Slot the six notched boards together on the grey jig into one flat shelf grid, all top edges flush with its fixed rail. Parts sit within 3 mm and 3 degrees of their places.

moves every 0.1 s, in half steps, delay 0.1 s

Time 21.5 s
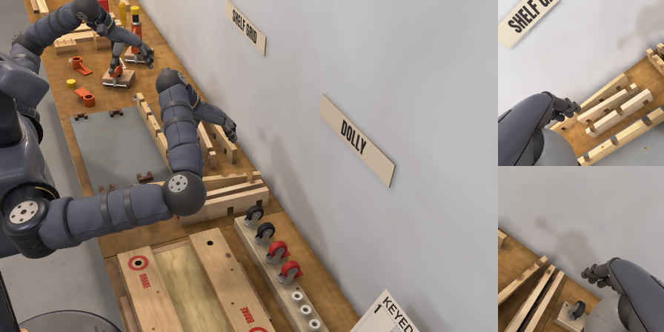C538 R488720557500600500591500541096t515488623i521606624m504606625r487607622l472604602e481694471 L425706626500600500409500459096t515512623i521394624m504394625r487393622l472396602e342702646

hold
R500496500 L500496500
R500486500e500486500 L500486500e500486500
R500472500e500472500 L500472500e500472500
R499460499e500462500 L499460499e500462500
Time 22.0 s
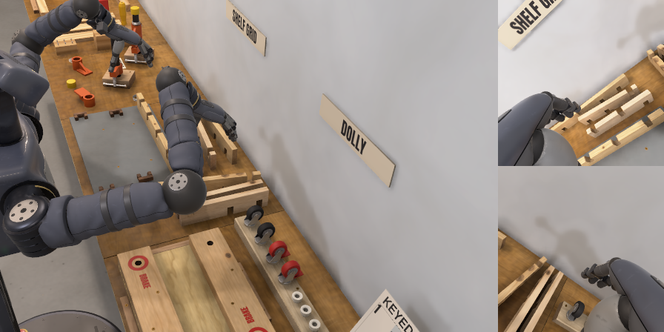C538 R488718558500600500591500541096t515488623i521606624m504606625r487607622l472604602e481693471 L425704626500600500409500459096t515512623i521394624m504394625r487393622l472396602e342701646

R499450499e499456501 L499452499e503456500
R500450500e499454501 L500452500e503456500
R500458500e500458500 L500458500e500458500
R500460500e500460500 L500458500e500458500
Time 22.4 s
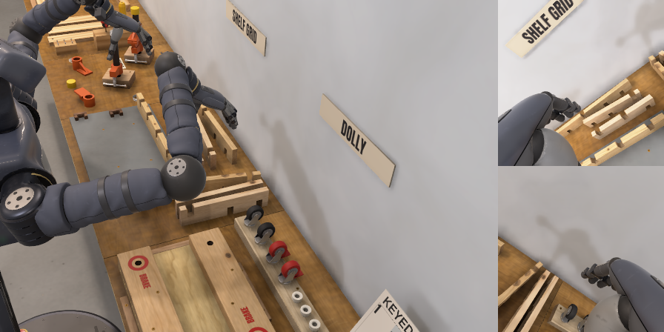C538 R488707557500600500591500541096t515488623i521606624m504606625r487607622l472604602e481684471 L425694626500600500409500459096t515512623i521394624m504394625r487393622l472396602e343692646

R500458500e500460500 L500458500e500460500
R499462499e500462500 L499462499e500462500
R499464499e500462500 L499462499e500462500
R500464500e500462500 L500462500e500462500
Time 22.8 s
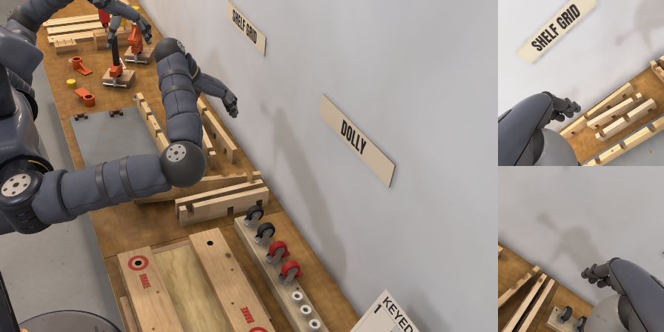C538 R488699557500600500591500541096t515488623i521606624m504606625r487607622l472604602e481675471 L425685626500600500409500459096t515512623i521394624m504394625r487393622l472396602e343683646

R500460500e500462500 L501462499e500460500
R500462500e500462500 L501462499e500462500
R500464500e500462500 L500462500e500462500
R500464500e500462500 L500464500e499464501
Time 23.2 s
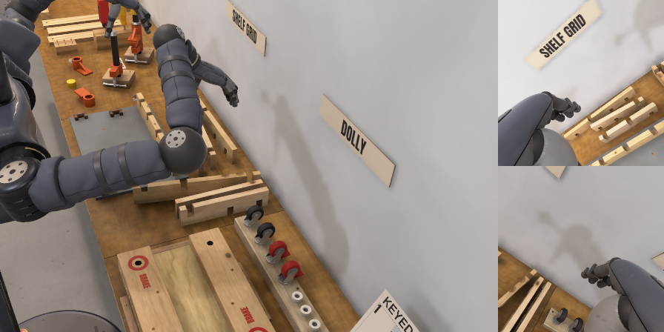C538 R488690557500600500591500541096t515488623i521606624m504606625r487607622l472604602e481666471 L425676626500600500409500459096t515512623i521394624m504394625r487393622l472396602e343674646

R500470500e501466499 L500470500e496466501
R500482500e503476497 L499482499e494476500
hold
hold
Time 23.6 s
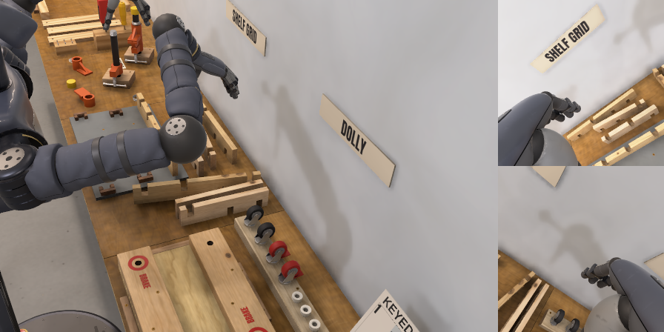C538 R488685557500600500591500541096t515488623i521606624m504606625r487607622l472604602e481659471 L425671626500600500409500459096t515512623i521394624m504394625r487393622l472396602e342667646

hold
hold
L500498500
R499498499
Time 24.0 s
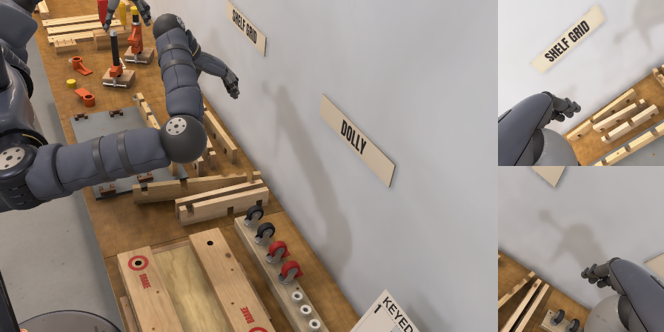C538 R488685558500600500591500541096t515488623i521606624m504606625r487607622l472604602e481659471 L425671626500600500409500459096t515512623i521394624m504394625r487393622l472396602e342667646

Li501500500r500507501l500501500
Li502500500m501500500r500533498l502518507
Lm502500500r502561474l505549500
Li502500500r502553453l507562474
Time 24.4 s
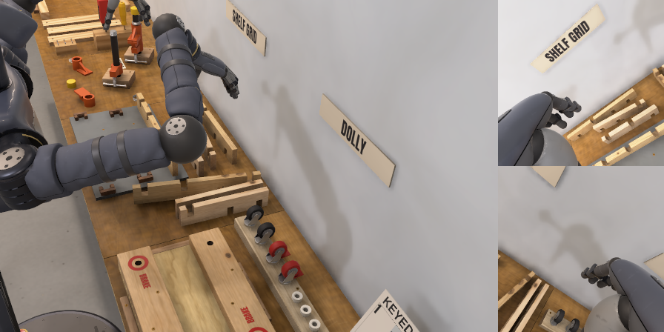C538 R488685557500600500591500541096t515488623i521606624m504606625r487607622l472604602e481659471 L425671626500600500409500459096t515512623i522395624m505394625r487418621l473408607e342667646

Lr504528453l505542452
Lr502506474l503514463
Lr500501492l500498483
Lr500500495l500499494
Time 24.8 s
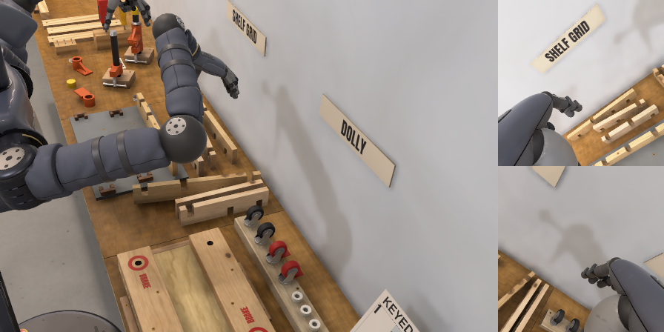C538 R488685557500600500591500541096t515488623i521606624m504606625r487607622l472604602e481659471 L425671626500600500409500459096t515512623i524395624m506394625r490460570l478462564e342667646

R499502490 L504508502t500493501i500510501m500508500
R495508466500498500500 L511524503t500488501i500515501m500512500
R490514440500496500500 L518544505t500488501i500513500m500512500
R489520416500494500500 L525562506501500499500t500488500i500511500m500512500
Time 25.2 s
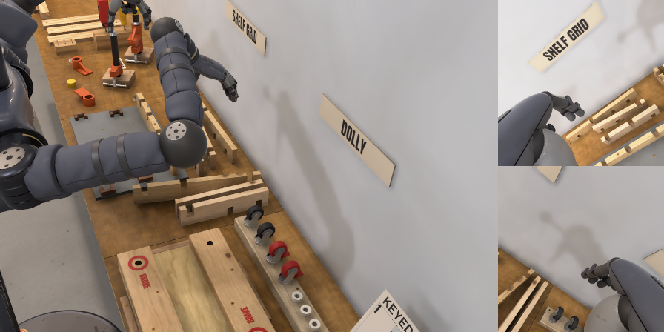C538 R487686553500600500591500542096t515488623i521606624m504606625r487607622l472604602e481660467 L426675627500600500409500459082t515503624i524407626m506403625r490460567l478461560e342668646

R487524402500494500500 L531570509t500487500i500512500m500512500
R484526399500492500500 L532574511t500488500i500512500m500512500
R485524401499492501500 L532576513500500497500t500488500i500512500m500512500
R485524401499494501500e474524395 L532576513t500489500i500510500m500512500
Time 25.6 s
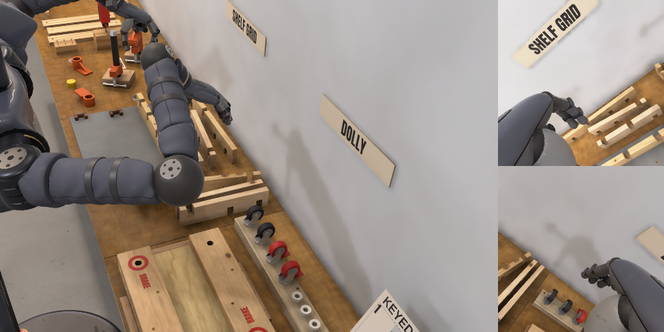C538 R484692532501600501588499547096t515488623i521606624m504606625r487607622l472604602e481666447 L433690629501600501409501459053t515488624i524422625m506418625r490460567l478461560e341672647

R484524402499494501500e464522390 L531574512t500490500i500505500m500510500
R484526402499492501500e453524387 L531574512503500497500t500498500i500503500m500505500
R485524401499492501500 L532574511t500497500i500502500m500503500
R484524399500494500500 L532576511t500499500
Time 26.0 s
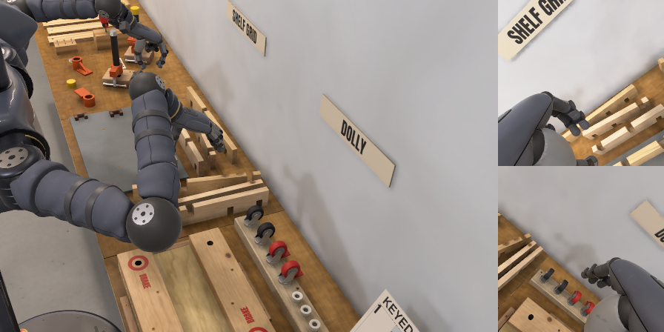C538 R481697510500600500586500551096t515488623i521606624m504606625r487607622l472604602e473671423 L441707632502600501409503459034t515479624i524430625m506430625r490460567l478461560e342676647

R485524401500494500500 L531576512500500497500t501490498i499505499m500505498r500499498l501499499e516508502
R485524401499494501500 L531574512t500498500i500501500m500501500r500500499l501500500e517506503
R485524401499494501500 L531572512i500499500m501499500
R485524401500494500500 L531576512501500499500r500500501
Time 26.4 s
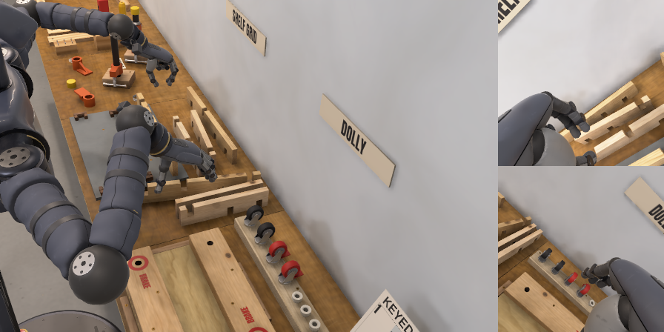C538 R477703488500600500583500555096t515488623i521606624m504606625r487607622l472604602e454677400 L448724634503600501409503459026t515474624i524433625m506432625r490460565l479461559e346678648

R485524401500494500500 L532576513
R485524401500492500500 L532576513502500496500
R485526401499492501500e355518462 L532574513e516512502
R485524401499494501500 L531576512
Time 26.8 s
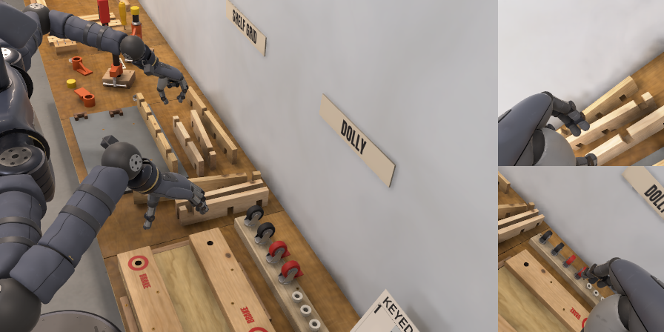C538 R474708466500600500580500560096t515488623i521606624m504606625r487607622l472604602e423680383 L455741637505600502409505459030t515476624i524431625m507431625r490460566l479461559e352682649

R485524401500494500500 L531576512501500499500
R484526399500494500500 L527578510
R485524406500494500500e404520509 L521572508501500499500
R488520421497494500500e435524510 L514564506
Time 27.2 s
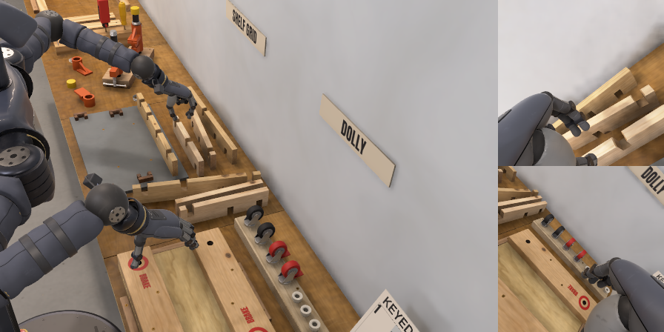C538 R470714445500600501577499563096t515488623i521606624m504606625r487607622l472604602e394684381 L461758639505600502409506460030t515476624i524431625m507431625r490460566l479461559e360687648

R491514436497494500500 L508552503501500499500
R495510455 L504536502
R496508473 L503520500e507502499
R497504489 L500508500
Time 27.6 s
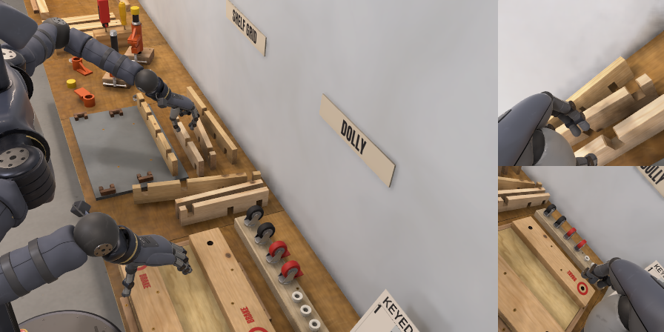C538 R469717432500600500575500566096t515488623i521606624m504606625r487607622l472604602e382688383 L463768640506600503409506460030t515476624i524431625m507431625r490460566l479461559e364692648

hold
hold
hold
L500512500
L501526501500500497500
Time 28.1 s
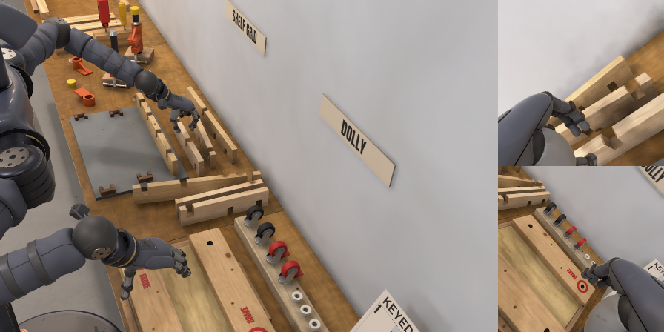C538 R468717432500600500575500566096t515488623i521606624m504606625r487607622l472604602e381688384 L463768640506600503409507460030t515476624i524431625m507431625r490460566l479461559e365692648

L500538500
L500542500
L500538500
L500532500
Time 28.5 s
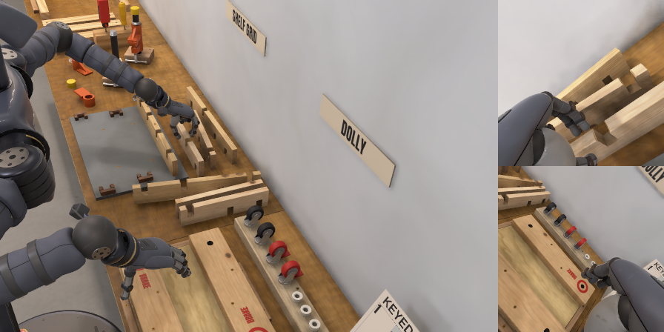C538 R468717432500600500575500566096t515488623i521606624m504606625r487607622l472604602e381688384 L463776640507600503409508460030t515476624i524431625m507431625r490460566l479461559e366695647

L500518500
hold
hold
hold
Lt501487500i498507500m497508500
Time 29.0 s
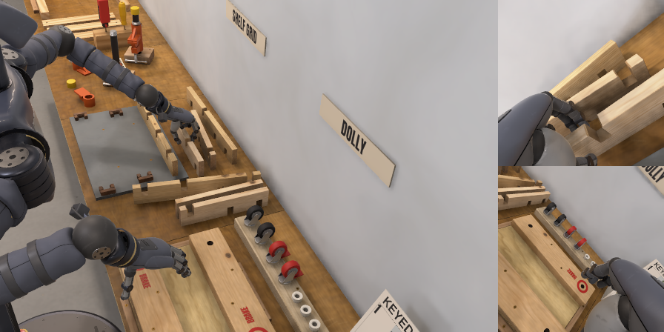C538 R468717432500600500575500566096t515488623i521606624m504606625r487607622l472604602e381688384 L463780640507600503409508460030t515476624i524431625m507431625r490460566l479461559e367698646

hold
Lt501489500i499507500
Lt500493499i499508499m500505500
Lt501489498i499508500m500508499
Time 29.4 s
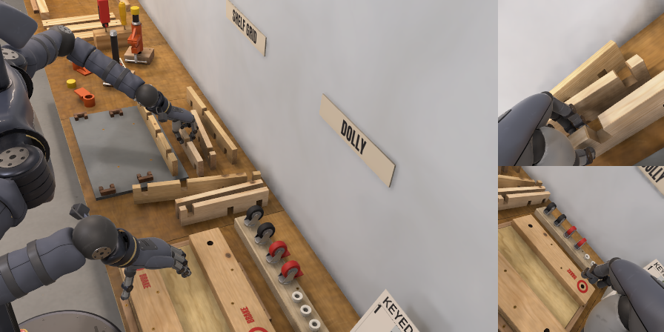C538 R468717432500600500575500566096t515488623i521606624m504606625r487607622l472604602e381688384 L463780640507600503409508460016t516467626i522436626m504436626r490460566l479461559e367698646

Lt501484495i499508499m500510498
Lt501479494i499511498m500511497
Lt501478493i499511497m501511495
Lt501477492
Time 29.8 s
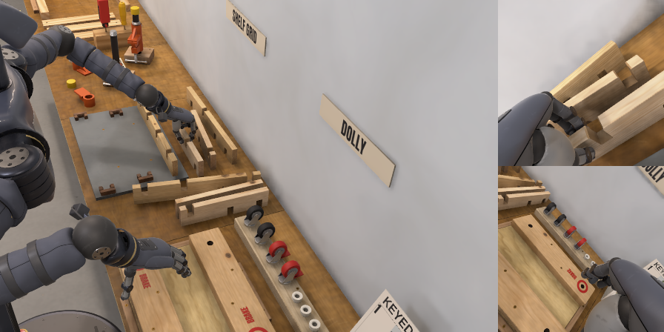C538 R468717432500600500575500566096t515488623i521606624m504606625r487607622l472604602e381688384 L463780640507600503409508460014t515467626i522438627m503438627r490460566l479461559e367698646

hold
hold
L500476500
L500448500499500501500
L501416501e486458508
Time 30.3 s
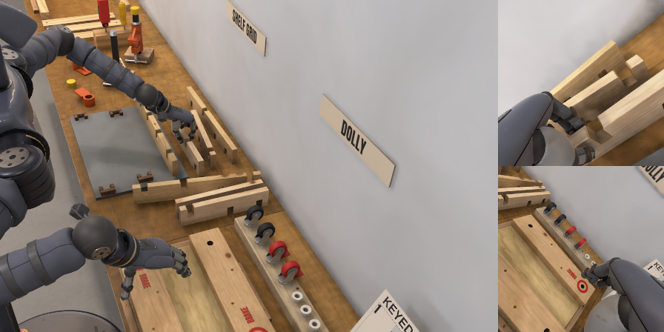C538 R468717432500600500575500566096t515488623i521606624m504606625r487607622l472604602e381688384 L463778640507600503409507460013t515466626i521438627m504438627r490460566l479461559e367697647

L496400501500498500500e480454508
L473408506501484501500e467462506
L445430512500466503500
L422458517499450501500
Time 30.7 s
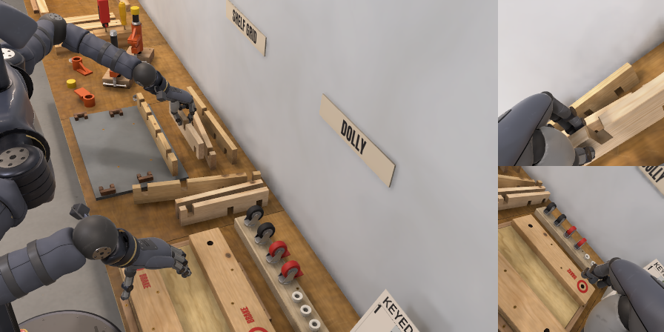C538 R468717432500600500575500566096t515488623i521606624m504606625r487607622l472604602e381688384 L461759641506600503411507455013t515466626i521438627m504438627r490460566l479461559e361688648

L409484521499440501500
L403498521499436501500
L406500521500436500500
L408502519499436501500
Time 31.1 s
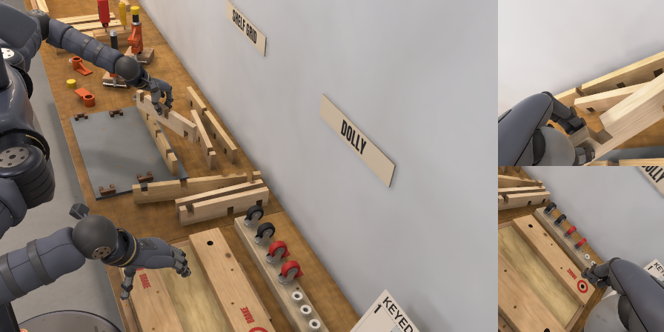C538 R468717432500600500575500566096t515488623i521606624m504606625r487607622l472604602e381688384 L442754645504600504437506423013t515466626i521438627m504438627r490460566l479461559e349687648

L410500519499436501500
L416500519499436501500
L419502519499436501500
L420502518500434503500
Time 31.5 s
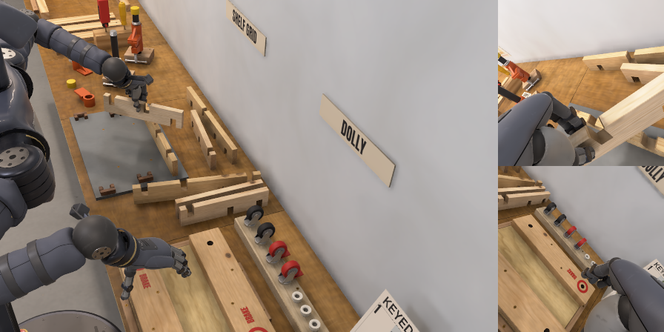C538 R468717432500600500575500566096t515488623i521606624m504606625r487607622l472604602e381688384 L423754649502600504480505402013t515466626i521438627m504438627r490460566l479461559e342686647

L425502517500436503500
L436504514500444500500
L446510513500454500500
L463518508499468501500
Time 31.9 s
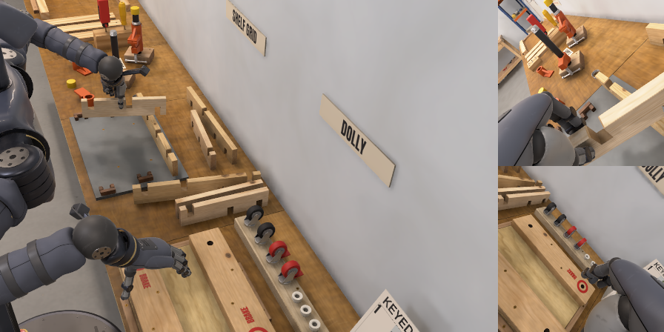C538 R468717432500600500575500566096t515488623i521606624m504606625r487607622l472604602e381688384 L406754653500600504525504403013t515466626i521438627m504438627r490460566l479461559e338686647

L480520505499482501500
L491514503500492500500
hold
hold
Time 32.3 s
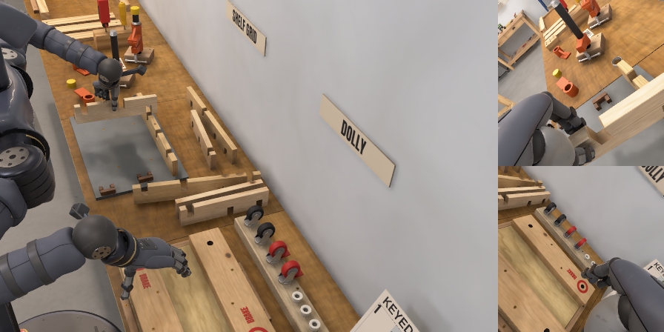C538 R468717432500600500575500566096t515488623i521606624m504606625r487607622l472604602e381688384 L401758654499600503541504409013t515466626i521438627m504438627r490460566l479461559e337687646

hold
L501504499504502499500
L501508499506504497500
L501508499504504496500
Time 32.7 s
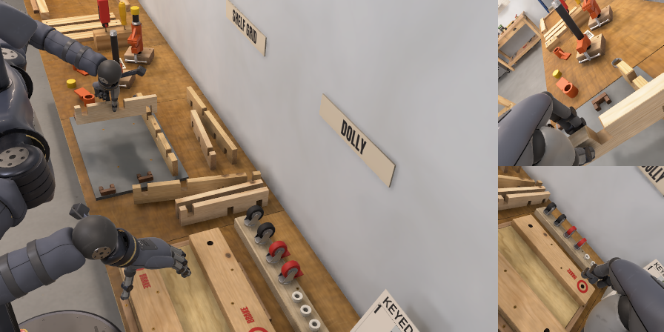C538 R468717432500600500575500566096t515488623i521606624m504606625r487607622l472604602e381688384 L401759654500600505540505409013t515466626i521438627m504438627r490460566l479461559e337687646

L500506500504502496500
L499510499
L500516500
L500522500e511498503
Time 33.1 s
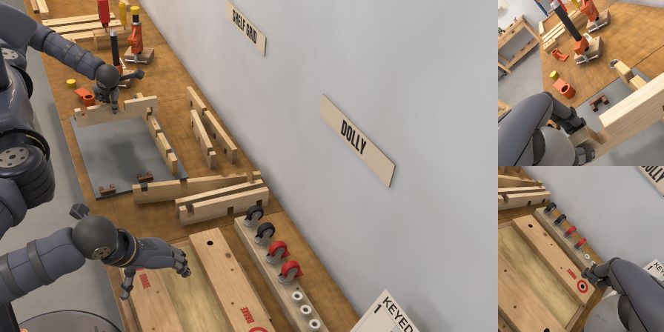C538 R468717432500600500575500566096t515488623i521606624m504606625r487607622l472604602e381688384 L401761654502600508539506408013t515466626i521438627m504438627r490460566l479461559e337687646

L500528500
L500524500
L499520499
L500512500
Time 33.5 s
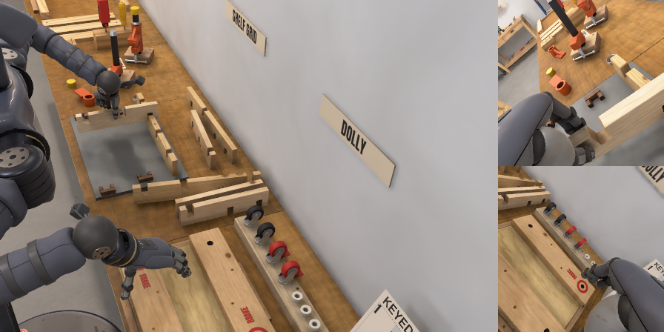C538 R468717432500600500575500566096t515488623i521606624m504606625r487607622l472604602e381688384 L401767654502600508539506408013t515466626i521438627m504438627r490460566l479461559e340688647

L500504500
hold
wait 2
L500500500501500499500
L500502500
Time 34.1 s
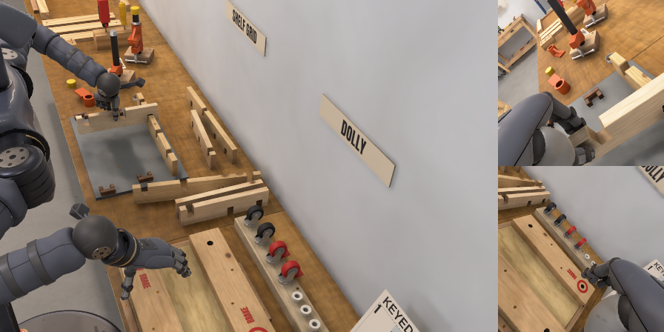C538 R468717432500600500575500566096t515488623i521606624m504606625r487607622l472604602e381688384 L401768654502600508539506408013t515466626i521438627m504438627r490460566l479461559e340688647

L500506497
L501508499
L500510500
L499510501
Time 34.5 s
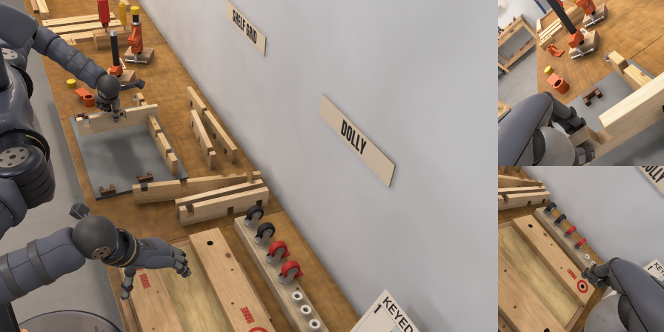C538 R468717432500600500575500566096t515488623i521606624m504606625r487607622l472604602e381688384 L401769654502600508539507408013t515466626i521438627m504438627r490460566l479461559e341689647

L499510501
L499510499
L499510499
L500510500
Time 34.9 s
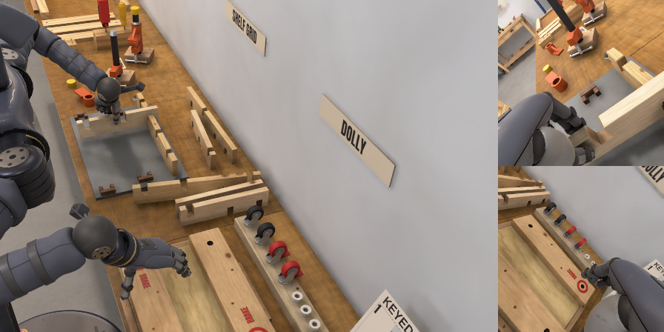C538 R468717432500600500575500566096t515488623i521606624m504606625r487607622l472604602e381688384 L401772654502600508539507408013t515466626i521438627m504438627r490460566l479461559e341690647

L500510500
L500510500
L500510500
L500510500
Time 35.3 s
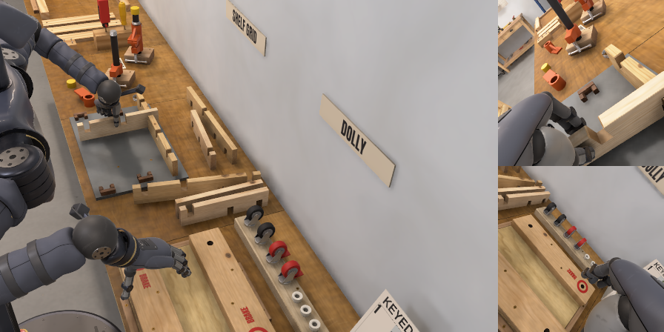C538 R468717432500600500575500566096t515488623i521606624m504606625r487607622l472604602e381688384 L401774654502600508539507408013t515466626i521438627m504438627r490460566l479461559e342690647

L500510500
L500510500
L499508499
L499504499
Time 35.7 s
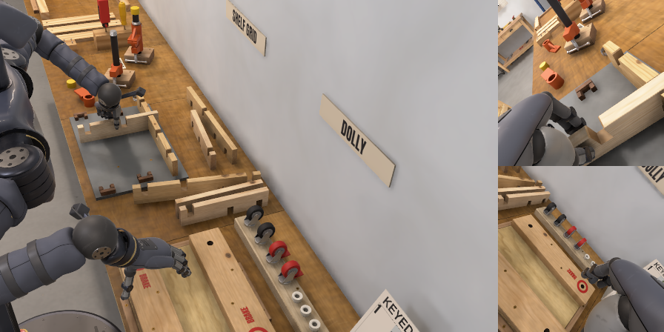C538 R468717432500600500575500566096t515488623i521606624m504606625r487607622l472604602e381688384 L401777654502600508539507408013t515466626i521438627m504438627r490460566l479461559e343691647

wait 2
Lt498497499i500507498m500501499
L500500500t500499500i500501500m500501500
L500496500t500501500i500499500m500499500
L500488500t500501500i499497500m500498500
L500468500t500502500i499496500m500497500
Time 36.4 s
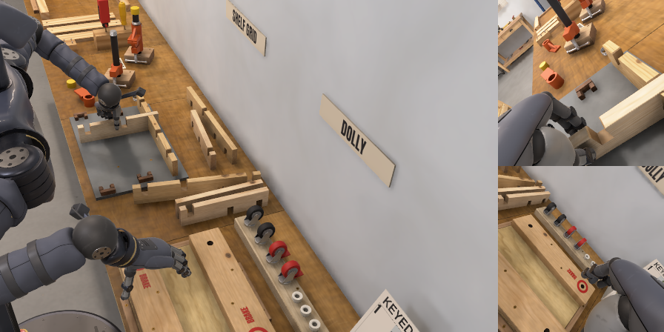C538 R468717432500600500575500566096t515488623i521606624m504606625r487607622l472604602e381688384 L401776654502600508539507408017t515469626i522436627m504436627r490460566l479461559e343691647

L503446497500504500500t500506499i499495499m500495499
L513430488500518500500t500509499i501493499m501492499
L527428474499534499500t500506499i502496499m502496499
L542452463497548500500i502499499
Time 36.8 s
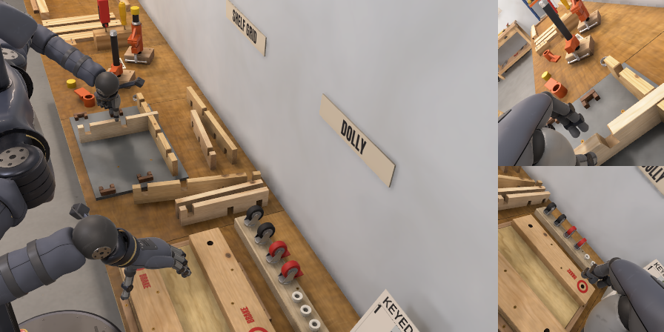C538 R468717432500600500575500566096t515488623i521606624m504606625r487607622l472604602e381688384 L403764652503600508530506405031t515475625i521430626m504430626r490460566l479461559e339688647

L549480456499560501500t500500499i502501499m501502499
L553494452499564501500m501501500
L553500452499566501500i501501500
L553500452499566501500
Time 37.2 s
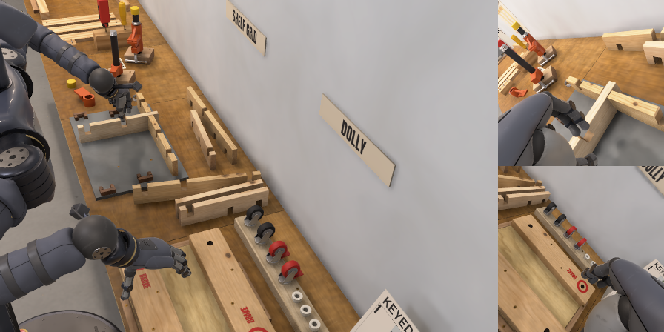C538 R468717432500600500575500566096t515488623i521606624m504606625r487607622l472604602e381688384 L414759642505600504486505401031t515476624i524430625m506430625r490460566l479461559e338687647

L553500452499564499500
L553500452499564499500e508494503
L552500453499566501500
L553500454499566501500
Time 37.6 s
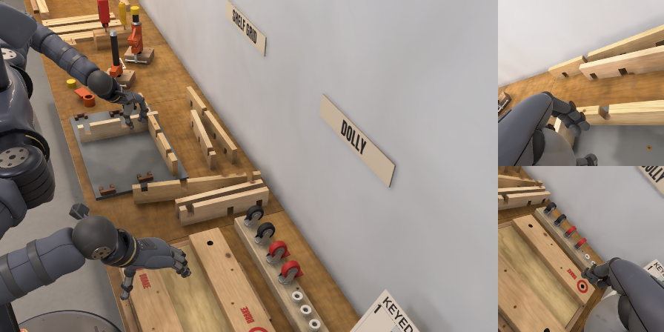C538 R468717432500600500575500566096t515488623i521606624m504606625r487607622l472604602e381688384 L426759631505600502440504420031t515476624i524431626m507430626r490460566l479461559e340687647

L553502452499564501500
L553500452500564500500
L553500452500566500500
L553500452499566501500
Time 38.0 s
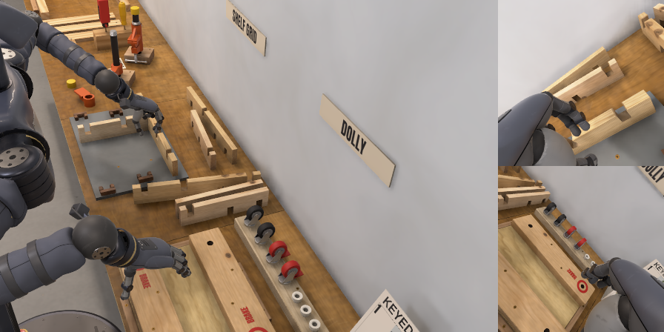C538 R468717432500600500575500566096t515488623i521606624m504606625r487607622l472604602e381688384 L437759620504600499409503459031t515476624i524431626m507430626r490460566l479461559e344687648

L553498452499564501500e551492504
L553500452500564500500e556488504
L553500452500566500500e565486501
L553500452500566500500e571484499
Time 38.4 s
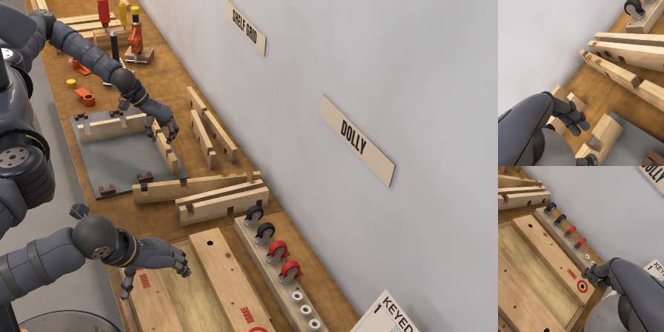C538 R468717432500600500575500566096t515488623i521606624m504606625r487607622l472604602e381688384 L449760609502600498400502507031t515476624i524431626m507430626r490460566l479461559e355686649

L555498453503564500500
L552500453503564500500
L553500452500566500500
L553500452500566500500
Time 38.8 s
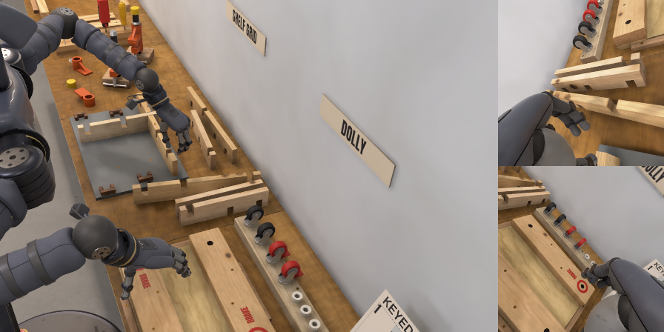C538 R468717432500600500575500566096t515488623i521606624m504606625r487607622l472604602e382688384 L461759599500600499415501553031t515476624i524431626m507430626r490460566l479461559e372683647

L552500450500566500500
L551504449501566499500
L551508449501564499500
L545522457501556499500
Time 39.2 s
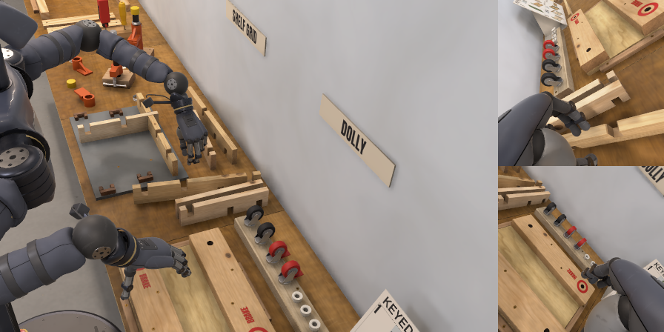C538 R468717432500600500575500566096t515488623i521606624m504606625r487607622l472604602e382688384 L472760588499600499451500587031t515476624i524431626m507430626r490460566l479461559e391689640

L533536468501544499500e562530455
L517538483501524499500e537522470
L506532494500508500500e516516485
R497498500 L499520501
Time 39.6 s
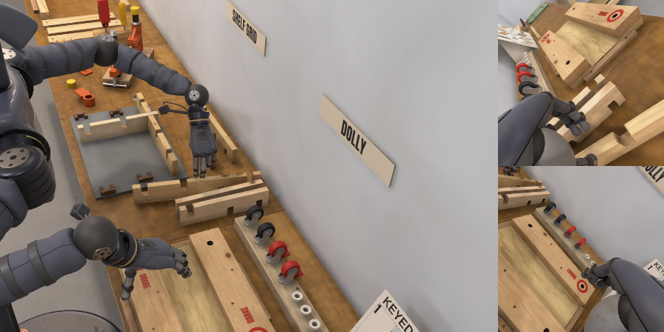C538 R469717432500600500575500566096t515488623i521606624m504606625r487607622l472604602e381688384 L479767582500600500476500597031t515476624i524431626m507430626r490460566l479461559e405696631

hold
hold
hold
L500510500501500499500
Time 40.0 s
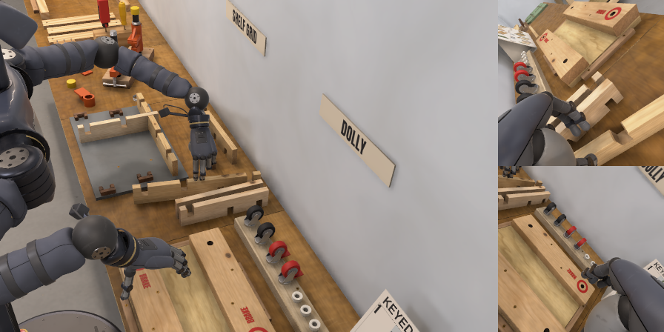C538 R468717432500600500575500566096t515488623i521606624m504606625r487607622l472604602e381688384 L478769582499600500476500597031t515476624i524431626m507430626r490460566l479461559e405697630

L500524500
L500536500
L500542500
L500538500
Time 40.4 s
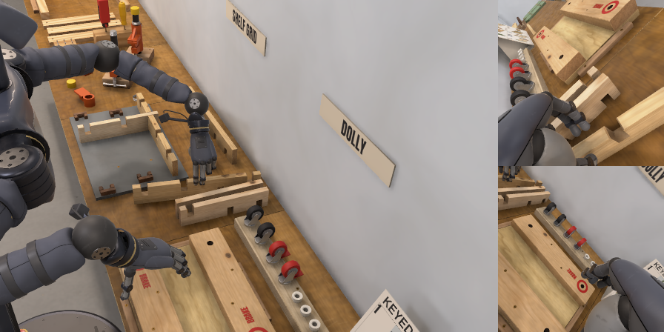C538 R468717432500600500575500566096t515488623i521606624m504606625r487607622l472604602e381688384 L479774582500600500476500597031t515476624i524431626m507430626r490460566l479461559e406700629

L500532500
L500518500
hold
hold
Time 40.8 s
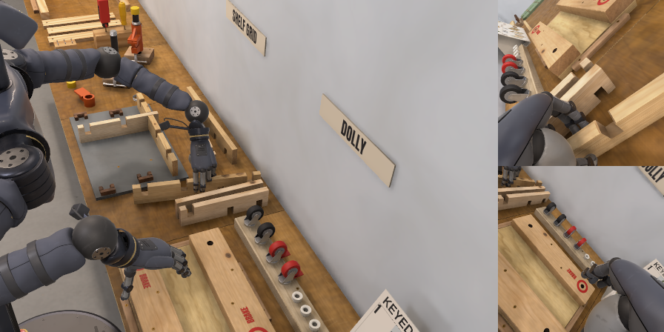C538 R468717432500600500575500566096t515488623i521606624m504606625r487607622l472604602e381688384 L479780582500600500476500597031t515476624i524431626m507430626r490460566l479461559e406704628

Lt500494500i497507500m497506500
Lt501486500i498507500m497509499
Li498508500m498508500
Lt501491500i499510498
L500500500499500499500t501487499i499510498m501504500
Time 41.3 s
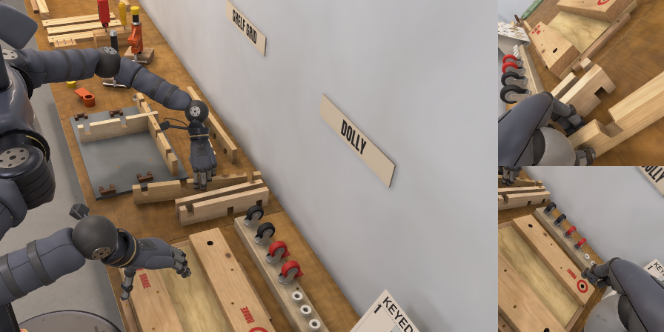C538 R468717432500600500575500566096t515488623i521606624m504606625r487607622l472604602e381688384 L479780582500600500476500597016t516468625i522437626m504437626r490460566l479461559e406704628

Lt501481496i500512497m501505499
Lt502475493i500513496m501506497
Lt501477493m500507496
Lt500479493m500508495
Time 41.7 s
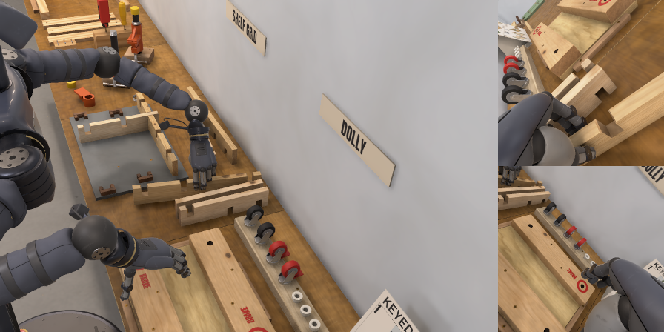C538 R468717431500600500575500566096t515488623i521606624m504606625r487607622l472604602e381688384 L479780582501600500476500597014t516466626i523438627m505437626r490460566l479461559e406704628

Lt498481494m500510495
hold
hold
L500478500
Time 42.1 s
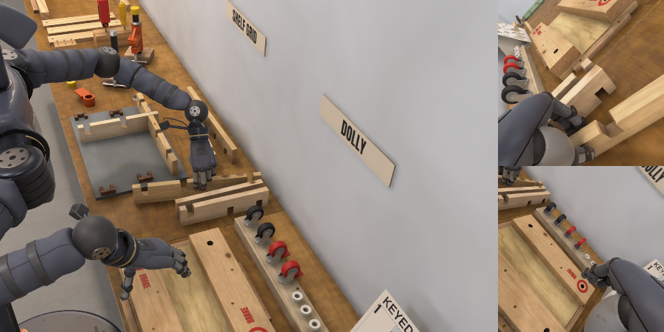C538 R468717431500600500575500566096t515488623i521606624m504606625r487607622l472604602e381688384 L479780582501600500476500597014t515466626i523438627m504437625r490460566l479461559e406704628

L500448500e498466513
L501416501e495448518
L496400504500498500500e488444522
L478406518500484500500e461448537
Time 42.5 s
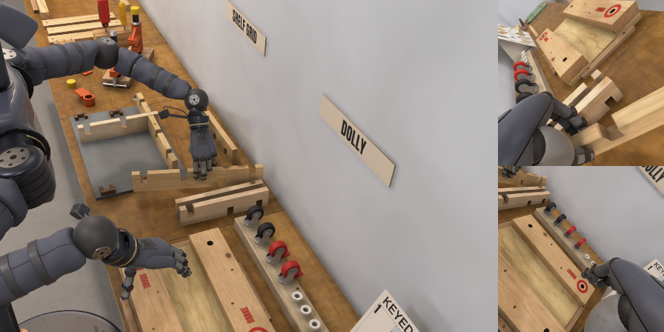C538 R468717432500600500575500566096t515488623i521606624m504606625r487607622l472604602e381688384 L479767582501600500476500597014t514467626i523439626m504437625r490460566l479461559e405698630

L460428539500468500500e434452550
L439460558500454500500e407456556
L426484568500444500500
L419496572499438501500
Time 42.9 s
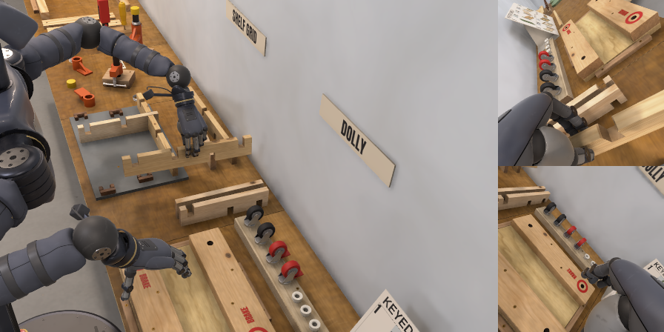C538 R468717432500600500575500566096t515488623i521606624m504606625r487607622l472604602e381688384 L469754592501600501450500587014t513467626i523440626m504437625r490460566l479461559e391687640

L421496570499438501500
L421498570501440501500
L422498569500440500500
R500500500 L422500569499438501500
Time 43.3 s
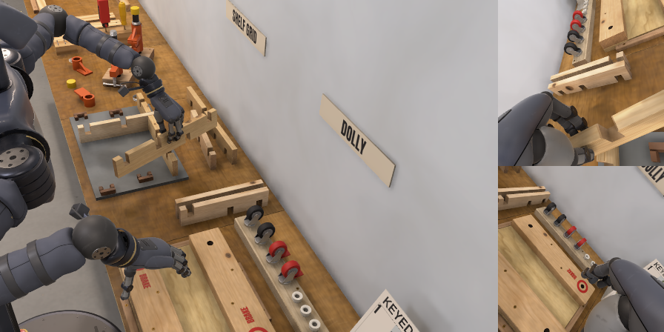C538 R468717432500600500575500566096t515488623i521606624m504606625r487607622l472604602e382688384 L451754608500600501417500555014t513467626i523440626m504437625r490460566l479461559e364682648

L421500570499438501500
L422498572500438500500
L422498572501438501500
L422498572501438501500
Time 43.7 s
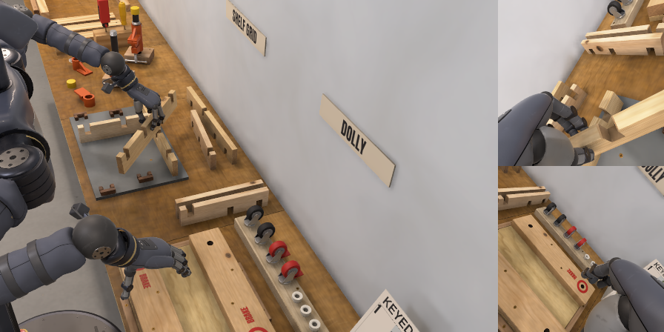C538 R468717432500600500575500566096t515488623i521606624m504606625r487607622l472604602e382688383 L434754623501600500401501511014t513467626i523440626m504437625r490460566l479461559e339683647

L425500569500440500500
L434506561499448501500
L445510550500458503500
L465516533501472501500
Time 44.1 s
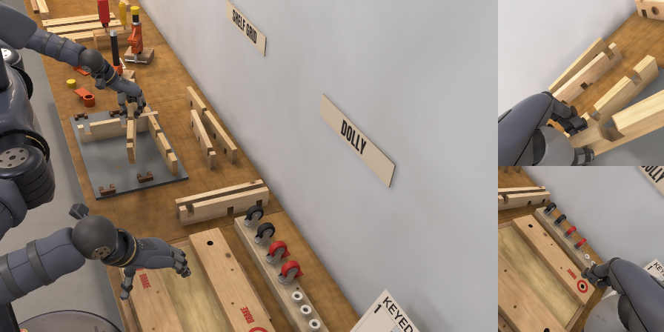C538 R468717432500600500575500566096t515488623i521606624m504606625r487607622l472604602e382688383 L418755638500600500405500470014t513467626i523440626m504437625r490460566l479461559e320684640

L481520518501484501500
L493512507
L499502501500498500500
hold
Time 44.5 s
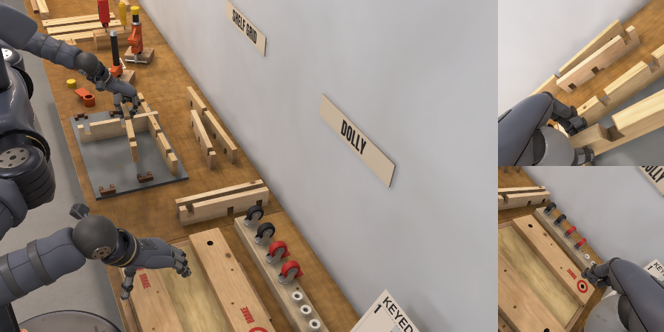C538 R468717432500600500575500566096t515488623i521606624m504606625r487607622l472604602e382688383 L415758641499600500409500460014t513467626i523440626m504437625r490460566l479461559e316684639

hold
L501502499500494503500
L503504497498490504500
L503504497497488503500
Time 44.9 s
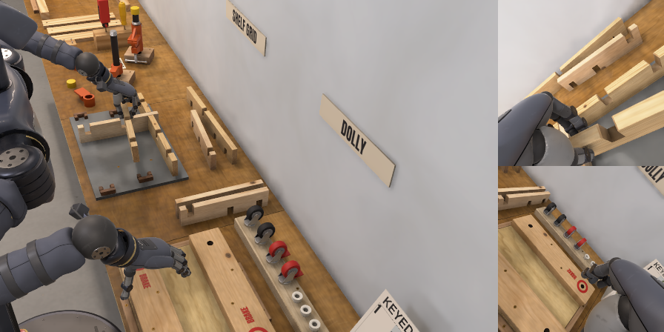C538 R468717432500600500575500566096t515488623i521606624m504606625r487607622l472604602e382688383 L415758641498600500410499457014t513467626i523440626m504438625r490460566l479461559e317684639

L501504499496488504500
L501504499496488504500
L501504499497490503500
L501508499
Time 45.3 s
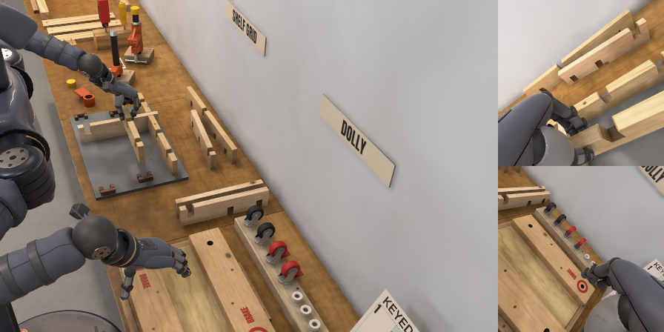C538 R468717432500600500575500566096t515488623i521606624m504606625r487607622l472604602e382688383 L415760641496600497414495449014t513467626i523440626m504437625r490460566l479461559e320684640

L500514500
L499522499
L499528499
L500526500
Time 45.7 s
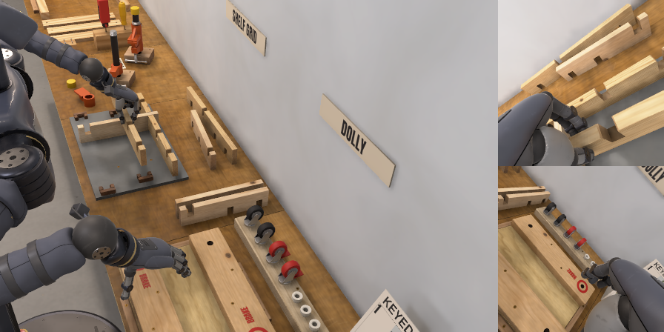C538 R468717432500600500575500566096t515488623i521606624m504606625r487607622l472604602e382688383 L415764641496600496415494448014t513467626i523440626m504437625r490460566l479461559e322684641

L500520500
L499510499
hold
L500498500
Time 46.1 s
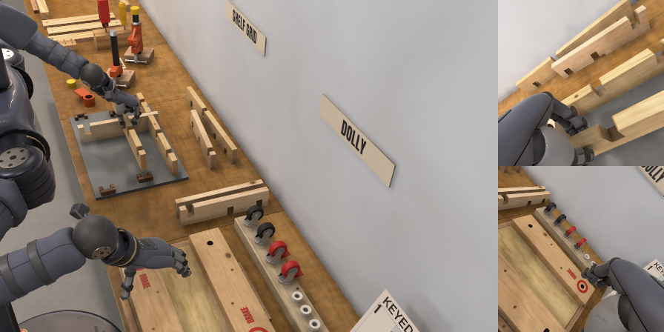C538 R468717432500600500575500566096t515488623i521606624m504606625r487607622l472604602e382688383 L415768641496600496415494448014t513467626i523440626m504437625r490460566l479461559e324684642

hold
hold
L500500500
L501502501499500499500
L501504501
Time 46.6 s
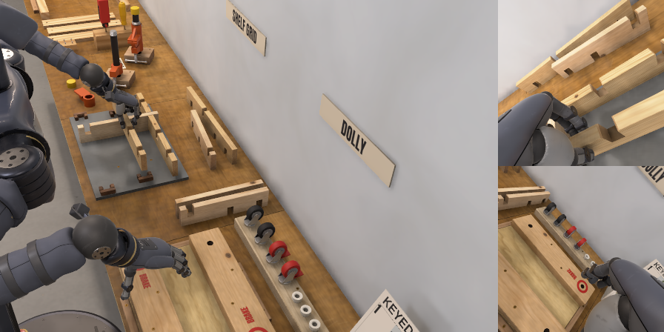C538 R468717432500600500575500566096t515488623i521606624m504606625r487607622l472604602e382688383 L415768641496600496415495448014t513467626i523440626m504437625r490460566l479461559e324684642

L500506500
L499508499
L500508500
L500510500
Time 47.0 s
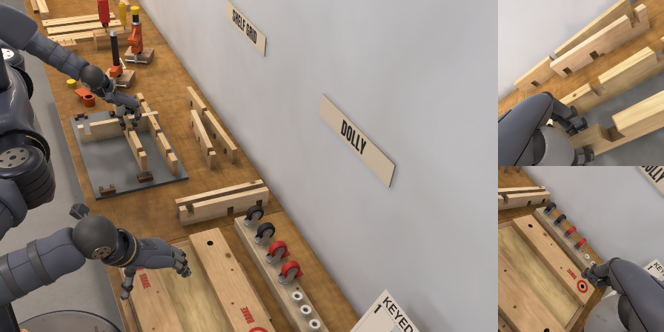C538 R468717432500600500575500566096t515488623i521606624m504606625r487607622l472604602e382688383 L415770641496600496415495448014t513468626i523440626m504438625r490460566l479461559e324684642

L499510499
L499510499
L500510500
L500510500
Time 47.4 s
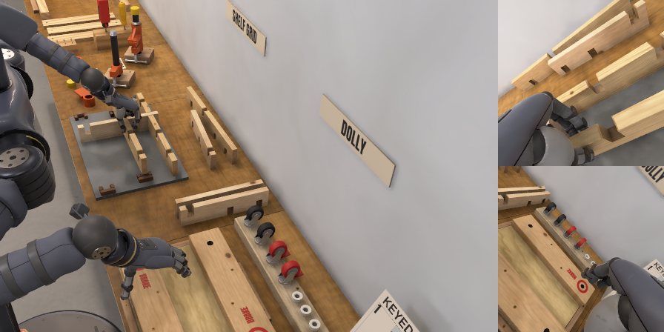C538 R468717432500600500575500566096t515488623i521606624m504606625r487607622l472604602e382688383 L415772641496600496415495448014t513468626i523440626m504438625r490460566l479461559e325685643

L500510500
L500510500
L500510500
L500508500
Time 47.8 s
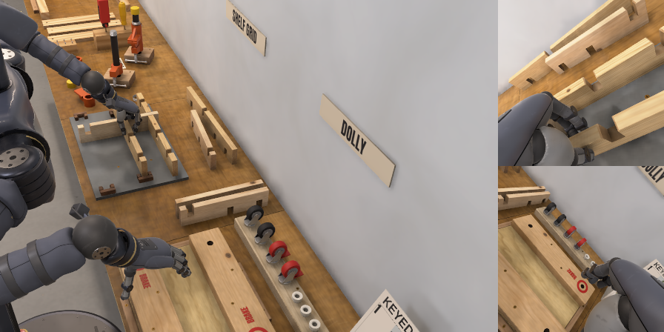C538 R468717432500600500575500566096t515488623i521606624m504606625r487607622l472604602e382688383 L415775641496600496415495448014t513468626i523440626m504438625r490460566l479461559e327685643

L499508499
L500510497
hold
hold
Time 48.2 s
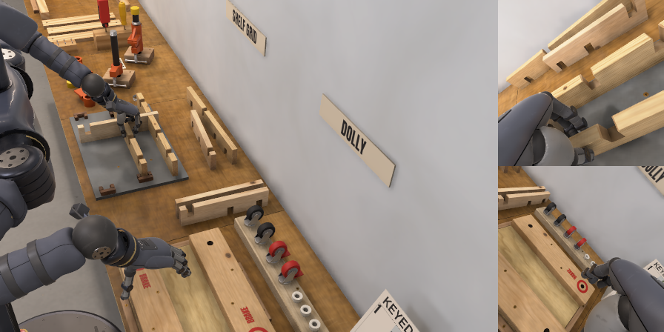C538 R468717432500600500575500566096t515488623i521606624m504606625r487607622l472604602e382688383 L415777641496600496415495448014t513468626i523440626m504438625r490460566l479461559e328685644

hold
Lt499496499i499507498m500501500
L499500501t500499500i500501500m500501500
L499496501t500501500i500499500m500499500
L500490500t500501500i500497500m500497500
L500468500t500502500i500496500m500496500
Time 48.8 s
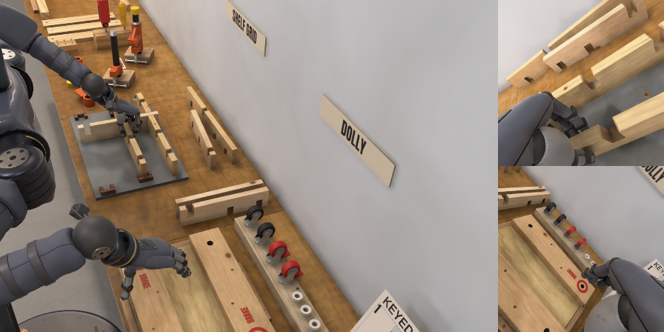C538 R468717432500600500575500566096t515488623i521606624m504606625r487607622l472604602e382688383 L415776641496600496415495448018t513470627i523439626m504436626r490460566l479461559e328685644

L503446497500502500500t501506499i500494500m500494500
L513430479501512499500t501509498i500492499m501491500
L529428455501524499500t502505498i500495499m501495500
L547452433501536499500m502500500
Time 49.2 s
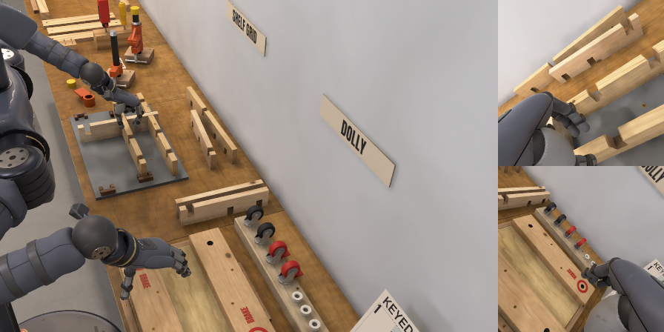C538 R468717432500600500575500566096t515488623i521606624m504606625r487607622l472604602e382688383 L417764638497600497412496453032t514477625i523431626m505428626r490460566l479461559e324684642

L557478415500544500500t501499499i501500500m501503500
L561494408500548500500
L563500407500548500500t500499500
L561500408500548497500t500499500e593500519
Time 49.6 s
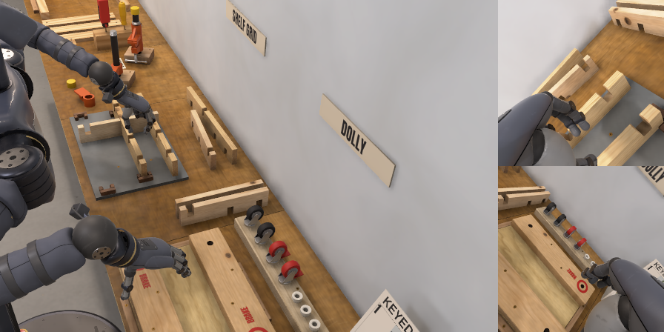C538 R468717432500600500575500566096t515488623i521606624m504606625r487607622l472604602e382688383 L429759619496600499401496485031t515477624i524431625m506430626r490460566l479461559e334685646

L561500408500548497500e596500513
L561498408500548497500e600504506
L560500406499548499500e605502499
L560500409499548499500e611494491
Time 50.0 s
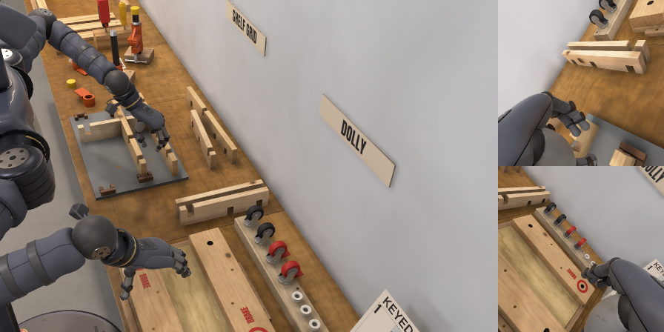C538 R468717432500600500575500566096t515488623i521606624m504606625r487607622l472604602e382689383 L443759599497600500402497522030t515476624i524431625m506430626r490460566l479461559e355686649

L561500408499548499500e614494483
L561500408499548499500
L560500406499548499500
L561498408500548497500
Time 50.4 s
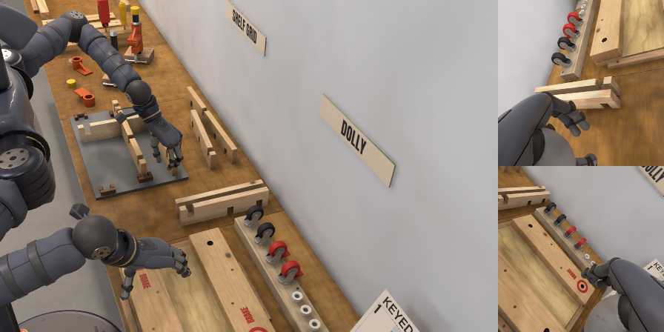C538 R468717432500600500575500566096t515488623i521606624m504606625r487607622l472604602e382689383 L456760578498600501417498556030t515476624i524431625m506430626r490460566l479461559e380685645

L560498409500548497500
L560500409499548499500
L558506411499546499500e589520437
L550514422497540497500e571532441
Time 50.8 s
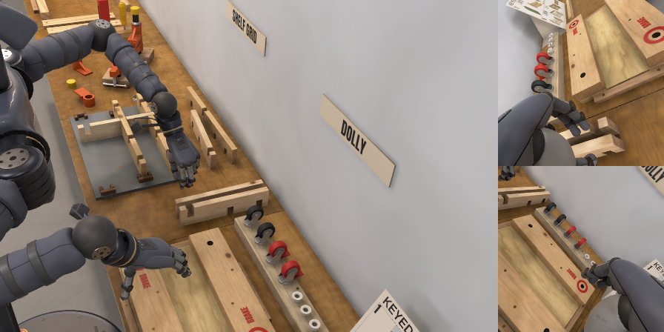C538 R468717432500600500575500566096t515488623i521606624m504606625r487607622l472604602e382689383 L469760558499600501442498582030t515476624i524431625m506430626r490460566l479461559e403685634

L538522439497532497500e556534446
L523528464499522499500e532534464
L512526483e516526479
L504516496500504497500
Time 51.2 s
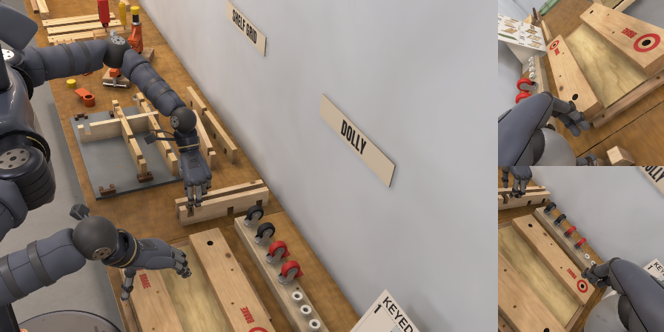C538 R468717431500600500575500566096t515488623i521606624m504606625r487607622l472604602e382689383 L477765546499600500461499592030t515476624i524431625m506430626r490460566l479461559e415692622

hold
hold
hold
hold
L500504500
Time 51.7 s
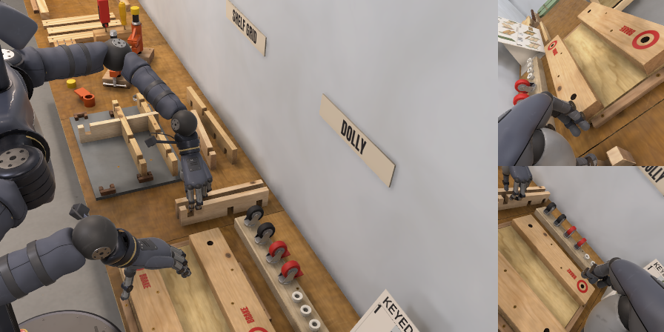C538 R468717432500600500575500566096t515488623i521606624m504606625r487607622l472604602e382689383 L477766546500600500462500592030t515476624i524431625m506430626r490460566l479461559e416694621

L500508500499498501500
L500512500
L500512500
L500512500
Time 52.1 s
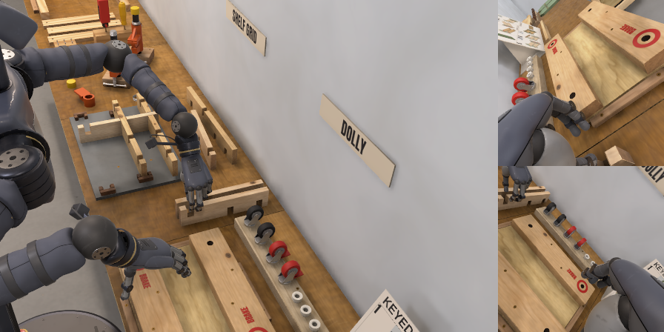C538 R468717432500600500575500566096t515488623i521606624m504606625r487607622l472604602e382689383 L477768546500600500461500592030t515476624i524431625m506430626r490460566l479461559e416695621

L500512500
L500510500
L500510500
L500512500
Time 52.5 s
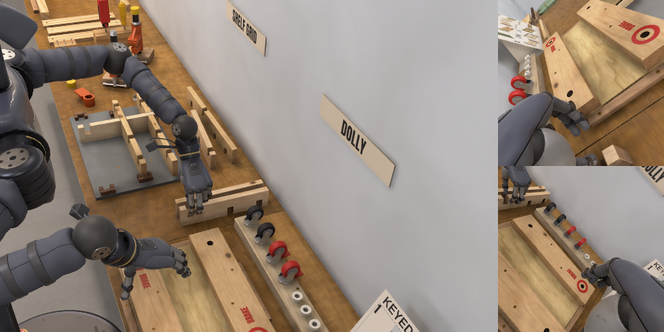C538 R468717432500600500575500566096t515488623i521606624m504606625r487607622l472604602e382689383 L477770546500600500461500592030t515476624i524431625m506430626r490460566l479461559e416697621

L500512500
L500510500
L500510500
L500512500
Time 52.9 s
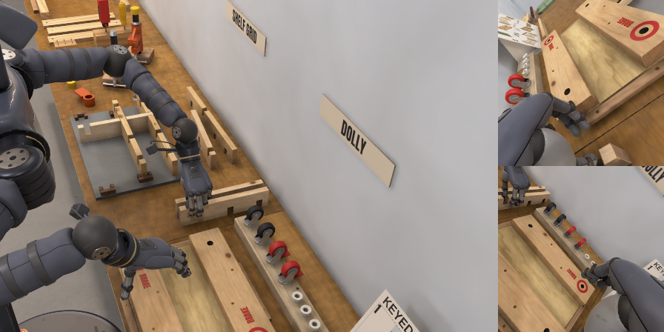C538 R468717432500600500575500566096t515488623i521606624m504606625r487607622l472604602e382689383 L477773546500600500461500592030t515476624i524431625m506430626r490460566l479461559e416698620

L500512500
L499510501
L499510501
L500508500
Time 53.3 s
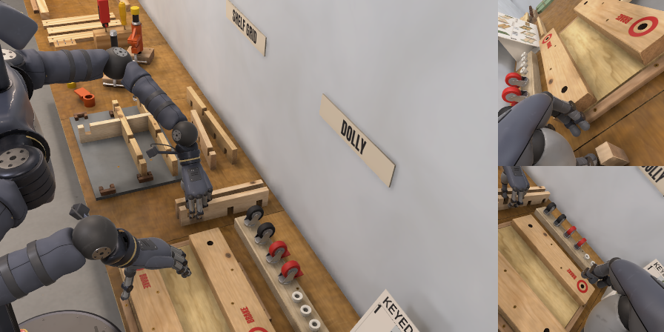C538 R468717432500600500575500566096t515488623i521606624m504606625r487607622l472604602e382689383 L477775546500600500461500592030t515476624i524431625m506430626r490460566l479461559e416700620

L500504500
hold
L500500500
hold
L497500500
L493500498
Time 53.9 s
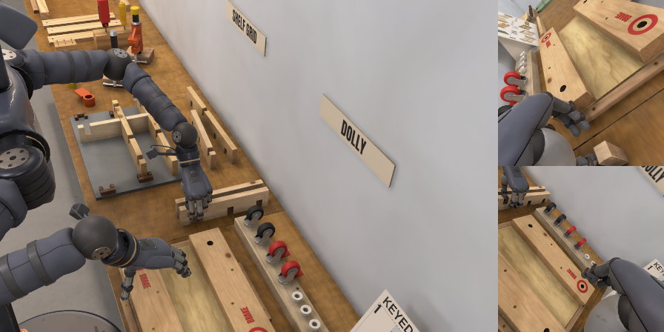C538 R468717432500600500575500566096t515488623i521606624m504606625r487607622l472604602e382689383 L477776546500600500461500592030t515476624i524431625m506430626r490460566l479461559e416701619

L486500494
L475498488e500484506
L462498484
L451500481t501500500
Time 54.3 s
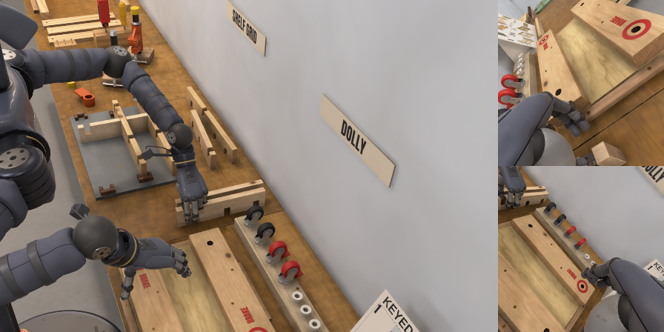C538 R468717432500600500575500566096t515488623i521606624m504606625r487607622l472604602e382689383 L473776544500600500461500592030t514476624i524431625m506430626r490460566l479461559e416699620

L444500476
L438500473
L436500473
L436500473
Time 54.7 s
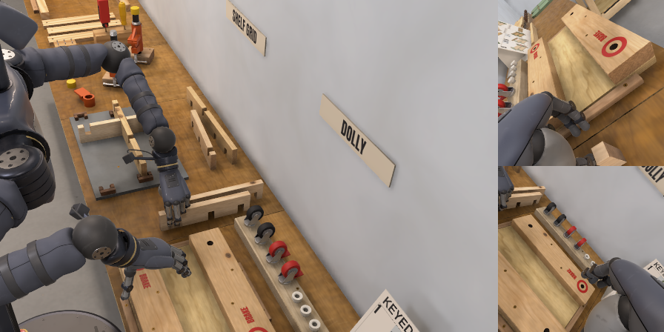C538 R468717432500600500575500566096t515488623i521606624m504606625r487607622l472604602e382689383 L461776539500600500461500592030t514476624i524431625m506430626r490460566l479461559e414696623

L438498473e493502507
L440500475t502500501e491510505
L448500478e490518504
L461500482e491518503
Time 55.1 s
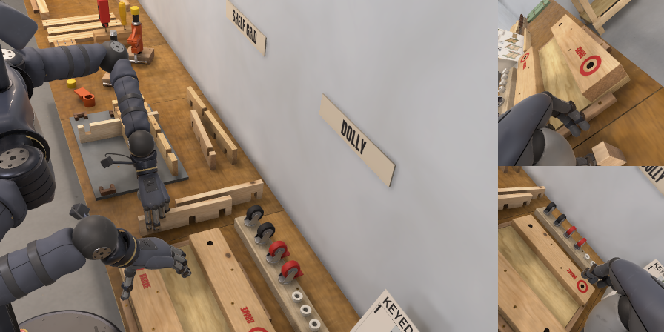C538 R468717432500600500575500566096t515488623i521606624m504606625r487607622l472604602e382689383 L447776533500600500461500592031t515476625i524431625m506430626r490460566l479461559e412697624

L473500490t501499500
L483500494
hold
L500498500t500500499
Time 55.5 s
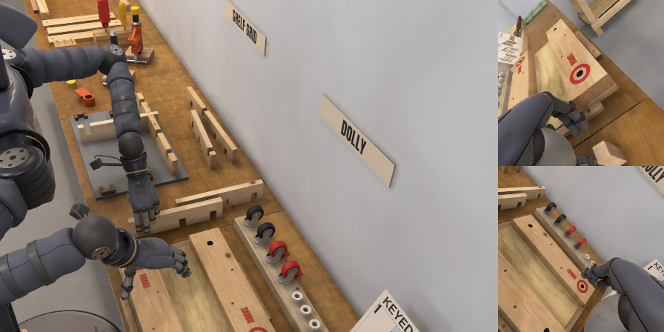C538 R468717432500600500575500566096t515488623i521606624m504606625r487607622l472604602e382688383 L442776531500600500461500592030t516475625i524431625m506430626r490460566l479461559e411700625

L504492502
L503482500
L504472504
L513462510t499500500
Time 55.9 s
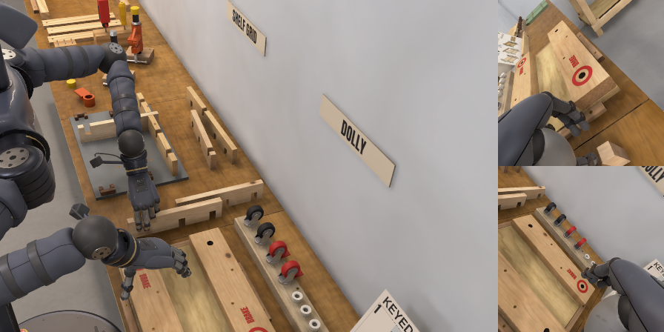C538 R468717432500600500575500566096t515488623i521606624m504606625r487607622l472604602e382688384 L443774531500600500461500592030t516475624i524431625m506430626r490460566l479461559e411699625

L532466525
L557482542
L568496551
L564500547
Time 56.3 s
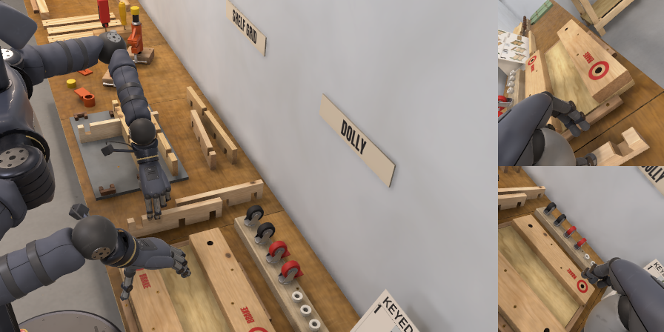C538 R468717431500600500575500566096t515488623i521606624m504606625r487607622l472604602e382688384 L452768538500600500461500592030t515475624i524431625m506430626r490460566l479461559e411691627

L549502536
L533502526
L518500516
hold
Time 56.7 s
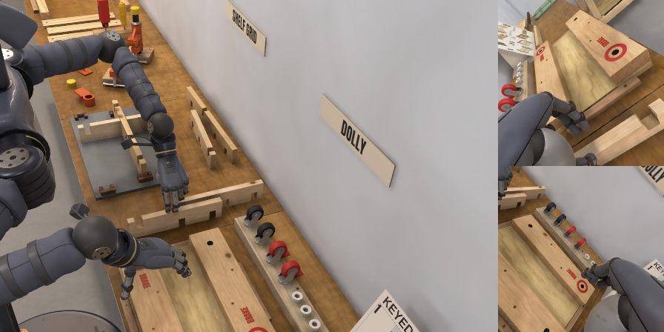C538 R468717432500600500575500566096t515488623i521606624m504606625r487607622l472604602e382688384 L461768545500600500461500592030t515475624i524431625m506430626r490460566l479461559e410691627

L501500501
hold
hold
L499514499e507500493
L497528497501500499500
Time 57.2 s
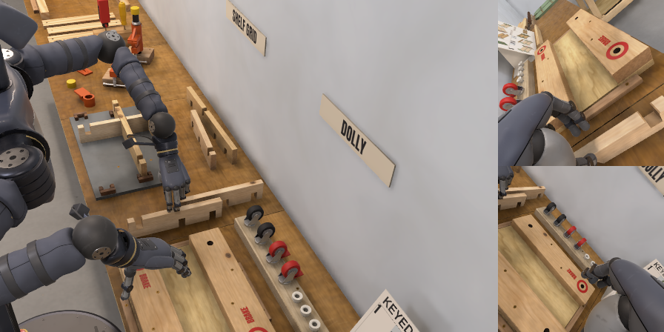C538 R468717432500600500575500566096t515488623i521606624m504606625r487607622l472604602e382688384 L462769545500600500461500592030t515475624i524431625m506430626r490460566l479461559e410691627

L499536499
L500540500
L500540500
L500532500
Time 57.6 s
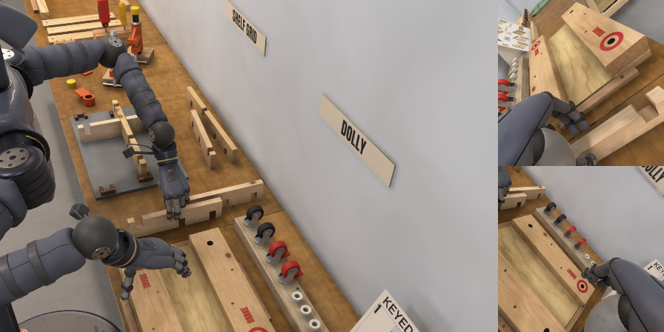C538 R468717432500600500575500566096t515488623i521606624m504606625r487607622l472604602e382688384 L462777545500600500461500592030t515475624i524431625m506430626r490460566l479461559e411694626

L499518501
L500506500
hold
hold
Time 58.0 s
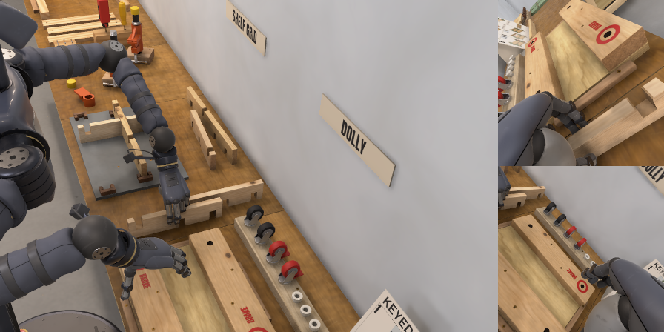C538 R468717432500600500575500566096t515488623i521606624m504606625r487607622l472604602e382688384 L462780545500600500461500592030t515475624i524431625m506430626r490460566l479461559e411697625

Lt501493500i497507500m498506500
Lt501487501i498507501m498509500
Lt501488500i499508500
Lt501490500i499510499
Lt501487498i499512497m500504499
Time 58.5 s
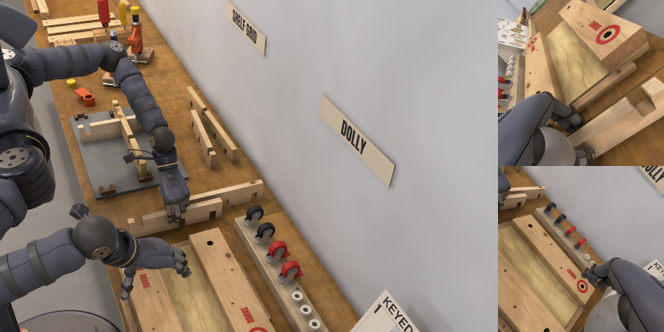C538 R468717432500600500575500566096t515488623i521606624m504606625r487607622l472604602e381688383 L462780545500600500461500592016t516468625i522437626m504437626r490460566l479461559e411697625

Lt501481495i499513496m500506497
Lt501478494m500507497
Lt501480494m501508496
Lt500480494m501509496
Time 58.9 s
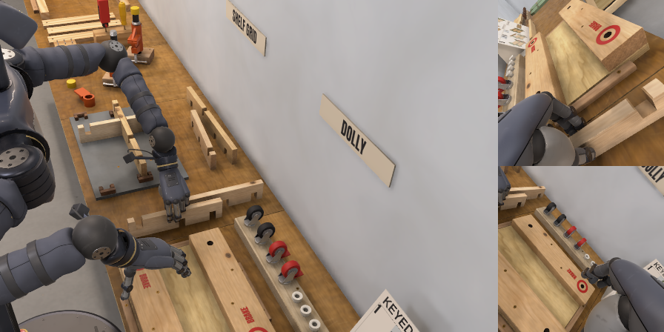C538 R468717432500600500575500566096t515488623i521606624m504606625r487607622l472604602e381688383 L462780545500600500461500592014t515467626i522439626m504438626r490460566l479461559e411697625

Lt499482494m501510495
hold
hold
L500474500
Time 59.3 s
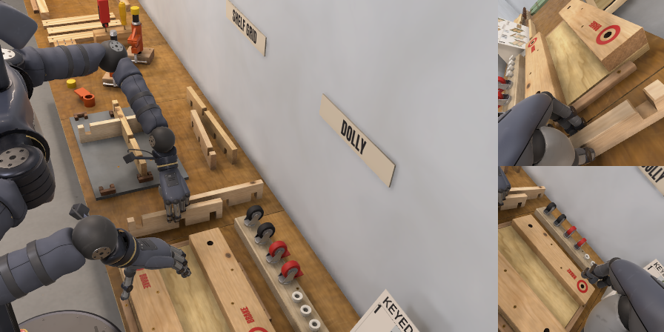C538 R468717432500600500575500566096t515488623i521606624m504606625r487607622l472604602e381688383 L462780545500600500461500592014t515468626i522439626m504439625r490460566l479461559e411697625

L500446500
L501416501e495444515
L496400504
L482408525
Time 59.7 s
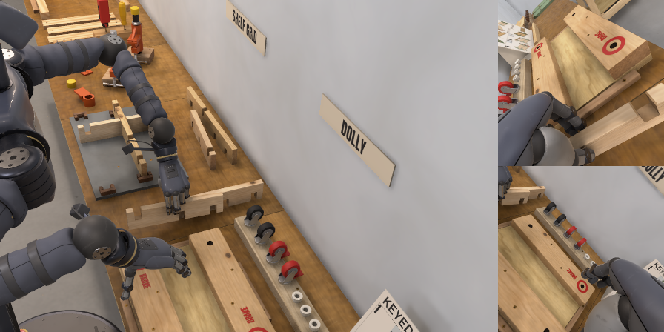C538 R468717432500600500575500566096t515488623i521606624m504606625r487607622l472604602e382689383 L462770545501600500461500592014t514468626i522440626m504439625r490460566l479461559e411691627

L465430550
L449460574
L440484588e408490555
L437498591500498500500e401494550
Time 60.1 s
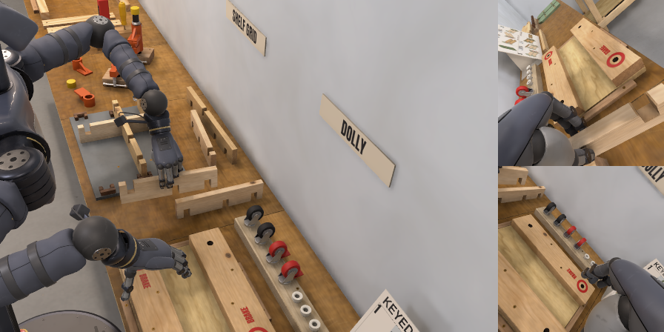C538 R468717431500600500575500566096t515488623i521606624m504606625r487607622l472604602e382689383 L455754555501600501461500592014t514468626i522440626m504439625r490460566l479461559e399683636

L439500589e397498543
L437502588
L439500589500500503500
L437500591
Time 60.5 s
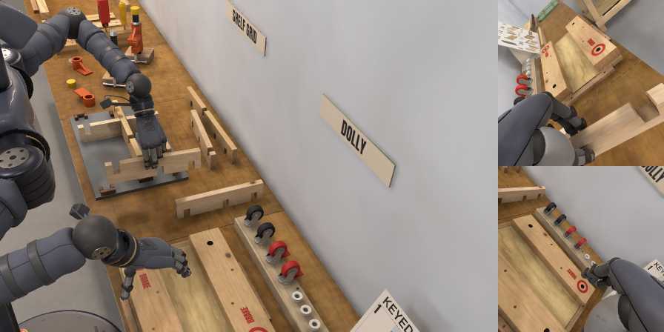C538 R468717432500600500575500566096t515488623i521606624m504606625r487607622l472604602e382688383 L441754575501600500460500592014t514468626i522440626m504439625r490460566l479461559e376682646

L439500589
L446504577
L458510563
L472518540501498501500
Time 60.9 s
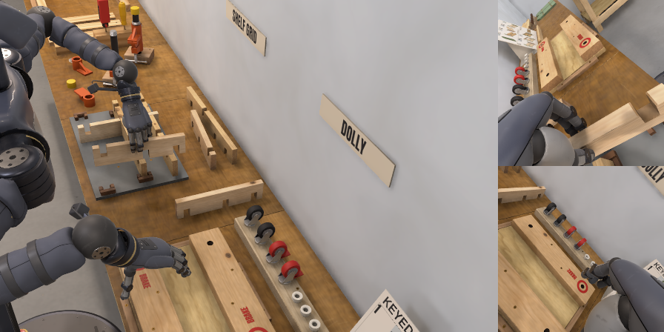C538 R468717432500600500575500566096t515488623i521606624m504606625r487607622l472604602e382688383 L428754594500600500460500592014t514468626i522440626m504439625r490460566l479461559e353684649

L485520522
L496512510
L500504503
hold
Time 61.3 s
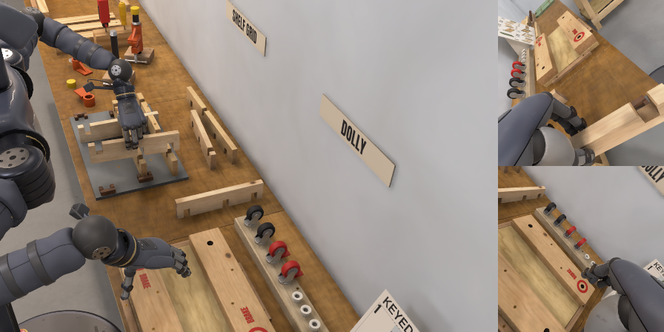C538 R468717432500600500575500566096t515488623i521606624m504606625r487607622l472604602e382688383 L424758600500600500459500591014t514468626i522440626m504439625r490460566l479461559e347685648

hold
L500502497503498500500
L500504497504494499500
L500506497506494500500e504492502
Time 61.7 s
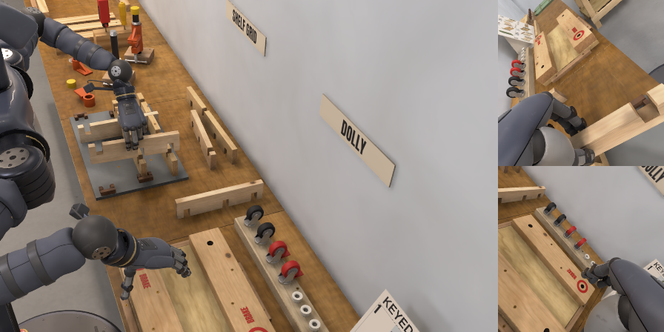C538 R468717432500600500575500566096t515488623i521606624m504606625r487607622l472604602e382688383 L424759600500600502458498591014t514468626i522440626m504439625r490460566l479461559e347685648

L499506499504494502500
L500504497504494502500
L499506499504494502500
L500510500
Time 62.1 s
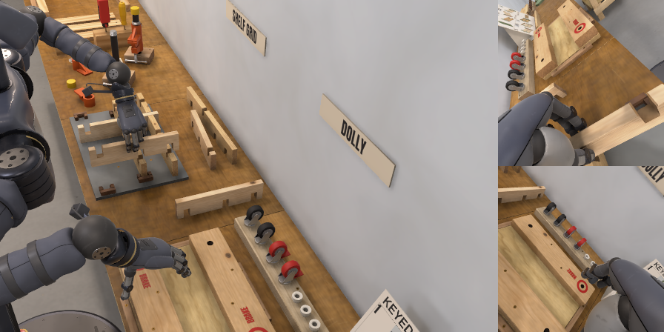C538 R468717432500600500575500566096t515488623i521606624m504606625r487607622l472604602e382689383 L424760599499600505454495588014t514468626i522440626m504439625r490460566l479461559e348684648

L500516500
L500524500
L500528500
L500526500
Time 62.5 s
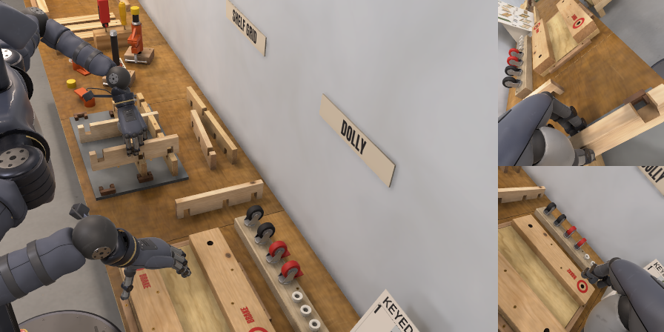C538 R468717432500600500575500566096t515488623i521606624m504606625r487607622l472604602e382689383 L424764600498600506453494588014t514468626i522440626m504439625r490460566l479461559e349685648

L500520500
L499512499
hold
hold
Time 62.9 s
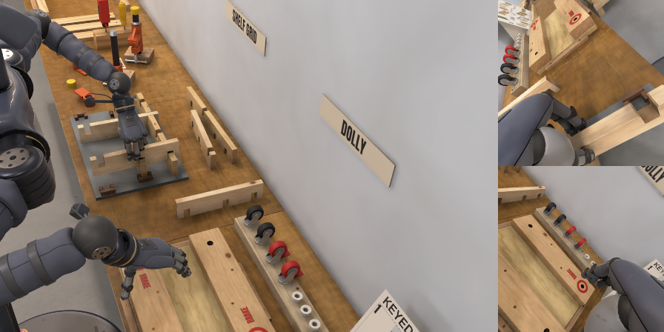C538 R468717432500600500575500566096t515488623i521606624m504606625r487607622l472604602e382689383 L424768599498600506453494588014t514468626i522440626m504439625r490460566l479461559e350686648

hold
L500498500499500501500
L500500500497500503500
L500502500
L500506500500500503500
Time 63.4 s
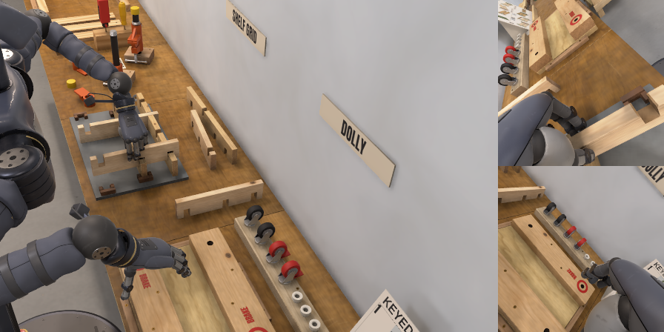C538 R468717432500600500575500566096t515488623i521606624m504606625r487607622l472604602e382689383 L424768599497600504453495588014t514468626i522440626m504439625r490460566l479461559e351686648

L500508500
L499510501
L499510501
L500510500
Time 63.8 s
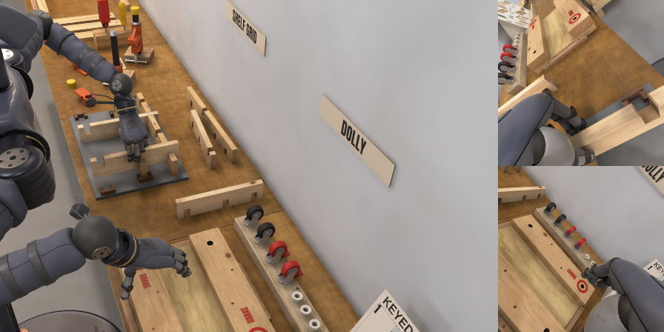C538 R468717432500600500575500566096t515488623i521606624m504606625r487607622l472604602e382689383 L424770600496600504453494588014t514468626i522440626m504439625r490460566l479461559e352687648

L499510499
L500510500
L500510500
L500510500
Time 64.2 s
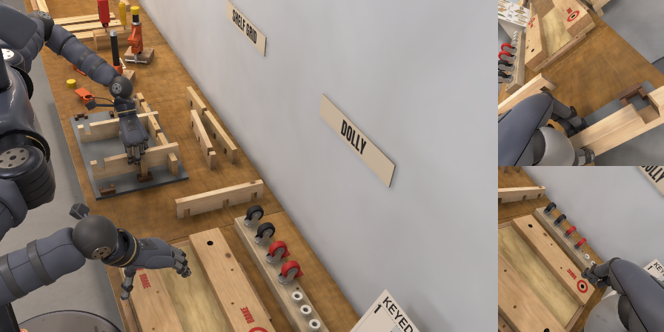C538 R468717432500600500575500566096t515488623i521606624m504606625r487607622l472604602e382689383 L424772600496600504453494588014t514468626i522440626m504439625r490460566l479461559e353688648

L499510501
L500510500
L500510500
L500510500
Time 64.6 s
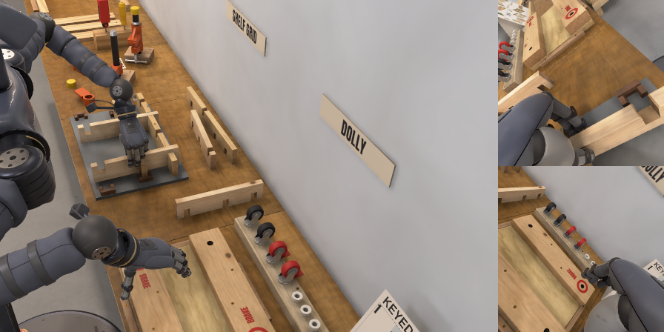C538 R468717432500600500575500566096t515488623i521606624m504606625r487607622l472604602e382689383 L424775600496600504453494588014t514468626i522440626m504439625r490460566l479461559e353689648

L499510499
L499510499
hold
hold
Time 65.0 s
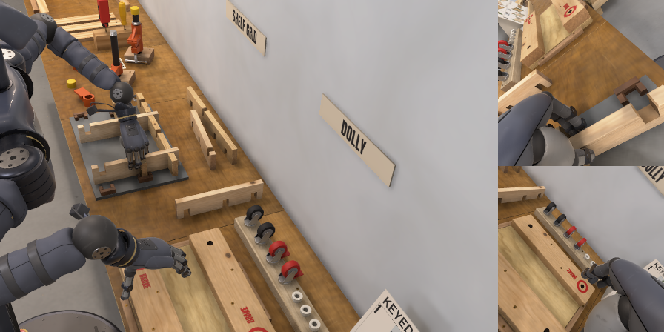C538 R468717432500600500575500566096t515488623i521606624m504606625r487607622l472604602e382689383 L424777600496600504453494588014t513468626i522440626m504439625r490460566l479461559e354689648

L499500501t499494498i499509497m500500501
Lt500497499i500504499
L499496501t501500500i500499500m500500499
L500488500t500501500i500498500m500499499
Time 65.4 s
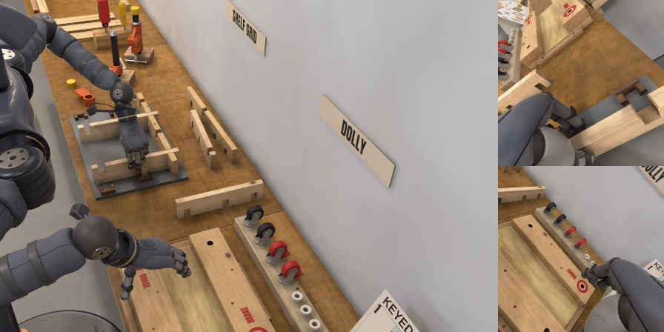C538 R468717432500600500575500566096t515488623i521606624m504606625r487607622l472604602e382689383 L424777600496600504453494588016t513470626i522440626m504438626r490460566l479461559e354690648

L500468500499500499500t500502500i500497500m500497499
L503448503499498499500t500503500i500496500m500496500
L515432513499488499500t501509499i500491500m500490501e479474501
L533426526497476497500t501506499i501493500m501493501
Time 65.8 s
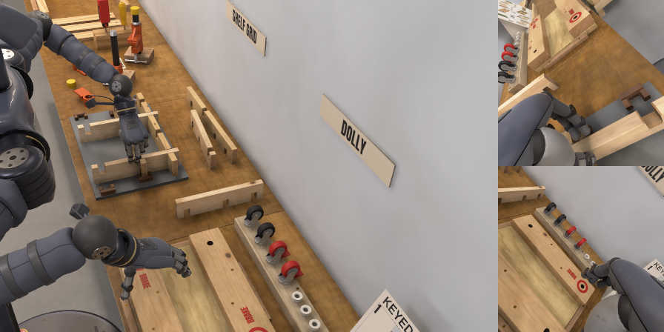C538 R468717432500600500575500566096t515488623i521606624m504606625r487607622l472604602e382689383 L425769600497600504451495587023t513473626i522436626m504434625r490460566l479461559e351688648

L557448545497460497500t501502498m501497500
L574476562497446500500t501499499i501500500m501502500
L582492568499440499500m501502500
L583498570499438496500t501499500i501500499e532492502
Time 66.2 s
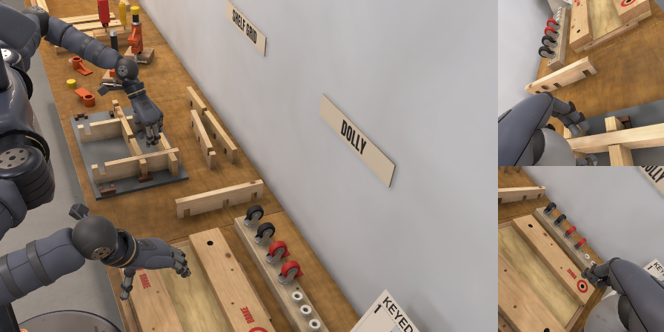C538 R468717432500600500575500566096t515488623i521606624m504606625r487607622l472604602e382689383 L438759611497600501425498566032t515477624i523431626m506430625r490460566l479461559e350684648

L581500567499438496500
L581500567500438497500t500499500
L583500567502438496500
L583500567502438496500
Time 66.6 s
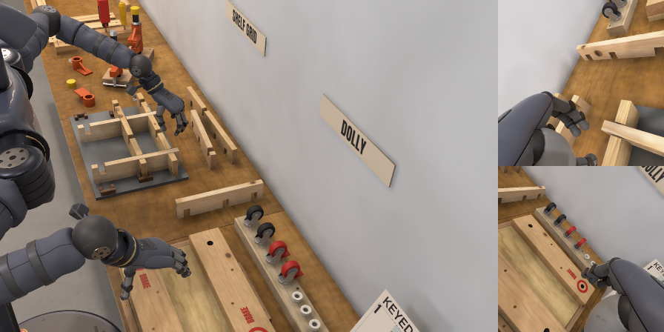C538 R468717432500600500575500566096t515488623i521606624m504606625r487607622l472604602e382688383 L456759626499600499403500525030t515476624i524430625m506431625r490460566l479461559e359683649

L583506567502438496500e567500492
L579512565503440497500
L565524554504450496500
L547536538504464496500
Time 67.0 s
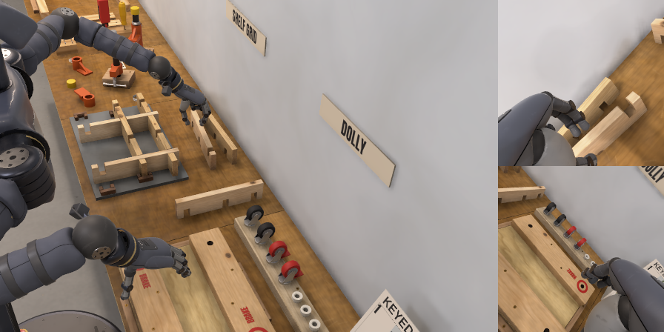C538 R468717432500600500575500566096t515488623i521606624m504606625r487607622l472604602e382688384 L473761640502600499402502480030t515476624i524430625m506431625r490460566l479461559e373683647

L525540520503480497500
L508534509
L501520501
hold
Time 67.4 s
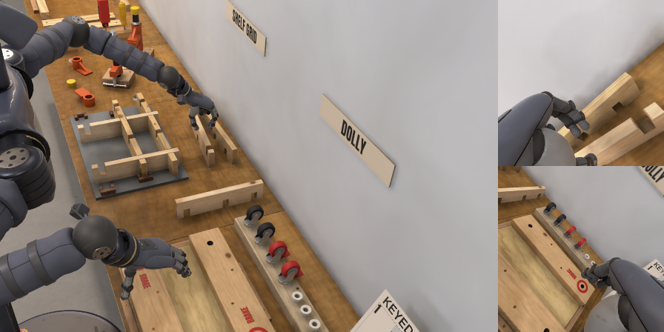C538 R468717432500600500575500566096t515488623i521606624m504606625r487607622l472604602e382688384 L478768644503600501405504468030t515476624i524430625m506431625r490460566l479461559e380688645

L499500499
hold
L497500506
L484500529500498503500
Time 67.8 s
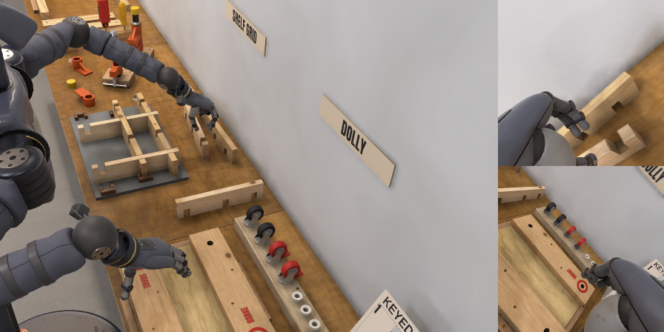C538 R468717432500600500575500566096t515488623i521606624m504606625r487607622l472604602e382688383 L478768644504600501405504468030t515476624i524430625m506431625r490460566l479461559e380689645

L471500553498498504500
L468500559498500504500e481488507
L473500550498500504500
L485498528
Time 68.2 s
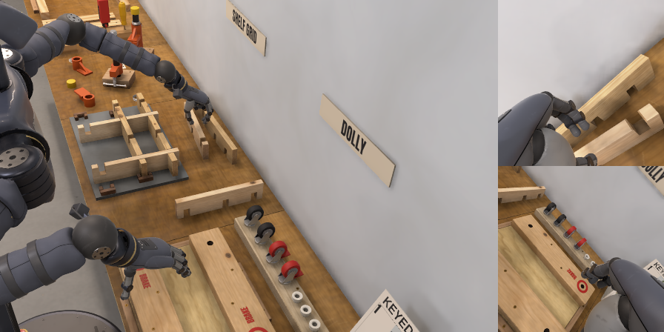C538 R468717432500600500575500566096t515488623i521606624m504606625r487607622l472604602e382688383 L473769654501600501405501467030t515476624i524430625m506431625r490460566l479461559e377687646

hold
hold
hold
L500512503
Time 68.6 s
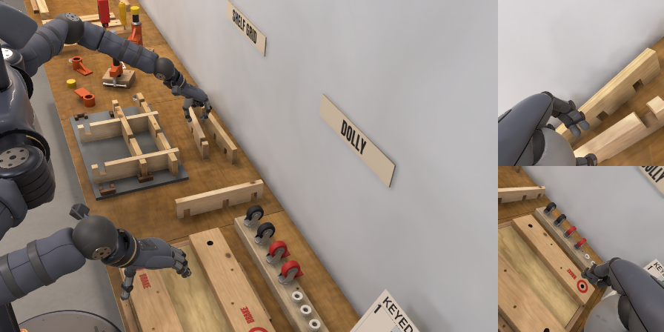C538 R468717432500600500575500566096t515488623i521606624m504606625r487607622l472604602e381688383 L471768656500600500405500467030t515476624i524430625m506431625r490460566l479461559e375687646

L500526506
L500536506
L501542501
L500540500
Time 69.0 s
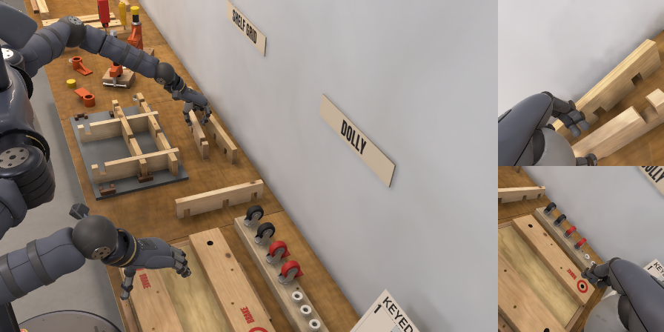C538 R468717432500600500575500566096t515488623i521606624m504606625r487607622l472604602e381688384 L471774657500600500405500467030t515476624i524430625m506431625r490460566l479461559e377689646

L499532499
L500516500
hold
L500500500
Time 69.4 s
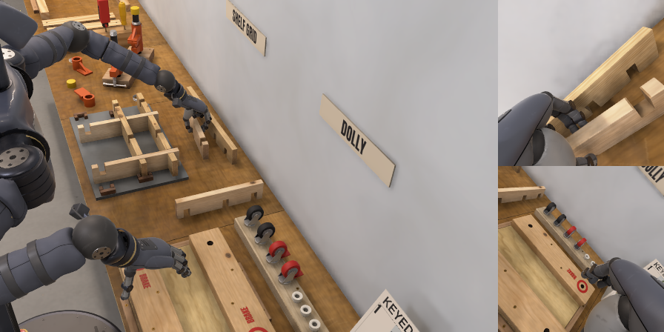C538 R468717432500600500575500566096t515488623i521606624m504606625r487607622l472604602e381688384 L471780657500600500405500467030t515476624i524430625m506431625r490460566l479461559e379693645

hold
Lt501492500i497507501m498507500
Lt501486500i498507501m498508500
Lt501488500i499507500
Li500510498m499504500
Lt501490499i499511498m500507499
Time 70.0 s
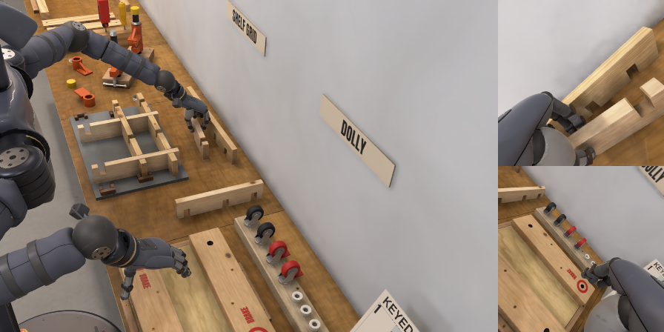C538 R468717432500600500575500566096t515488623i521606624m504606625r487607622l472604602e381688384 L472780657500600500405500467016t516467625i522436626m504436626r490460566l479461559e379693645

Lt501485496m500509497
Lt501479494i499512497m500509496
Lt501480494m500509495
Lt500479493m501509495
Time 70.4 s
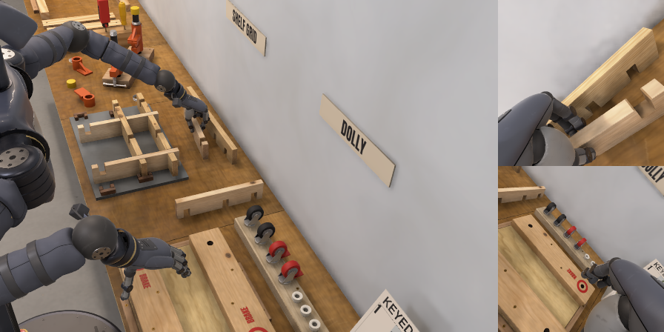C538 R468717432500600500575500566096t515488623i521606624m504606625r487607622l472604602e381688384 L472780657500600500405500467014t515467626i522439627m503438626r490460566l479461559e379693645

hold
hold
L500478500
L500450500e487470507
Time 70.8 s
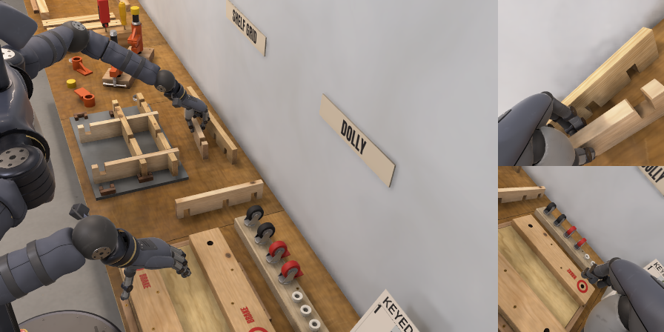C538 R468717432500600500575500566096t515488623i521606624m504606625r487607622l472604602e381688384 L471780657500600500406500467014t515467626i522439627m504438626r490460566l479461559e379693645

L501418501
L496404501
L476408504500512500500
L453424509499526501500
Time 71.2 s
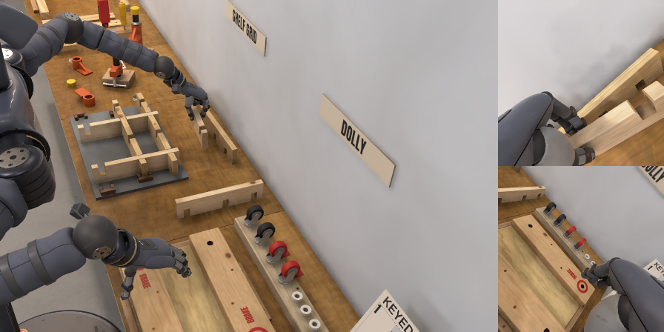C538 R468717432500600500575500566096t515488623i521606624m504606625r487607622l472604602e382688383 L471765657500600500406500467014t515467626i522439627m504438626r490460566l479461559e374685647

L426456518499538501500
L408482522500548500500
L398498523500552500500
L399500522497554500500
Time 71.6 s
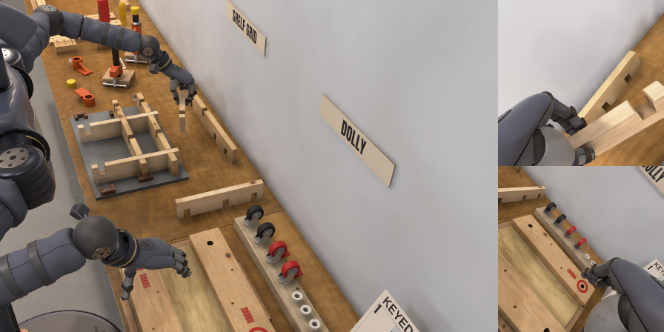C538 R468717432500600500575500566096t515488623i521606624m504606625r487607622l472604602e382688383 L456754661500600500400500493014t515467626i522439627m504438626r490460566l479461559e357683649

L399500522497554500500
L399500522500554500500
L398500523500554500500
L398500523499554501500
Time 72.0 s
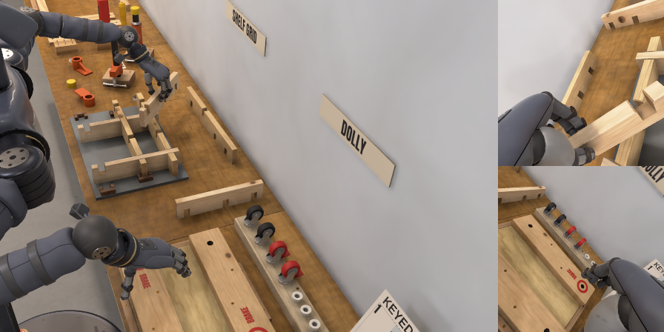C538 R468717432500600500575500566096t515488623i521606624m504606625r487607622l472604602e382688383 L435754665500600500406500533014t515467626i522439627m504438626r490460566l479461559e342685648

L398502523499554501500
L398502523500554500500
L398502523500552500500
L402502522499552501500
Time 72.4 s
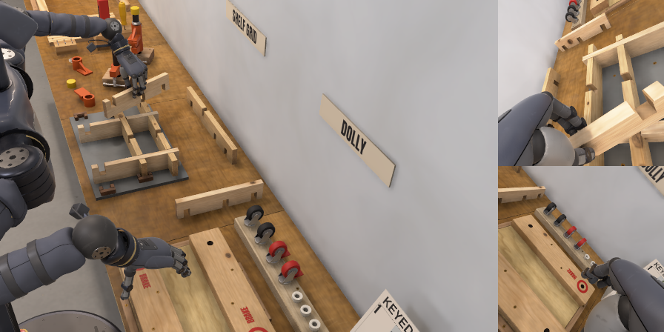C538 R468717432500600500575500566096t515488623i521606624m504606625r487607622l472604602e382688384 L412754670501600500426500568014t515467626i522439627m504438626r490460566l479461559e335685646

L412508521500546503500
L428512517500538503500
L452518510500524503500
L474520505500514503500
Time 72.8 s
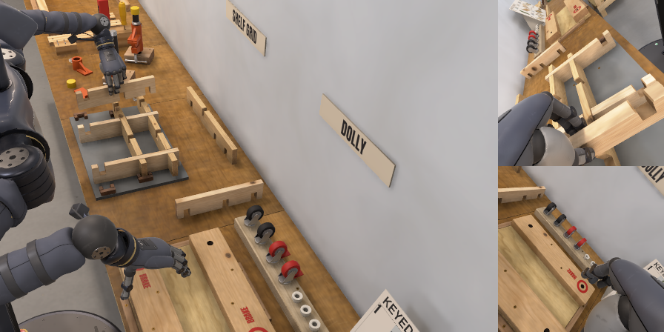C538 R468717432500600500575500566096t515488623i521606624m504606625r487607622l472604602e382688384 L394755675501600500453500588014t515467626i522439627m504438626r490460566l479461559e333685645

L489514503
hold
L500500500500500500500
hold
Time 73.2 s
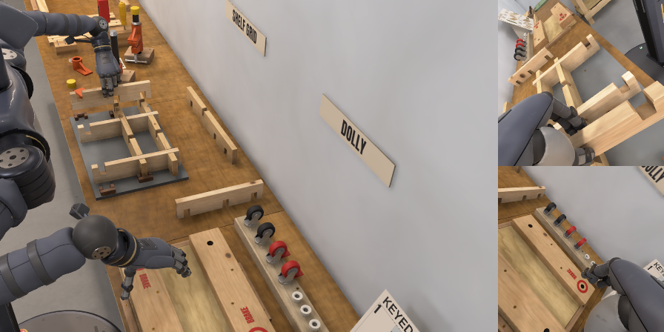C538 R468717432500600500575500566096t515488623i521606624m504606625r487607622l472604602e382688384 L390758676499600500459500591014t515467626i522439627m504438626r490460566l479461559e334686646

L499500499
L499504499501498501500
L499506499504496502500
L500506497
L497506497501498501500
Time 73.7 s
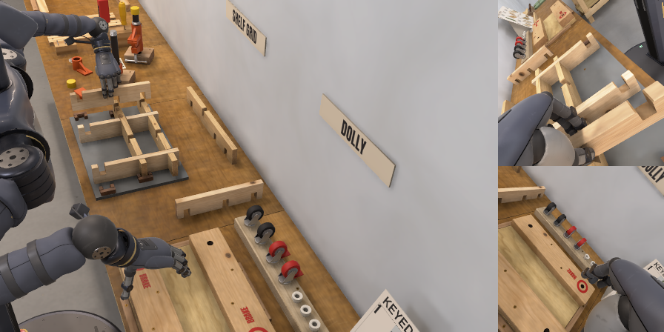C538 R468717432500600500575500566096t515488623i521606624m504606625r487607622l472604602e382688384 L390759675499600501458498591014t515467626i522439627m504438626r490460566l479461559e333685646

L499512499
L500516500
L501522499
L500528500
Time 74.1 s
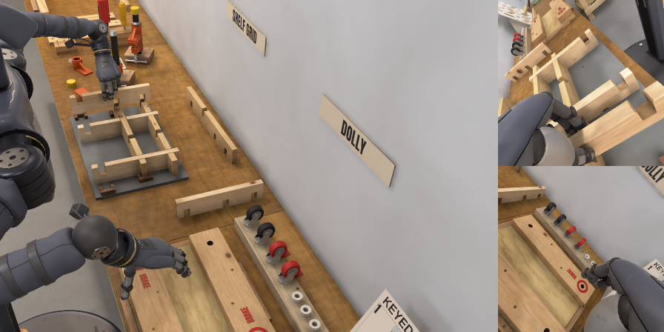C538 R468717432500600500575500566096t515488623i521606624m504606625r487607622l472604602e382688384 L390762675498600502457498590014t515467626i522439627m504438626r490460566l479461559e334686646

L500526500
L500520500
L500512500
hold
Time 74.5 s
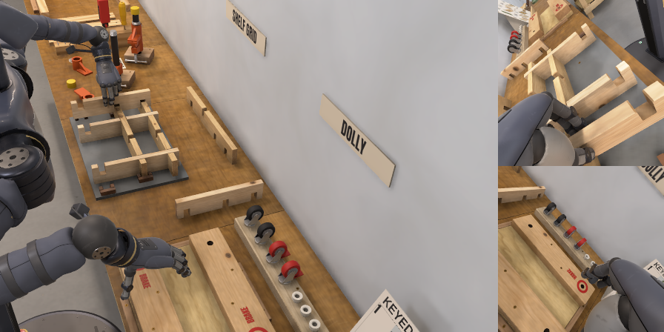C538 R468717432500600500575500566096t515488623i521606624m504606625r487607622l472604602e382688384 L390767675498600502457498590014t515467626i522439627m504438626r490460566l479461559e336687646

hold
hold
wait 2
L501502499
L500506497
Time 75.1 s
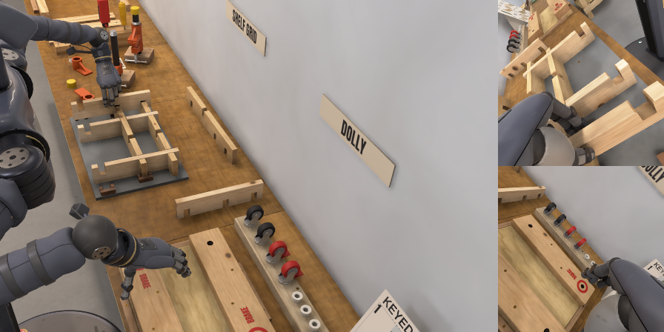C538 R468717432500600500575500566096t515488623i521606624m504606625r487607622l472604602e382688384 L390768675498600502457498590014t515467626i522439627m504438626r490460566l479461559e336688646

L499508499
L500510500
L500510500
L500510500
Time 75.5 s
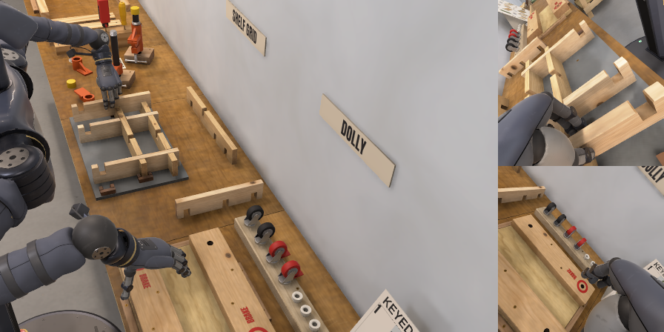C538 R468717432500600500575500566096t515488623i521606624m504606625r487607622l472604602e382688384 L390770675498600502457498590014t515467626i522439627m504438626r490460566l479461559e336688646

L500510500503500500500
L500510500
L499510499500500500500
L499510499
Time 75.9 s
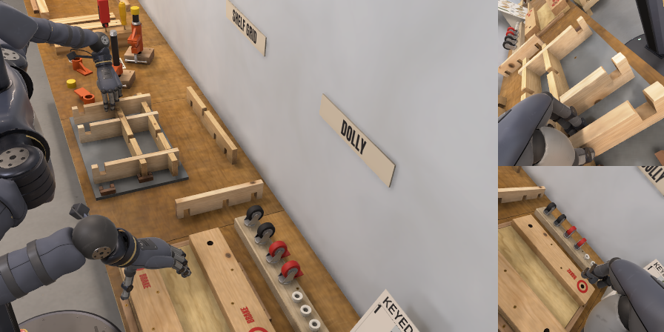C538 R468717432500600500575500566096t515488623i521606624m504606625r487607622l472604602e382688384 L390773675498600503457497590014t515467626i522439627m504438626r490460566l479461559e337689646

L500510500
L500510500
L500510500
L500510500
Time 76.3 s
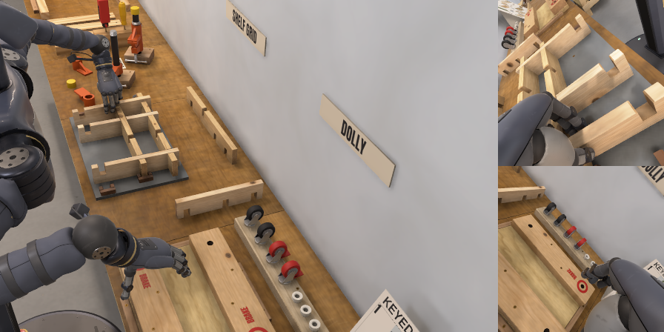C538 R468717432500600500575500566096t515488623i521606624m504606625r487607622l472604602e382688384 L390775675498600502457497590014t515467626i522439627m504438625r490460566l479461559e338690646

L500510500
L500508500
hold
L499502499
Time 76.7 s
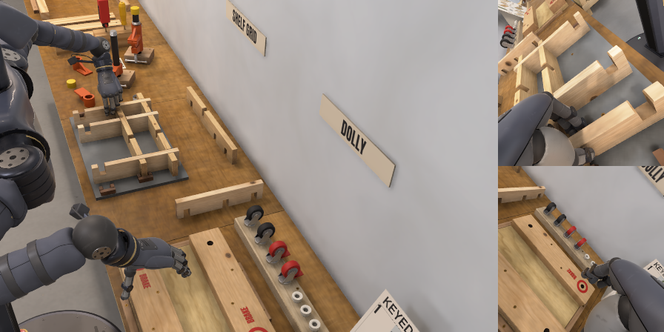C538 R468717432500600500575500566096t515488623i521606624m504606625r487607622l472604602e382688384 L390777675498600502457497590014t514467626i522439627m504438625r490460566l479461559e339691647

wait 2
Lt499496499i499507498m500501500
L500500500t500499500i500501500m500501500
L500496500t500501500i500499500m500499500
L499490501t500501500i500497500m500498500
L499470501t500502500i500496500m500496500
L503448500500498500500t500507499i500494500m500494500
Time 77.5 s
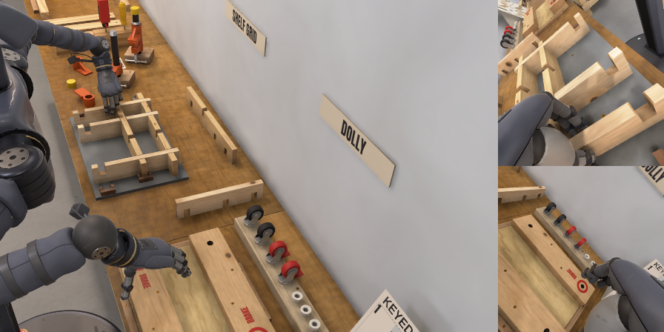C538 R468717432500600500575500566096t515488623i521606624m504606625r487607622l472604602e382688384 L390775675498600502457497590019t514470626i522437627m504436626r490460566l479461559e339690647

L521432499500490500500t501508498i501493499m501491499
L545428498499478499500t501505499i501496499m502495500
L572448497499464499500t501501499m502500500
L595474498500454500500i501500500
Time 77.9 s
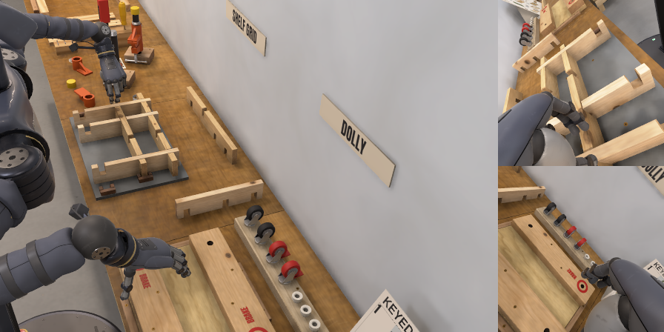C538 R468717431500600500575500566096t515488623i521606624m504606625r487607622l472604602e382688383 L396761675499600502446498584033t515477625i523430626m505428626r490460566l479461559e335687646

L606492498500450500500
L605498499499448499500e537500509
L606500498499448499500
L606500498501448499500
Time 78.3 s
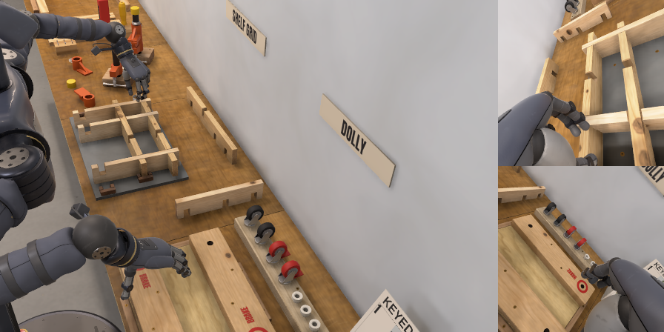C538 R468717432500600500575500566096t515488623i521606624m504606625r487607622l472604602e382688384 L419759675498600500419498558031t515476624i523430626m506430626r490460566l479461559e341687647

L605502497501448499500
L605502497501448499500
L606502498501448499500
L606500498501448499500e564492500
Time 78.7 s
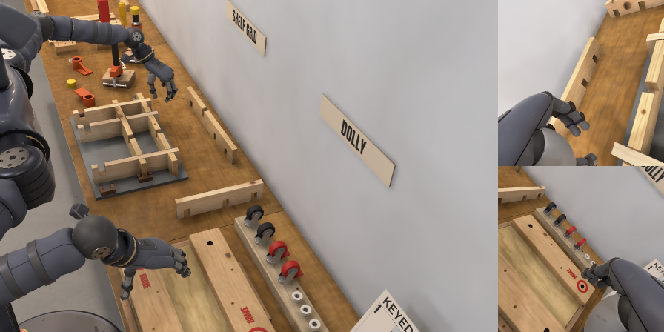C538 R468717432500600500575500566096t515488623i521606624m504606625r487607622l472604602e382688384 L442759674498600500403498523031t515476624i523430626m506430626r490460566l479461559e351688648

L606500498501448499500e575486497
L605502499503448497500e582488493
L605506499503448497500e592488486
L600512498501450499500e601490478
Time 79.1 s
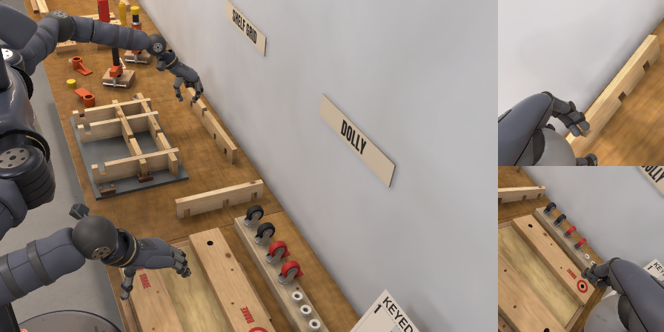C538 R468717432500600500575500566096t515488623i521606624m504606625r487607622l472604602e382689384 L465760673499600499401499484031t515476624i523430626m506430626r490460566l479461559e368686648

L585524499503458500500
L561536500503470500500
L531540501503482500500
L508534503
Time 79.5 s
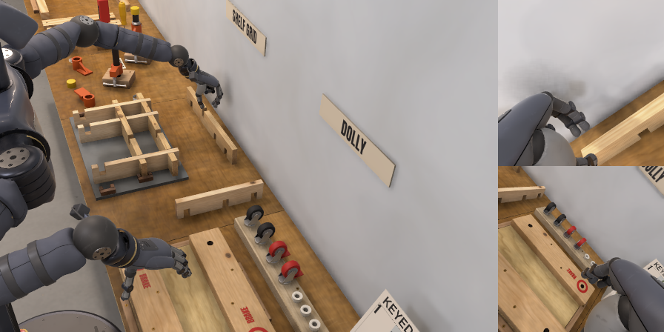C538 R469717431500600500575500566096t515488623i521606624m504606625r487607622l472604602e381688384 L482765672500600499409499458031t515476624i523430626m506430626r490460566l479461559e387687642

L500520503
hold
hold
hold
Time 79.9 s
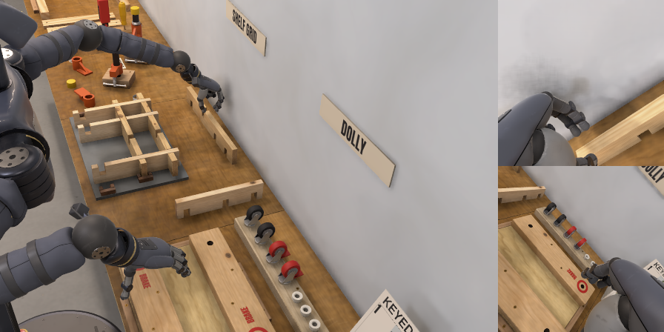C538 R468717432500600500575500566096t515488623i521606624m504606625r487607622l472604602e381688384 L482769673500600500410500456031t515476624i523430626m506430626r490460566l479461559e390689641

L500512500
L499526501
L499536499
L500540500
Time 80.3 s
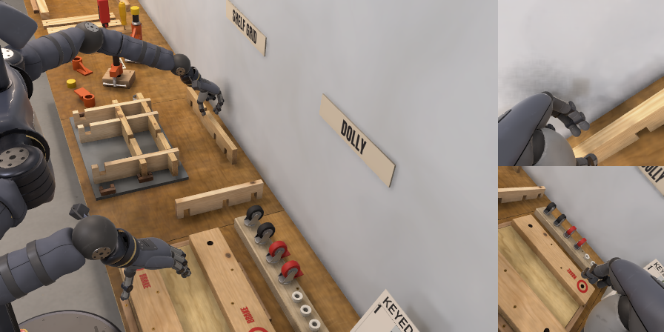C538 R468717432500600500575500566096t515488623i521606624m504606625r487607622l472604602e381688384 L482772673500600500410500456031t515476624i523430626m506430626r490460566l479461559e391691640

L501538499
L500532500
L500518500
L500506500
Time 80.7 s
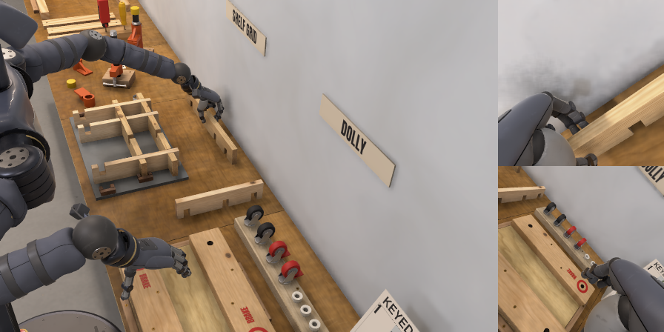C538 R468717432500600500575500566096t515488623i521606624m504606625r487607622l472604602e381688384 L482780673499600500410500456031t515476624i523430626m506430626r490460566l479461559e393696638

hold
hold
Lt501486500i498507500m498509500
Li498508500
Li499509499
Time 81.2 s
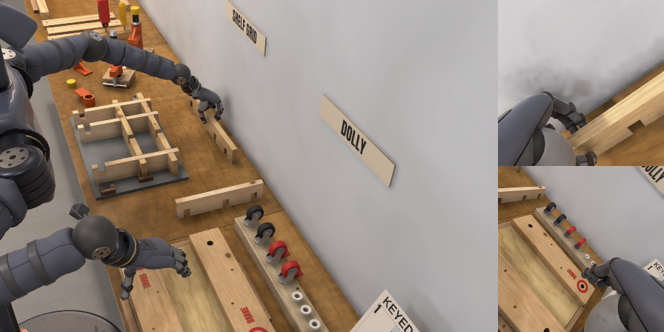C538 R468717432500600500575500566096t515488623i521606624m504606625r487607622l472604602e381688384 L482780673500600500410500456020t516469625i522434626m505435626r490460566l479461559e393697638

Lt500492499i499511498m499504499
Lt501487498i499511498m500506498
Lt501482495i499512497m500508497
Lt501478493m500508496
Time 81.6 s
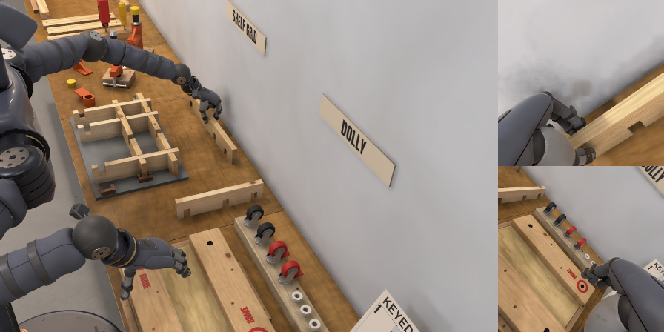C538 R468717432500600500575500566096t515488623i521606624m504606625r487607622l472604602e381688384 L482780673500600500410500456014t516467626i522438627m504438626r490460566l479461559e393697638

Li499512496m500509495
Lt500479493m501510495
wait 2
L500476500e494476506
L500450500
L501418501
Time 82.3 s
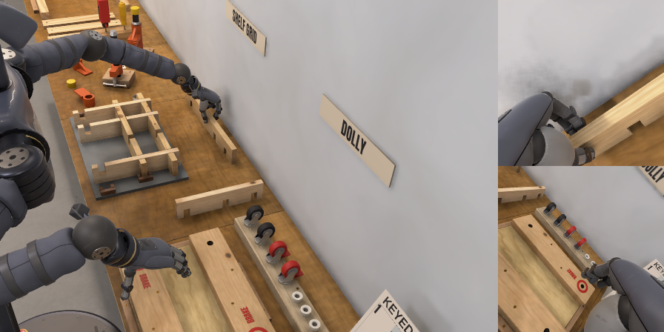C538 R468717432500600500575500566096t515488623i521606624m504606625r487607622l472604602e381688384 L482779673499600500410499456014t515467626i521438627m504438626r490460566l479461559e393695639

L496400498499502499500
L478402488499516499500
L457424478500532500500e429460527
L436456470500548500500e416482525
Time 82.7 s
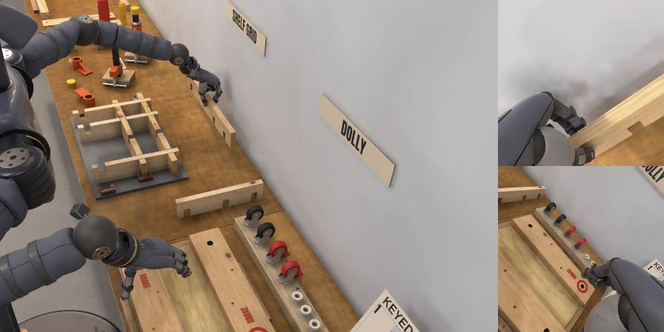C538 R469717432500600500575500566096t515488623i521606624m504606625r487607622l472604602e382688383 L480760672500600500408500461014t515467626i521438627m504438625r490460566l479461559e385685643

L422482464500558500500e409504521
L416498461499562501500e418514515
L417500460499564501500e428514508
L417500460497564500500e432514504
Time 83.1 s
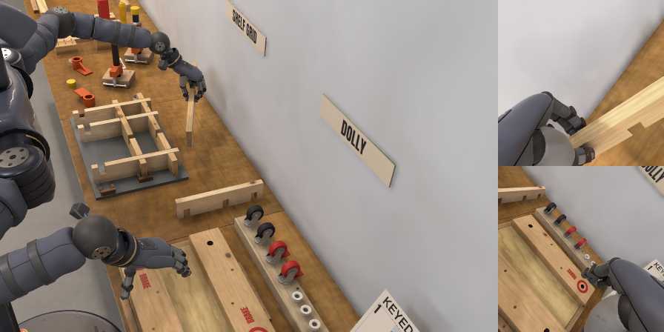C538 R468717432500600500575500566096t515488623i521606624m504606625r487607622l472604602e382688383 L464754665500600501400500500014t515467626i521438627m504438625r490460566l479461559e367684648

L417498460499562499500e438510502
L419500461500562500500e450506500
L420500463499564501500
L423500463499564501500
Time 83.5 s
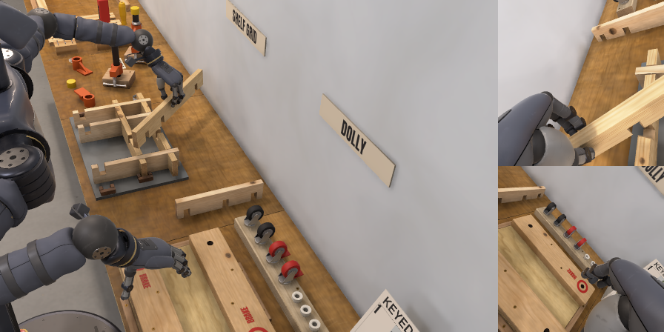C538 R468717432500600500575500566096t515488623i521606624m504606625r487607622l472604602e382688383 L447754656500600501411500545014t515467626i521438627m504438625r490460566l479461559e353685649

L427500465497562500500
L429500466497562500500
L430500467499562501500
L433500467499564501500
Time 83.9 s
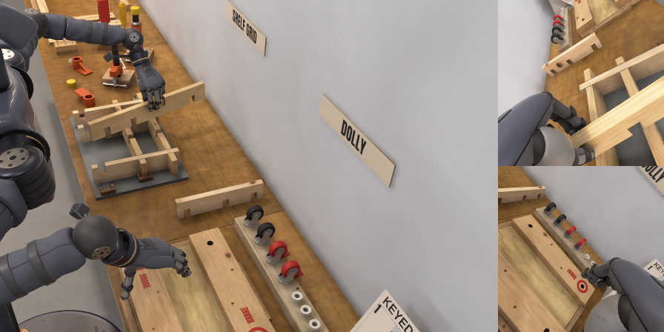C538 R468717432500600500575500566096t515488623i521606624m504606625r487607622l472604602e382689383 L430754649501600500441500581014t515467626i521438627m504438625r490460566l479461559e346686648

L437502469499564501500
L438502470499562501500
L441500473499562501500e494494500
L444500473499562501500e497492500
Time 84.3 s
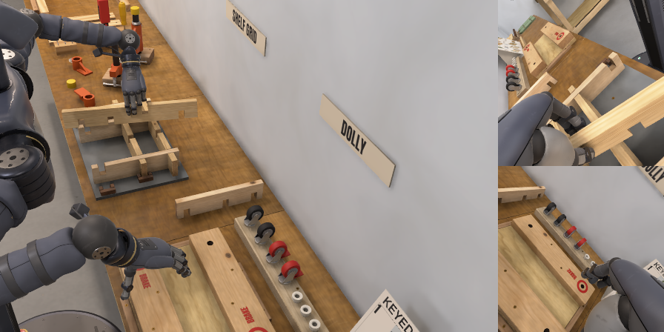C538 R468717432500600500575500566096t515488623i521606624m504606625r487607622l472604602e382689383 L416754642501600500484500599014t515467626i521438627m504438625r490460566l479461559e343686648

L447500473501562501500
L450500476501562501500
L452498476499562501500
L452498476499562501500
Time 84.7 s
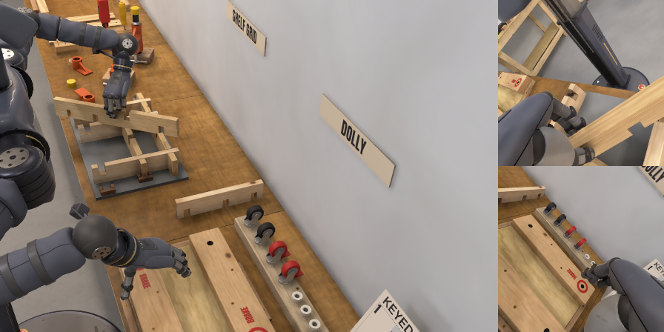C538 R468717432500600500575500566096t515488623i521606624m504606625r487607622l472604602e382688383 L404754637501600501530499595014t515467626i521438627m504438625r490460566l479461559e342685647

L454500478499562501500
L454500478499562501500
L454500478500560500500
L459502481500552500500
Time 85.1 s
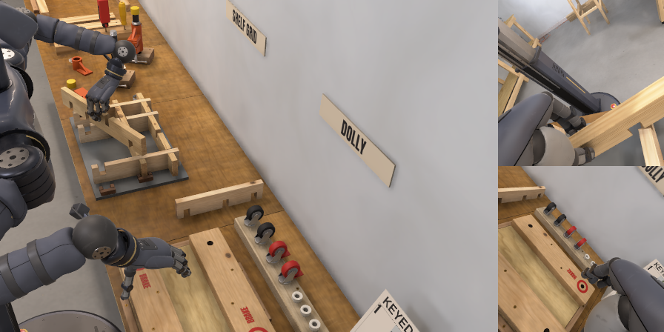C538 R468717432500600500575500566096t515488623i521606624m504606625r487607622l472604602e382688383 L394754632500600500571500571014t515467626i521438627m504438625r490460566l479461559e340685647

L468508484500542503500
L478516488500530503500
L487520493500518500500
L494512497
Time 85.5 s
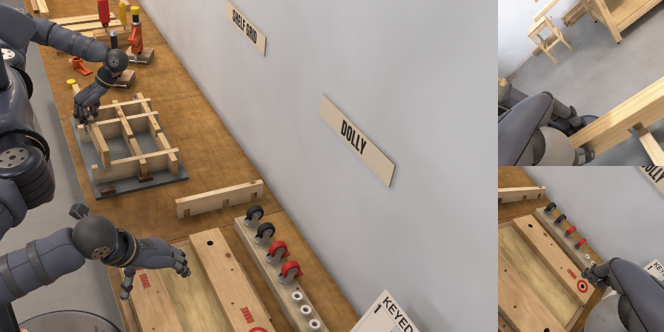C538 R468717432500600500575500566096t515488623i521606624m504606625r487607622l472604602e382688383 L387756629500600500590500544014t515467626i521438627m504438625r490460566l479461559e338686647

hold
hold
hold
L500502500503500500500
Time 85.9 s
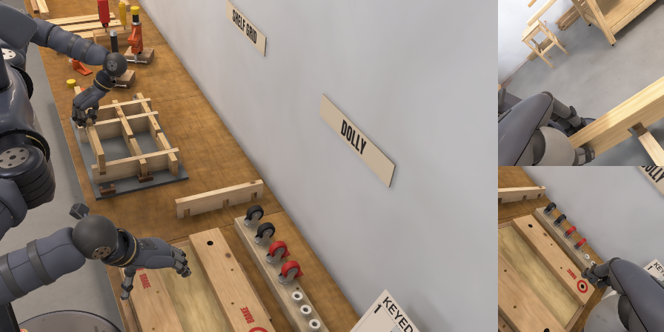C538 R468717432500600500575500566096t515488623i521606624m504606625r487607622l472604602e382688383 L386758628500600500591500541014t515467626i521438627m504438625r490460566l479461559e338686647

L500508500504498499500
L500508500504498499500
L499506501504498499500
L500510500
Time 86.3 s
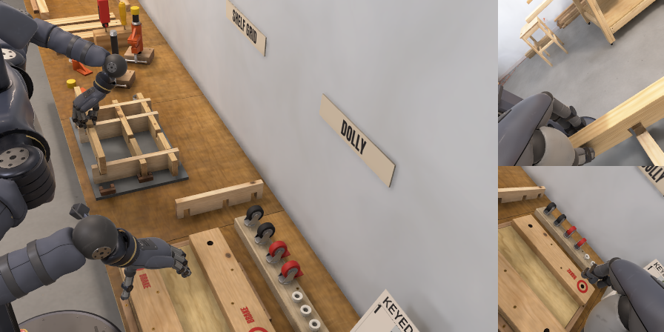C538 R468717432500600500575500566096t515488623i521606624m504606625r487607622l472604602e382688384 L386760629501600503591498542014t515467626i521438627m504438625r490460566l479461559e338686647

L500516500
L500522500
L500526500
L500526500
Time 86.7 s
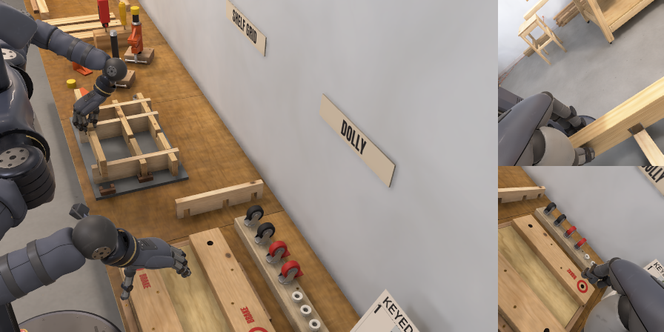C538 R468717432500600500575500566096t515488623i521606624m504606625r487607622l472604602e382688384 L386763629501600504591498542014t515467626i521438627m504438625r490460566l479461559e339687647

L500520500e511496503
L500510500e507494502
Le503500500
hold
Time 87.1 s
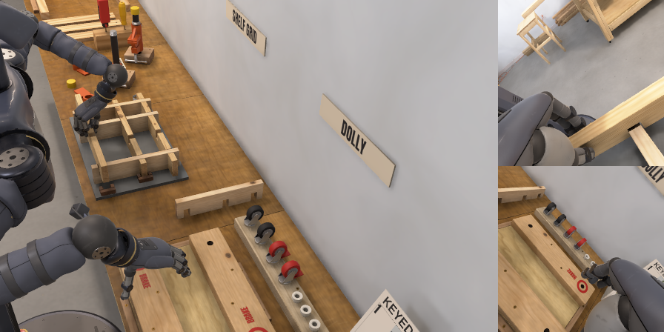C538 R468717432500600500575500566096t515488623i521606624m504606625r487607622l472604602e382688384 L386768629501600504591498542014t515467626i521438627m504438625r490460566l479461559e341687647

hold
hold
L499500499
hold
L500502500
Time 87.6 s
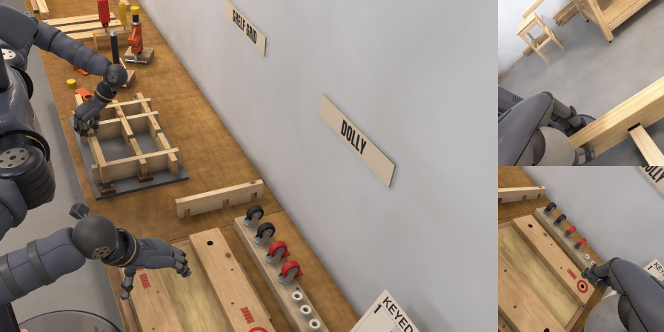C538 R468717432500600500575500566096t515488623i521606624m504606625r487607622l472604602e382689383 L386768629501600504591498542014t515467626i521438627m504438625r490460566l479461559e341687647

L500506500
L500508500
L500510500
L499510499
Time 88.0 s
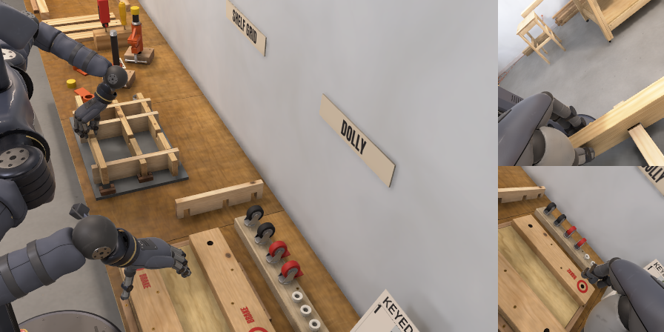C538 R468717432500600500575500566096t515488623i521606624m504606625r487607622l472604602e382689383 L386769629501600504591498542014t515467626i521438627m504438625r490460566l479461559e341688647

L499510499
L500510500
L500510500
L500510500
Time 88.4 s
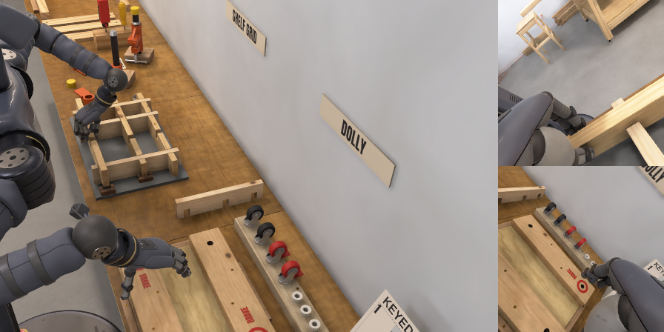C538 R468717432500600500575500566096t515488623i521606624m504606625r487607622l472604602e382689383 L386772629501600503591498542014t515467626i521438627m504438625r490460566l479461559e342688647

L500510500
L499510499
L499508499
L500508500
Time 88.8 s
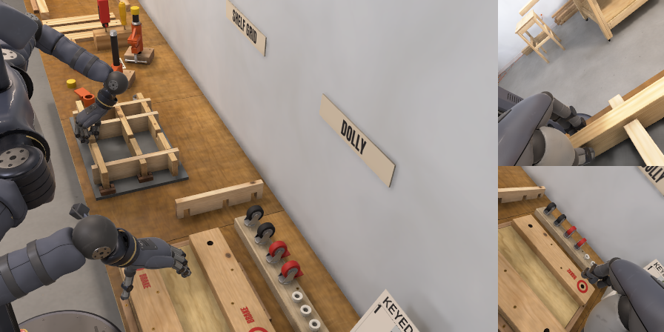C538 R468717432500600500575500566096t515488623i521606624m504606625r487607622l472604602e382689383 L386775629501600503591498542014t515467626i521438627m504438625r490460566l479461559e343689647

L500510500
L500510500
L500506500
hold
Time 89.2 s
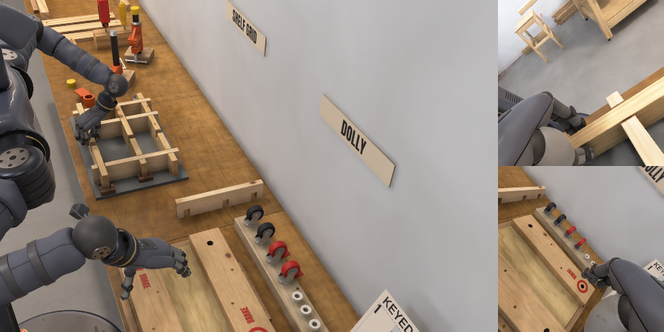C538 R468717432500600500575500566096t515488623i521606624m504606625r487607622l472604602e382689383 L386777629501600503591498542014t515467626i521438627m504438625r490460566l479461559e344690647

hold
Lt499497499i500507498m500501500
L500500500t500499500i500501500m500501500
L500496500t500501500i500499500m500499500
L500488500t500501500i499497500m500497500
L500468500t500502500i499496500m500496500
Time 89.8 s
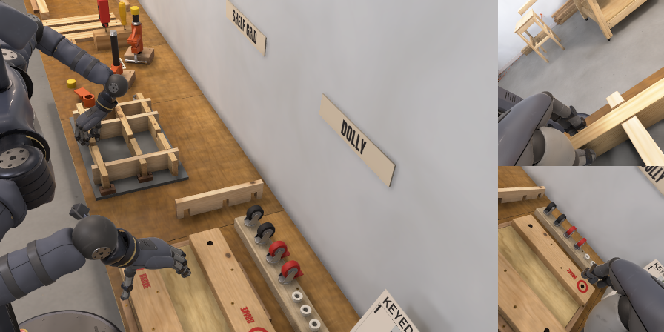C538 R468717432500600500575500566096t515488623i521606624m504606625r487607622l472604602e382689383 L386776629501600504591498542018t514470626i521437627m504437626r490460566l479461559e344690647

L504448499500498500500t500506499i500494500m500494500
L521432488500492500500t500509498i501494499m501492499
L543428475500482500500t500506499i502496499m502496500
L569450462500472500500t500502499i502499499m502500500
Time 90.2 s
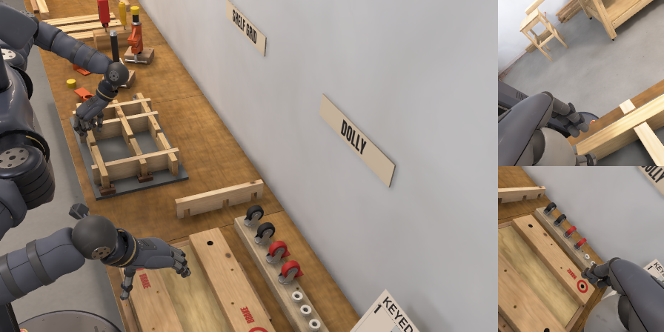C538 R468717432500600500575500566096t515488623i521606624m504606625r487607622l472604602e382689383 L389764627501600504589497546031t514476625i521431626m504429625r490460566l479461559e342688647

L590478452499464501500
L599494447499460501500t501499500e585506505
L599498444500460500500e581504500
L597500445499460499500e574508496
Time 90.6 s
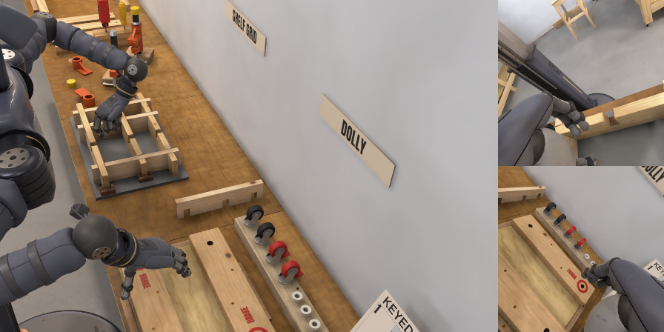C538 R468717432500600500575500566096t515488623i521606624m504606625r487607622l472604602e382689383 L408759616499600504573498569031t515477625i523431625m506430625r490460566l479461559e355688648

L596502444499458499500t500499500e572510492
L597502445499458499500
L599500447499460499500
L597502445499460499500
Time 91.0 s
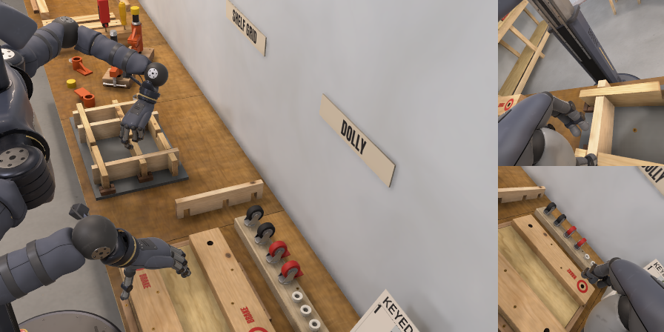C538 R468717432500600500575500566096t515488623i521606624m504606625r487607622l472604602e382688384 L429759604498600503548499587030t515476625i523431625m506430625r490460566l479461559e372690647

L597502445500460497500
L596500447500460497500e561504477
L596502447500458497500e561502474
L599502447500458497500e560508470
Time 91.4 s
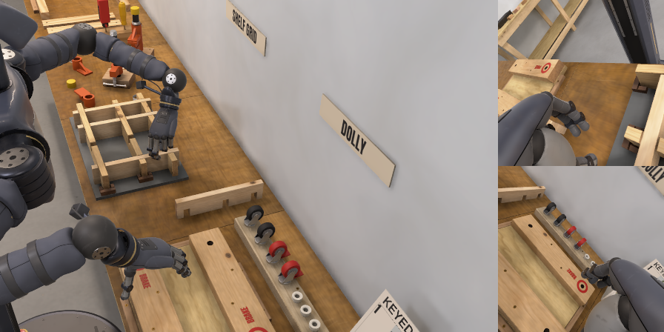C538 R468717432500600500575500566096t515488623i521606624m504606625r487607622l472604602e382688384 L450759592498600502520499598030t515476625i523431625m506430625r490460566l479461559e387693642

L599502447500460497500e562508466
L596502447500460497500e562504463
L596502447500460497500e559504460
L599504447500460497500e559504455
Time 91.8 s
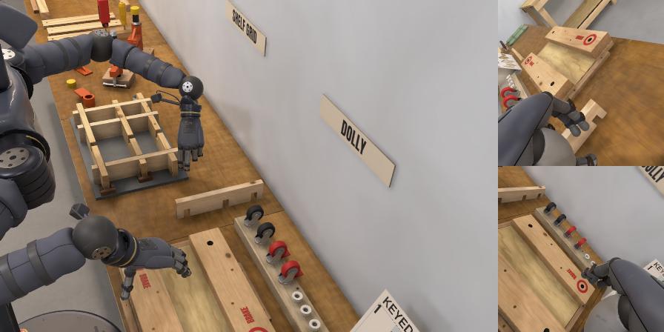C538 R468717432500600500575500566096t515488623i521606624m504606625r487607622l472604602e382688384 L471759580498600501490499599030t515476625i523431625m506430625r490460566l479461559e401694634

L596512450500460497500e556504452
L577526459502466496500
L557536470502476496500
L531540484500486497500
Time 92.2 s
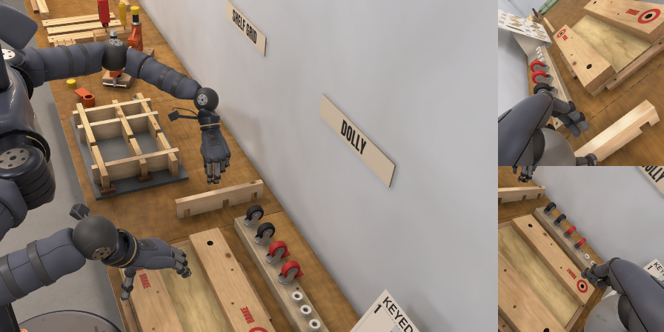C538 R468717431500600500575500566096t515488623i521606624m504606625r487607622l472604602e382688384 L490763569498600500464499593030t515476625i523431625m506430625r490460566l479461559e413695624

L511536497
L501520501
hold
hold
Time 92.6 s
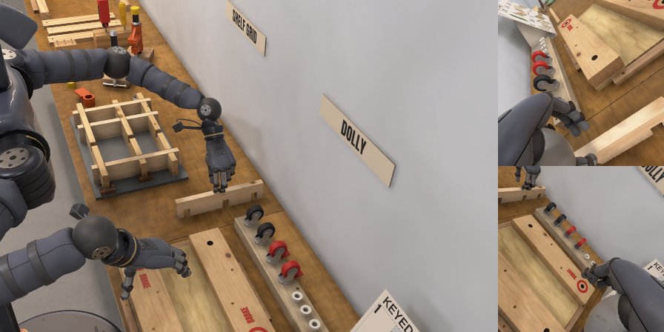C538 R468717432500600500575500566096t515488623i521606624m504606625r487607622l472604602e382688383 L493769568499600500460500592030t515476625i523431625m506430625r490460566l479461559e416700620

hold
L499512501501500499500
L500524503
L500536503
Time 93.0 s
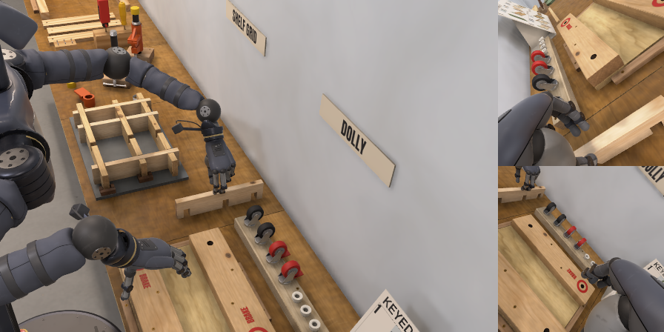C538 R468717431500600500575500566096t515488623i521606624m504606625r487607622l472604602e382688383 L493770568500600500460499592030t515476625i523431625m506430625r490460566l479461559e416700620

L500540500
L499540499e502518490
L500532497e502514490
L500518500e500508494
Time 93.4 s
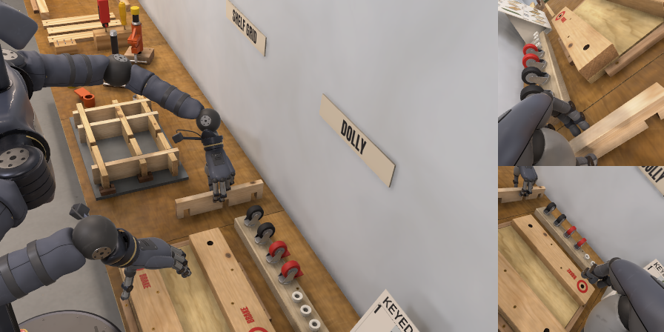C538 R468717432500600500575500566096t515488623i521606624m504606625r487607622l472604602e382689383 L493779568500600500460500592030t515476625i523431625m506430625r490460566l479461559e416705618

hold
hold
L500500500
Lt501492500i498507500m498507500
Lt501486500i499507501m498509500
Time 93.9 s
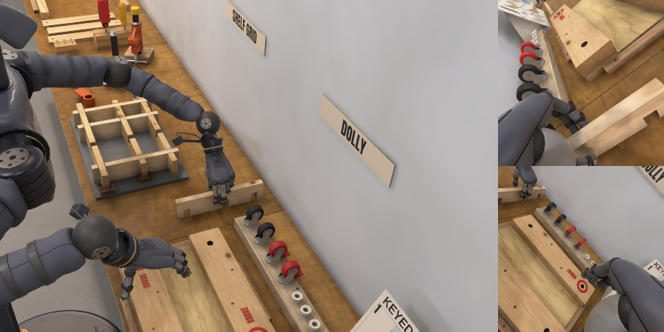C538 R468717432500600500575500566096t515488623i521606624m504606625r487607622l472604602e382688384 L493780568500600500460500592030t515475625i523431625m506431625r490460566l479461559e416706617

Lt501488500i499507500
Lt500491499i499510498
Lt501488497i499511497m500505499
Lt501483495i499511497m500506498
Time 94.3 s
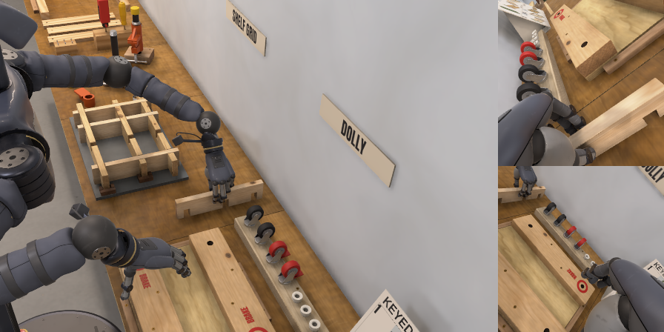C538 R468717432500600500575500566096t515488623i521606624m504606625r487607622l472604602e382688384 L493780568500600500460500592015t516468626i522438626m504437626r490460566l479461559e416706617

Lt501479493m500508497
Lt501477492m500509496
Lt501476492
Lt501474491m501511495
hold
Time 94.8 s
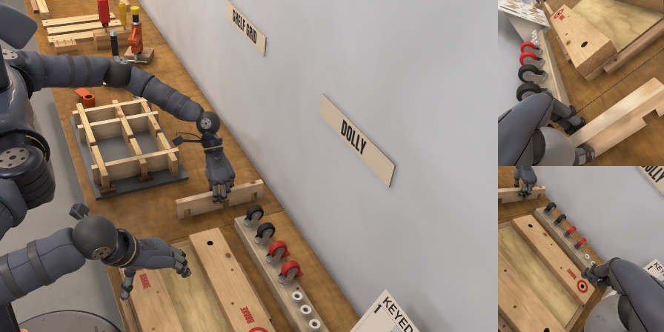C538 R468717432500600500575500566096t515488623i521606624m504606625r487607622l472604602e382688384 L493780568500600500460500592013t515466626i521438626m503438626r490460566l479461559e416706617

hold
L500476500
L500446500
L501416501
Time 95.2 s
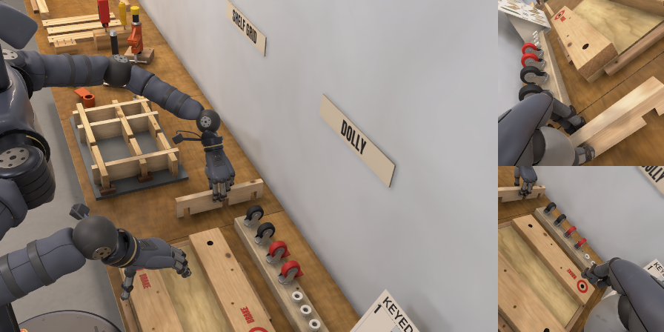C538 R468717432500600500575500566096t515488623i521606624m504606625r487607622l472604602e381688383 L493777568500600500460500592013t515466626i522437626m504437626r490460566l479461559e416705617

L496402504e494444525
L476408518e475442540
L453428534e452452554
L431460549e432468562
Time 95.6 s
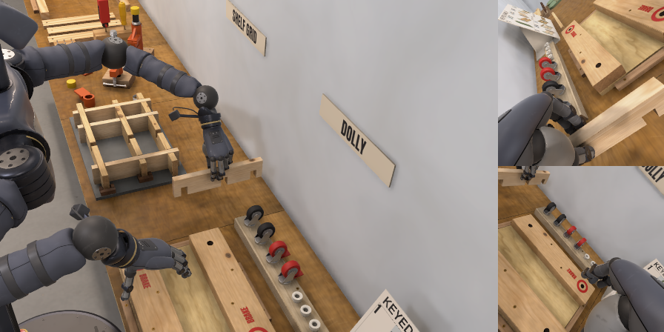C538 R469717431500600500575500566096t515488623i521606624m504606625r487607622l472604602e382688384 L489758571500600501460499592013t515466626i522437626m504437626r490460566l479461559e413694624

L418484559e421484562
L412498565e414496558
L412498565e408496552
L414500563e407494545
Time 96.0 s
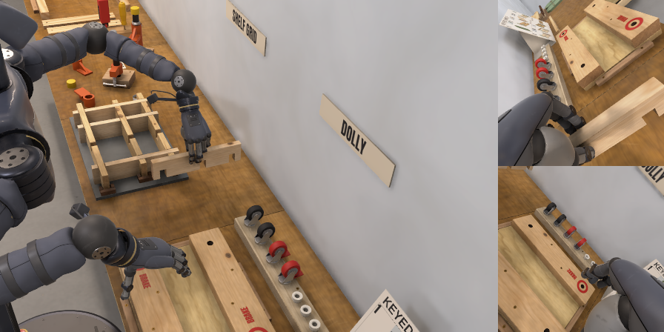C538 R468717432500600500575500566096t515488623i521606624m504606625r487607622l472604602e382688383 L472754584500600501460500592013t515466626i522437626m504437626r490460566l479461559e397689637

L414500563e406494538
L414500563e405496531
L412500562e399494525
L412498562e401492518
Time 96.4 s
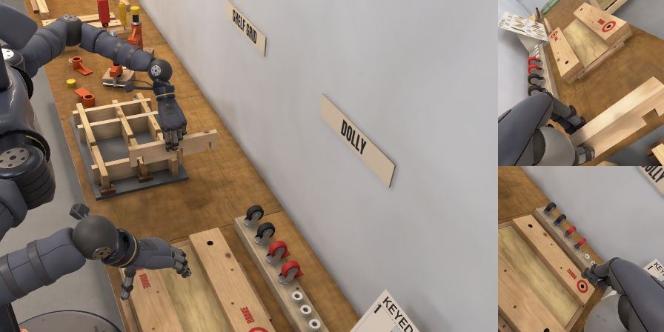C538 R468717432500600500575500566096t515488623i521606624m504606625r487607622l472604602e382688383 L453754598501600501460500592013t515466626i522437626m504437626r490460566l479461559e376688646

L414500563e405492511
L414500563e402490505
L414498563500498500500
L414500563
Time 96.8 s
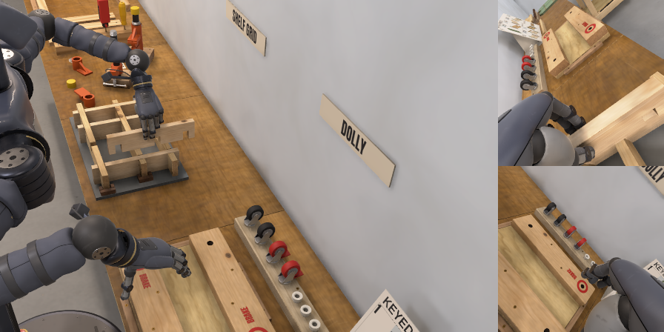C538 R468717432500600500575500566096t515488623i521606624m504606625r487607622l472604602e382688383 L433754612501600501460500591013t515466626i522437626m504437626r490460566l479461559e354686649

L415502562
L425504552
L441510543
L461516529
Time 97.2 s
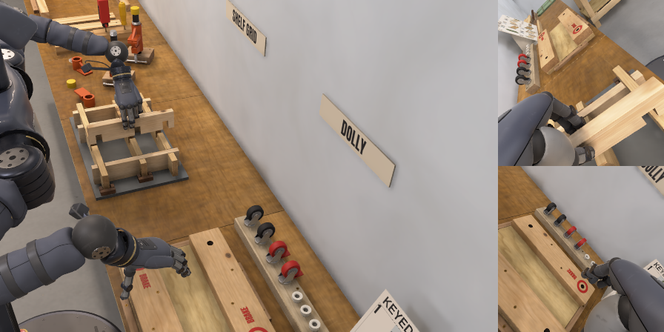C538 R468717432500600500575500566096t515488623i521606624m504606625r487607622l472604602e382689383 L416755624501600500459500591013t515466626i522437626m504437626r490460566l479461559e335685646

L480520517
L491514508
hold
hold
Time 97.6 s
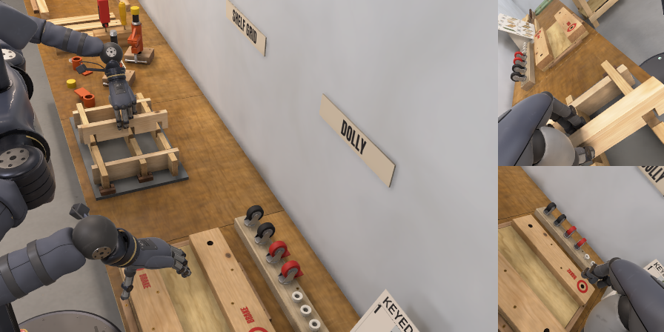C538 R468717432500600500575500566096t515488623i521606624m504606625r487607622l472604602e382689383 L412758628501600500459500591013t515466626i522437626m504437626r490460566l479461559e331685645

hold
hold
L501502499500502500500
L499506499
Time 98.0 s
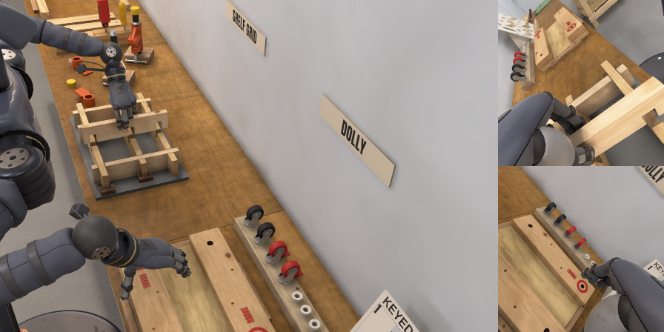C538 R468717432500600500575500566096t515488623i521606624m504606625r487607622l472604602e382689383 L412758628500600501459500591013t515466626i522437626m504437626r490460566l479461559e331685645

L497508500499502499500
L497508500
L500512500
L500516500
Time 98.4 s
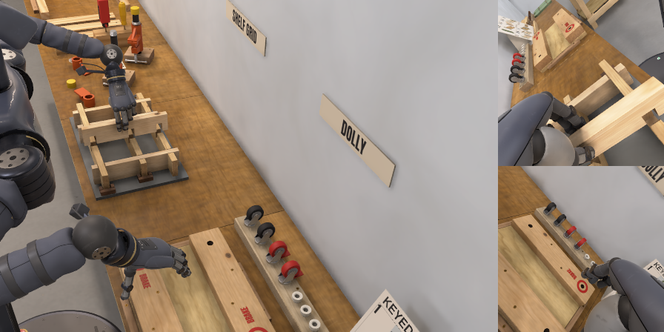C538 R468717432500600500575500566096t515488623i521606624m504606625r487607622l472604602e382689383 L412760628501600500460501592013t515466626i522437626m504437626r490460566l479461559e332685645

L500524500
L500528500
L500526500
L500520500
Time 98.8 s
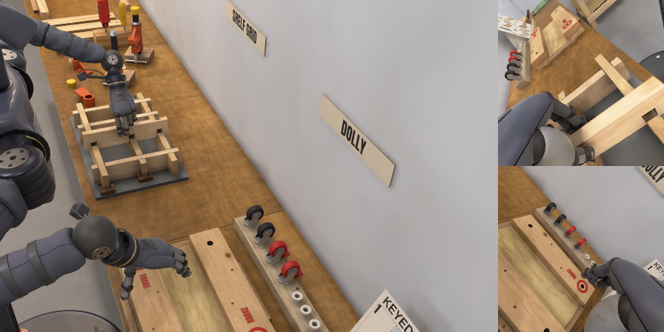C538 R468717432500600500575500566096t515488623i521606624m504606625r487607622l472604602e382689383 L412766628501600500460501592013t515466626i522437626m504437626r490460566l479461559e333686645

L500510500
hold
L499500499
hold
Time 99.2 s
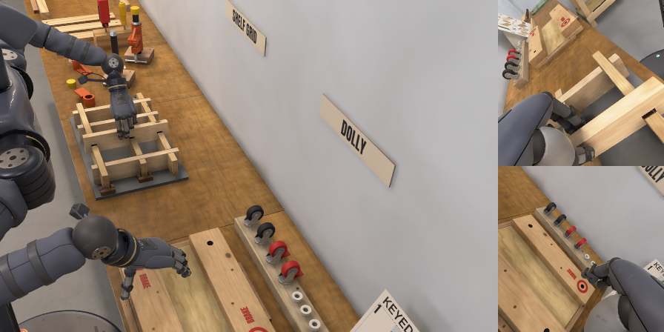C538 R468717432500600500575500566096t515488623i521606624m504606625r487607622l472604602e382689383 L412768628501600500460501592013t515466626i522437626m504437626r490460566l479461559e334687646

hold
L499500501
L499502501501502501500
L499504501
L500508500500500500500
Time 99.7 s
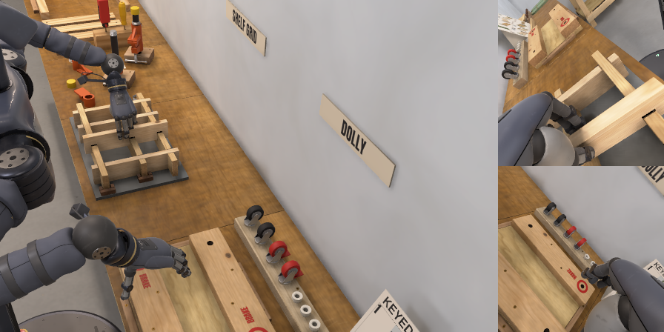C538 R468717432500600500575500566096t515488623i521606624m504606625r487607622l472604602e382689383 L411768628501600500461500592013t515466626i522437626m504437626r490460566l479461559e334687646

L500510500
L500510500
L499510499
L499512499
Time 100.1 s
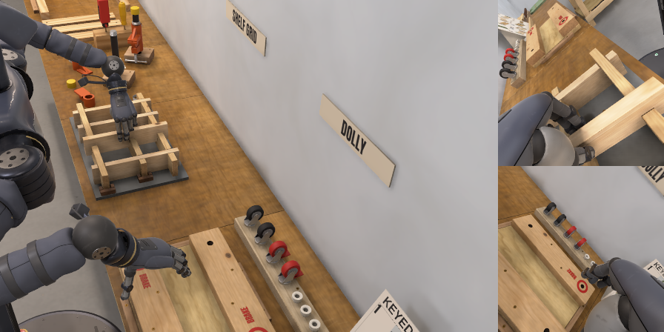C538 R468717432500600500575500566096t515488623i521606624m504606625r487607622l472604602e382689383 L411770628501600500461500592013t515465626i522437626m504437626r490460566l479461559e335687646

L500512500
L500510500
L500510500
L500510500
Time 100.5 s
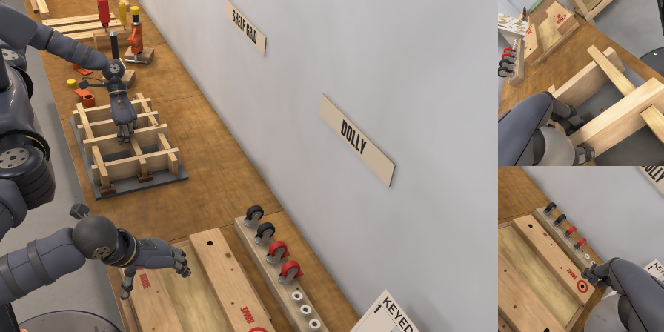C538 R468717432500600500575500566096t515488623i521606624m504606625r487607622l472604602e382689383 L411773628501600500461500592013t515466626i522437626m504437626r490460566l479461559e336688646

L500510500
L500510500
L499510499
L499510499
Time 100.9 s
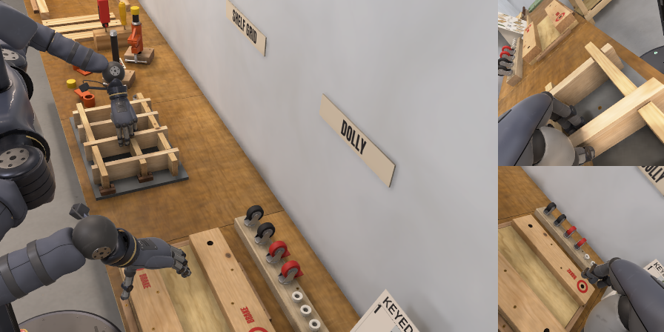C538 R468717432500600500575500566096t515488623i521606624m504606625r487607622l472604602e382689383 L411776628501600500461500592013t515466626i522437626m504437626r490460566l479461559e337689646

L500510500
L500508500
hold
L500500500
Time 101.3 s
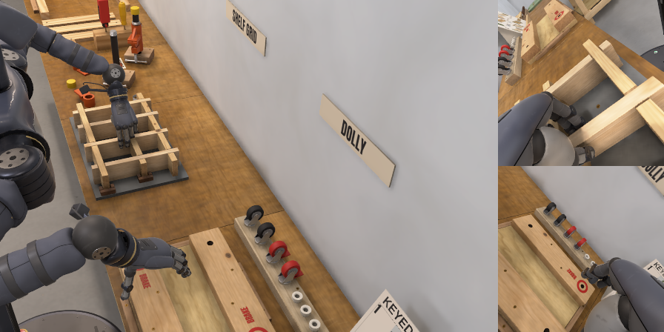C538 R468717432500600500575500566096t515488623i521606624m504606625r487607622l472604602e382689383 L412777628501600500461500592013t515466626i521437626m504437626r490460566l479461559e338689646

hold
hold
hold
hold
hold
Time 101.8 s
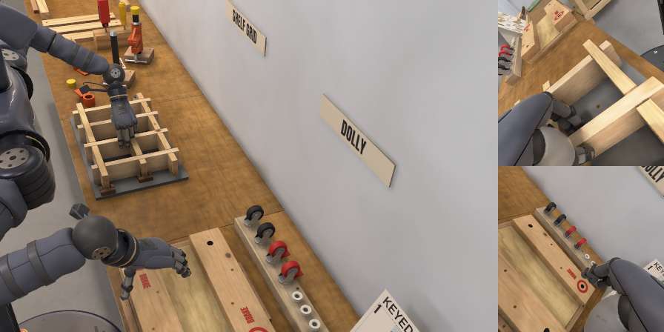C538 R468717432500600500575500566096t515488623i521606624m504606625r487607622l472604602e382689383 L412777628501600500461500592013t515466626i521437626m504437626r490460566l479461559e338689646

Lt498498499i500506498m500501499
L499498499t499500500i500501500m500501500
L497494500t500501500i500498500m500499500
L499488501t501501500i499497500m500497500
L500472500t501502500i499496500m500496500
L500454500t500509499i500494500m500493500
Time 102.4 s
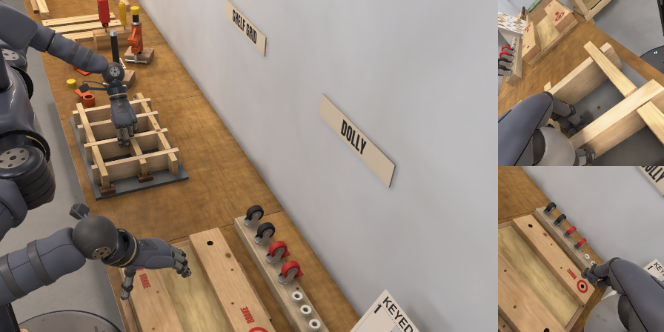C538 R468717432500600500575500566096t515488623i521606624m504606625r487607622l472604602e382689383 L411775628501600500461500592019t515469626i521435626m504435626r490460566l479461559e337689646

L499434501t500515498i501487499m501486499
L498418504t500520499i502482499m501480499
L487414512i502487499m502486499
L476418521m501495500
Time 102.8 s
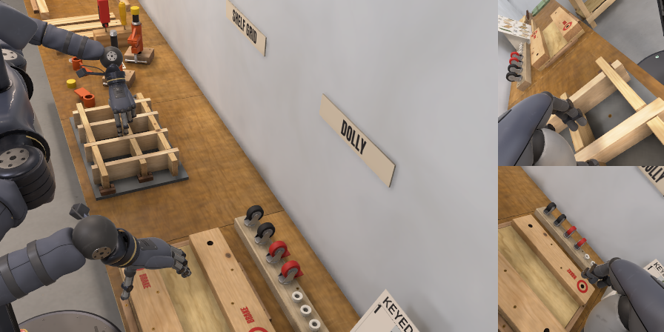C538 R468717432500600500575500566096t515488623i521606624m504606625r487607622l472604602e382689383 L411760628501600501461500592054t515486625i522418626m505417625r490460566l479461559e332686645

L465426530i501499500m501501500
L458436537
L458448540
L464460535
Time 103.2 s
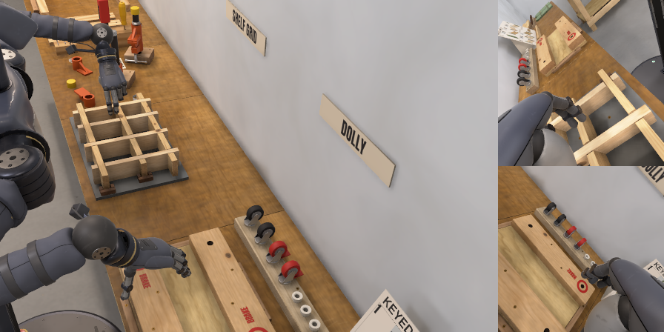C538 R468717432500600500575500566096t515488623i521606624m504606625r487607622l472604602e382689383 L403744636501600500461500592061t515491625i524415626m506415625r490460566l479461559e323682642

L474472525
L483482517
L491490508
hold
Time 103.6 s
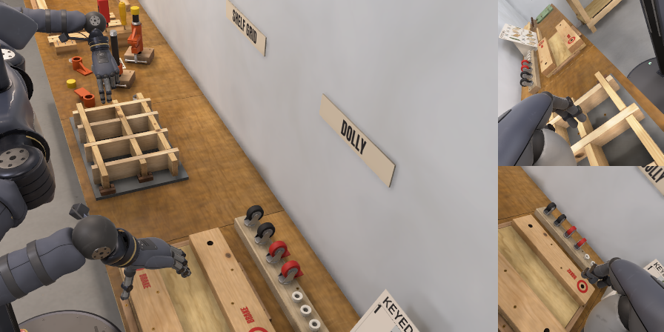C538 R468717432500600500575500566096t515488623i521606624m504606625r487607622l472604602e382689383 L397739641501600500461500592061t515491625i524415626m506415625r490460566l479461559e318681640

hold
hold
hold
hold
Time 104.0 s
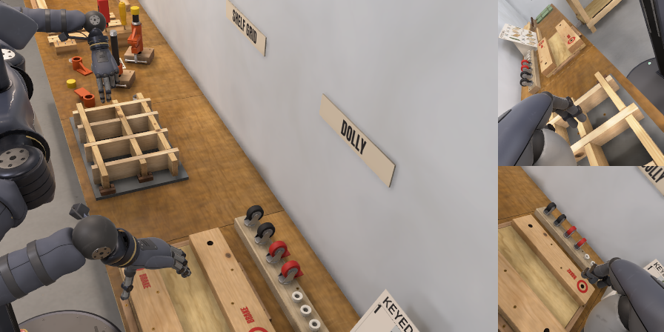C538 R468717432500600500575500566096t515488623i521606624m504606625r487607622l472604602e382689383 L397738641501600500461500592061t515491625i524415626m506415625r490460566l479461559e318681640

hold
hold
hold
hold
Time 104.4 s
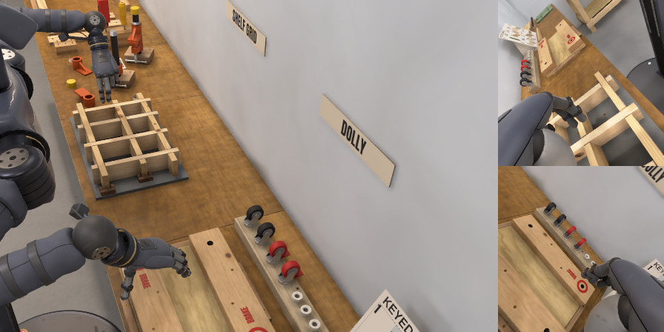C538 R468717432500600500575500566096t515488623i521606624m504606625r487607622l472604602e382689383 L397738641501600500461500592061t515491625i524415626m506415625r490460566l479461559e318681640

done
